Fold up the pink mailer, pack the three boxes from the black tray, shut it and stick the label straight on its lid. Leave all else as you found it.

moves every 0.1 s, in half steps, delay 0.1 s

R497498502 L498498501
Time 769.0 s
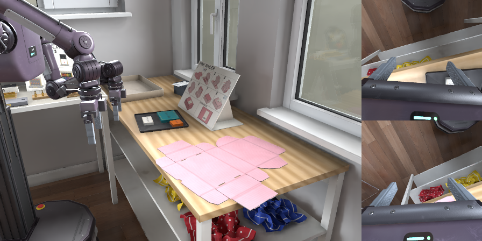C522 R428603474500600500490500600110e371487450 L424624574500600500490500600110e344599606

B501498501
B502494502
L498500501 B504489504
B507483506
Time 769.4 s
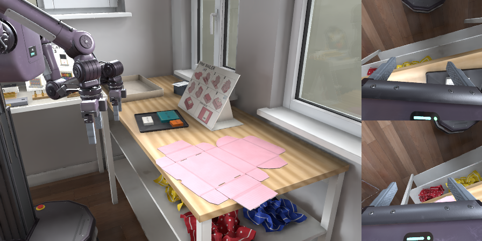C522 R428603474500600500490500599110e372488449 L424623574500600500490500599110e345599605

B509477508
B511472510
B513467511
B514462513
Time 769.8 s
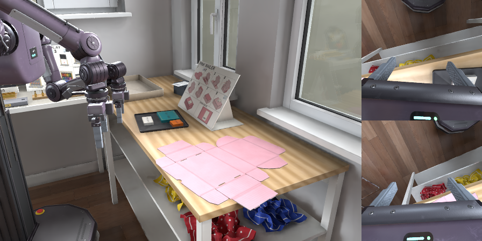C522 R436603466500600500487500599110e380488442 L429624566500600500487500599110e348599597

B516458515
B518455517
B519451517
B520448518
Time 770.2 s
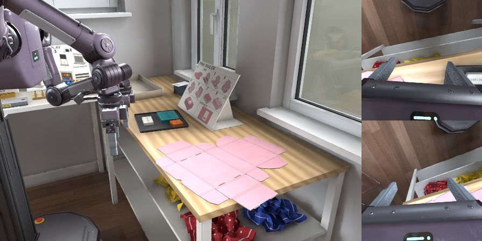C522 R450603454500600500483500598110e394488427 L438623553500600500483500598110e355599581

B522445519
B523443520
R498498501 B523442521
B523441522
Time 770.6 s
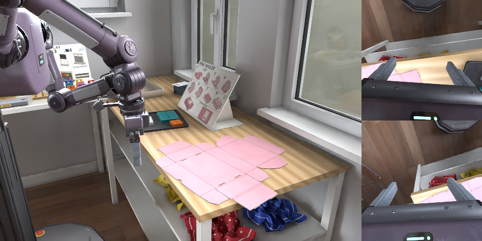C522 R468603438500600500477500597110e413488409 L451624537500600500477500597110e366599560

B524440522
B524440521
B523440521
B523441521
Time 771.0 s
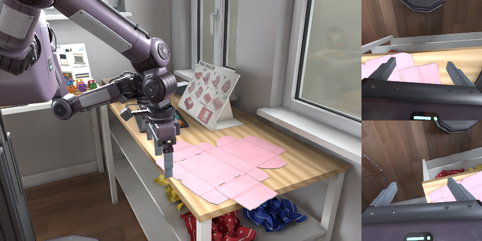C522 R490603423500600500470500595110e437487391 L465624521500600500470500595110e379599538

B523443520
B522446519
B520448519
B519451518
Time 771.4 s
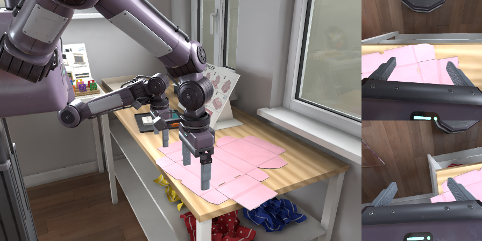C522 R510603411500600500464500593110e460487375 L480624506500600500464500593110e393599518

B518455516
B516459514
B514462513
B513467512
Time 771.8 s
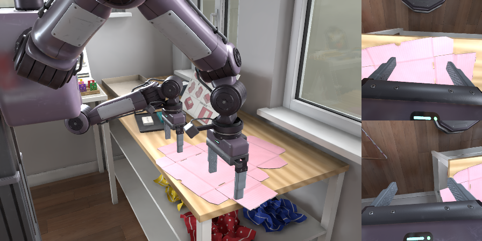C522 R527603402500600500460500592110e479487363 L492624496500600500460500592110e405599503

B511472510
B509477508
B506483506
B504489504
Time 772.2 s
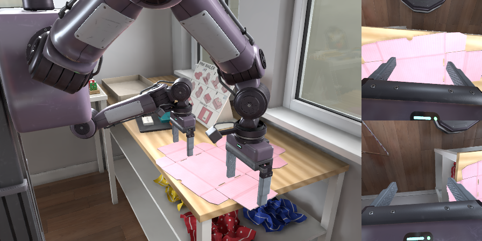C522 R537603397500600500457500590110e491487356 L500624490500600500457500590110e413599493

B502494502
hold
hold
hold
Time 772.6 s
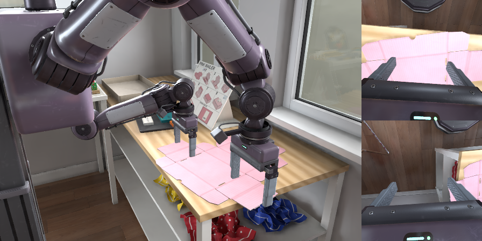C522 R539603396500600500457500590110e495487354 L501624489500600500457500590110e415599491

hold
hold
L500498500
L507494503502502496500
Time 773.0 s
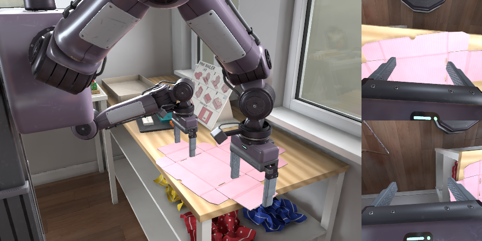C522 R539603396500600500457500590110e495488354 L501624489500600500457500590110e415599491

L521488505507506490500
L536478506513512483500
L552470507517518475500
L565462505521522470500
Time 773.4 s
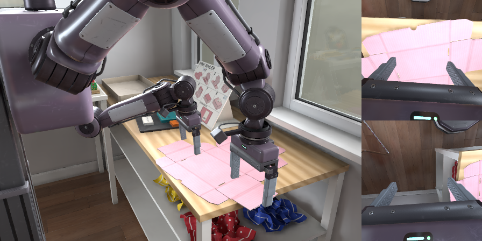C522 R539603396500600500457500590110e495488354 L508620489509599507463497593110e417598494

L576452499524526465500
L583444495526532461500
L582440487528538460500
L581438479529542462500
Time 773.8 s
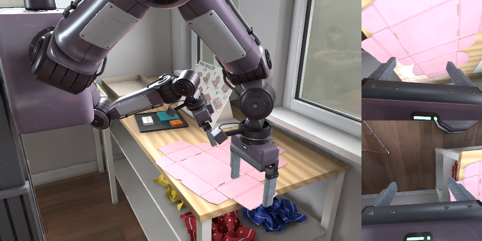C522 R539603396500600500457500590110e495488354 L525609489538590520482486597110e424595505

L574442473530546463500
L565450470533552467500e544448572
L552466472532554472500e542436576
L536484481530554483500e535430576
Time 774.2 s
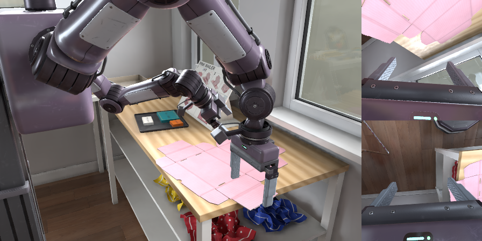C522 R539603396500600500457500590110e494488354 L542598482568571520511463592110e434586520

L521502495530552491500e528424573
L508518514530548501500e521418574
L494532539529544509500e513414569
L481540566526536518500e505412565
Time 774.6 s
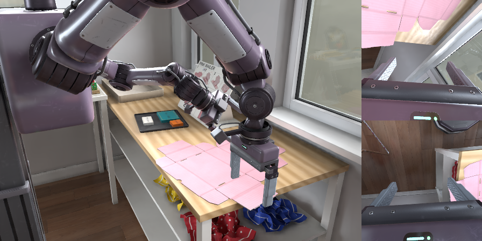C522 R539603396500600500457500590110e494487354 L546600483576565508541443571110e440569537

L468546589523528525500e498412558
L456542610521520529500e490414551
L447534625518510532500e484418546
L439524631515504534500e481420538
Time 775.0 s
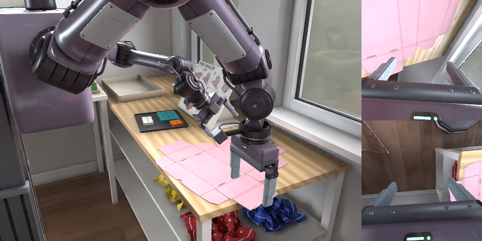C522 R539603396500600500457500590110e494487354 L539610504563577507564442550110e439549551

L434516627510498535500e479430530
L429508620508492531500e476442525
L428502609506488528500e477448519
L433496595503486525500e480452517
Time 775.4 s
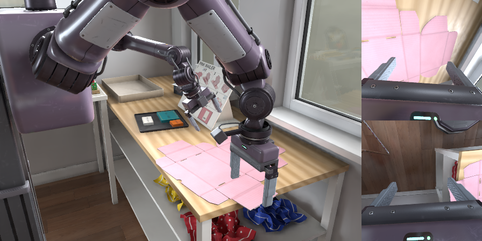C522 R539603396500600500457500590110e494488354 L524613532543589515575456549110e433534559

L440492578501488522500e484464512
L449492562500488517500e486476508
L460492547499490513500e491480504
L473494527500494507500e498486501
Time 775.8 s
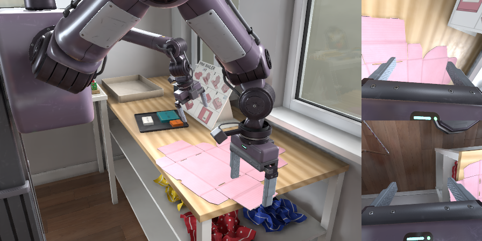C522 R539603396500600500457500590110e494487354 L512612548527594518576467556110e427525562

L487496512
hold
L497498500500500500500
hold
hold
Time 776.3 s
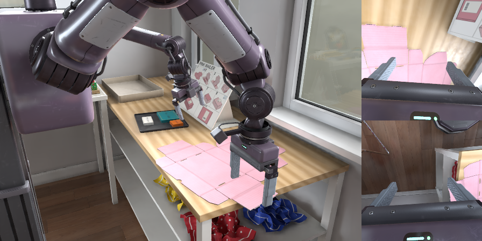C522 R539603396500600500457500590110e494488354 L509611551525595519576469557110e426523563

hold
hold
L497498500
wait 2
L497498500
R499498498
R504496495500500497500
R509492489502500496500
R514490482504500495500
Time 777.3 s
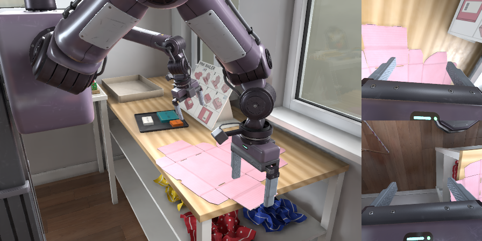C522 R540602395501600500457500590110e494488353 L509611551525595519576469557110e426523563

R520488476503502493500
R524488468504502492500
R527486463506500491500e484516467
R528486460505500489500e483522463
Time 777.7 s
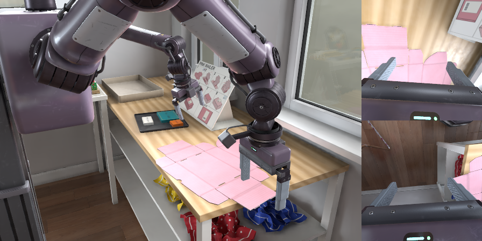C522 R545600389506600504457499590110e491489349 L509611551525595519576469557110e426523563

R528490457506500488500e480526462
R527494456507498490500e477530462
R526498454507498490500e477536462
R523502456507496490500e477542462
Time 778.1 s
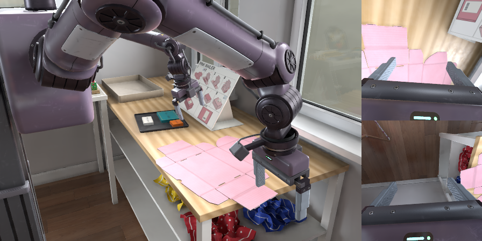C522 R552599380514599509456498590110e485494339 L509611551525595519576469557110e426523563

R521510460509494489500e481552464
R518518470509492489500e483558466
R513526481507490490500e490566473
R511534492509486491500e494574477
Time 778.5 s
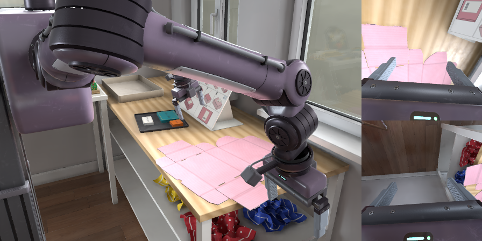C522 R557602372521596517451495587110e480505331 L509611551525595519576469557110e426523563

R510540507509482491500e497582482
R510544525507478493500e509588491
R512546543507474493500e517588503
R513548562507470493500e525588514
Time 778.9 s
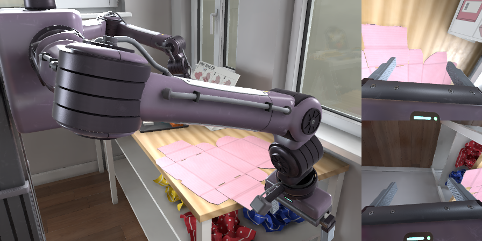C522 R560612375523594527438493578110e479521327 L509611551525595519576469557110e426523563

R513544579506466491500e529582523
R519532598505460486500e540572535
R515528610502456486500e546570546
R516518624499454486500e555560559
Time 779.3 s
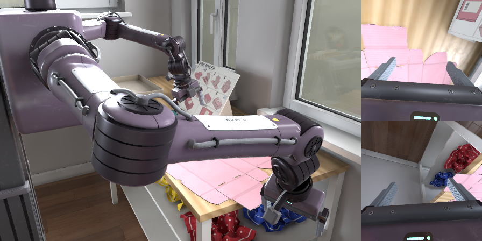C522 R564621394521591537418496557110e485538331 L509611551525595519576469557110e426523563

R514510638498452484500e560548570
R513498651499450481500e563536580
R508486655498448480500e564524589
R505478647495448479500e561508591
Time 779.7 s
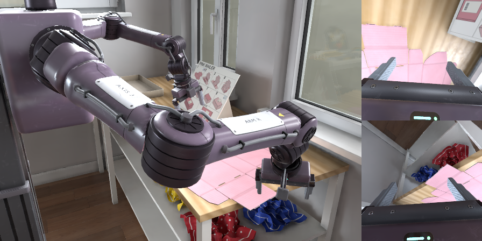C522 R568623426517589543403507522110e498549346 L509611551525595519576469557110e426523563

R499478629490452480500e558492591
R493484604487456482500e548482584
R494490574485462486500e539474575
R498496551483470487500e532464565
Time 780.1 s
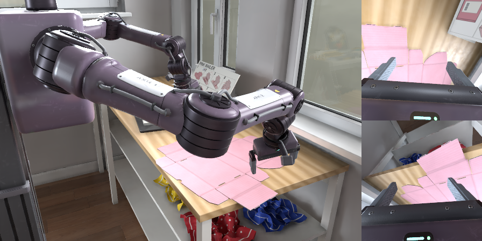C522 R568619452513590542403521485110e510548365 L509611551525595519576469557110e425523563

R503496535483474487500e525466558
R509492523483476487500e520462552
R513488515483478487500e516464550
R517484510485480486500e514466547
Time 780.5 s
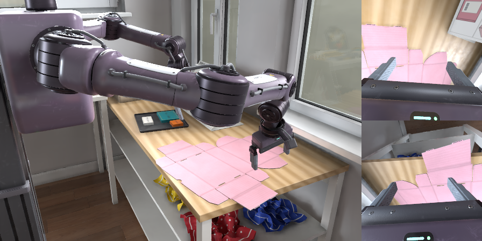C522 R570619459515593532411527463110e516540377 L509611551525595519576469557110e425523563

R518484504486484488500e512466543
R520482500486486488500e509468540
R519480499487488489500e506468535
R518482497489490491500e503474532
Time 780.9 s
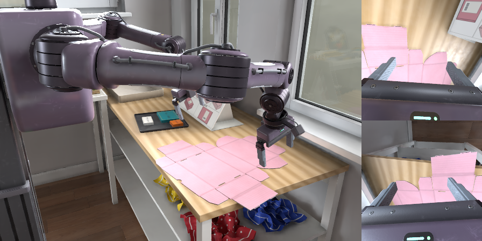C522 R575615461520595524419530449110e518532384 L509611551525595519576469557110e425522563

R516484495491494491500e504482526
R510486497494496495500
R506488495495496496500
R502494496
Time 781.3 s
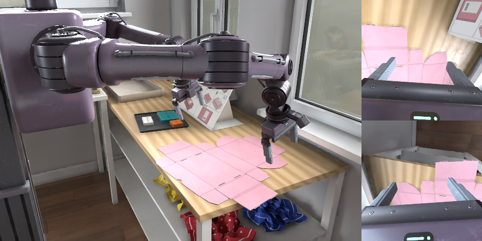C522 R578612460524595519424530443110e518527388 L509611551525595519576469557110e425523563

hold
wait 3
R496496498
R493496497
hold
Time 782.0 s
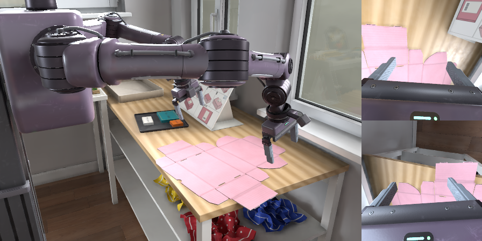C522 R578611460524595519424530442110e518526389 L509611551525595519576469557110e425523563

hold
R499508498500500500460 L497508500500500500460
R499518498500500500460 L497518500500500500460
R499526498502500499460 L499526498500500500460
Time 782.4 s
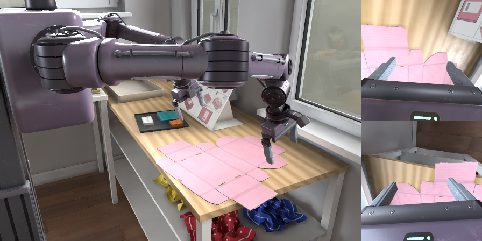C522 R578613460524595519424530442110e518527388 L509613551525595519576469557110e425523563

R499532498 L499530498
R498538497 L496536498
R497538500499500498460 L496538498500500500460
R497536500499500498460 L497536500500500500460
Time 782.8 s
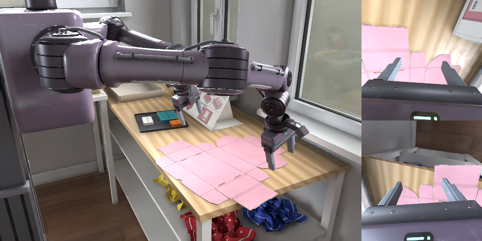C522 R578620460525595519424531443079e518530389 L509620551525595519576469557080e427526562

R497530500500500500460 L499530498500500500460
R498524497500500500460 L497524500500500500460
R498516497500500500460 L499518498500500500460
R496508498500500500460 L498508497500500500470
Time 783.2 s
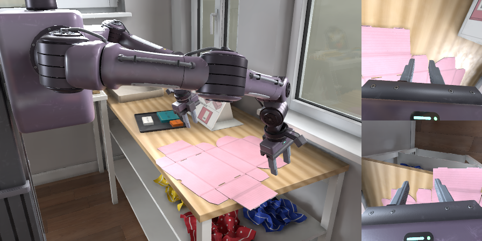C522 R579627460525595518424531442048e518534391 L509627551524595519576469557023e428530562

R497500500502500499460 L498500497
hold
R497498500500500500500
hold
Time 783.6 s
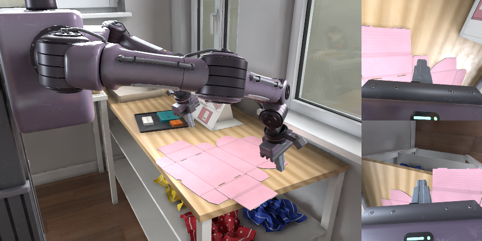C522 R578628460525595519424531443000e518535391 L509628551524595519576469557000e428531561

hold
hold
R497502500 L497504500
R499514498e501514512 L497516500e509514496
R498530497e501530509 L499530498e509530496
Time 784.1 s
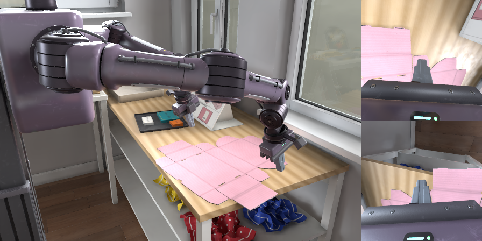C522 R578628460525595519424531442000e518535391 L509628551524595518576469557000e428531561

R496534498e500538507 L499532498e506538498
R499522498e500530507 L497524500e502530496
R499508498
hold
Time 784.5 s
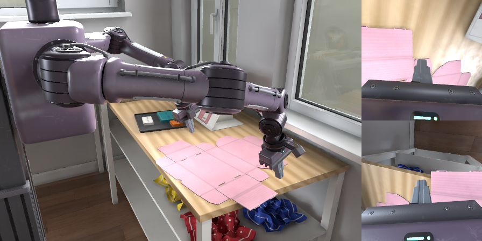C522 R578635460525595519424531442000e518541391 L509635551524595518576470557000e428537561

hold
L499500498
hold
R500504500 L500504500
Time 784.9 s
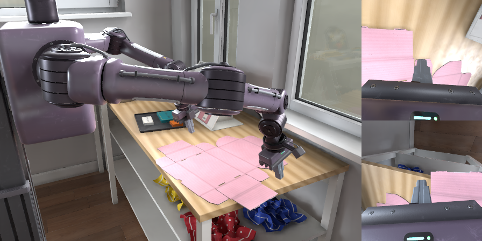C522 R578635460525595519424531442000e518541391 L509635551524595519576469557000e428537561

R505522504 L506524505
R509542509 L513544511
R509552509 L510552510
R504550505 L506550505
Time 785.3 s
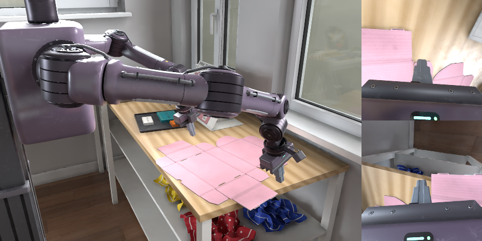C522 R580640461525595519424531442000e518544395 L511640552524595518576470557000e430540560

R500536500 L500536500
R495520496 L495520496
R487508489 L487508492
R481500484 L482502488
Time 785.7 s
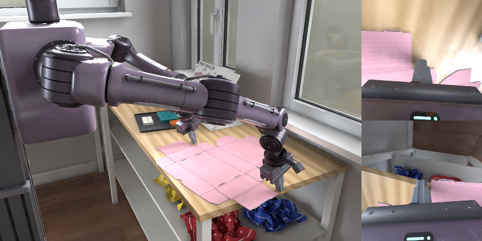C522 R580649462525595519424531442000e517550399 L512649553524595518576470557000e432545558

R477498485500502500500 L485498489500502500500
R473498483500504500500 L487498492500504500500
R465498479500506500500 L485500493500506500500
R457498472500508500500 L481500491500506500500
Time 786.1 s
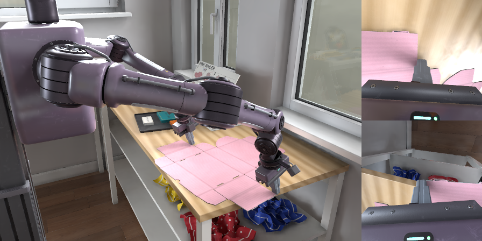C522 R576649459525595518424531444000e517549393 L509649551525595518577469556000e430545560

R452500471500508500500 L479498488500508500500
R451500469500510503500e497494465 L479498488500510500500
R448500469500510503500e495494466 L480498490500510500500e496490505
R449498470500508500500e494496465 L482498488500508500500e495494504
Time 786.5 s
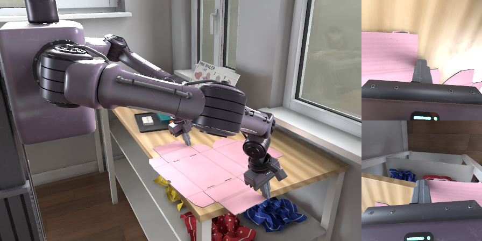C522 R566649452526595517420531449000e517548382 L505649549526595517580469551000e427544561

R449500470500508500500 L482498488500508500500e491500504
R449500470500510500500 L479500488500510500500e491500504
R449500470500510500500 L479500488500510500500
R449498470500508500500 L481500487500508500500
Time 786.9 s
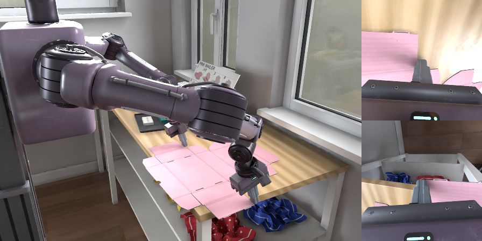C522 R555649446527595515416531455000e515547373 L501649546527595515584469546000e424543563

R449498470500508500500 L481498487500508500500
R451500474500508500500 L481498487500508500500
R463500480498506501500 L486498491500506500500
R476500488498504501500 L491500494500504500500
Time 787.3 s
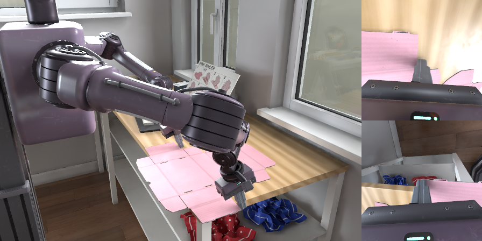C522 R544649440529595513414531460000e512547365 L497649543528595513586469540000e421542564

R488500494
hold
hold
hold
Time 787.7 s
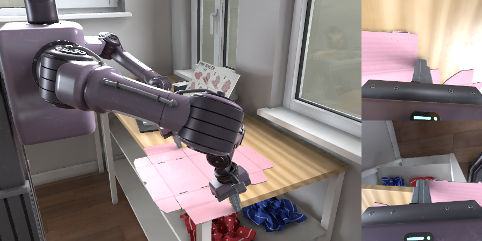C522 R541649438528595512413531462000e511547364 L496649543528595513587469539000e420542564

hold
hold
R500498500
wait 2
R500496500504502502500 L499494498
R504480499517512510500 L502474496493492497500
R507466500531522519540e481486457 L505456489488482494500
R511462505539526523540e478486456 L495460466484476492500
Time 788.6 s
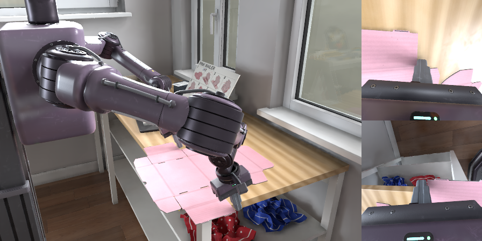C522 R542648438526595516410530467000e510547361 L496647542528595511586470542000e419541565

R515464511539526526540 L484474437481472491500
R518472519537526530540 L475488422480470492500
R521476529538526532540 L472494414479472491500
R521480532536526533540 L471498412479472491500e497514500
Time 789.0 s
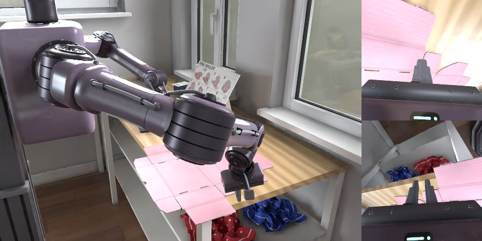C522 R546640441512591539402516493020e506545353 L494641530533594505573472562000e415542566

R521480532533524535540 L470498411480470492500
R519480533531522537540 L469498409478472494500
R521480532533522538540 L472496409476472495500
R521480532531522539530 L471496412476472495500
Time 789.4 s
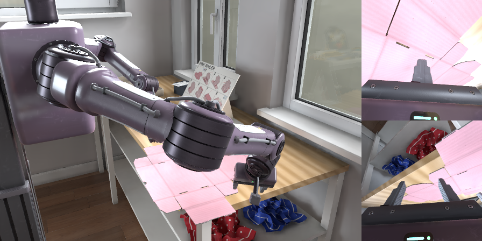C522 R551636448498579561402488513078e506548354 L487641511538592497556479581000e415546566

R519478533529520541500 L472496409476472495500
R519478533529516543500 L470502411476472495500e521530485
R521480532529514543500 L472510417478476496500
R521482532527514544500 L481530442484484499500
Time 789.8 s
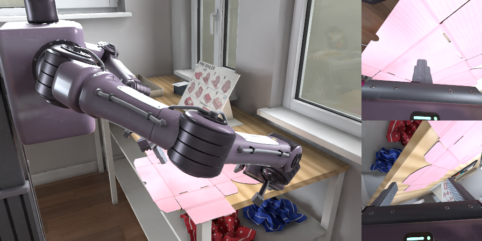C522 R556632455486560578414453520108e508554360 L481640491543590490536493593000e418553563

R519480533526512546500 L489548471492492499500
R519478533526510546500 L495544489496496498500
R516482535523508542500 L497530500
R501496549514504527500 L500524503
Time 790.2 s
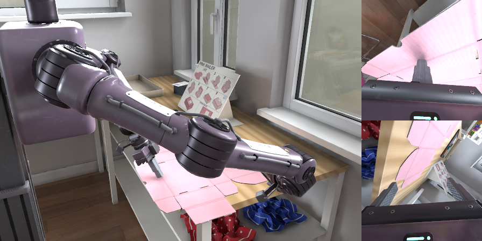C522 R561628462476536590438423515108e510562373 L479649482545588487527500596000e420560560

R486510562 L500522503
R480516564
R481516556 L496496501
R487510534 L496486501e507490503
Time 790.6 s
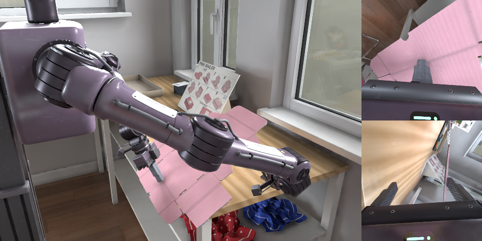C522 R560629475474527593448415510108e511567385 L479652482545588487527501596000e419562560

L498476501500498500540
L506460505502486499540
L516448515502474496540
R497496500500500500500 L530454528501470494540
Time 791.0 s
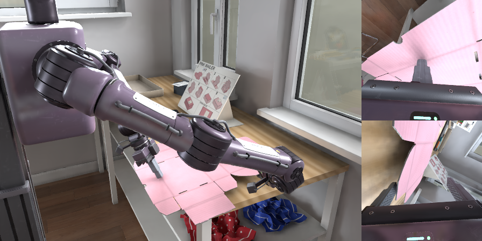C522 R558631479474528593448415511108e510568387 L479647483546588489523500597000e420560560

R497496500500500500460 L546470543501468494540
R496496501500500500460 L556482551500466493538e513494498
R496498501500500500460 L557492552500468493500
L547512545500476493500
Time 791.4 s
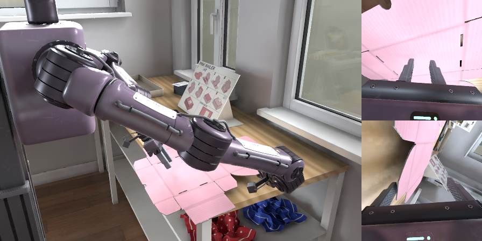C522 R558631479474528593448415511108e510568387 L489640491551586501498500600041e422559560

L531532532500482493500
R497496500500500500460 L515538517
R497496500500500500460 L504534505
R494498499500500500460 L497532500500500500500e508506494
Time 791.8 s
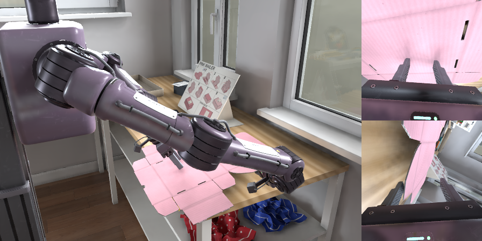C522 R559631479474528593448415511071e510568388 L497645499554584508484500599050e422561559

R494498499500500500460 L496532498e510506493
R498496501500500500464 L493528497e506506495
hold
hold
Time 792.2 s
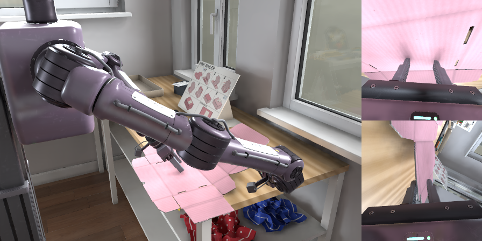C522 R558631479474528593448415511014e510568388 L497648499556583509484500599050e423561558

R498498504
hold
R494492502503498498500
R482476496511496485500
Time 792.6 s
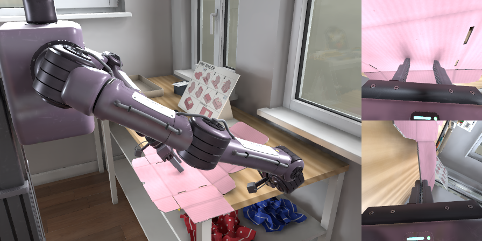C522 R558631479474528592448415511004e510568388 L497648499556583509484500599050e423561558

R470458489522492472500
R458448483530490463500
R453450480534488458500e481500430
R449456478533486457500
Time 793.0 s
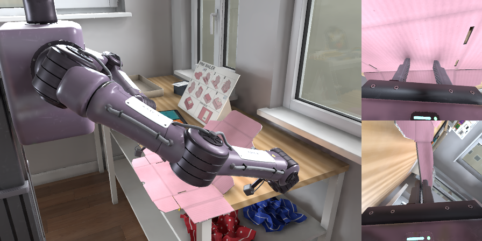C522 R552622476475517595429429494004e508569376 L497648499556583509484500599050e423561558

R446462477531484458500
R444468477530482456500
R440474475529482454500
R437482474527482456500
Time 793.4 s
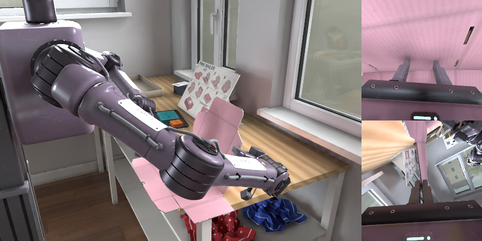C522 R542614471468505595412461472004e504568364 L497648499556583509484500599050e423561558

R437488474526480454500
R434496474523480454496
R434502474522484452497
R430510472522488452500
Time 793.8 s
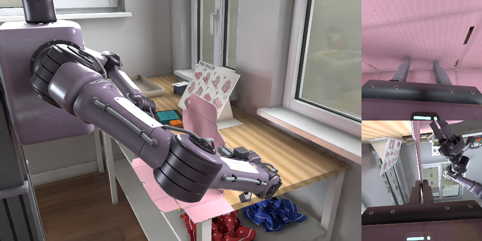C522 R529611465457500590410501457005e502564357 L497648499556583509484500599050e423561558

R430518472519492452505
R437524474519496454505
R448526479517498463500
R469516488509498479500
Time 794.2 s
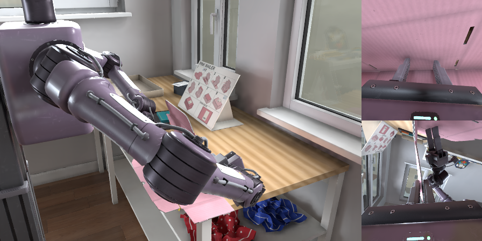C522 R515614459454502589418539457007e500560350 L497648499556583509484500599050e423561558

R492506499501498494500
R520494510492500516500
R542486521483500535509
R556488526478502545500
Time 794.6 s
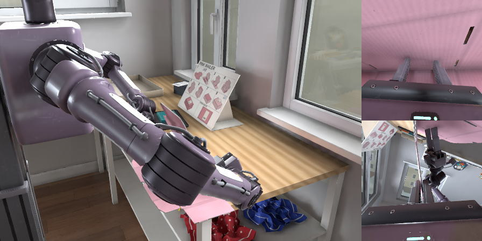C522 R516614459454501589418537457005e499560350 L497648499556583509484500599050e423561558

R561490530476504549500
R561496530475506550500
R561502530475510550500
R560506528475514548500
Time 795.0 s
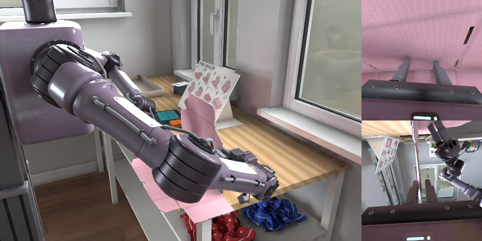C522 R529612465457500590410497457014e502564357 L497648499556583509484500599050e423561558

R556510526476516545500
R555516525473516544500
R554520520473516544500
R559522499472516543500
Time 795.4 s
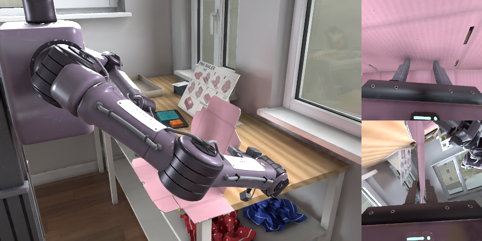C522 R542615471467506594414458472014e504568363 L497648499556583509484500599050e423561558

R560524477470514537486
R544528458474506512500
R525534452477498485500
R507536463480490465500
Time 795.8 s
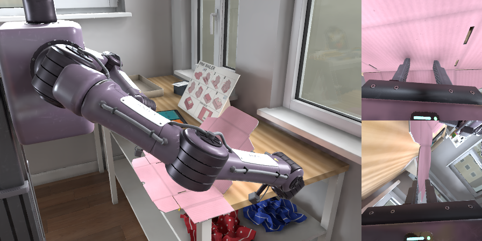C522 R552621465472520594421440490014e506566367 L497648499556583509484500599050e423561558

R495538479483482456500
R488538487483478453500
R488538487483476453500e519460506
R488538484484472455500
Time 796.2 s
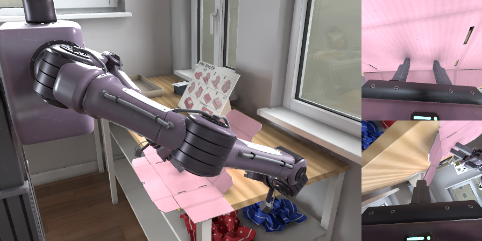C522 R551629460471542586407467484000e509558367 L497648499556583509484500599050e423561558

R488538484486470456500
R482546486486468461500
R477552485487470465500
R471552487492480479500
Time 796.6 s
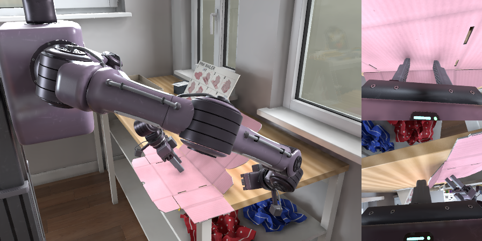C522 R548639456468560573407495464000e513551369 L497648499556583509484500599050e423561558

R467546489497492492500
R480530492
hold
hold
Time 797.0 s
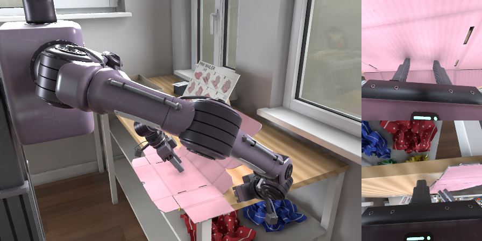C522 R543647454468564570409500458000e513552370 L497648499556583509484500599050e423561558

hold
hold
R500500503
hold
R501500502
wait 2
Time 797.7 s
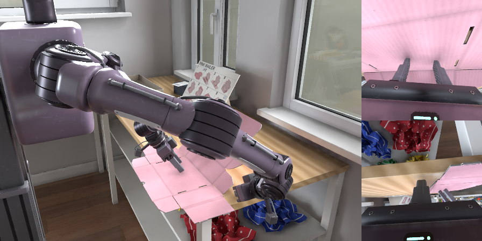C522 R543647455468564570409500458000e513553370 L497648499556583509484500599050e423561558

R495502511
R492504523
R484500536
R478494541498500497500
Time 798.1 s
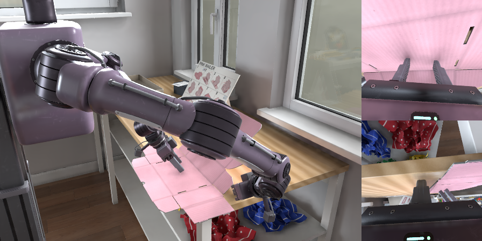C522 R542647458468564570409500458000e513553371 L497648499556583509484500599050e423561558

R473480527491502487500
R471468508485506479500
R468464501482508476500
R466466505481508474500e496462471
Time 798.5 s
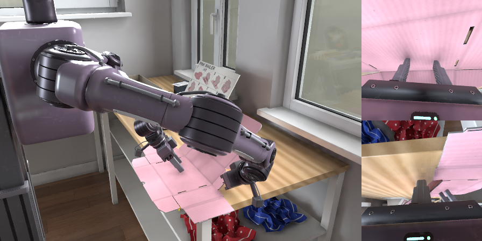C522 R536642462478572565408507461000e512549367 L497648499556583509484500599050e423561558

R465472510480508475500
R466476517480506475500
R466482525478506476500
R466488532478506476500
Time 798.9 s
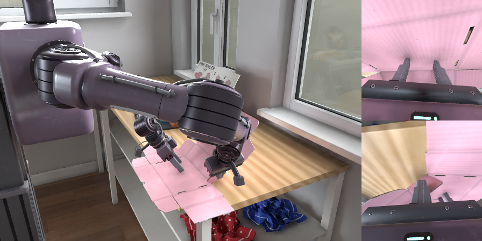C522 R528636465497584554409520464000e512543363 L497648499556583509484500599050e423561558

R468496541478506479500
R474502549475504483500
R483514555476504490500e523496607
R491524556479502498500e514500611
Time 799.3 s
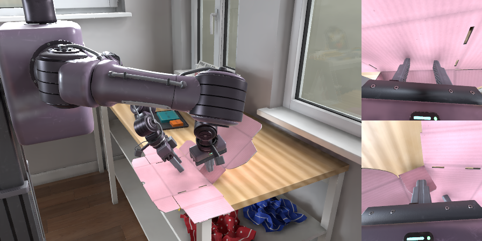C522 R522636474511592538411526463000e517541377 L497648499556583509484500599050e423561558

R500530547481500501500
R506530535484500502500
R506518518490502500500
R501502504
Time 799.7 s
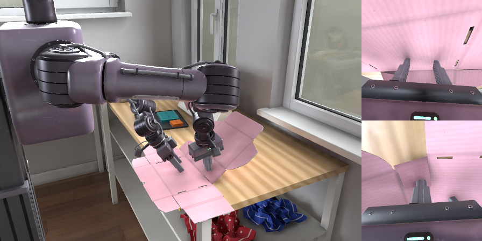C522 R522642484512596525411521461000e518542398 L497648499556583509484500599050e423561558

R495480494500500500500
R485458486
R474444474
R462442461
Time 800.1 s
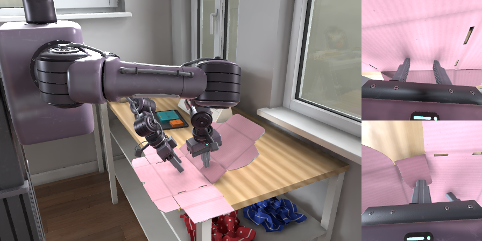C522 R520635482512596524410521461000e518540398 L497648499556583509484500599050e423561558

R451454449
R443474442501500502500e498484450 L495528496497500507500
R437498447510506507500e495502435 L495528496496500518500
R432518453521514512500e486528416 L496530498494500529500
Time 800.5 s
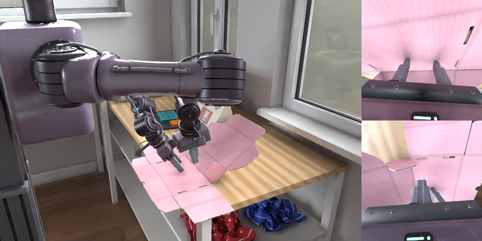C522 R508627471512596526410521462000e518535387 L497648499554584509484500599050e423561558

R430528454525516514500e480538404 L496530498493498535500
R430526457526516516500e470536403 L496530498493498535500
R428526458526516516500e461532405 L496530498495500534500
R428526458526514516500 L496530498495500534500
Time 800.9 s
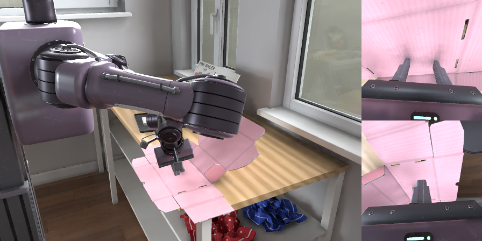C522 R493633461505590543404517477000e514542368 L497649499533594506483500599050e430563554

R429526460526514518500 L496530498493500532500
R431526459526514518500 L495530496494500529500
R433528462525514517500 L495528496496500518500
R439530467523516515500
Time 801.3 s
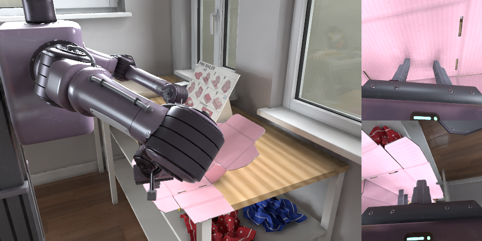C522 R477639452500581559401507490000e502548347 L498649499511599502483500599050e439562548

R455536483518524512500e466536477
R476544498512530503500
R490548507508532501500
R499546513507532500500
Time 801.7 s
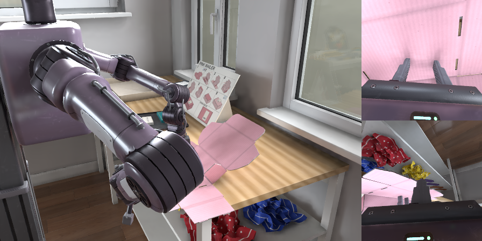C522 R468647449507573568400500509000e494556342 L498649499511599502483500599050e440562547

R514534519506526498500
R526518523504516499500
R522508516503508500500
hold
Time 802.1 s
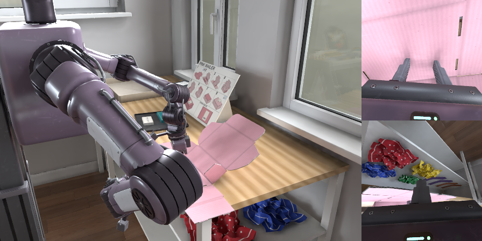C522 R471654452518571568403500525000e494567348 L498649499511599502483500599050e440562547

hold
R510480507499494498500
R516460508499486498500
R524454512502476499500
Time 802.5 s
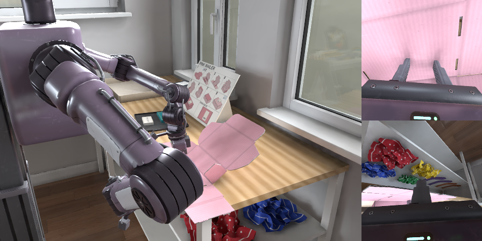C522 R472652452516572568403500523000e494566348 L498649499511599502483500598050e440562547

R528460514503470500500
R529462516504466499500
R530464518503468498500
R538466522500478497500 L490528497
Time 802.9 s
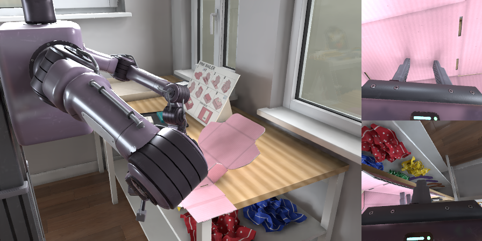C522 R475644453499571571400499500000e495555343 L498649499511599502482500598050e440562547

R548470525499488498500e518476512 L490528497500502503500
R554480527e519486516
R554490527e518494519
R553500526e520498520
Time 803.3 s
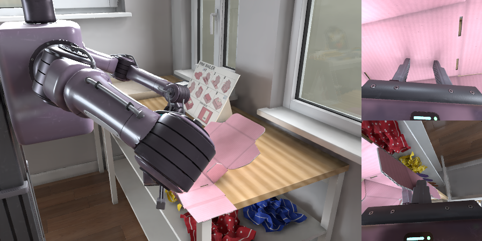C522 R484638457494571570400500491000e498550344 L498649499511599502482500598050e440562547

R552510524e519504523
R547520520e518508524
R539524516e515510524
R523518508e510506517
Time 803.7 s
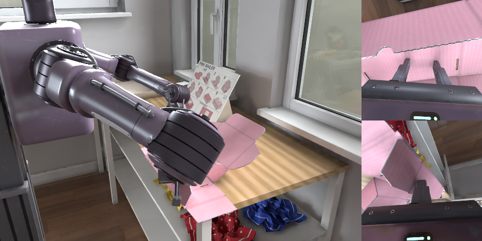C522 R494640462493571571400500491000e502551349 L498649499511599502482500598050e440562547

R507506500
R494494485499500496500
R482484468497498492500
R476484453491494484500
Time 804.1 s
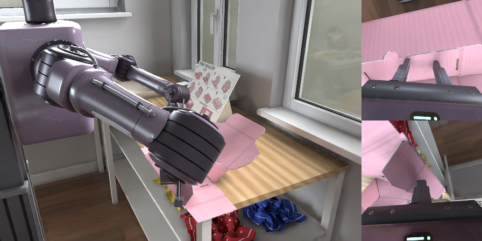C522 R494640461494571570400501491000e502551349 L498649499511599502482500598050e440562547

R477488445488490477500
R480496445487488472500
R482504448486488473500
R486512456486488473500
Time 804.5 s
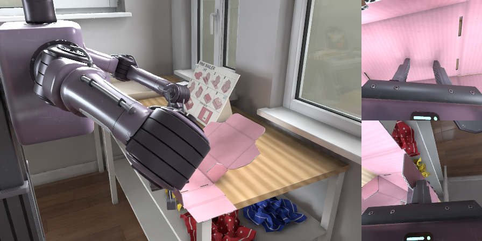C522 R489638449502577564403518482000e496547340 L498649499511599502482500598050e440562547

R487522462485486476500
R490532473486488478500
R494534485489490481500
R495522494492494489500
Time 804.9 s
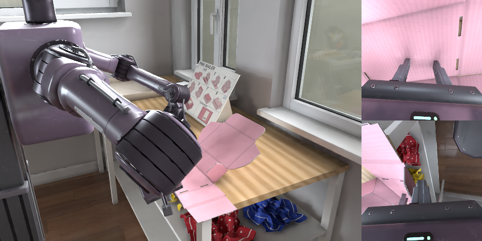C522 R487644442511582556410532471000e493547338 L498649499511599502482500598050e440562547

hold
hold
hold
R525492504498498501500
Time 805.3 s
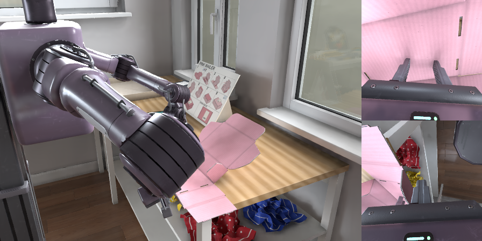C522 R487645441513583554412534468000e494548339 L498649499511599502482500598050e440562547

R551484510495494504500
R560478521490494510500e533482528
R555478532483496515500e553484553
R543478546479496515500
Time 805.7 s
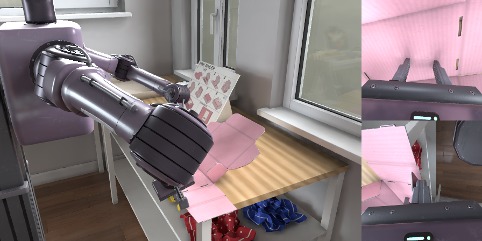C522 R497642444507586550411528463000e497546342 L498649499511599502482500598050e440562547

R528478559477496516500
R509482567476498515500
R493490572475498513500
R474500566476498508500
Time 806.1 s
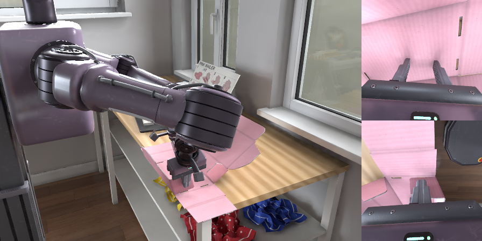C522 R501638457495594535410511458000e511544361 L498649499511599502482500598050e440562547

R455510554478498504500e528502621
R448516538478500501500e516506604
R450518524483500500500
R468512511490498500500
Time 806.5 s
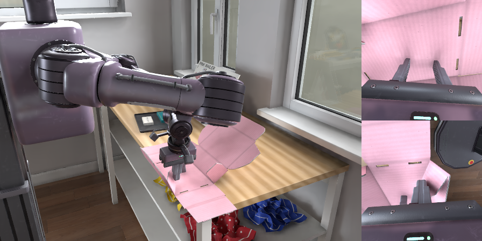C522 R492640467492598518410501456000e518545387 L498649499511599502482500598050e440562547

R490502503
R501482502
R506462505
R510444507
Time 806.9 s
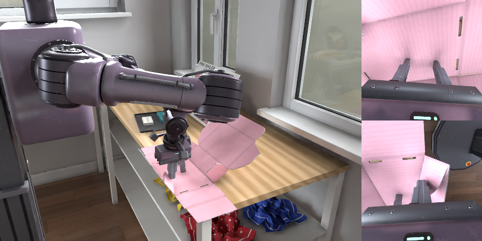C522 R490639468492599515410500456000e518545393 L498649499511599502482500598050e440562547

R517438513500500500540 L489524498498504501500
R533466528 L487504502496514501500
R546502543 L484482509496528501500
R544528544e498506538 L485458513494534499500e483458532
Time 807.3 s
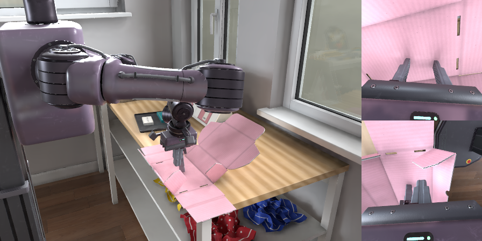C522 R496630473492599515410500456005e518540393 L497649499510599500489501599050e439562548

R533544535e496514535 L487442512493534497500e485446533
R517558517e494528526 L484442512493534497500
R504568502e493536515 L481448511493534497460
R499560498e494530509 L477456512495534496460
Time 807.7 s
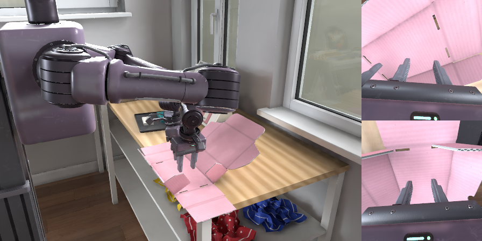C522 R502641480492599515410500455040e518544401 L494637503511599492515506599050e434553555

R498548497 L472466513494534495460
R499536498 L462476513494534495500
R499530498 L454484511494534495463
R499526498 L449494512494534495500
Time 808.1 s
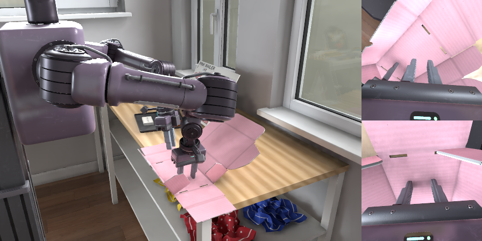C522 R502649479493599515410500456040e517549402 L487630505512598485541509591016e425549562

L446500514494534495500
L446502517494532492500
L443502514494532492500
L442502512494534492500
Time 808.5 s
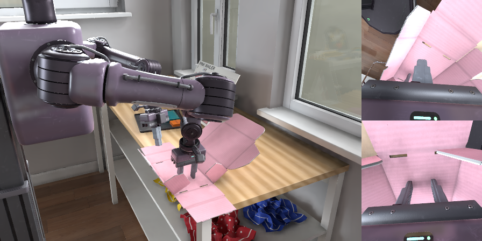C522 R502649479493599515410500456040e516549403 L474630508513596477563510577000e410547567

L443502514494534492500
L443502514495532489500
L443500514495532489500
L445500513495532489500
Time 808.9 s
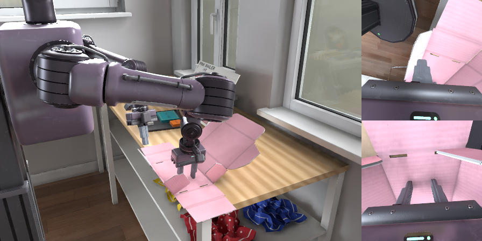C522 R502649479493599515410500456040e516549403 L461630511513594470581507558000e394545569

L451502511496528491500
L472500506498516494500
R499526498 L493500500499506498500
L502500499
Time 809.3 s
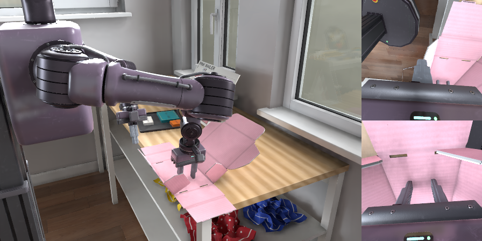C522 R502649479493599515410500456040e516549403 L453630513514593465590503544000e381542568

hold
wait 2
L503500500
L504502502
hold
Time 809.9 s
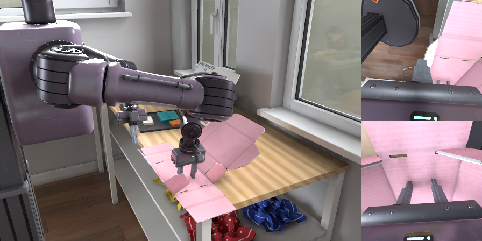C522 R502649480493599515410500456040e516549403 L453630513513593465590504543000e381542568

hold
hold
L499510496503498488500
L498520494507494473500
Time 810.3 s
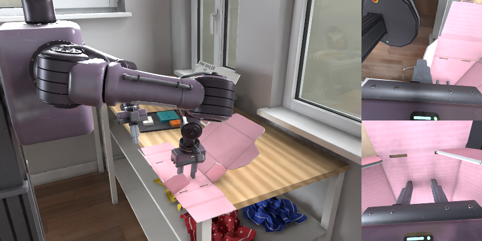C522 R502649480493599515410500456040e516549403 L454630513515593465590502544000e381542568

L495524496509494469500
L498524497509494469500
L499524496508494470500
L496524495508494470500
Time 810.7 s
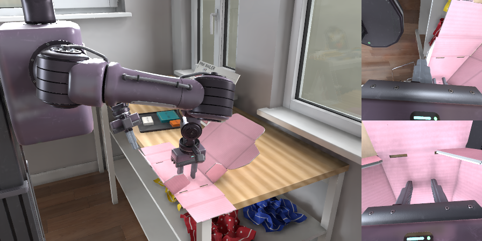C522 R502649480493599515410500456040e516549403 L453636512537589472586479547000e370540565

L496524495509494469500
L502528499509492469500
L511542505507494475500
L521552512505496484500
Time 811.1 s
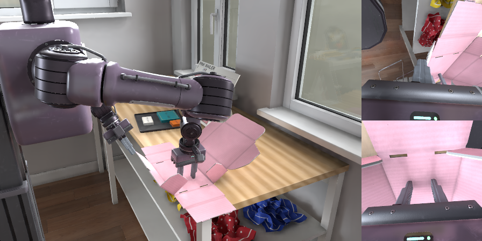C522 R503649480494599515410501456040e516549403 L450641511557579479576457549000e364538563

L541524522503498498500
L554486527499502513500
L562470521496504525500
L573472519495504531500e567516521
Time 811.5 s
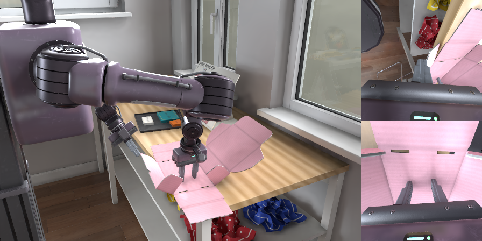C522 R503649480494599515410501456039e516549403 L456643515554581479578460548000e368541564

L566478499494506536500e596522524
L557476483497506537500e614522518
L549480462499504536500e632520508
L544486448503502532500
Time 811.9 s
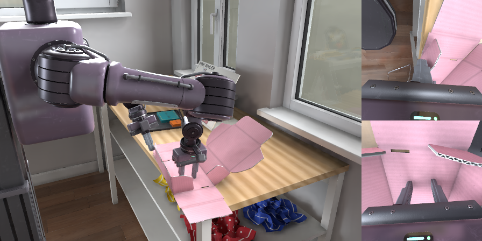C522 R503649480493599515410501456039e517549403 L470638515531592475587483546000e387545568

L538496436508502524500
L531506416508504519500
L517514411505504514500
R502500496501500502500 L493498525495498494500 B500500500
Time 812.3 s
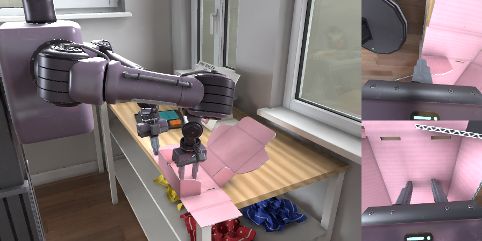C522 R503649479494599513410500455040e516549403 L474639504512598483589497545000e413549565

hold
hold
hold
hold
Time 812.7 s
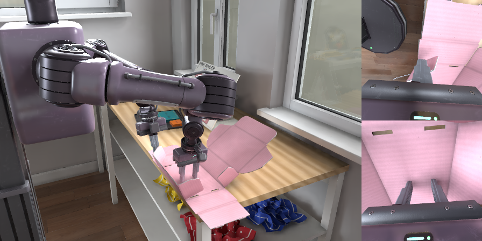C522 R504649479494599513410500455040e517549403 L473639510516597480589495546000e407549567

hold
hold
L497500500
R499502498
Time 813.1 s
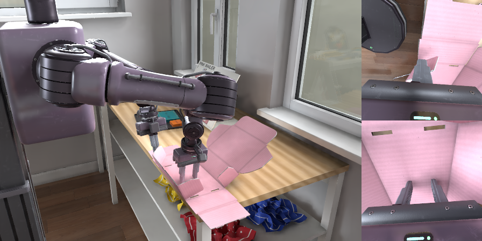C522 R504649479493599514410500455040e517548403 L473638509516597480589495546000e407549567

R499508498
R495510496 L495500496
R490510493 L491500494
R483510490 L487500492
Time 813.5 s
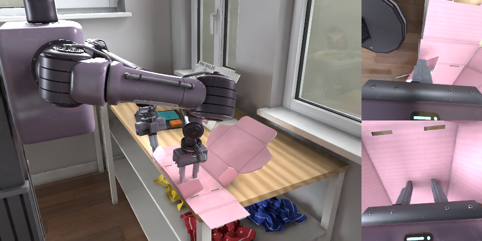C522 R504649479494599514410501455040e516549403 L472638509516597480589495546000e407549567

R476510488 L483500490
R472510486 L480498490
R475510486 L482498488
R481514487 L487500492
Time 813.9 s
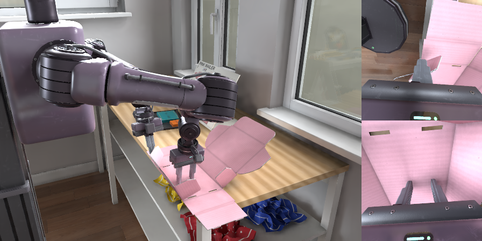C522 R501649478494599514410501455039e517549402 L469638507516597480589495546000e405549567

R489522491
R491526491 L498500497
R490526490498500501500 L499500498
hold
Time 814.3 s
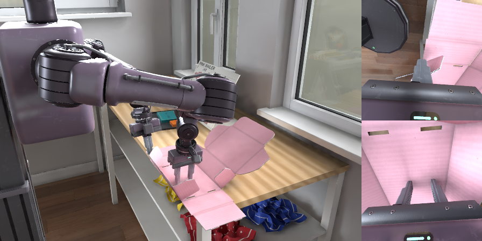C522 R500649477494599514410501455039e517549401 L468638507516597480589495546000e404549567

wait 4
L500498497
L499498496
hold
hold
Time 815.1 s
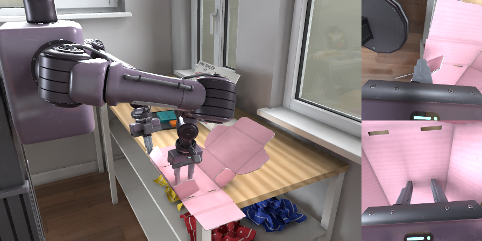C522 R500649477494599514410501455039e517549401 L468638507516597480589495546000e404549567

hold
L506502505495502486500
L514504512493502473500
L521502515493500473500
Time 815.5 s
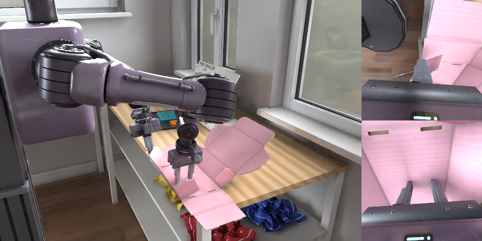C522 R500649477494599514410501455039e516549401 L469639507522595478589490545000e401549568

L530498508493500480500
L542494490496502498500
L549490472499502516500e590504494
L546490457502502520500
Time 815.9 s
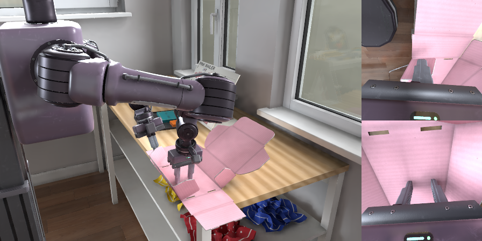C522 R500649477494599514410501455039e517549401 L476638507529592474588485545000e397549568

R490526490 L535496450507502520500
L518506443510502520500
L508510440512500516500
L495514445512500513500
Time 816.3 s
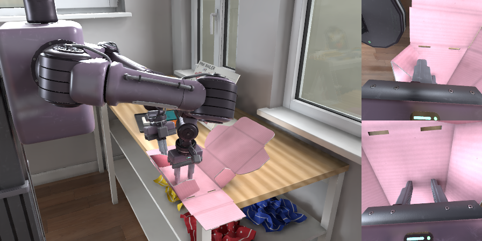C522 R500649477494599514410501455039e517549401 L482638496514597479590496543000e420551563

L486516453508500511500
L487512472505502506500
L494500492
L502478503500500500500
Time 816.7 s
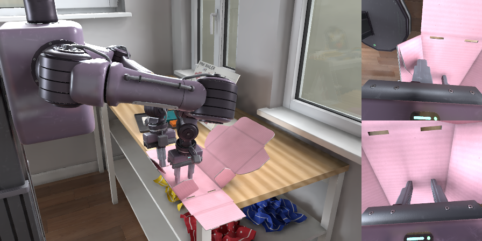C522 R500649477494599514410501455039e516549401 L481641488508598484590500543000e432554556

L508456504
L511436505e510450507
L514426512497500500500e505436511
L517448544489500495500
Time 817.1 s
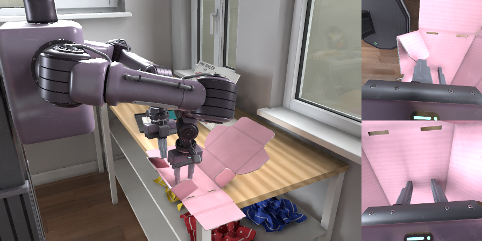C522 R500649477494599514410501455039e517549401 L483630490508598484590500543000e433548557

L518478576476500490500
L518490593469500485500
L518492596469500485500
L522496592469500485500
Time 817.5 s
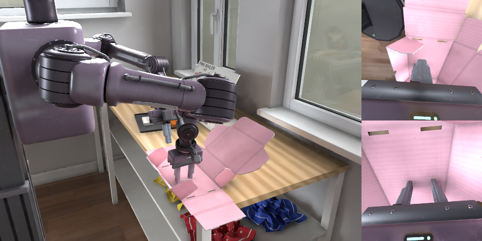C522 R500649477494599514410501455039e517549401 L487625506516593467590500543000e417544565

L529504588469500485500
L535514583469500485500
L543522580471500487500
L547530575472500486500
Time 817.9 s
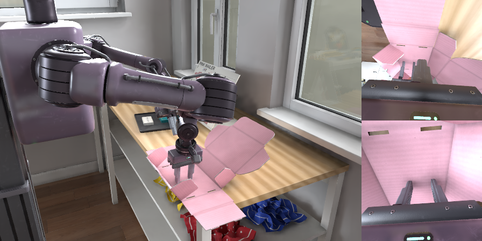C522 R500649477494599514410501455039e517549401 L493627526525580446590500543000e404545568

L549536568472500486500
L545554552477498489500
L541570532485498493500
L529568513492500496500
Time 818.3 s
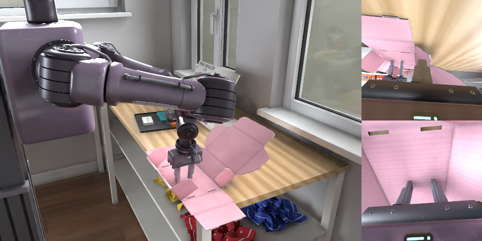C522 R500649477494599514410501455039e517549401 L504637540532566432590500543000e414552565

L519554499
L509530496
L500508497503498500500
L499500498
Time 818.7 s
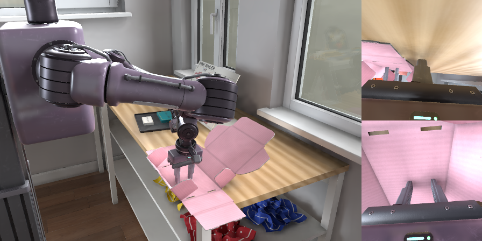C522 R500649477494599514410501455039e517549401 L508647540533564430591500542000e425558559

hold
hold
hold
L503500490
L508502480
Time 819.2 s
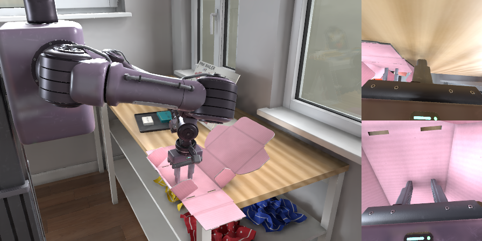C522 R500649477494599514410501455039e517549401 L507647540533564431590500543000e424558559

L513498463
L516492454502500499500
L501482460513498498500
L484470467526494498500
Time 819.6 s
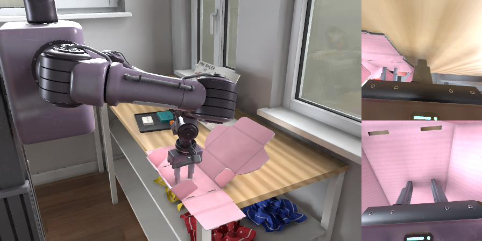C522 R500649477494599514410501455039e517549401 L510646534533565431590499543000e424559559

L477464472530492498500
L481464470532492497500
L486468463533492498500
L491472460533494501500
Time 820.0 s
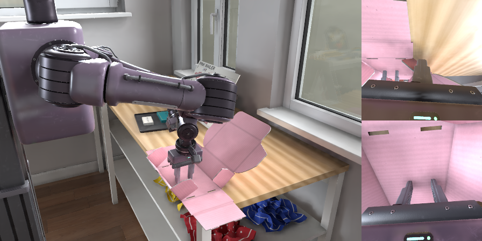C522 R500649477494599514410501455039e517549401 L506640528538577449588488546000e411555565

L497480455533494501500e516484501
L505484452533494501500
L512494449531494505500
L521504448527496507500
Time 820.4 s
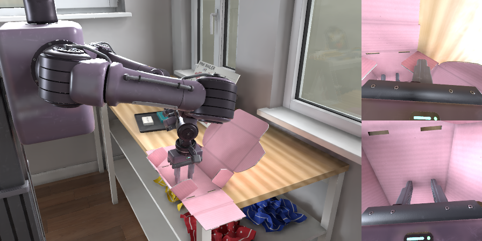C522 R500649477494599514410501455039e517549401 L506635518540587472585476546000e412552565

L530514449521498512500
L532524455516498515500
L533532467512498516500
L529534479511500515500
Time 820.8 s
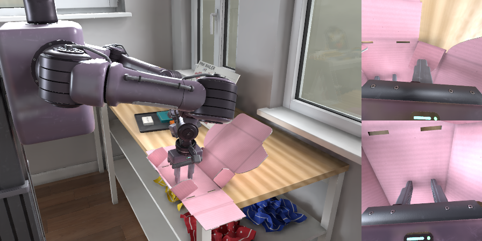C522 R500649477494599514410501455039e517549401 L511638508532594488586476544000e430554558

L516520491
L502502496
L493476497
L489450495
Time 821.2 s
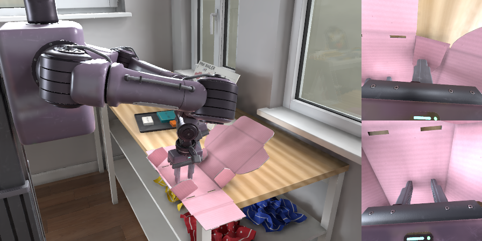C522 R500649477494599514410501455039e517549401 L515642505526596493588479543000e439555551

L485428493
L481420494501500504540e501456512
L481440504499500516540e516448501
L480466517497502527540e526456488
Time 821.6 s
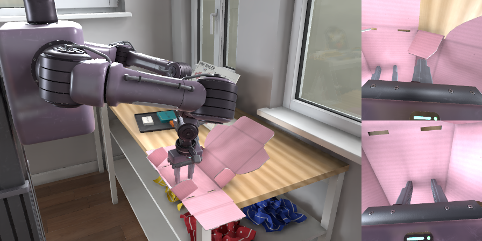C522 R500649477494599514410501455039e517549401 L512628504526596493588480543000e438549554

L478480521497502534540e535454480
L476482522497502534540e537454476
L478484524499502533540e536460471
L479490522499502533540e541468465
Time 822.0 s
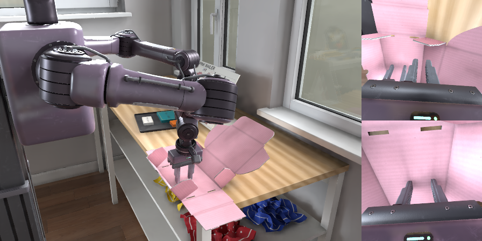C522 R500649477494599514410501455039e517550401 L508622508503600491591501542023e444538551

L482504523496500532540e538478457
L488510521497500530540e544484456
L492508513500500517540e529494469
L497500502501500504528e510500490
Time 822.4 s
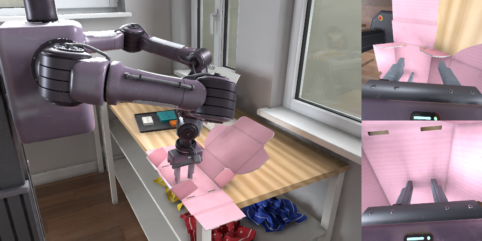C522 R500649477494599514410501455039e516549401 L504622513479597489588524542081e452532543

Le503500498
L498500501
hold
L499502498
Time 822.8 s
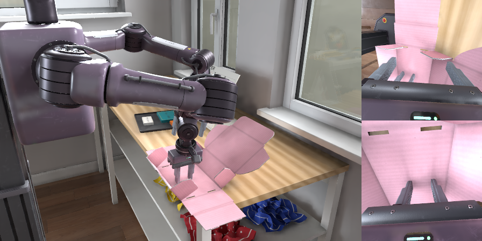C522 R500649477494599514410501455039e517550401 L504622514477597489587526542109e453532542

L499512498e506502495
L498524501e509496491
L494526499e507490493
L488522494500500497500e498494501
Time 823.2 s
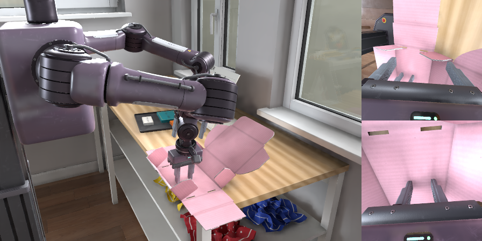C522 R500649477494599514410501455039e517549401 L503625514477597489587526542109e453532541

L480516490502500496500e493488510
L475510489502500496500e489484513
L472504488502500496500e486492515
L468506486500500497500e486498515
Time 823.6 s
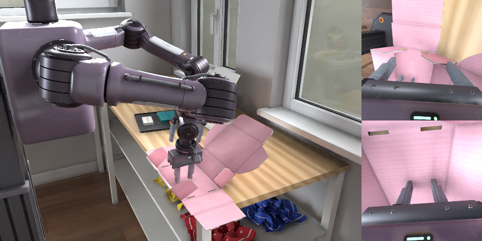C522 R500649477494599514410501455039e517549401 L500628513480598490588522542109e451528543

L468508486e488506514
L468508486500500503500e493508507
L467512485
L468514486
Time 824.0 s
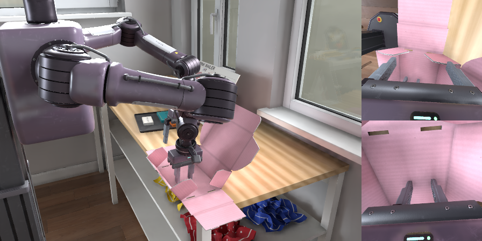C522 R500649477494599514410501455039e517549401 L495628510484598492589518543109e447527547

L468516486
L471518487498500504500
L472520488498500501500
R491522491498502501500 L475522489499502498477
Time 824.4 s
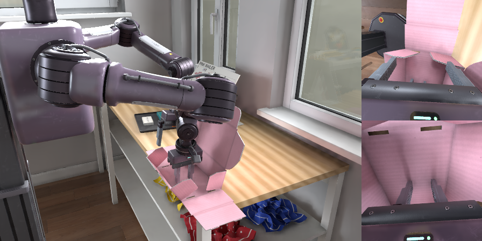C522 R500649477494599514410501455039e516549401 L489629507484598492589518543108e445528550

R491502491503514500500 L486524495504502495500
R490476490507526500500 L500524500506500491460
R496450495513532501500 L514524505506500488460
R502436496513534501460e506476456 L519528506507500485500
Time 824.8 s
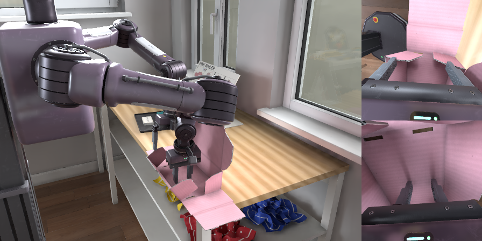C522 R498647476496598517407502464040e517550398 L486631506491600496590510543109e443529552

R504440485513534501500 L516530495507500485500
R506444474514534502500 L508528484505500489500
R506446464514534502500 L503520483503500493500
R508452457514532505500
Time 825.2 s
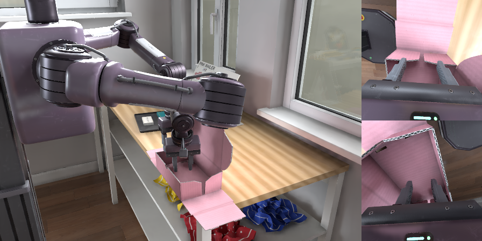C522 R500634473501596528401504490033e517545385 L492633506501600500590499543066e444529551

R513462453514532505500
R518474450514532505500
R521486448515532507500
R526496444517532507500
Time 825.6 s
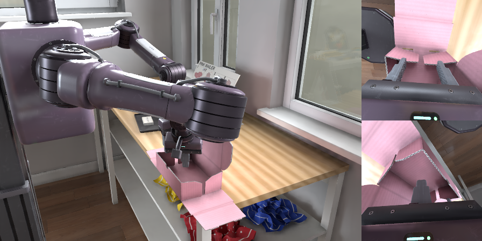C522 R503625463506593537401500516000e513543366 L492633505502600501590498543066e444530551

R527502441517532507500 L490518500500500500500
R527502441516530508500
R527500441517530510500
R528502443517530510500
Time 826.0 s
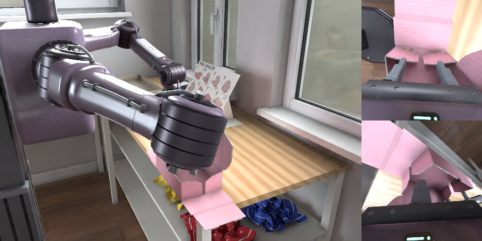C522 R509625450510588547408490539000e501543345 L492633505502600501590498543066e444530551

R529506444517528510500
R531508448518528512500
R536514454519528513500
R541524461519528513500
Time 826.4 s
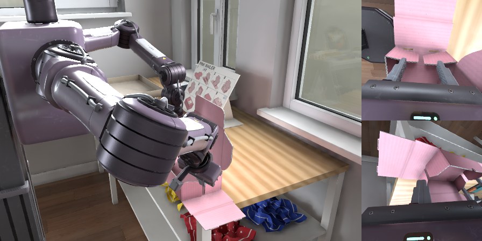C522 R516626437515582556421476556000e486539332 L492633505502600501590498543066e444530551

R543530467519528513500
R545530470519528513500
R547530469519526516500
R547530469519524516500
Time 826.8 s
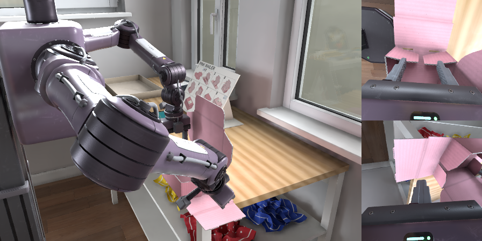C522 R526632429520575564438459567000e482538329 L492633505502600500590498543066e444530551

R547530469521524515500
R545532470522524516500
R541544475519524516500
R537560486518520514500e537534530
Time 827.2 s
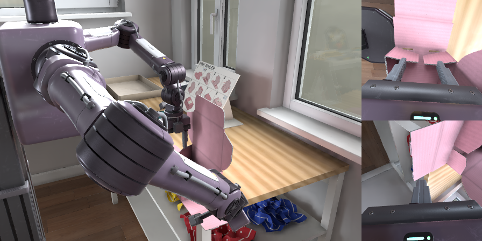C522 R537639422523566571457441569000e484541330 L492633505502600501590498543066e444530551

R519576509511512509500e546546543
R501580532e546552550
R485560548e533546543
R483528552
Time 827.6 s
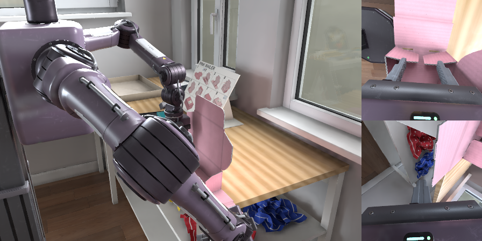C522 R541655423525562575468433567000e493550338 L492633505502600501590498543066e444530551

R486508532
R492502513
hold
R498498501
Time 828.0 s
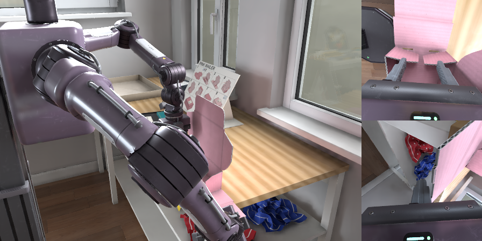C522 R539659430525562574468433567000e495554342 L492633505502600500590498543066e444530551

hold
hold
R498496501
hold
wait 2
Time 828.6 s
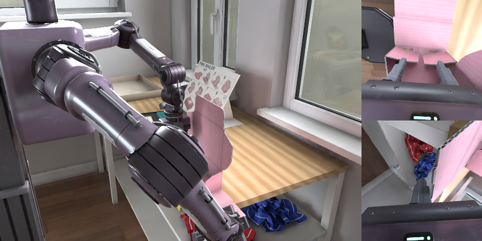C522 R539659430525562574468433567000e495554342 L492633505502600500590498543066e444530551

R499472498
R499444498
R498430501
R495428506500500500516
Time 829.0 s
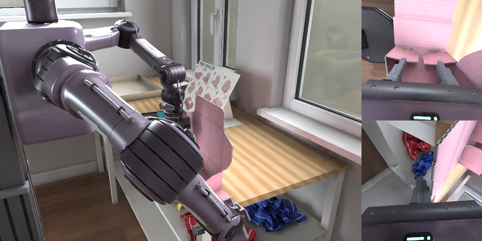C522 R539651430526562574468433567000e493550339 L492633505502600501590498543066e444530551

R494428512497500500500
R491428519493500497539
R488430524488500494500
R484436529481500491540
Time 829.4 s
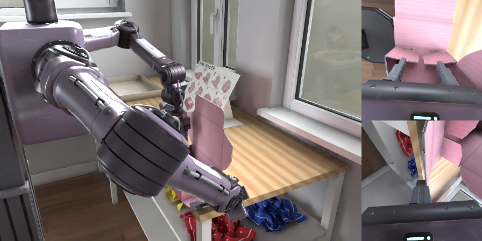C522 R538636432527564572467436570004e488543333 L492633505502600500590498543067e444530551

R483444537479500491540
R478450545479500491540
R476460549484500492500
R478472545491500494500
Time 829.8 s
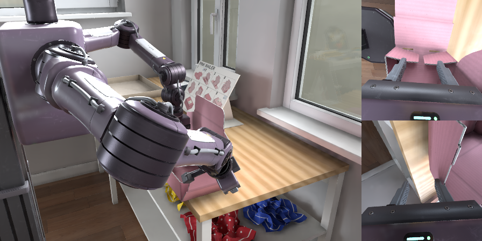C522 R534624441532573561463450579062e488541333 L492633505502600500590498543066e444530551

R486486528e521500519
hold
R497498502
hold
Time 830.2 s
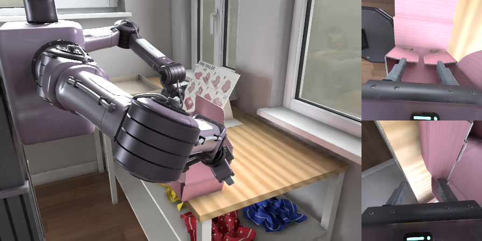C522 R532621445533574559463453580066e492541336 L492633505502600500590498543066e444530551

hold
hold
hold
R497500502
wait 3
R488504521497500500500
R478508541496500498500 L490520500500502503500
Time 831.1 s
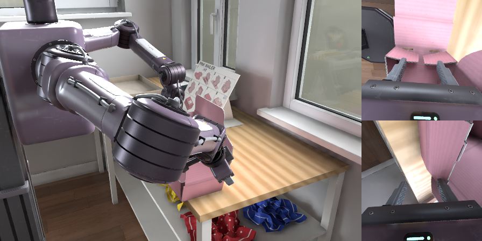C522 R531621445533574559463453580066e492541336 L492633505502600500590498543066e444530551

R473510552493500497500
R473514552490500497500
R476522549488500494500
R477532544485500493500
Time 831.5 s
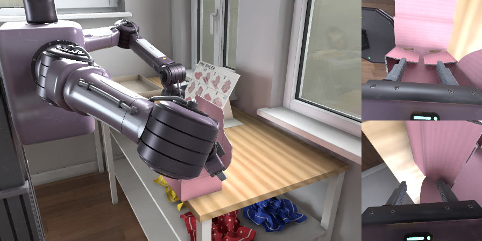C522 R527623455534576556462457582066e500545344 L492633505501600500590499543066e444530551

R480540537485498493500
R483544532485498493481e533522563
R487542519483500493500
R494538509479500491473
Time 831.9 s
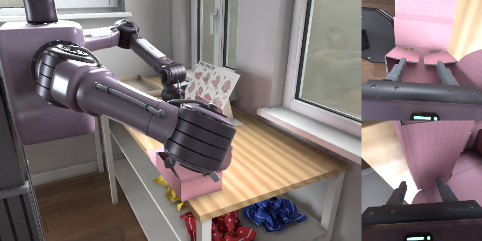C522 R523632463539579547460468586066e508550358 L492633505501600500590499543066e444530551

R499534498475500489500
R501530494473500487500
R503526490472500488500
R503524490472500488500 L490520503500500503500
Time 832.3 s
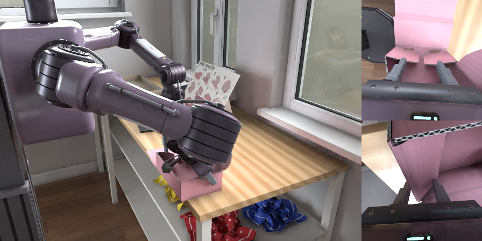C522 R522639464546583533458487590040e512555370 L492633505501600500590499543066e444530550

R504526492471500487500e509524570
R503526493473500487469
R502516496483500493500
R501512494490500497500
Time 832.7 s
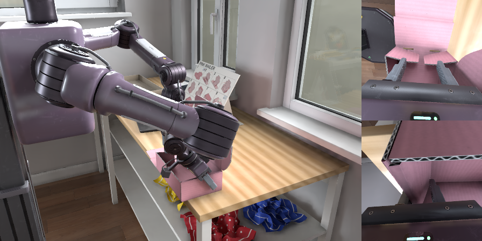C522 R523644462554583517458509590032e513560383 L492633505501600500590499543066e444530551

R503512493 L491520501
R500512497492502499500
R504510495
R504510492
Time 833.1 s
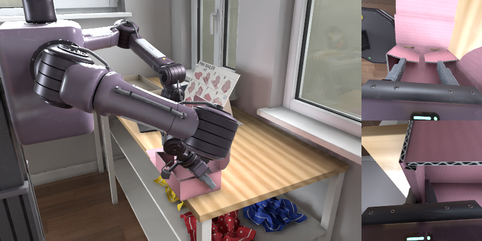C522 R523644461554583516457510590013e513559383 L492633504501600500590499543067e444530550

R504512492498502501504
R504512495505502504500
R504512495507502507504
R504510495507502507500
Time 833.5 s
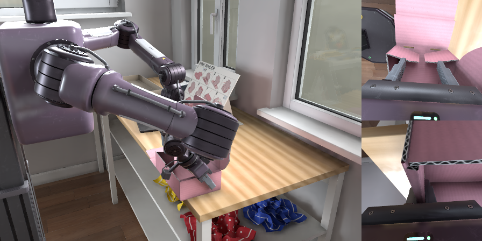C522 R523644462552583520457505590011e513558379 L492633504501600500590499543067e444530550

R504508495505502504500
hold
hold
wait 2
R503514498500500500508
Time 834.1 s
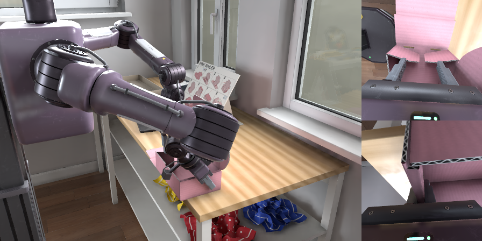C522 R523644462550583523458500591009e513557376 L492633504501600500590499543066e444530550

R502520499
R502524499
R502524499
R502526499
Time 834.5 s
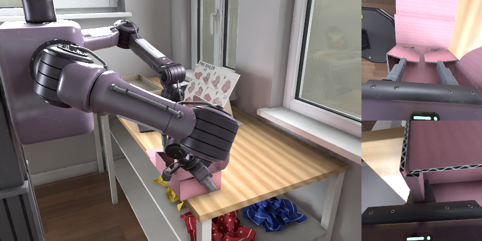C522 R523646462550584523458500591010e513558376 L492633504501600500590499543066e445530550

R502528499e502500506
R503532498
R504534499
R504534499
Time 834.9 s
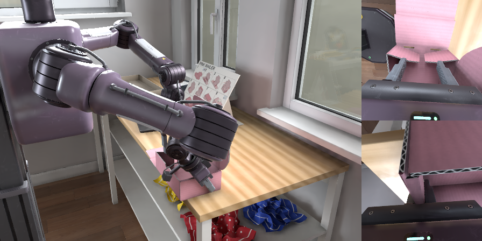C522 R523647462548585522458500591010e513558377 L492633504501600500590499543066e445530550

hold
hold
R504534499
R504536499
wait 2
R506538501503500493510
R506540501503500493503
hold
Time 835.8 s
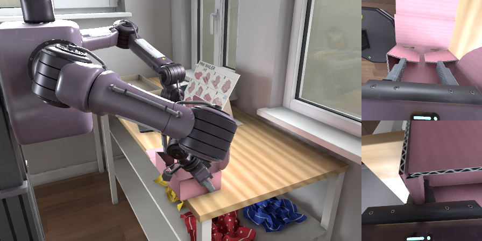C522 R523647461547585522458500591010e513558377 L491633504501600500590499543066e445530550

hold
hold
hold
hold
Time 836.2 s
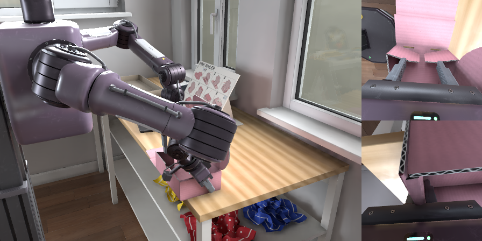C522 R523648462546586522458499591013e513558377 L491633504501600500590499543066e445530550

hold
R504518499503500490496 L495518504501500502497
R504502499
R504500502
L494516505
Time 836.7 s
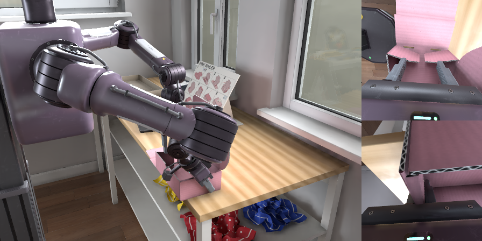C522 R523647461546586521458500591010e513559377 L491633504501600500590499543066e445530550

R502502503504500492497 L495502506500502500500
L493486510499500498500
L491472509495486494500
L490462510492472489460e459484529
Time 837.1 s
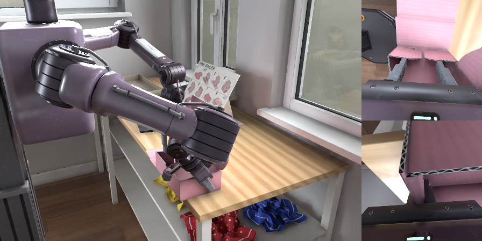C522 R523647461547585522458500591009e513558377 L491632506500600499590500543063e443529552

R502504503504498492500 L482468513489468488460
L476476518487466489460
R502504503504498495500 L470484519486466491465
R502506503504496495500 L466488522486466491500
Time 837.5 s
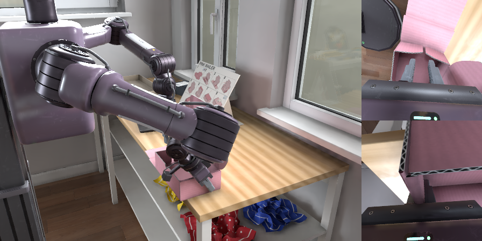C522 R523647462548585523457500590009e513558377 L487625508509599493578497563023e431527560

R502504503504496495500 L464490521486466491500
R503504500504496495500 L462490523484466492500
R503504500 L464490521483468493500
L464492521483468493500
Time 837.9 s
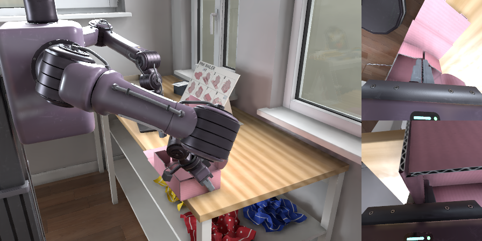C522 R523647462547585524455500589009e513557376 L479622514519597485559501581000e412530567

L466500522483468493500
L469510522481468494500
L472518523479468495500
L473522524479468495500
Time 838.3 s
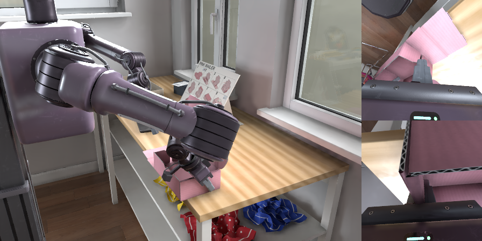C522 R522647462547585524454500589009e513557376 L472622519529593478537511592000e391534569

L473526524479470495500
L473526524478470496500
L475526523476470498500
L476526525477470499500
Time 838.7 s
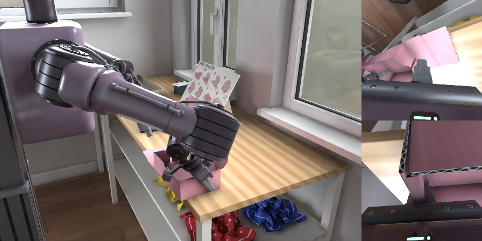C522 R523647462547585524454500589009e513557376 L466628525538588471515526596000e374536567

L475524523477472499500
L475524523474472499500
L473524524474472499500
L473524524474474499500
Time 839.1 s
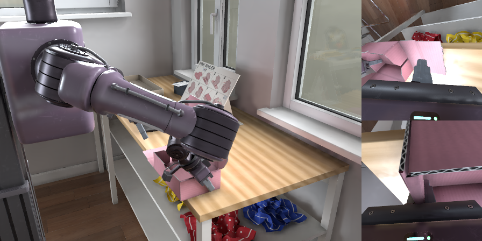C522 R523647462547585524454500589009e513557376 L460633530546581464494544590000e365537563

L475526523473474500500
L476526525471474501500
L476532525472474503500
L481544518474478502500
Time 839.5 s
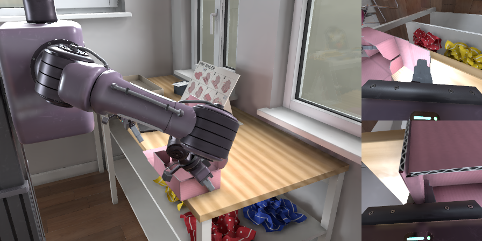C522 R523647462547585524454500589009e513557376 L455639536554573458477561576000e361536562

L500568500481486501500
L518584480491494501500e578542525
Re502494503 L532564462e566546516
L536534457
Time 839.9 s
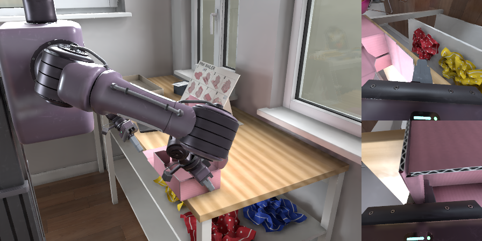C522 R523647462547585524454500589009e513557376 L454654537558567454468571563000e372542566

L524512472502498499500
L507502490
hold
hold
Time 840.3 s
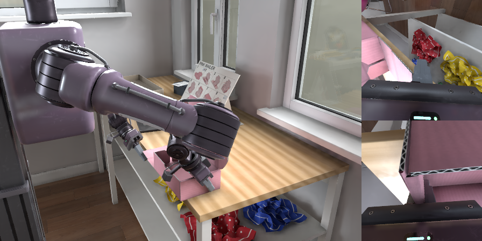C522 R523647462547585524454500589009e513557377 L459658531559567455468571562000e378546567

L498470501
L498440501500502500500
L501420494
L504410485
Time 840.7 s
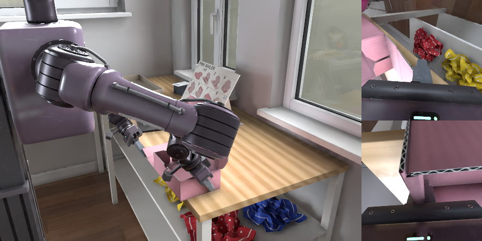C522 R523647462547585524454500589009e513557377 L459652532559567454468571563000e373543566

L513410473
L519416464
L521428458
L519448462
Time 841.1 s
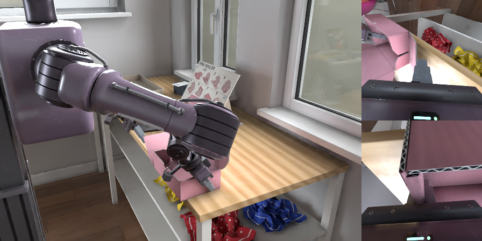C522 R523647462546585524454499589009e513556376 L462633527559567454468571563000e363536562

L505488489
L490528520
L478556541500500500500
L472564550
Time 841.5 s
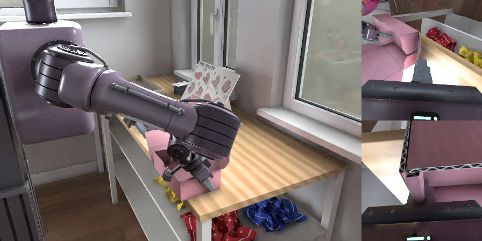C522 R523647462546585524454499589009e513556376 L463630525558567454468571563000e362536562

L470562551
L479552550
L512532548505492494500
L548512546511486487500
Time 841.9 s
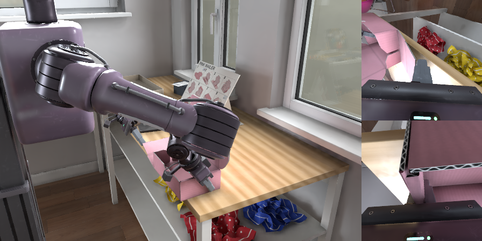C522 R523647462547585524454500589009e513557377 L457643537558567454468571563000e366538564

L569506541512482486500
L577506538513482488500e548516515
L571506530513484488500e548518512
L561504520512486489500
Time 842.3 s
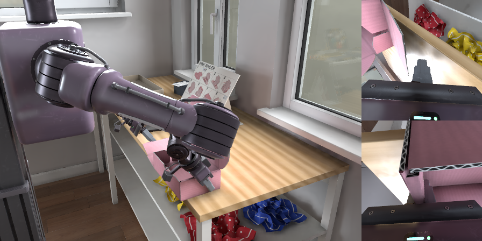C522 R523647462547585524454500589009e513557377 L470646546569564467467569565000e373542566

L542502487
L531490461502498499516
L520466459503500500500
L512442469504500502539
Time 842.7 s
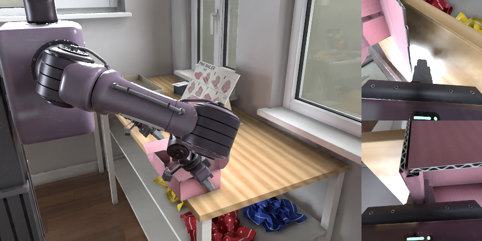C522 R523647462547585524454500589009e513557377 L481646545574562474467567566000e380545567

R503504500 L512428469511500505500
L515426467519500509540
L521432458524500512540
L524440451525500514540
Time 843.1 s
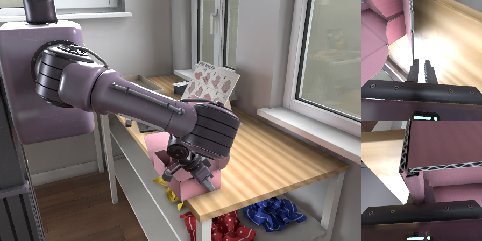C522 R523647462547585524454500589009e513557377 L484632539572567480464560571019e375541567

L524456448519500509533
L522472455511500505500
L513486473
hold
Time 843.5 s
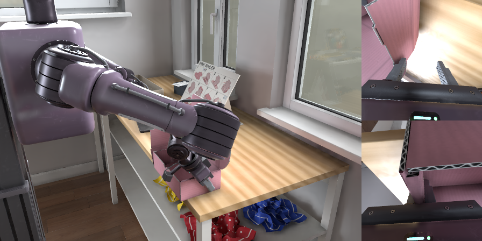C522 R523647462546585524454500589009e513557376 L489622529567574490460547579066e381540568

L500496497
hold
L500498497
L503500493
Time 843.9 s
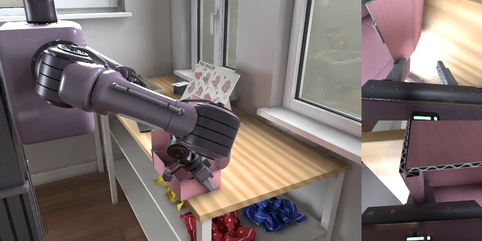C522 R523647462546585524454500589009e513557376 L490621528567574490460547579066e382540568

L511502477e531500502
L520506459503500500500
L525510450505500504500
L525516445509502506500
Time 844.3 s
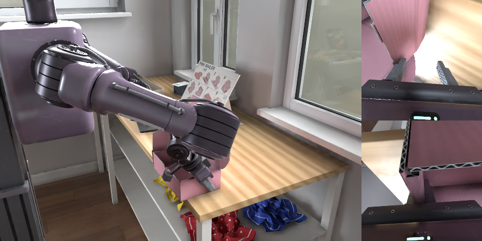C522 R523647462547585524454500589009e513557377 L492622524567574491460546579066e387540569

L522522449512502506500
L520530453513500508500
L518540460515500507500
L515544467516500508481e577522484
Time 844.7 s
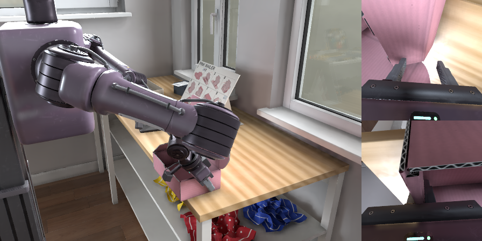C522 R523647462547585524454500589009e513557377 L497627513563577497458538582066e404545568

L508544480517500510500e571516478
L501538492520500510473
L497534500524500512500
L495530504526500516500
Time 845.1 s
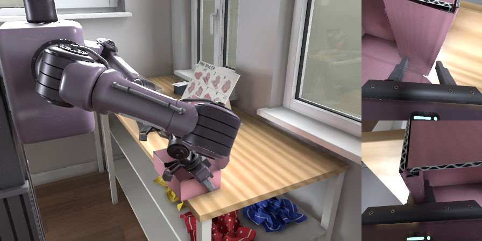C522 R523647462546585524454500589009e513556377 L500636509558581507456524586054e419549564

L496528501526502516500
L496528505528502514500
L496526508527500513500
L496524508524498512469e538542460
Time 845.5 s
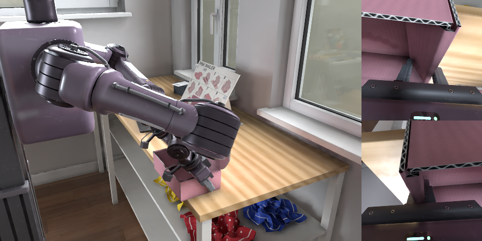C522 R523647462546585524454500589009e513556377 L499642510550583524455501589039e431554557

L496516505517498510500e522538472
L496506505509500506500
L496502505
L495502506
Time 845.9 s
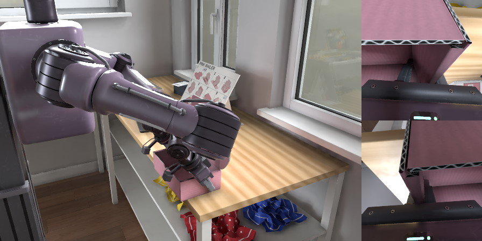C522 R523647462546585524455500589009e513557377 L499645511544583534455487589034e436560551

L496506505
L500506503
L500506503500498500500
L498504501493498497500
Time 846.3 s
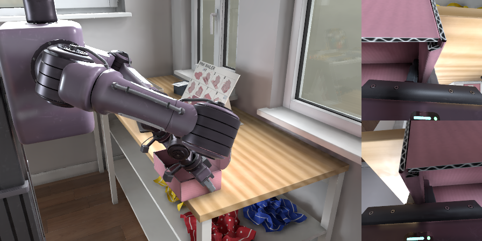C522 R523647461547585523454501589009e513556376 L498645512545583532456490589013e433559554

L498504501490498497500
L500504500492498496500
L501504502496500498500
hold
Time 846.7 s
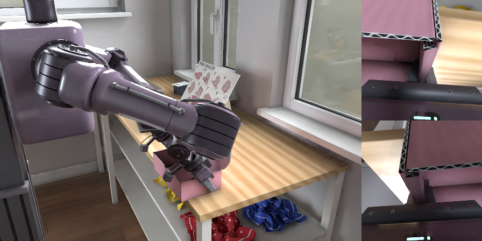C522 R523647461547585524454500589009e513556376 L498645512549584525455499589009e428557558

L501502502500500500500
hold
L501504502
L500510500
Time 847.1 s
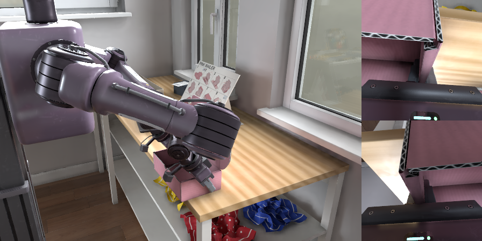C522 R523647461546585524454500589009e513556376 L498645512549584525455500589009e428557558

L502514499
L502518499
L502522499
L500524500
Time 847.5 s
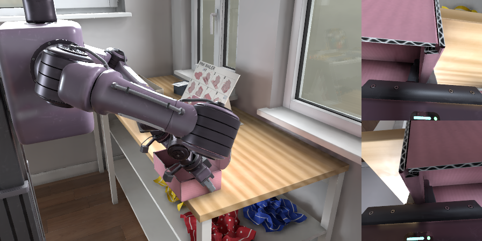C522 R523647461547585524454500589009e513556377 L498646512549583526454500589010e428557557

L500528500
L500532500
L500536500
L500536500
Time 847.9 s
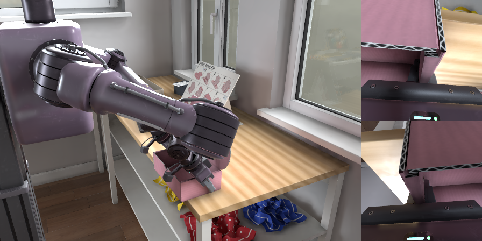C522 R523647461547585524454500589009e513556377 L498647512548584525454500589010e428558557

hold
hold
L500518500e506496495
R499502506 L500504500
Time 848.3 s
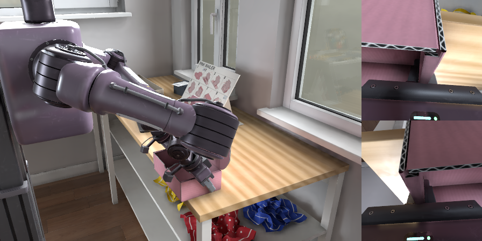C522 R523647461547585524454500589009e513556377 L498647512547585525454499589010e428558557

R501488502 L502488499
R507474500 L507472500
R526464501504502495500 L527464500
R544468500 L549468499
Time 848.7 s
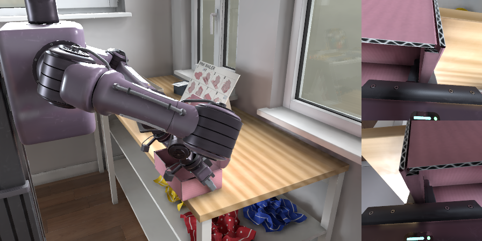C522 R524645462548584525454500589009e513556375 L499645512547585524454500589010e428557557

R566482499 L570482501500502497500e539488479
R580494501500502500500 L583492502e547488473
R583498502500504500500 L588498503502502499500
R577498501e505490511 L584498503
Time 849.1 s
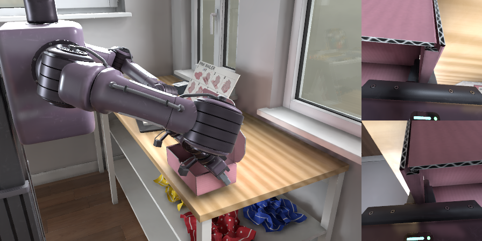C522 R538641462549584524455500589009e514552374 L513641512549584524455500589010e436555554

R554498500e505492514 L558498502500502500500
R528498502 L531498502
R511498502 L510498500
L502498499
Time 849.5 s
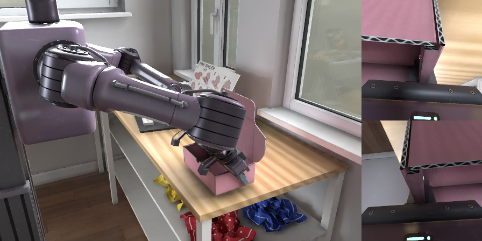C522 R551641462549584524456500590009e514551375 L527641513549584524457500590010e442555548

R497498500
hold
hold
B501506500
B502518500
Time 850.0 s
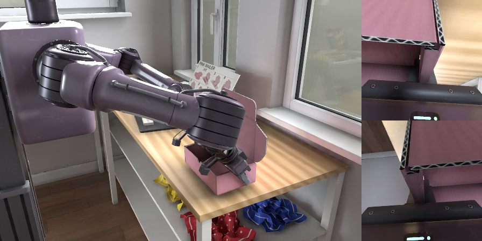C522 R552641462549584524456500590009e514551375 L528641513549584524457500590010e443555548

B503531500
L494500509499500498500 B504541500
B505550501
B506556501
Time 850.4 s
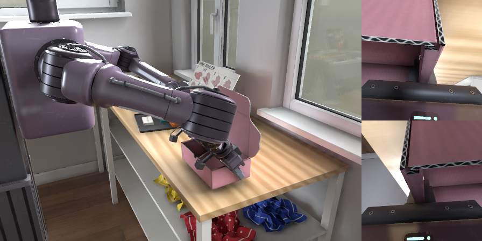C522 R548641473549584524456500590009e510551387 L524641524549584524457500590010e438555560

B506560500
B506561500
B506560500
B506556500
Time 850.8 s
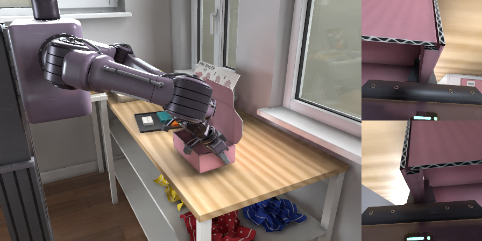C522 R539641498549584524456500590009e501551411 L514641549549584524457500590010e429555584

B505549500
B504540500
B503530500
B501518500
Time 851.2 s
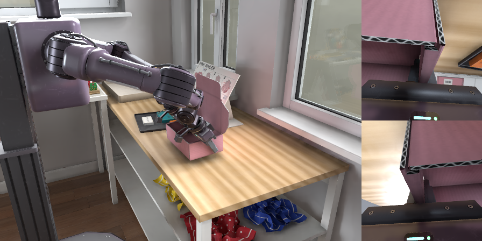C522 R531641520549584524456500590009e494551432 L506641571549584523457500590010e422555605

hold
hold
hold
hold
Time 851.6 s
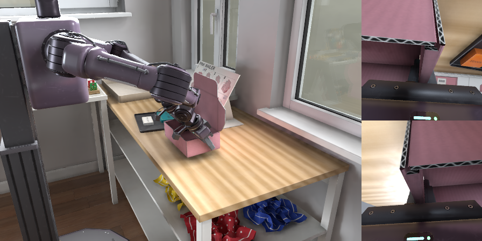C522 R529641524549584524456500590009e492551436 L505641575549584524457500590010e420555609

hold
hold
hold
hold
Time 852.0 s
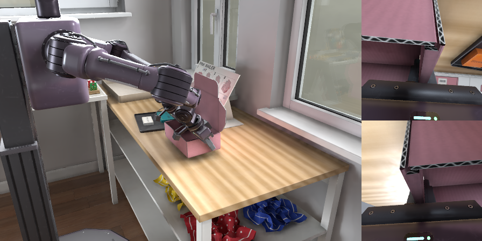C522 R529641524549584524456500590009e492551436 L505641575549584524457500590010e420555609

hold
R498512501 L497512500
R500526503 L496526501
R498528501 L496528501
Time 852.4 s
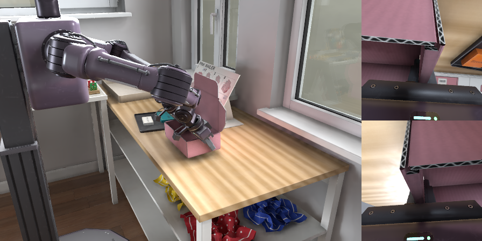C522 R529642524549584524456500590009e492551437 L505642575549584524457500590010e420556609

R500520500500500500517 L497520500500500500517
R498510501 L497508500
hold
hold
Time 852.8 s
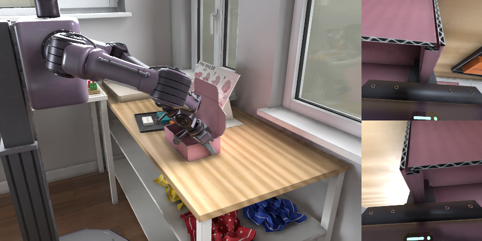C522 R529646524549584524456500590009e492553438 L505646575548584523456500590010e420558608

L498502501
hold
R499498498 L498498501
R499476498 L498474501
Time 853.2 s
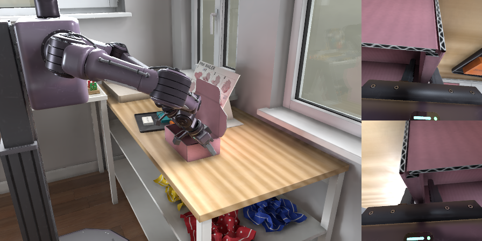C522 R529646524549584524456500590026e492553438 L505646574549584523457500590027e420558608

R499446498 L498444501e500478510
R499420498e507466493 L497420502e501466512
R498410497497498500500 L494412502503502500500e503464510
R495428494491488501500 L487434507507518510500
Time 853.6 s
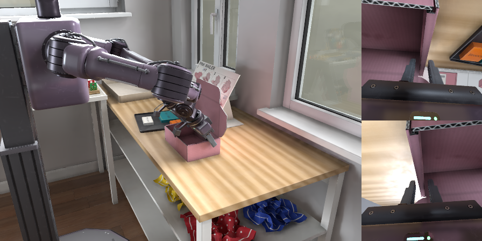C522 R529634524549584524456500590026e492549436 L505634574549584523457500590027e420553610

R499454488485476503500 L479462512512534521500
R499466486482470506500 L475478516514542527500
R498464484482468506500 L473482517514544527540
R495464484483468507500 L471488518513546525540
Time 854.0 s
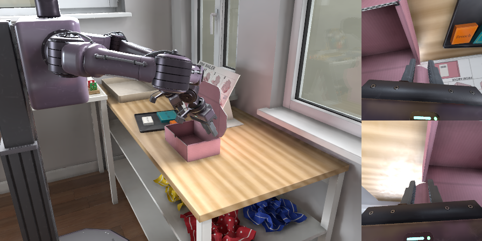C522 R529623521542588523440508580026e493542433 L500625577541589520483487598027e419546613

R495464484485468506500 L470492519512546523540
R497464485486466505500 L469496522509546523540e495476506
R497464485486466505500 L470498524509548523540
R497464485487466507500 L473500524508548521540
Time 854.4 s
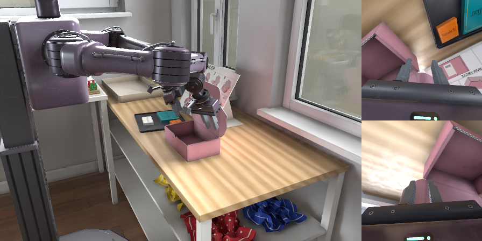C522 R529615518532592522421513560026e492537431 L494624582530594514522479595049e417541616

R498464487487466507500 L472502526505548521540
R502464489487466507500 L470502524505548521540
R505464494489466505500e505476516 L470502524504548519500
R509466499492466506500e505474521 L472500526501550519500
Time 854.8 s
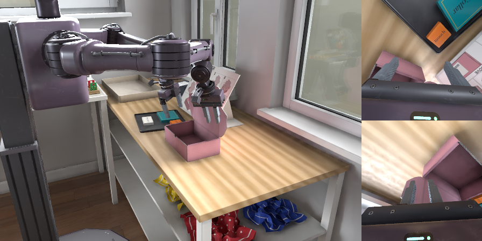C522 R529608515522595520408513536026e492532431 L488625587519598509558481579107e414538618

R513466501492466506500e505466524 L469502525500550520500
R514464502493466507500e505456534 L470502524498550518500
R515464504493464507500e503450538 L471502528497550517500
R515466504495464506500e504462539 L471508546496548515500e496476501
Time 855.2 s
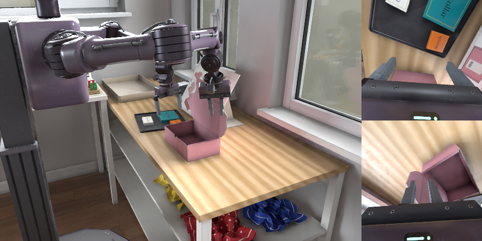C522 R532600515511598519401509509026e493524435 L482625593507600503586492551110e413535619

R516470505495464506504e503470542 L475516565497542512500e497476500
R515480507497464507500e504474549 L484522583497526507500e494494502
R517490510497466507500e500472554 L492530595e497510502
R518502512497466507500e502484560 L497532598500502500500
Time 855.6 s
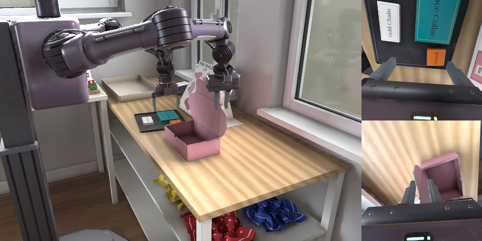C522 R536595517500598518402504482027e493516443 L478630609500600500596500528110e411531620

R518510512499468506500e503498559 L496530597
R508510504500480503500 L498526583
R502502499 L499520563
L496508532
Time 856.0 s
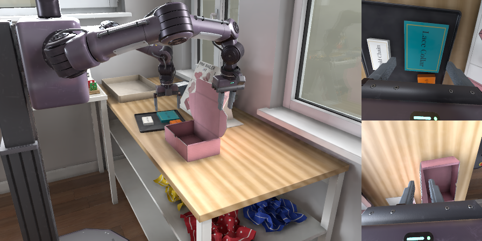C522 R540597519494598516407500463030e493514453 L478636629500600499596500527110e410534620

hold
L499498498
hold
hold
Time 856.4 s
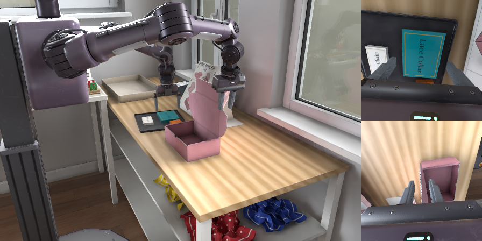C522 R540596519494598516407500463030e493514453 L478637632500600500596500527110e411535620

L498498497
R496500498
L498510497
L498532497
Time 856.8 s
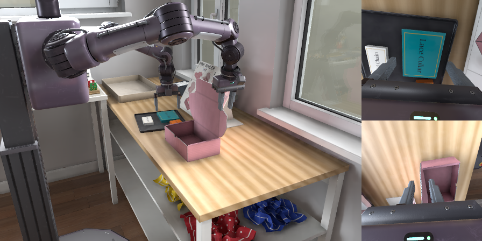C522 R540597519494599516407500464030e493514453 L478637631500600500596500527110e411535620

L499548498
L500548500
L499534498
L498514497
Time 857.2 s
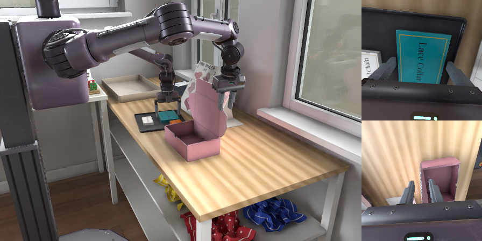C522 R540597519494598516407500464030e493514453 L478647631500600500596500527110e413541618

hold
hold
L496498498500500500486
hold
hold
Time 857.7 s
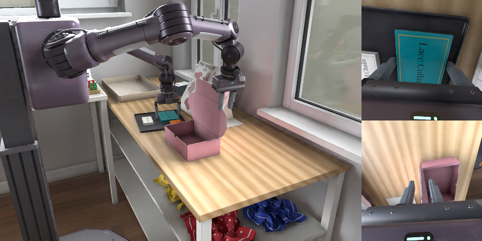C522 R540597519494598516407500464030e493514453 L478648631500600500596500527110e414542618

L499498498
hold
hold
L498482497
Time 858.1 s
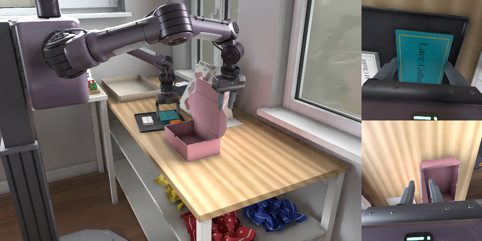C522 R540597519494598516407500464030e493514453 L478648631500600500596500527099e414542618

L498456494
L498436477500498500500
L495430449500496500500
L496438426500494500500
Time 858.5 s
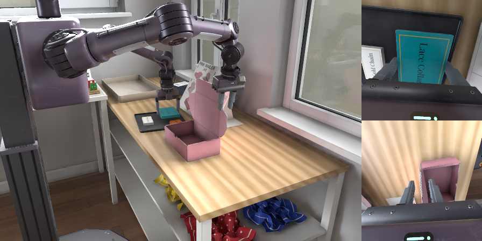C522 R540597519494599516407500464030e493514453 L478641629500600500596500528099e411537619

Re501502512 L499454410500492500500e505478496
L500466401500492500500e514482492
L499470400501492502500
L506474399498492501500
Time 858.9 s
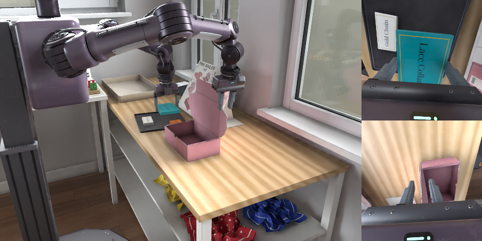C522 R540597519494598516407500464030e493513453 L478630610501600500594499533099e410532621

L515480401498492501500e543486471
L526486402500492500500e559486455
L537490404500494500500e561496451
L541494406498494501500e565498440
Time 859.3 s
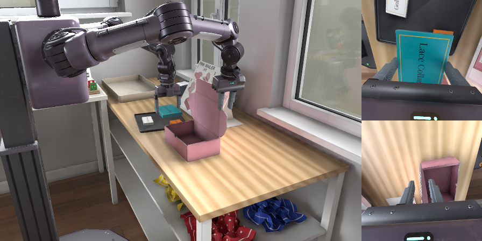C522 R540597519494599516407500464030e493514453 L482626589500600500592500539099e418529615

L542496408500494500500e564488434
L545498408e562500428
L547500412499498498500e559512421
L550506412499496498500
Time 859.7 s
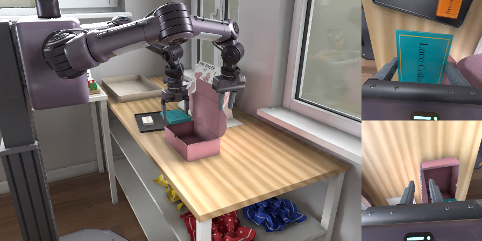C522 R540597519494598516407500464030e493514453 L492625568500600500591500543099e432528601

L552510415500498500500
L548510423
L540508439
L525504460
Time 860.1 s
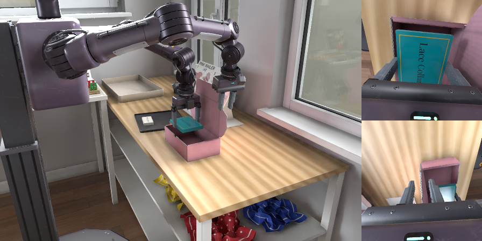C522 R540597519494598516407500464030e493514453 L504627549499600500590501544099e442532582

L508500484
hold
hold
hold
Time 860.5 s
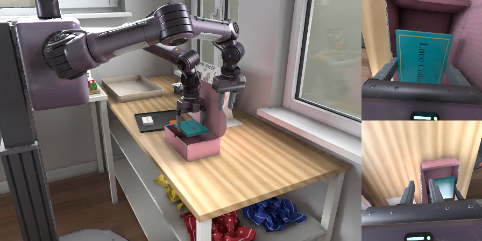C522 R540597519494598516407500464030e493514453 L508628544499600500590501544099e445534575

hold
hold
L494498502
hold
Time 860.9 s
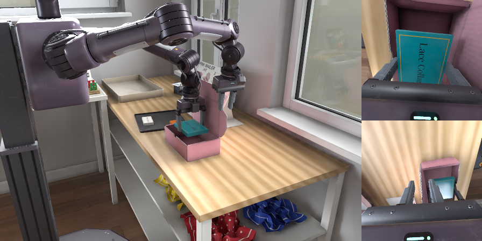C522 R540597519494598516407500464030e493514453 L508628544500600500590500544099e445534575

hold
L496498501
hold
L496502501
L496522501
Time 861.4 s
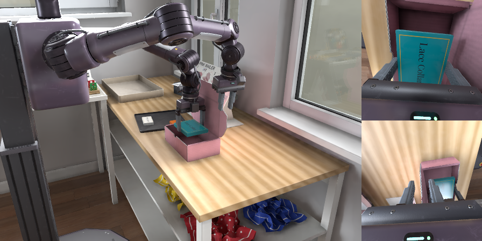C522 R540597519494598516407500464030e493514453 L507628544500600500590500544099e444534576

L497548502
L498566501
L498574501
L496564501
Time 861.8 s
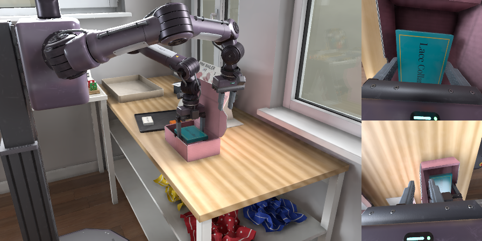C522 R540597519494598516407500464030e493514453 L508638544499600500590501544099e445540573

L496546501500500497509
L496522501
L496506501500500500500
L497498502
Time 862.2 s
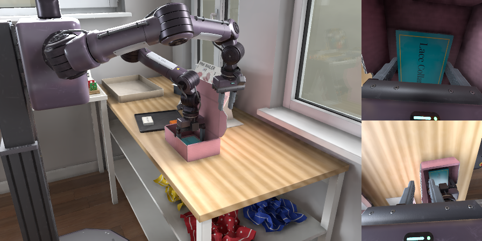C522 R540597519494598516407500464030e493514453 L507649544500600500590500544099e445547570

L496492501
L495466504
L492438503e503460518
L489414508e497440530
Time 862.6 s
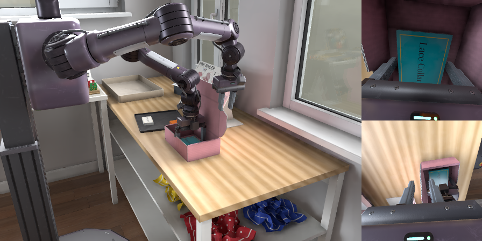C522 R540597519494598516407500464030e493514453 L507646544500600500590500544108e445545571

L482404516500502500500
L468422541500506500500
L452450567500510500460
L439476583498512501460
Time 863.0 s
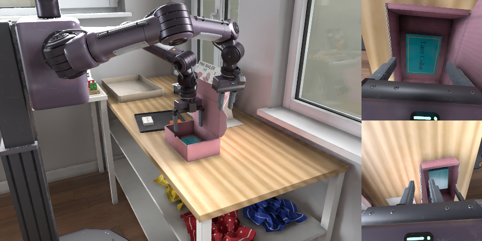C522 R540597518494598516407500464030e493514453 L504628549501600500591499542108e442532582

L434492587498514501460
L428500582500514500500
L423504575501514502461e441486572
L422506573501512502500e440488563
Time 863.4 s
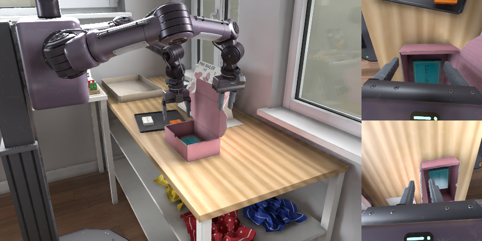C522 R540597519494598516407500464030e493514453 L490625567501600500595500532091e430528603

L425510577500508500500e436494558
L430516580500506500500
L434522582
L437526583
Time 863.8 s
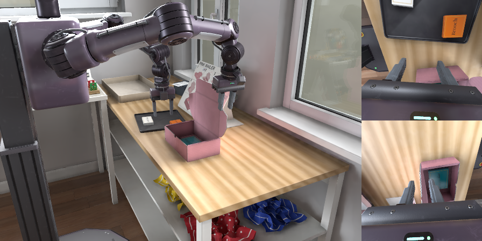C522 R540597519494598516407500464030e493514453 L474627584501600500597499525066e415526617

L439526583
L439524583
L443524581e440502523
L448522572
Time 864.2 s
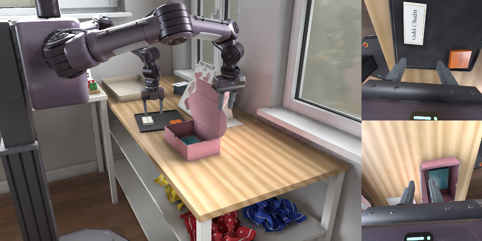C522 R540597519494598516407500464030e493514453 L461633603500600500597500525066e399528626

L459516557
L476508532
hold
hold
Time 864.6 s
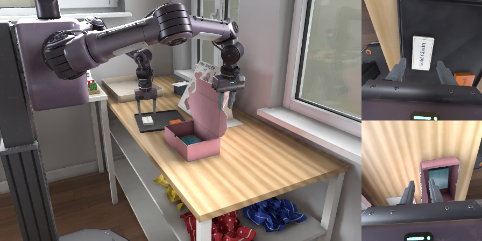C522 R540596519494599516407500464030e493514453 L452637616500600500597500525066e389529629

hold
hold
hold
hold
L500496497
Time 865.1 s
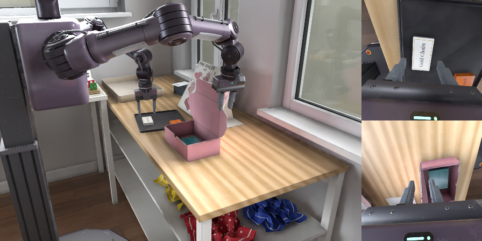C522 R540597519494599516407500464030e493514453 L452637615500600500597500525066e389529629

hold
hold
hold
L497522502
L496546505
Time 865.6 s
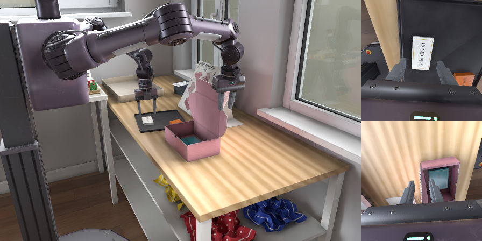C522 R540597519494599516407500464030e493514453 L452637615500600500597500525066e389529628

L496552505e516538498
L498544501
L497526500
hold
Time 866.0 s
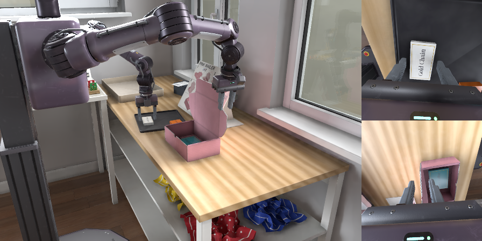C522 R540597519494599516407500464030e493514453 L452647616500600500597500525066e392535628

L499496498
L496496498500500500479
hold
L499498498
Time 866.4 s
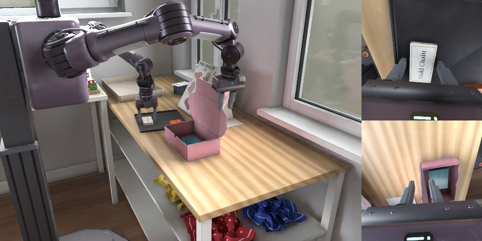C522 R540597519494598516407500464030e493514453 L452648616500600500597500525066e392535628

hold
hold
hold
hold
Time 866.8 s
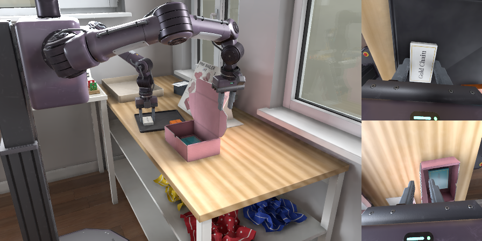C522 R540597519494599516407500464030e493514453 L452648616500600500597500525050e392535628

hold
L499494498
L502468496
L508440487
L522432462500496500500
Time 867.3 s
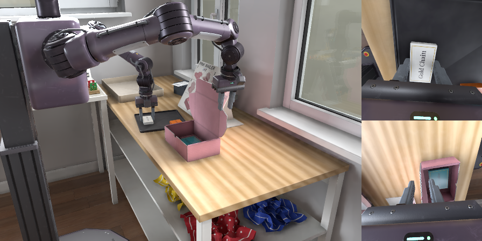C522 R540597519494599516407500464030e493514453 L452646616500600500597500525049e391534628

L538438436500494500500
L553452420501494502500
L559468411501492502500e581492469
L561474407500492500500e582492463
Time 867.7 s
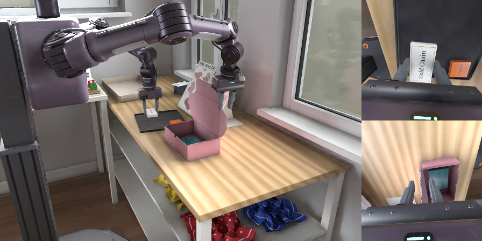C522 R540596519494599516407500464030e493514453 L460633604500600500596500529049e397530626

L559474411500492500500e580494457
L560474412499492498500e578498451
L563478413499492498500e579502443
L571484417500490500500e581506434
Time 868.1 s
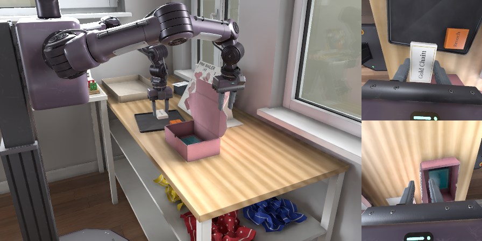C522 R540597519494598516407500464030e493514453 L474627584500600500594500535049e414529617

L576490421500490500500e581498421
L574496422499492498500e574490414
L573498420499492498500
L568506416
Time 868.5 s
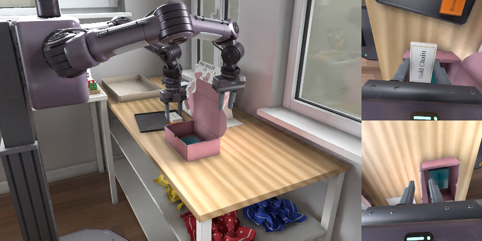C522 R540597519494598516407500464030e493514453 L491625566500600500591500541049e431527601

L561510414
L549510425
L537508441
L519504469
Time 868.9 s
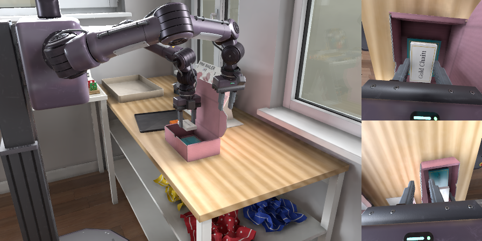C522 R540597518494598516407500464030e493514453 L505627548499600500590501543049e443532580

hold
L495498504
hold
hold
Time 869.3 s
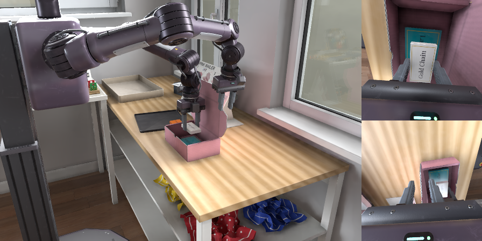C522 R540597519494598516407500464030e493514453 L508628544500600500590500543049e445533575

hold
hold
L494500502
hold
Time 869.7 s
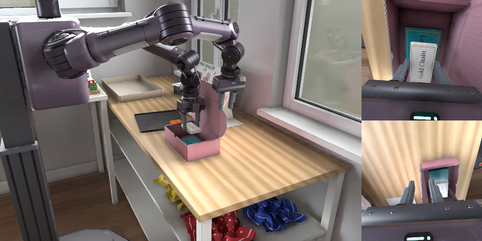C522 R540597518494598516407500464030e493514453 L508628544500600500590500543049e445533575

L495498504
hold
hold
L496518501
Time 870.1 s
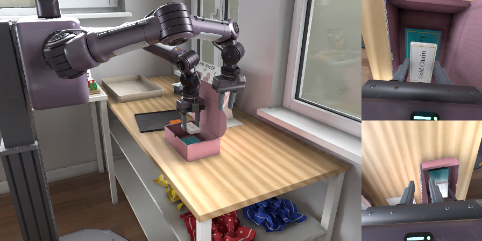C522 R540597519494598516407500464030e493514453 L507628544500600500590500543049e444533576

L496540501
L497558500
L498564501
L497554502502498499500
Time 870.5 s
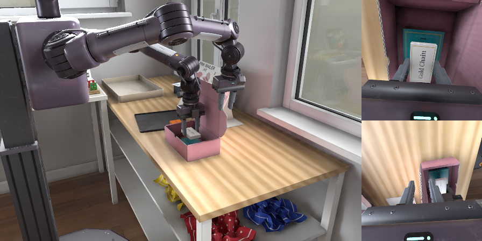C522 R540597519494598516407500464030e493514453 L507636544500600499590501543049e445538573

L496538501502498499510
L496518501499500498509
hold
L496502501500500500500
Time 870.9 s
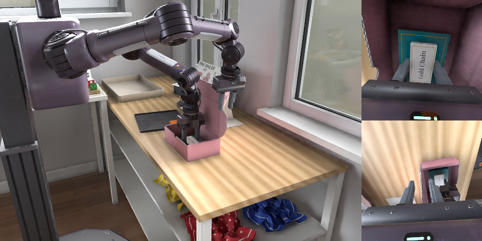C522 R540597519494598516407500464030e493514453 L508645544500600500590500544049e445544571

hold
hold
L496492501
L494470502
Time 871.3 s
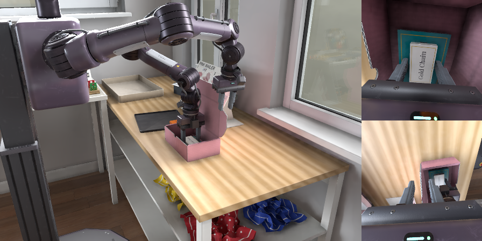C522 R540597519494598516407500464030e493514453 L507646544500600500590500544058e445544571

L494444505e501464514
L488422511e497446527
L479414522
L465432547500502500500
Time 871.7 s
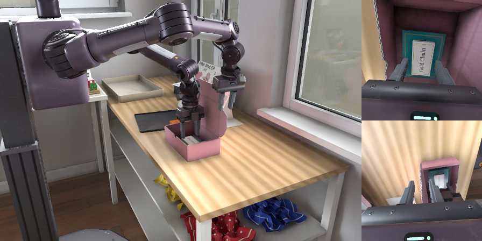C522 R540597519494598516407500464030e493514453 L507635545500600500590500544058e444536576

L452462570
L445482581498504501500
L445494584498504501514
L447500587500504500500
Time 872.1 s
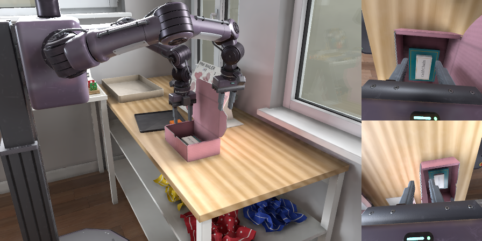C522 R540597519494598516407500464030e493514453 L498625559500600500591500542058e437529593

L450500588e453488558
L453500588500502500500e453488551
L454502590500504500500e452492547
L462508591
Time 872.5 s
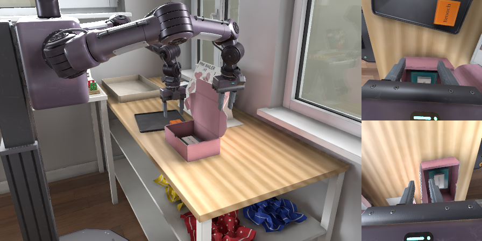C522 R540597519494598516407500464030e493514453 L487625578500600500592500540072e425526608

L477516591500502500500
L506534580501502502500
L534546564
L542544544
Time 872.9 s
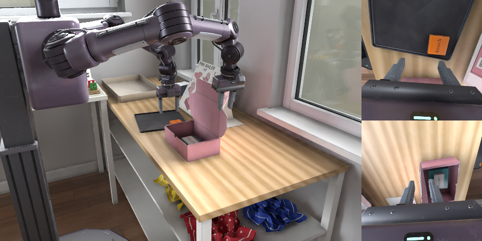C522 R540596519494599516407500464030e493514453 L483629598500600500593500538072e418527615

L534534527
L517516513
L502502503
hold
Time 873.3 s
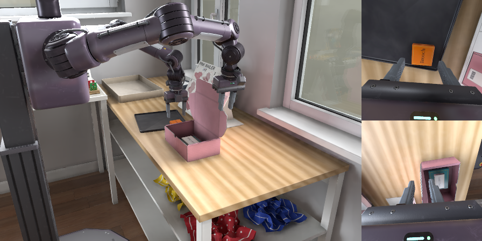C522 R540597519494598516407500464030e493514452 L490637605499600500593501538072e424533610

hold
L498522501
L497546502
L495552504
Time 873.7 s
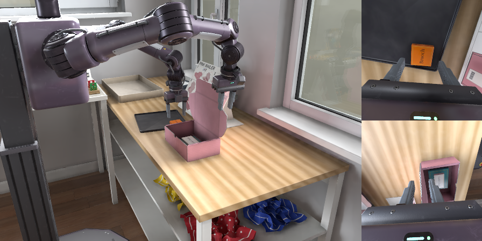C522 R540597519494598516407500464030e493514453 L490639605500600500593500538072e424534610

L495542504
L496524501
hold
hold
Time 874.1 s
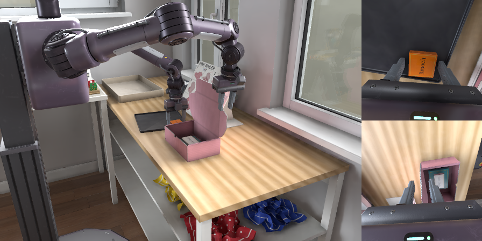C522 R540597519494598516407500464030e493514453 L490648606499600500593500538072e425540608

L497498500499500498479
hold
L497500500500500500500
hold
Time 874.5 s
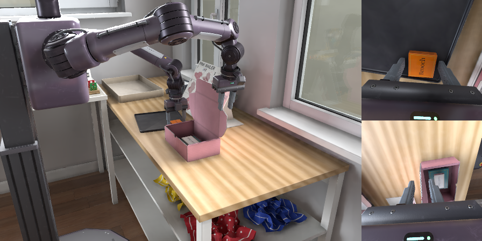C522 R540597519494598516407500464030e493514453 L490648606500600500593500538067e425540608

hold
hold
L496492498
L495468496
L491440494e495462511
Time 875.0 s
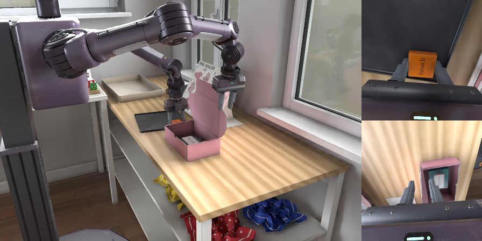C522 R540597519494598516407500464030e493514453 L490648606500600500593500538054e425540608

L474422482500498500500
L459418463500496500500
L458430442500494500500
L469446423500494503500
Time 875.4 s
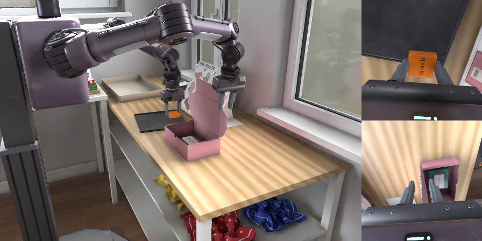C522 R540597519494598516407500464030e493514452 L485633601501600500592499539054e419529614

L497468411500496503500
L527486404e553500454
L542496401500498500500e562504443
L546496403500496500500e562510435
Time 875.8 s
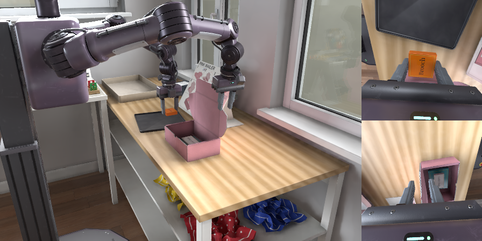C522 R540597519494599516407500464030e493514453 L485625583500600500591500542054e422526611

L547500404e562512425
L548502406
L553506410
L554512414
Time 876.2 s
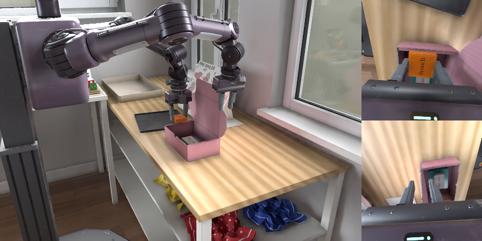C522 R540597519494598516407500464030e493514453 L496625562499600500590501543054e436528595

L546510427
L533508444
L519502472
hold
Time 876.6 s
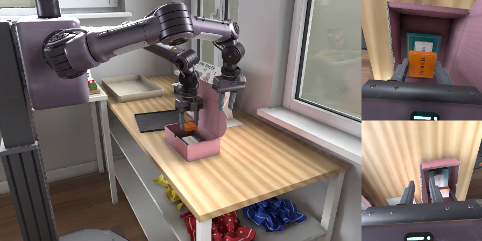C522 R540597518494598516407500464030e493514453 L507628545499600500590501543054e444533577

L497498502499500498500
hold
hold
hold
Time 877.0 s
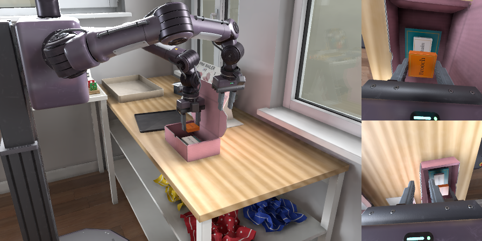C522 R540597519494598516407500464030e493514453 L508628544500600500590500544054e444533575

L496528501
L496558501
L497564502
L497554502502500499510
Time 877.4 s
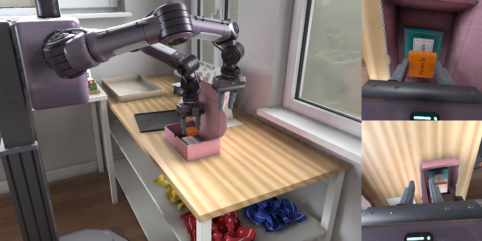C522 R540597518494598516407500464030e493514453 L507635544500600500590501543054e445537574

L496530501502500499509
L496508501
hold
hold
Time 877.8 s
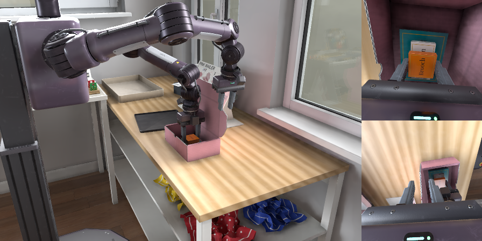C522 R540597519494598516407500464030e493514453 L507642544500600500590500543061e445542571

hold
L496492501
L491468501
L486442505e496462522
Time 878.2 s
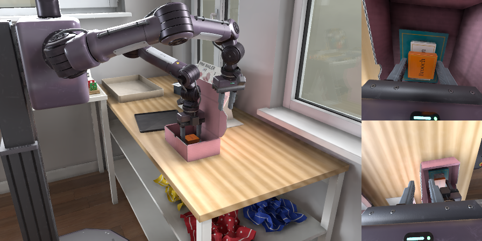C522 R540597519494598516407500464030e493514453 L508642544500600500590500543063e445542572

L482418513497500500500e494446539
L477408519493500497500e482446560
L472418540488500494500e465456585
L467432561481500491500e448468602
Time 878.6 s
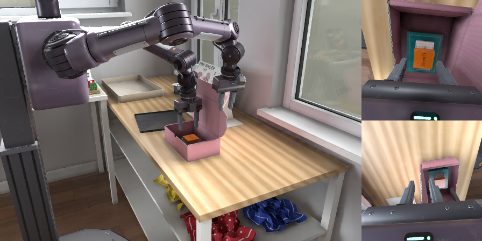C522 R540597518494598516407500464030e493514453 L504626546501600498590500543063e442531582

L467444573476500490500
L466452579473500490500
L467454581472500488500
L470454581473500487467
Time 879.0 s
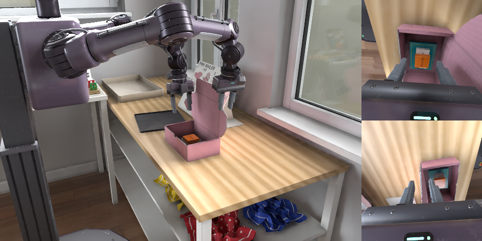C522 R540597519494598516407500464030e493514453 L498613561509598482590500544063e427526606

L481458583473500487500
L497462584471500487500
L521472584472500488500e471504518
L543484577476500488500
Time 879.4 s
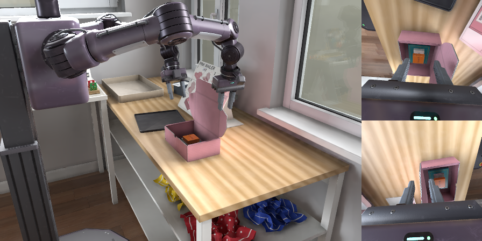C522 R540597519494598516407500464030e493514453 L494604580519590461590500544045e408527621

L551500550484500492500
L542514521492500496500
L525510504
hold
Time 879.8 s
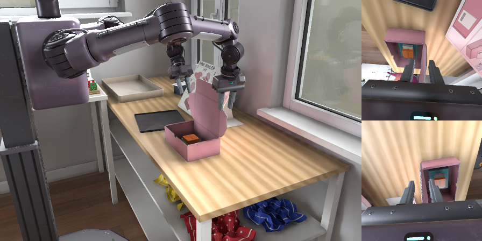C522 R540597519494599516407500464030e493514453 L504603592524583450590500543030e412529619

hold
hold
R496516501500506500500 L500516490
R494538499500512500500 L506532481
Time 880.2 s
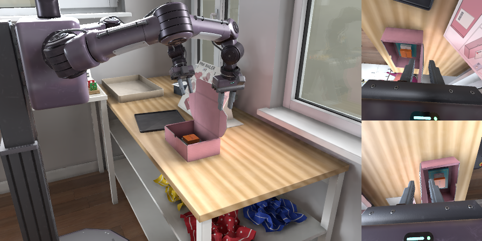C522 R540596519494598516407500464030e493514452 L505604592524583450590500543030e413529619

R494552502 L510542473
R495552506502502499470 L512542469500500497470
R496532505 L506526481
hold
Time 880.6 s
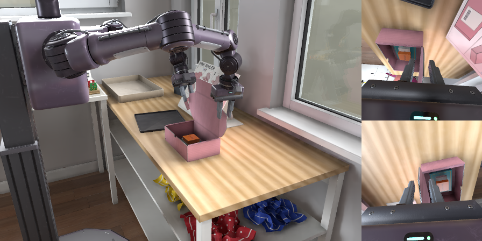C522 R539607520495598517405500469030e495519452 L508612587525583450590499543030e415534617

hold
hold
hold
L499500498
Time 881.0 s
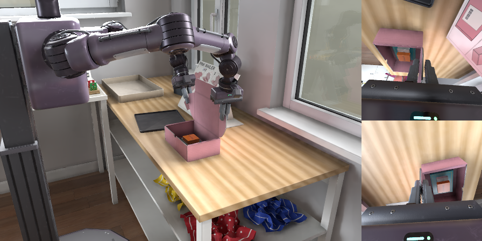C522 R539608520495598517405501469003e495520452 L508613587525583450590499543006e415535617

hold
R496500498500502500500 L496500498500498500500
R493500497500514500500 L492502496500486500500
R490500497500526500500 L487502492500472500500
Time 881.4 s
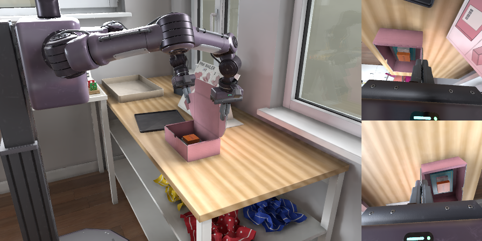C522 R539608520495598517405501469002e495520452 L508613587525583450590499544002e415535617

R485500496500538500500 L483502487500460500500
R480500497500546500500 L481502484500450500500
R480500500500550503500 L482502481498444501500e455518520
R480500500500554503500 L482502478498442501500e468512513
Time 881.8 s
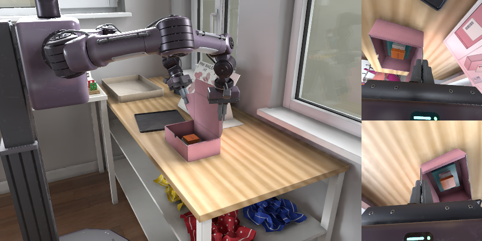C522 R536608520501598518400502495002e495522446 L505613585539583460573499568002e404539623

R480500502500554500500 L484502477499442498500
R477500502502554499500e500506493 L485502476499442496500
R475502503503554498500 L487504472501440494500
R475502503504554495500 L489504471501440492500
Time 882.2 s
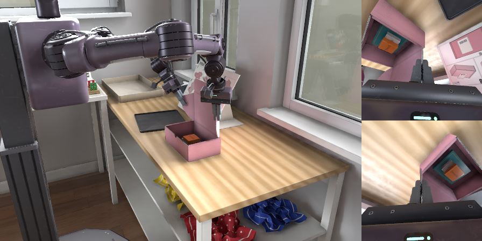C522 R532608520509598518407502536002e494524442 L502613580554582481536498593002e398542626

R475504503507552493500 L490506473502444489500
R476506505510550493500 L490508473501446487500
R476506505513548491500 L490510473500450483500e543526474
R474510502515546487500 L491512474502452479500e547534469
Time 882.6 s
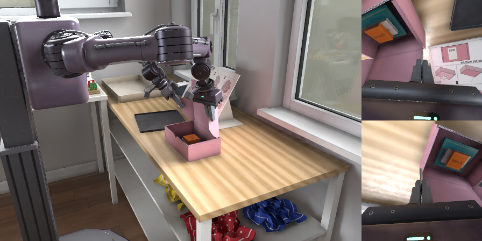C522 R527609521522596517428504570002e494526439 L500614575564577508492496600002e402547623

R473514500517540483500 L492516476503458473500e538540467
R472516498519532479500 L491520477505464469500e532536469
R472520496521524475500 L488524479507474465500e540496476
R474524494522514469500 L484526482510484463500e565452468
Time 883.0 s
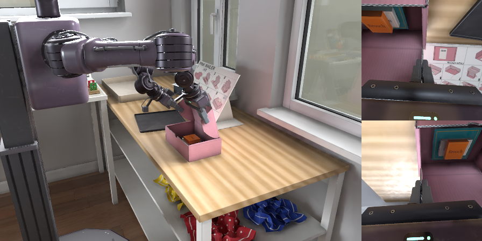C522 R522612522542588521453501588002e494530436 L498617569571562532460499592002e411555617

R475528493521506468500e490526475 L483528490514494465500
R478528494518500467500e494520475 L485530493515500467500
R483524493513498471500 L489526498515500469500
R484520495510500476518 L492522499511500475500
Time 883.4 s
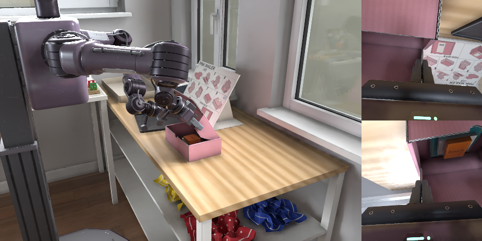C522 R517618520564570531459497591002e492536429 L495623567583536543454502589002e428543605

R490512497507500485500 L494514499507500485500
hold
L497502502500500500500
hold
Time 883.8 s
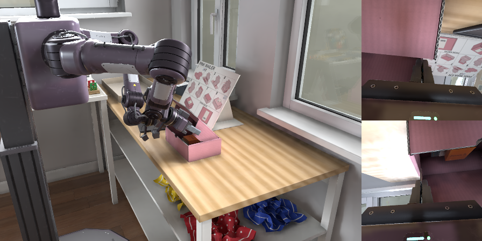C522 R515621519572560535458498591003e492534430 L494626566587522545454502589002e435543596

R499500498
R496498498
R479482491
R456462480
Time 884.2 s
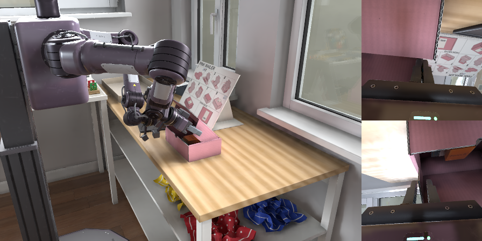C522 R515621519572560535458498591020e492534429 L494626566587522545454502589002e435543596

R459456470486490501500
R477464465468478503500
R492468461459470505500
R496468461459468505500e489470481
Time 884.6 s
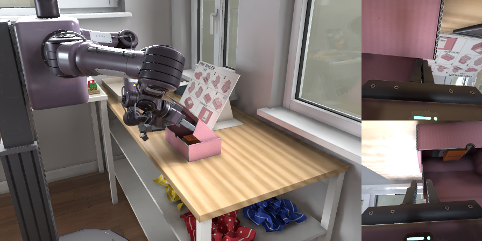C522 R508613513568565534451507587020e488536420 L494626566587522545454502589002e435543596

R497466465459466505500
R496466471460466507540
R499462481463464507540
R501460494464462509540
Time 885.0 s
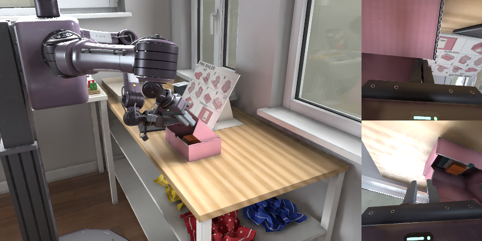C522 R507605505557577528430528565020e485530415 L494626566587522545454502589002e435543596

R504456505467462509540
R507454513467460509540
R506454515470460509540e509452533
R507456517471460511540e505436538
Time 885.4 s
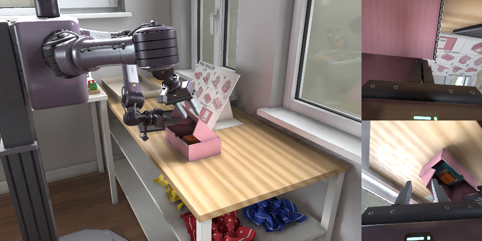C522 R508596505544587522413536533050e486523418 L494626566587522545454502589002e435543596

R506458523472458513536e504432546
R506464533475456513500e502432558
R508482551476458515500e507440581
R508498573478462518500e511452611
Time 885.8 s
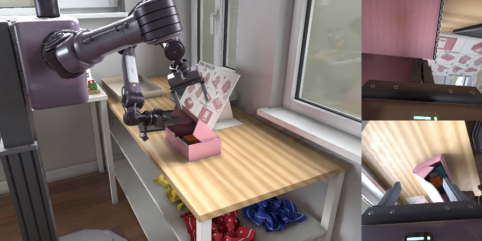C522 R510588510530594515405531495096e487508428 L494626566587522545454502589002e435543596

R507512589481466518500e513474624
R506520594485468516500e513496627
R505520583489474515500e505506613
R504516564492480513500e500512592
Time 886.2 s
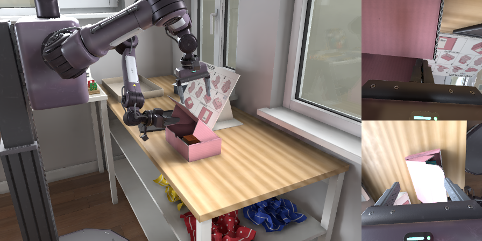C522 R513590528513599506407515466096e489502454 L494626566587522544454502589002e435543596

R501508536496488508500
R499500513
R497498500
hold
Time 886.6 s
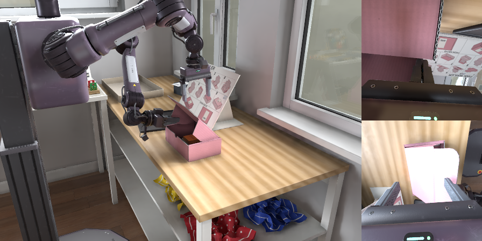C522 R514592538506600503410506456096e489503466 L494626567587522544454502589002e435543596

hold
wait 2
R499498498
hold
hold
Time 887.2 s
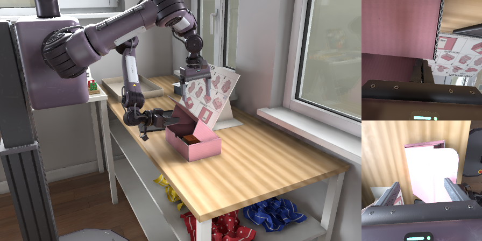C522 R514592537506600503410507456096e489503466 L494626566587522544454502589002e435543596

hold
R491512491500498500500
R484524485498498501500
R479528485496498505500
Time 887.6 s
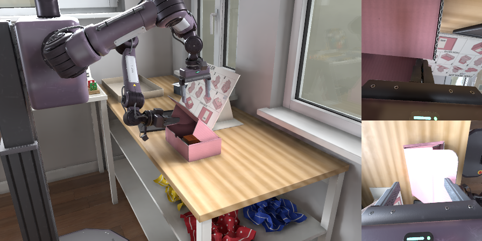C522 R513594536506600503411506456096e489503465 L494626566587522544454502589002e435543596

R480530490496500508500
R481538491496500508500
R484542492496500508500
R484544492496500508500
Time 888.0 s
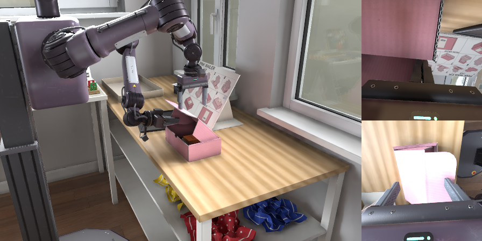C522 R509601534500600500411500455096e490507465 L494626566587521544454502589002e435543595

R481546491496500508500
R488546494494500509500
R498544497494500512500
R506542501494500512500
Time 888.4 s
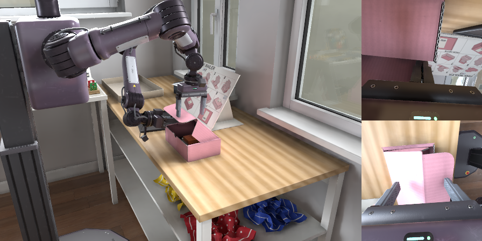C522 R507610533492600496411491456096e492512468 L494626566587521544454502589002e435543595

R511540505494500512500
R515536507492500513500
R515530507492500513500 L500498500498498501510
R511518505496498508500 L502498499
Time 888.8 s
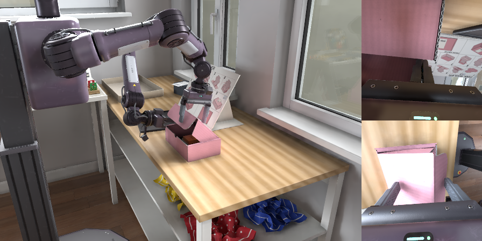C522 R509617534480597490413478457097e491519478 L494626566587522544454502589002e435543596

L498496494500498500500
L472490478
L440484465
L427482461
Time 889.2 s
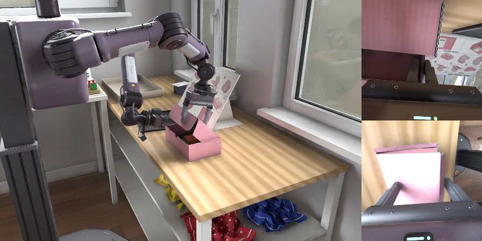C522 R511619535478597489414475456097e489521483 L490625564587522545453503588012e434544596

R499502498 L435484465
L460490479
hold
hold
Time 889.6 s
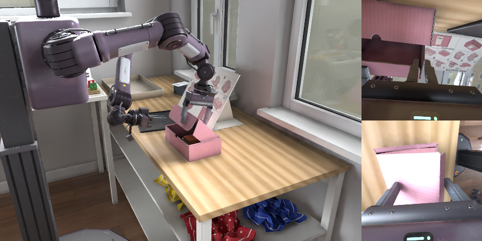C522 R510619535478597489414475456097e489521483 L479622558586522545453503588012e433548598

hold
L499498498
hold
R499506498504500495496 L497496507505504511500
R499512498507500485500 L494490522514510529500
R499518498509500479491e512494462 L490482534522516541500
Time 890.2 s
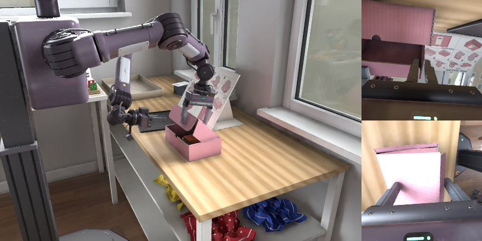C522 R510619535479597490413477456097e490521481 L479622558586525544454500589012e432547599

R496522498512500476500e512498459 L488480538522520544500
R490522497510500480497e510502466 L490480537520522542500
R492522496508500484500 L491482536520526542500
R490522497506500491500 L491484536519528540500
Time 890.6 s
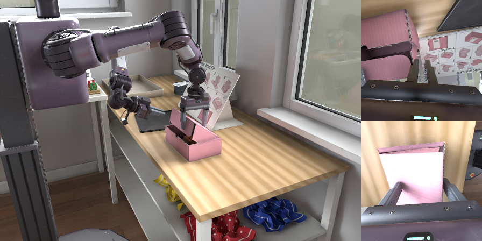C522 R510623535496600497411495455087e493520472 L477618567581545538472473592012e417541615

R489522495503500498500 L491482536518530539500
R489524495500498500500 L490482537518532539500
R489526495 L491484539517534537500
R488526494497500507506 L491484536514536537500
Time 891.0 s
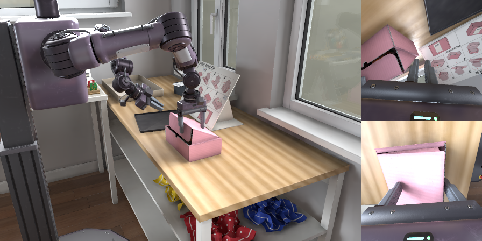C522 R509626534503600501411503455087e493521469 L475614575572564528505456589012e399538626

R489524495495500514500 L491482536513536535500
R491522494493500517510 L490482537511538532500
R488524494491500519500 L491484539508542531500
R488530494 L498486551508540529512
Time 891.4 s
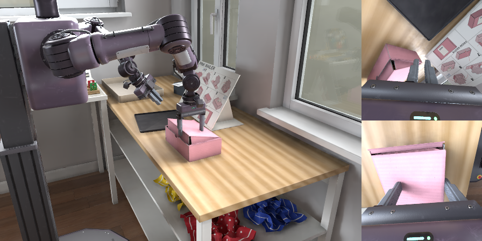C522 R508628534500600500411499455088e494523470 L473610583559579516541453578012e388529629

R492526496 L504492571514536522500
R495512496501498504500 L509496585515526511500
L516504594517510500500
R495504496498500504500 L523512597520500493500e481506501
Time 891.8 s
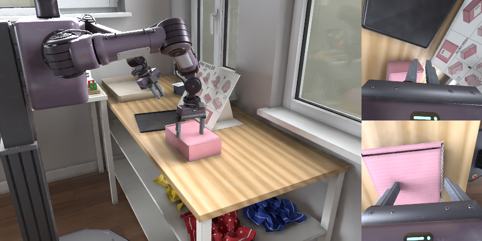C522 R507631533496600498411495455097e494525471 L474608598549587509567456559023e379527630

R495488496 L526514597519498492500e486506501
R495466496 L527510599519496489500e488510501
R498448497 L523510597518496487500e491510501
R513446511502500499460 L522510595518496487500e498510501
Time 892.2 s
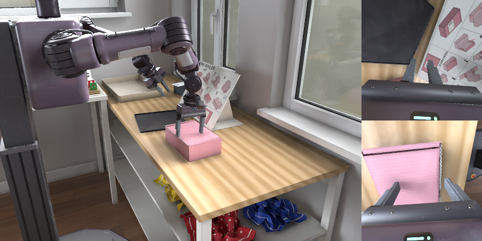C522 R506628533494600497411494455097e493523471 L479612621554582521564444553024e375529631

R545454534504500495460 L523510597519496489500e507510500
R561464550503500493460 L526512597519496489500e513514501
R560470548503500493460 L526512597518496487500e518510502
R541480532504500495460 L523512597518496487500e523512501
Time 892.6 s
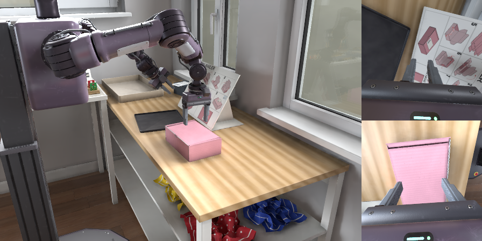C522 R514618540497600499411497455077e491519476 L485614643560573534557432546024e374531631

R516490508502500496460 L524510594518496487500e529516499
R500496497500500497460 L523508587519496489500
R499498496502500499460 L522508578517498490500
R498500497500500500463 L515508555511498492500
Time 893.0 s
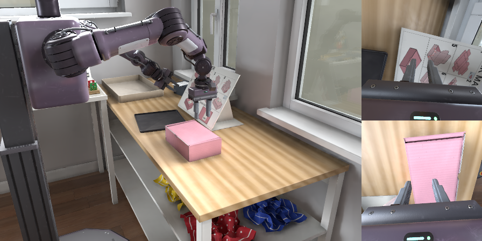C522 R520615544500600500411500455037e490518480 L491617665565562545550422537024e379534630

R499500498500500500500 L506502523
hold
R496498495 L498496494
hold
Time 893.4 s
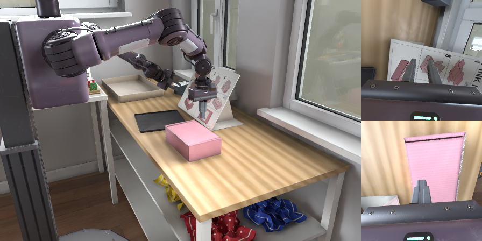C522 R520616545500600500411500455000e490518480 L493619673566557548547418534024e382536630

hold
hold
R501500494 L502498496
L501498494
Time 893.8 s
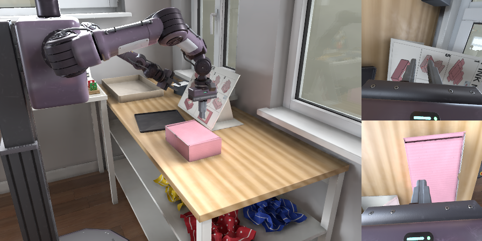C522 R520615544500600500411500455000e490518480 L493618673566557548546418534024e382536630

hold
L499498496
hold
hold
B501506500
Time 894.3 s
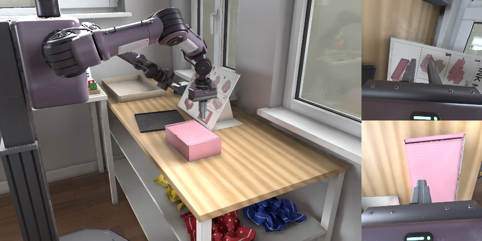C522 R520615544500600500411500455000e490518480 L493619673566557548546418534024e382536630

B502516500
B504527500
B505537500
B506545500
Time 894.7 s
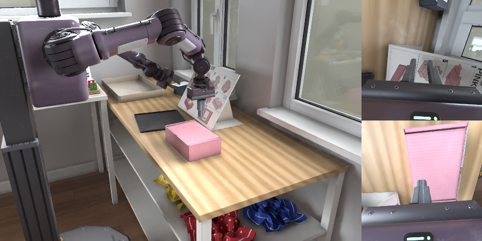C522 R518615551500600500411500455000e488518486 L491618680566557548546418533024e381536636

B506550500
B507552500
B507552500
B507550500
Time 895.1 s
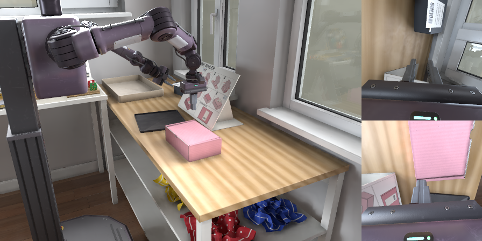C522 R510615574500600500411500455000e481518507 L483619702566557548546418534024e374536657

B506546499
B505540499
B504531500
B503521501
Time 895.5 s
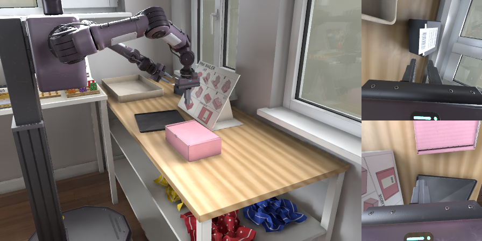C522 R504616592500600500411500455000e475518526 L477619721566557548546418534024e367536677

B501510500
R500500493
hold
hold
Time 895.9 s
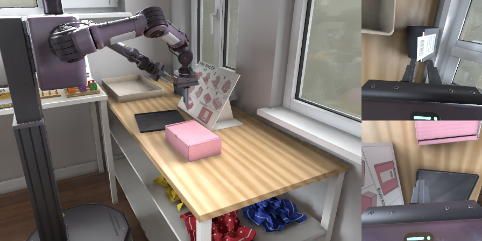C522 R503616596500600500411500455000e473518531 L476618724566557548546418534024e365536682

hold
hold
hold
hold
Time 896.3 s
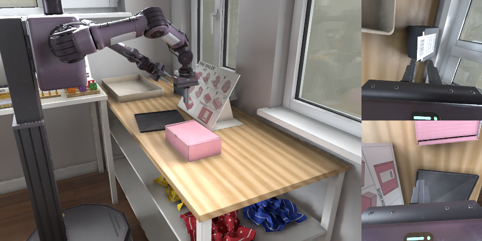C522 R503616596500600500411500455000e473518532 L476619724566557548546418534024e366536682

hold
L500514500514500482500
L502532506526500464500e514564492
L500544510531500458500e526590481
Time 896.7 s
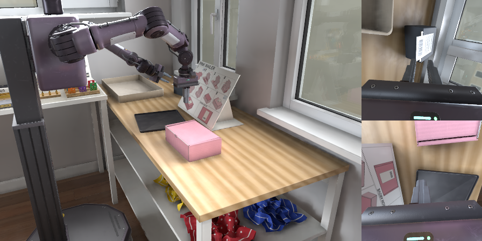C522 R503616595500600500411500455000e473518532 L477621725571548552539412528024e366538682

L502540513531500458500e547602469
L518532519525500467500e563598457
L537520527517500475500
L542510527511500485500
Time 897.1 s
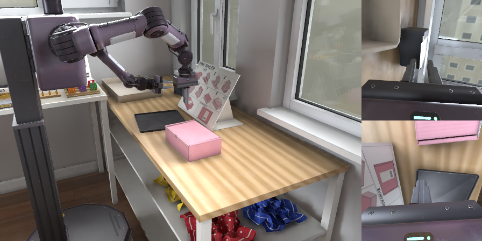C522 R503616596500600500411500455000e473518532 L480629730580516558513401509024e374558676

R498498497 L535504521505500494500
R496498498 L523498515502500499476
hold
hold
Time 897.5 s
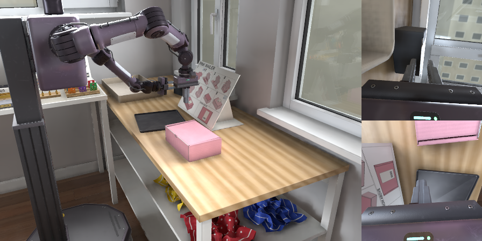C522 R503616596500600500411500455000e473518532 L487631734581510558508401506024e384568667

hold
hold
hold
hold
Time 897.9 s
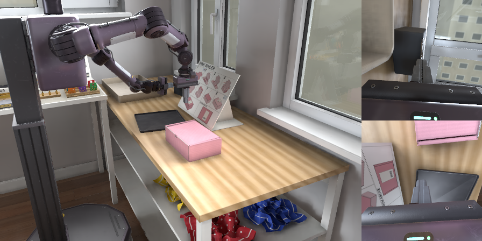C522 R503616596500600500411500455000e473518532 L487631734581510558508401506000e384568667

hold
L498484494
L495456486
L490440463
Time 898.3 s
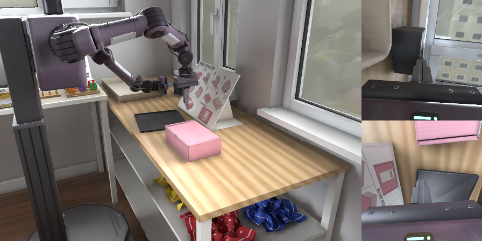C522 R503616596500600500411500455000e473518532 L487629734581511558509401506000e384567668

L492452427502504499500
L495472400500506497500e485474516
L498488391500504497500e501488504
L499498390502504499500e508500497
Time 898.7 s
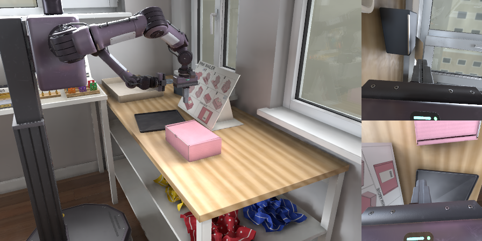C522 R503616596500600500411500455000e473518532 L485620717582510556508400506000e376557676

L498502388502506499500
L498500388502506496500e509524489
L498498388502504496500e511530485
L498498391500504497500e522526482
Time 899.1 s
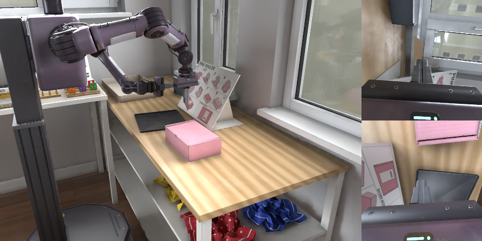C522 R503616596500600500411500455000e473518532 L485621693584508553507400505000e377558675

L499500390500506497500e531524478
L500500387503506498500e527534473
L498500388503504498500e521546468
L496500389500504497500e513556463
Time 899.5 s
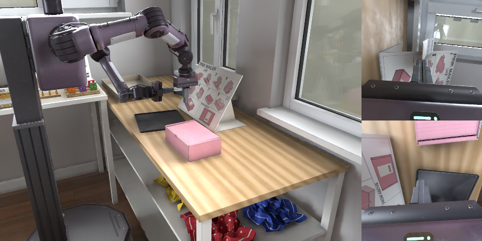C522 R503616596500600500411500455000e473518532 L485621669586507551506400503000e381564671

L496500389500506497500e506566456
L498498391503504498500e500570448
L498498388503504498500e497572441
L496500389502506496500e494570433
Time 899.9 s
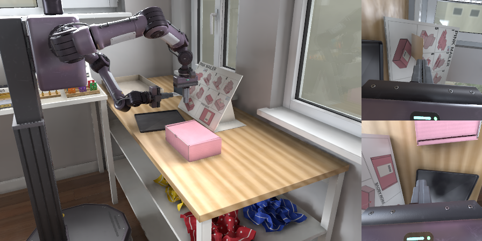C522 R503616596500600500411500455000e473518532 L485621644588505548505400503000e383578661

L498500391e490568428
L498500391502504496500e489564419
L496500389502504496500e485560415
L496500389503504498500e483552408
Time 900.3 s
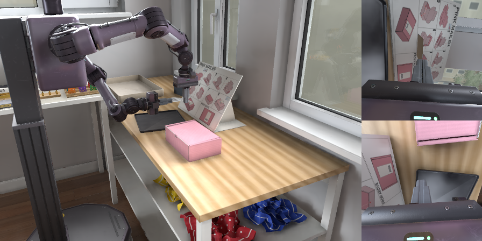C522 R503616596500600500411500455000e473518532 L484622620589503545502400502000e380593645

L498500391502504499500e480546404
L498500391500506497500e476538399
L496500389502506496500e477530396
L496500416e485518417
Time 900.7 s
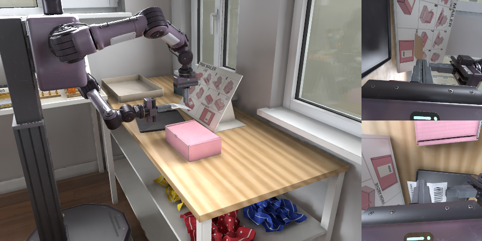C522 R503616596500600500411500455000e473518532 L484622596591501542501400500000e376604624

L497500462e495506462
L498498494
hold
hold
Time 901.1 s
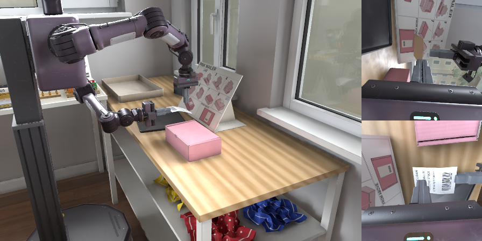C522 R503616596500600500411500455000e473518532 L484622588591500541500400500000e373606613

hold
hold
L497498502
hold
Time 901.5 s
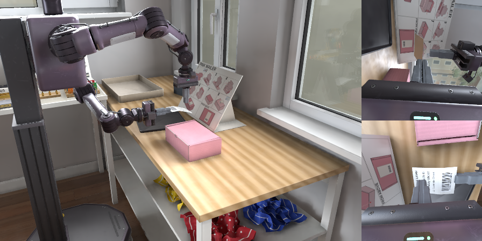C522 R503616596500600500411500455000e473518532 L484622588591500541500400500000e373606613

hold
hold
B500497500
L497500500 B498488500
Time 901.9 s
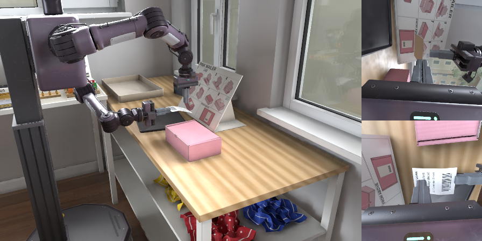C522 R503616596500600500411500455000e473518532 L484622588591500541500400500000e373606613

B496475501
B495463501
B494454500
B493448500
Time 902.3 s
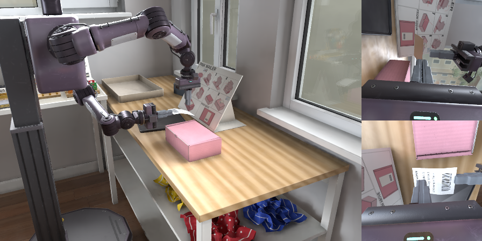C522 R506616585500600500411500455000e476518523 L487622577591500541500400500000e376606604

B493444500
B493444501
B493447501
B493453500
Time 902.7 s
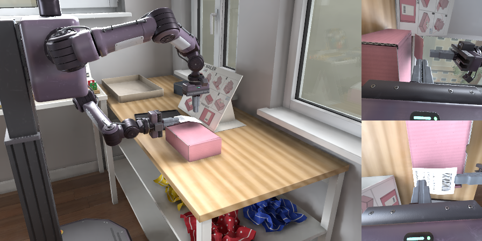C522 R515616560500600500411500455000e483518500 L495622553591500541500400500000e384606581

B494461500
B496472500
B498484500
hold
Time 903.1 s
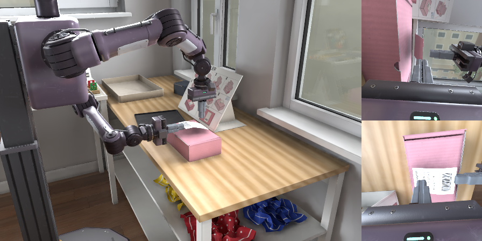C522 R519616545500600500411500455000e489518483 L500622537591500541500400499000e389606564

hold
hold
hold
hold
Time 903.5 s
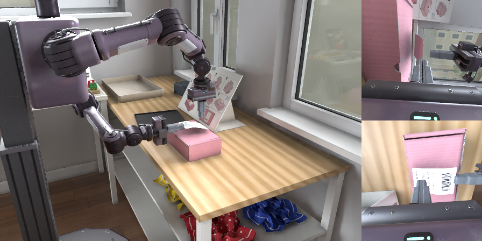C522 R519616546500600500411500455000e489518482 L500622539591500541500400500000e390606563

hold
hold
hold
L499502486e498502474
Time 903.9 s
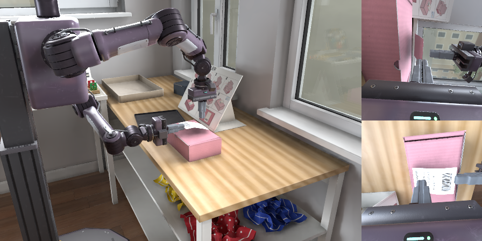C522 R519616545500600500411500455000e489518482 L500622538591500541500400500000e390606562

R497504500 L502506469500498500500e495502452
R498528497 L500510476e494502457
R499554496 L499514491e494502477
R498564497 L498516501e492502486
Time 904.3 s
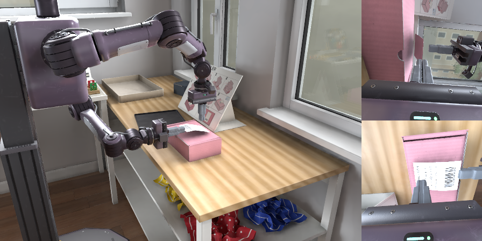C522 R519620545500600500411500455000e489520482 L500624533591500542500400500000e388607555

R497560500 L498514501e493502487
R497546500 L497510500
R497532500 L497502500
R497516500
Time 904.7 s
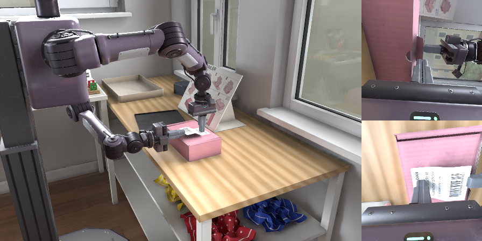C522 R520631545500600500411500455000e490528484 L501627533591500542500400500000e387607553

L497498500499500498510
L498498501499500498509
L497498500500500500500
hold
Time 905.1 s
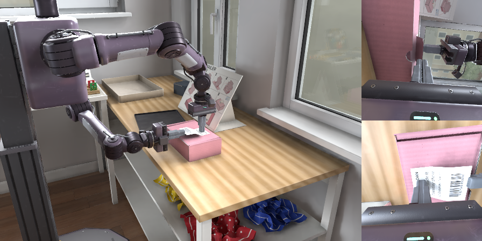C522 R519632545500600500411500455000e490528485 L501627533591500542500400500004e387607553

L497498500
L484498495e484502492
R496512498500500500528 L468498486e467506485
R491492494 L456500480e456506480
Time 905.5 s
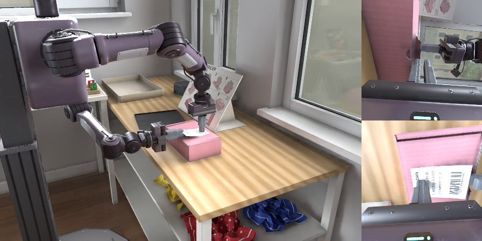C522 R520632545500600500411500455000e489528485 L498627532591500542500400500008e385607552

R479474488 L454496484500500500540e453504482
R458470479 L450482502500500500540e442504498
R437482471 L445472523502500499540e431502513
R444506474 L446470531500500497540e434500521
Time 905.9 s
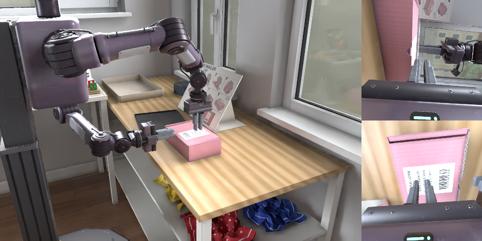C522 R513628541501600500411501455019e491524479 L488625531591501542501400500012e374608550

R464526484 L456474532499500498540e452498525
R484534492 L475486520
R496528498
R499518498
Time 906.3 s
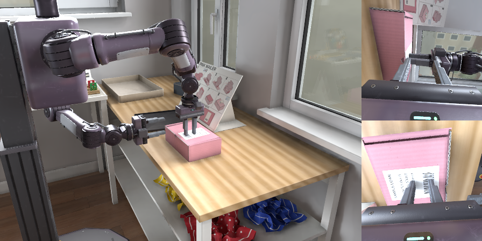C522 R507632538501600500411501455027e493525475 L480620536591500542500400500048e362608554

hold
hold
hold
hold
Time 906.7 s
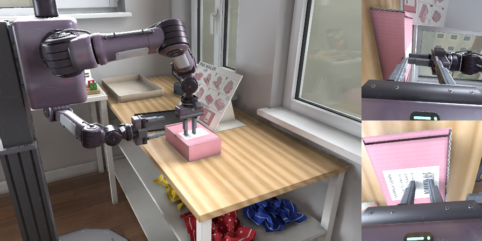C522 R507632538502600501411502455027e493526475 L480621536591500542500400500060e362608554

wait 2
L501498502
hold
L501500502
hold
L501500502
hold
R499514498 L501500502500500500540
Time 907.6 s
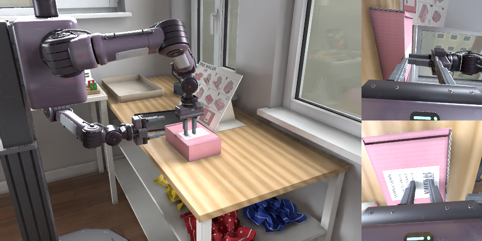C522 R507632538502600501411502455027e493526475 L480620536591500542500400500060e363608554

R499500498 L497494507
R499482498 L492486513
R499456498 L487478519
R495440494500500500540 L482474523
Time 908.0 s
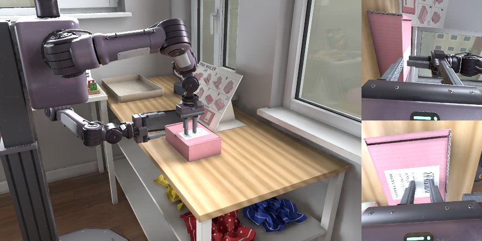C522 R507630538501600500411500455028e493525474 L480619539591500542500400501086e362608556

R500442463500500500540e502462462 L480472527
R508452433498500501540e503460436 L481470528
R513456416498500501540 L484470529
R513456416500500500540 L485470531
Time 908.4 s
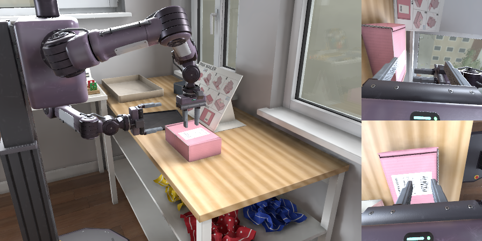C522 R508618528500600500411500455046e493517465 L476613545591500542500400501100e358607562

R512456417500500500540 L486472528
R511458420500500500532 L486476522
R510464431 L487482519
R507472445e487484455 L491486514
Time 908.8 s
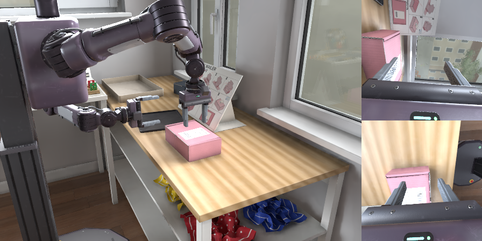C522 R512608510501600501411501455068e492511446 L474607550591500542500400500100e354606568

R503484470 L494492509
hold
R497498500
hold
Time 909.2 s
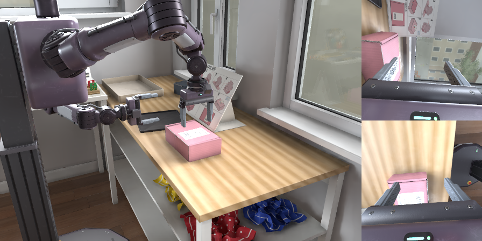C522 R513606504500600500411501455100e490509439 L473606552591500542500400500100e353605570

hold
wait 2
R497500502
R496498505 L496498501
hold
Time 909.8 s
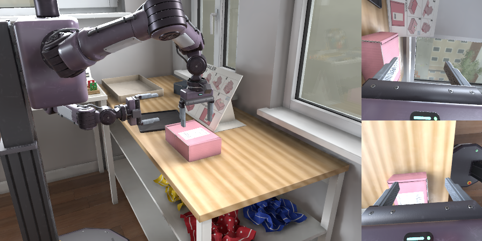C522 R512606504500600500411500455100e490509439 L473606552591500542500400500100e353605570

hold
hold
hold
hold
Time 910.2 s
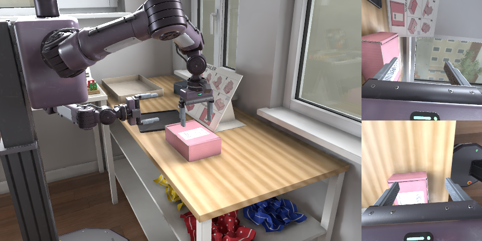C522 R512605505500600500411500455100e490509439 L473606552591500542500400500100e353605570

hold
hold
hold
hold
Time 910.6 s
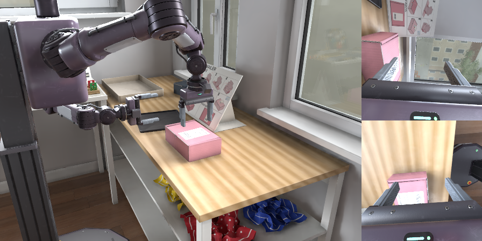C522 R512605505500600500411500455100e490509439 L473606552591500542500400500100e353605570

hold
hold
hold
hold
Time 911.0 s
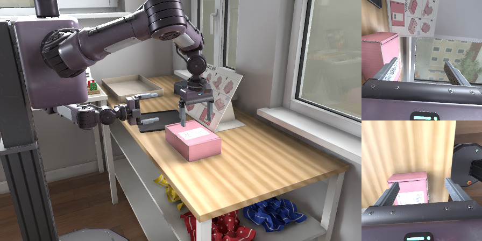C522 R512605505500600500411500455100e490509439 L473606552591500542500400500100e353605570

done
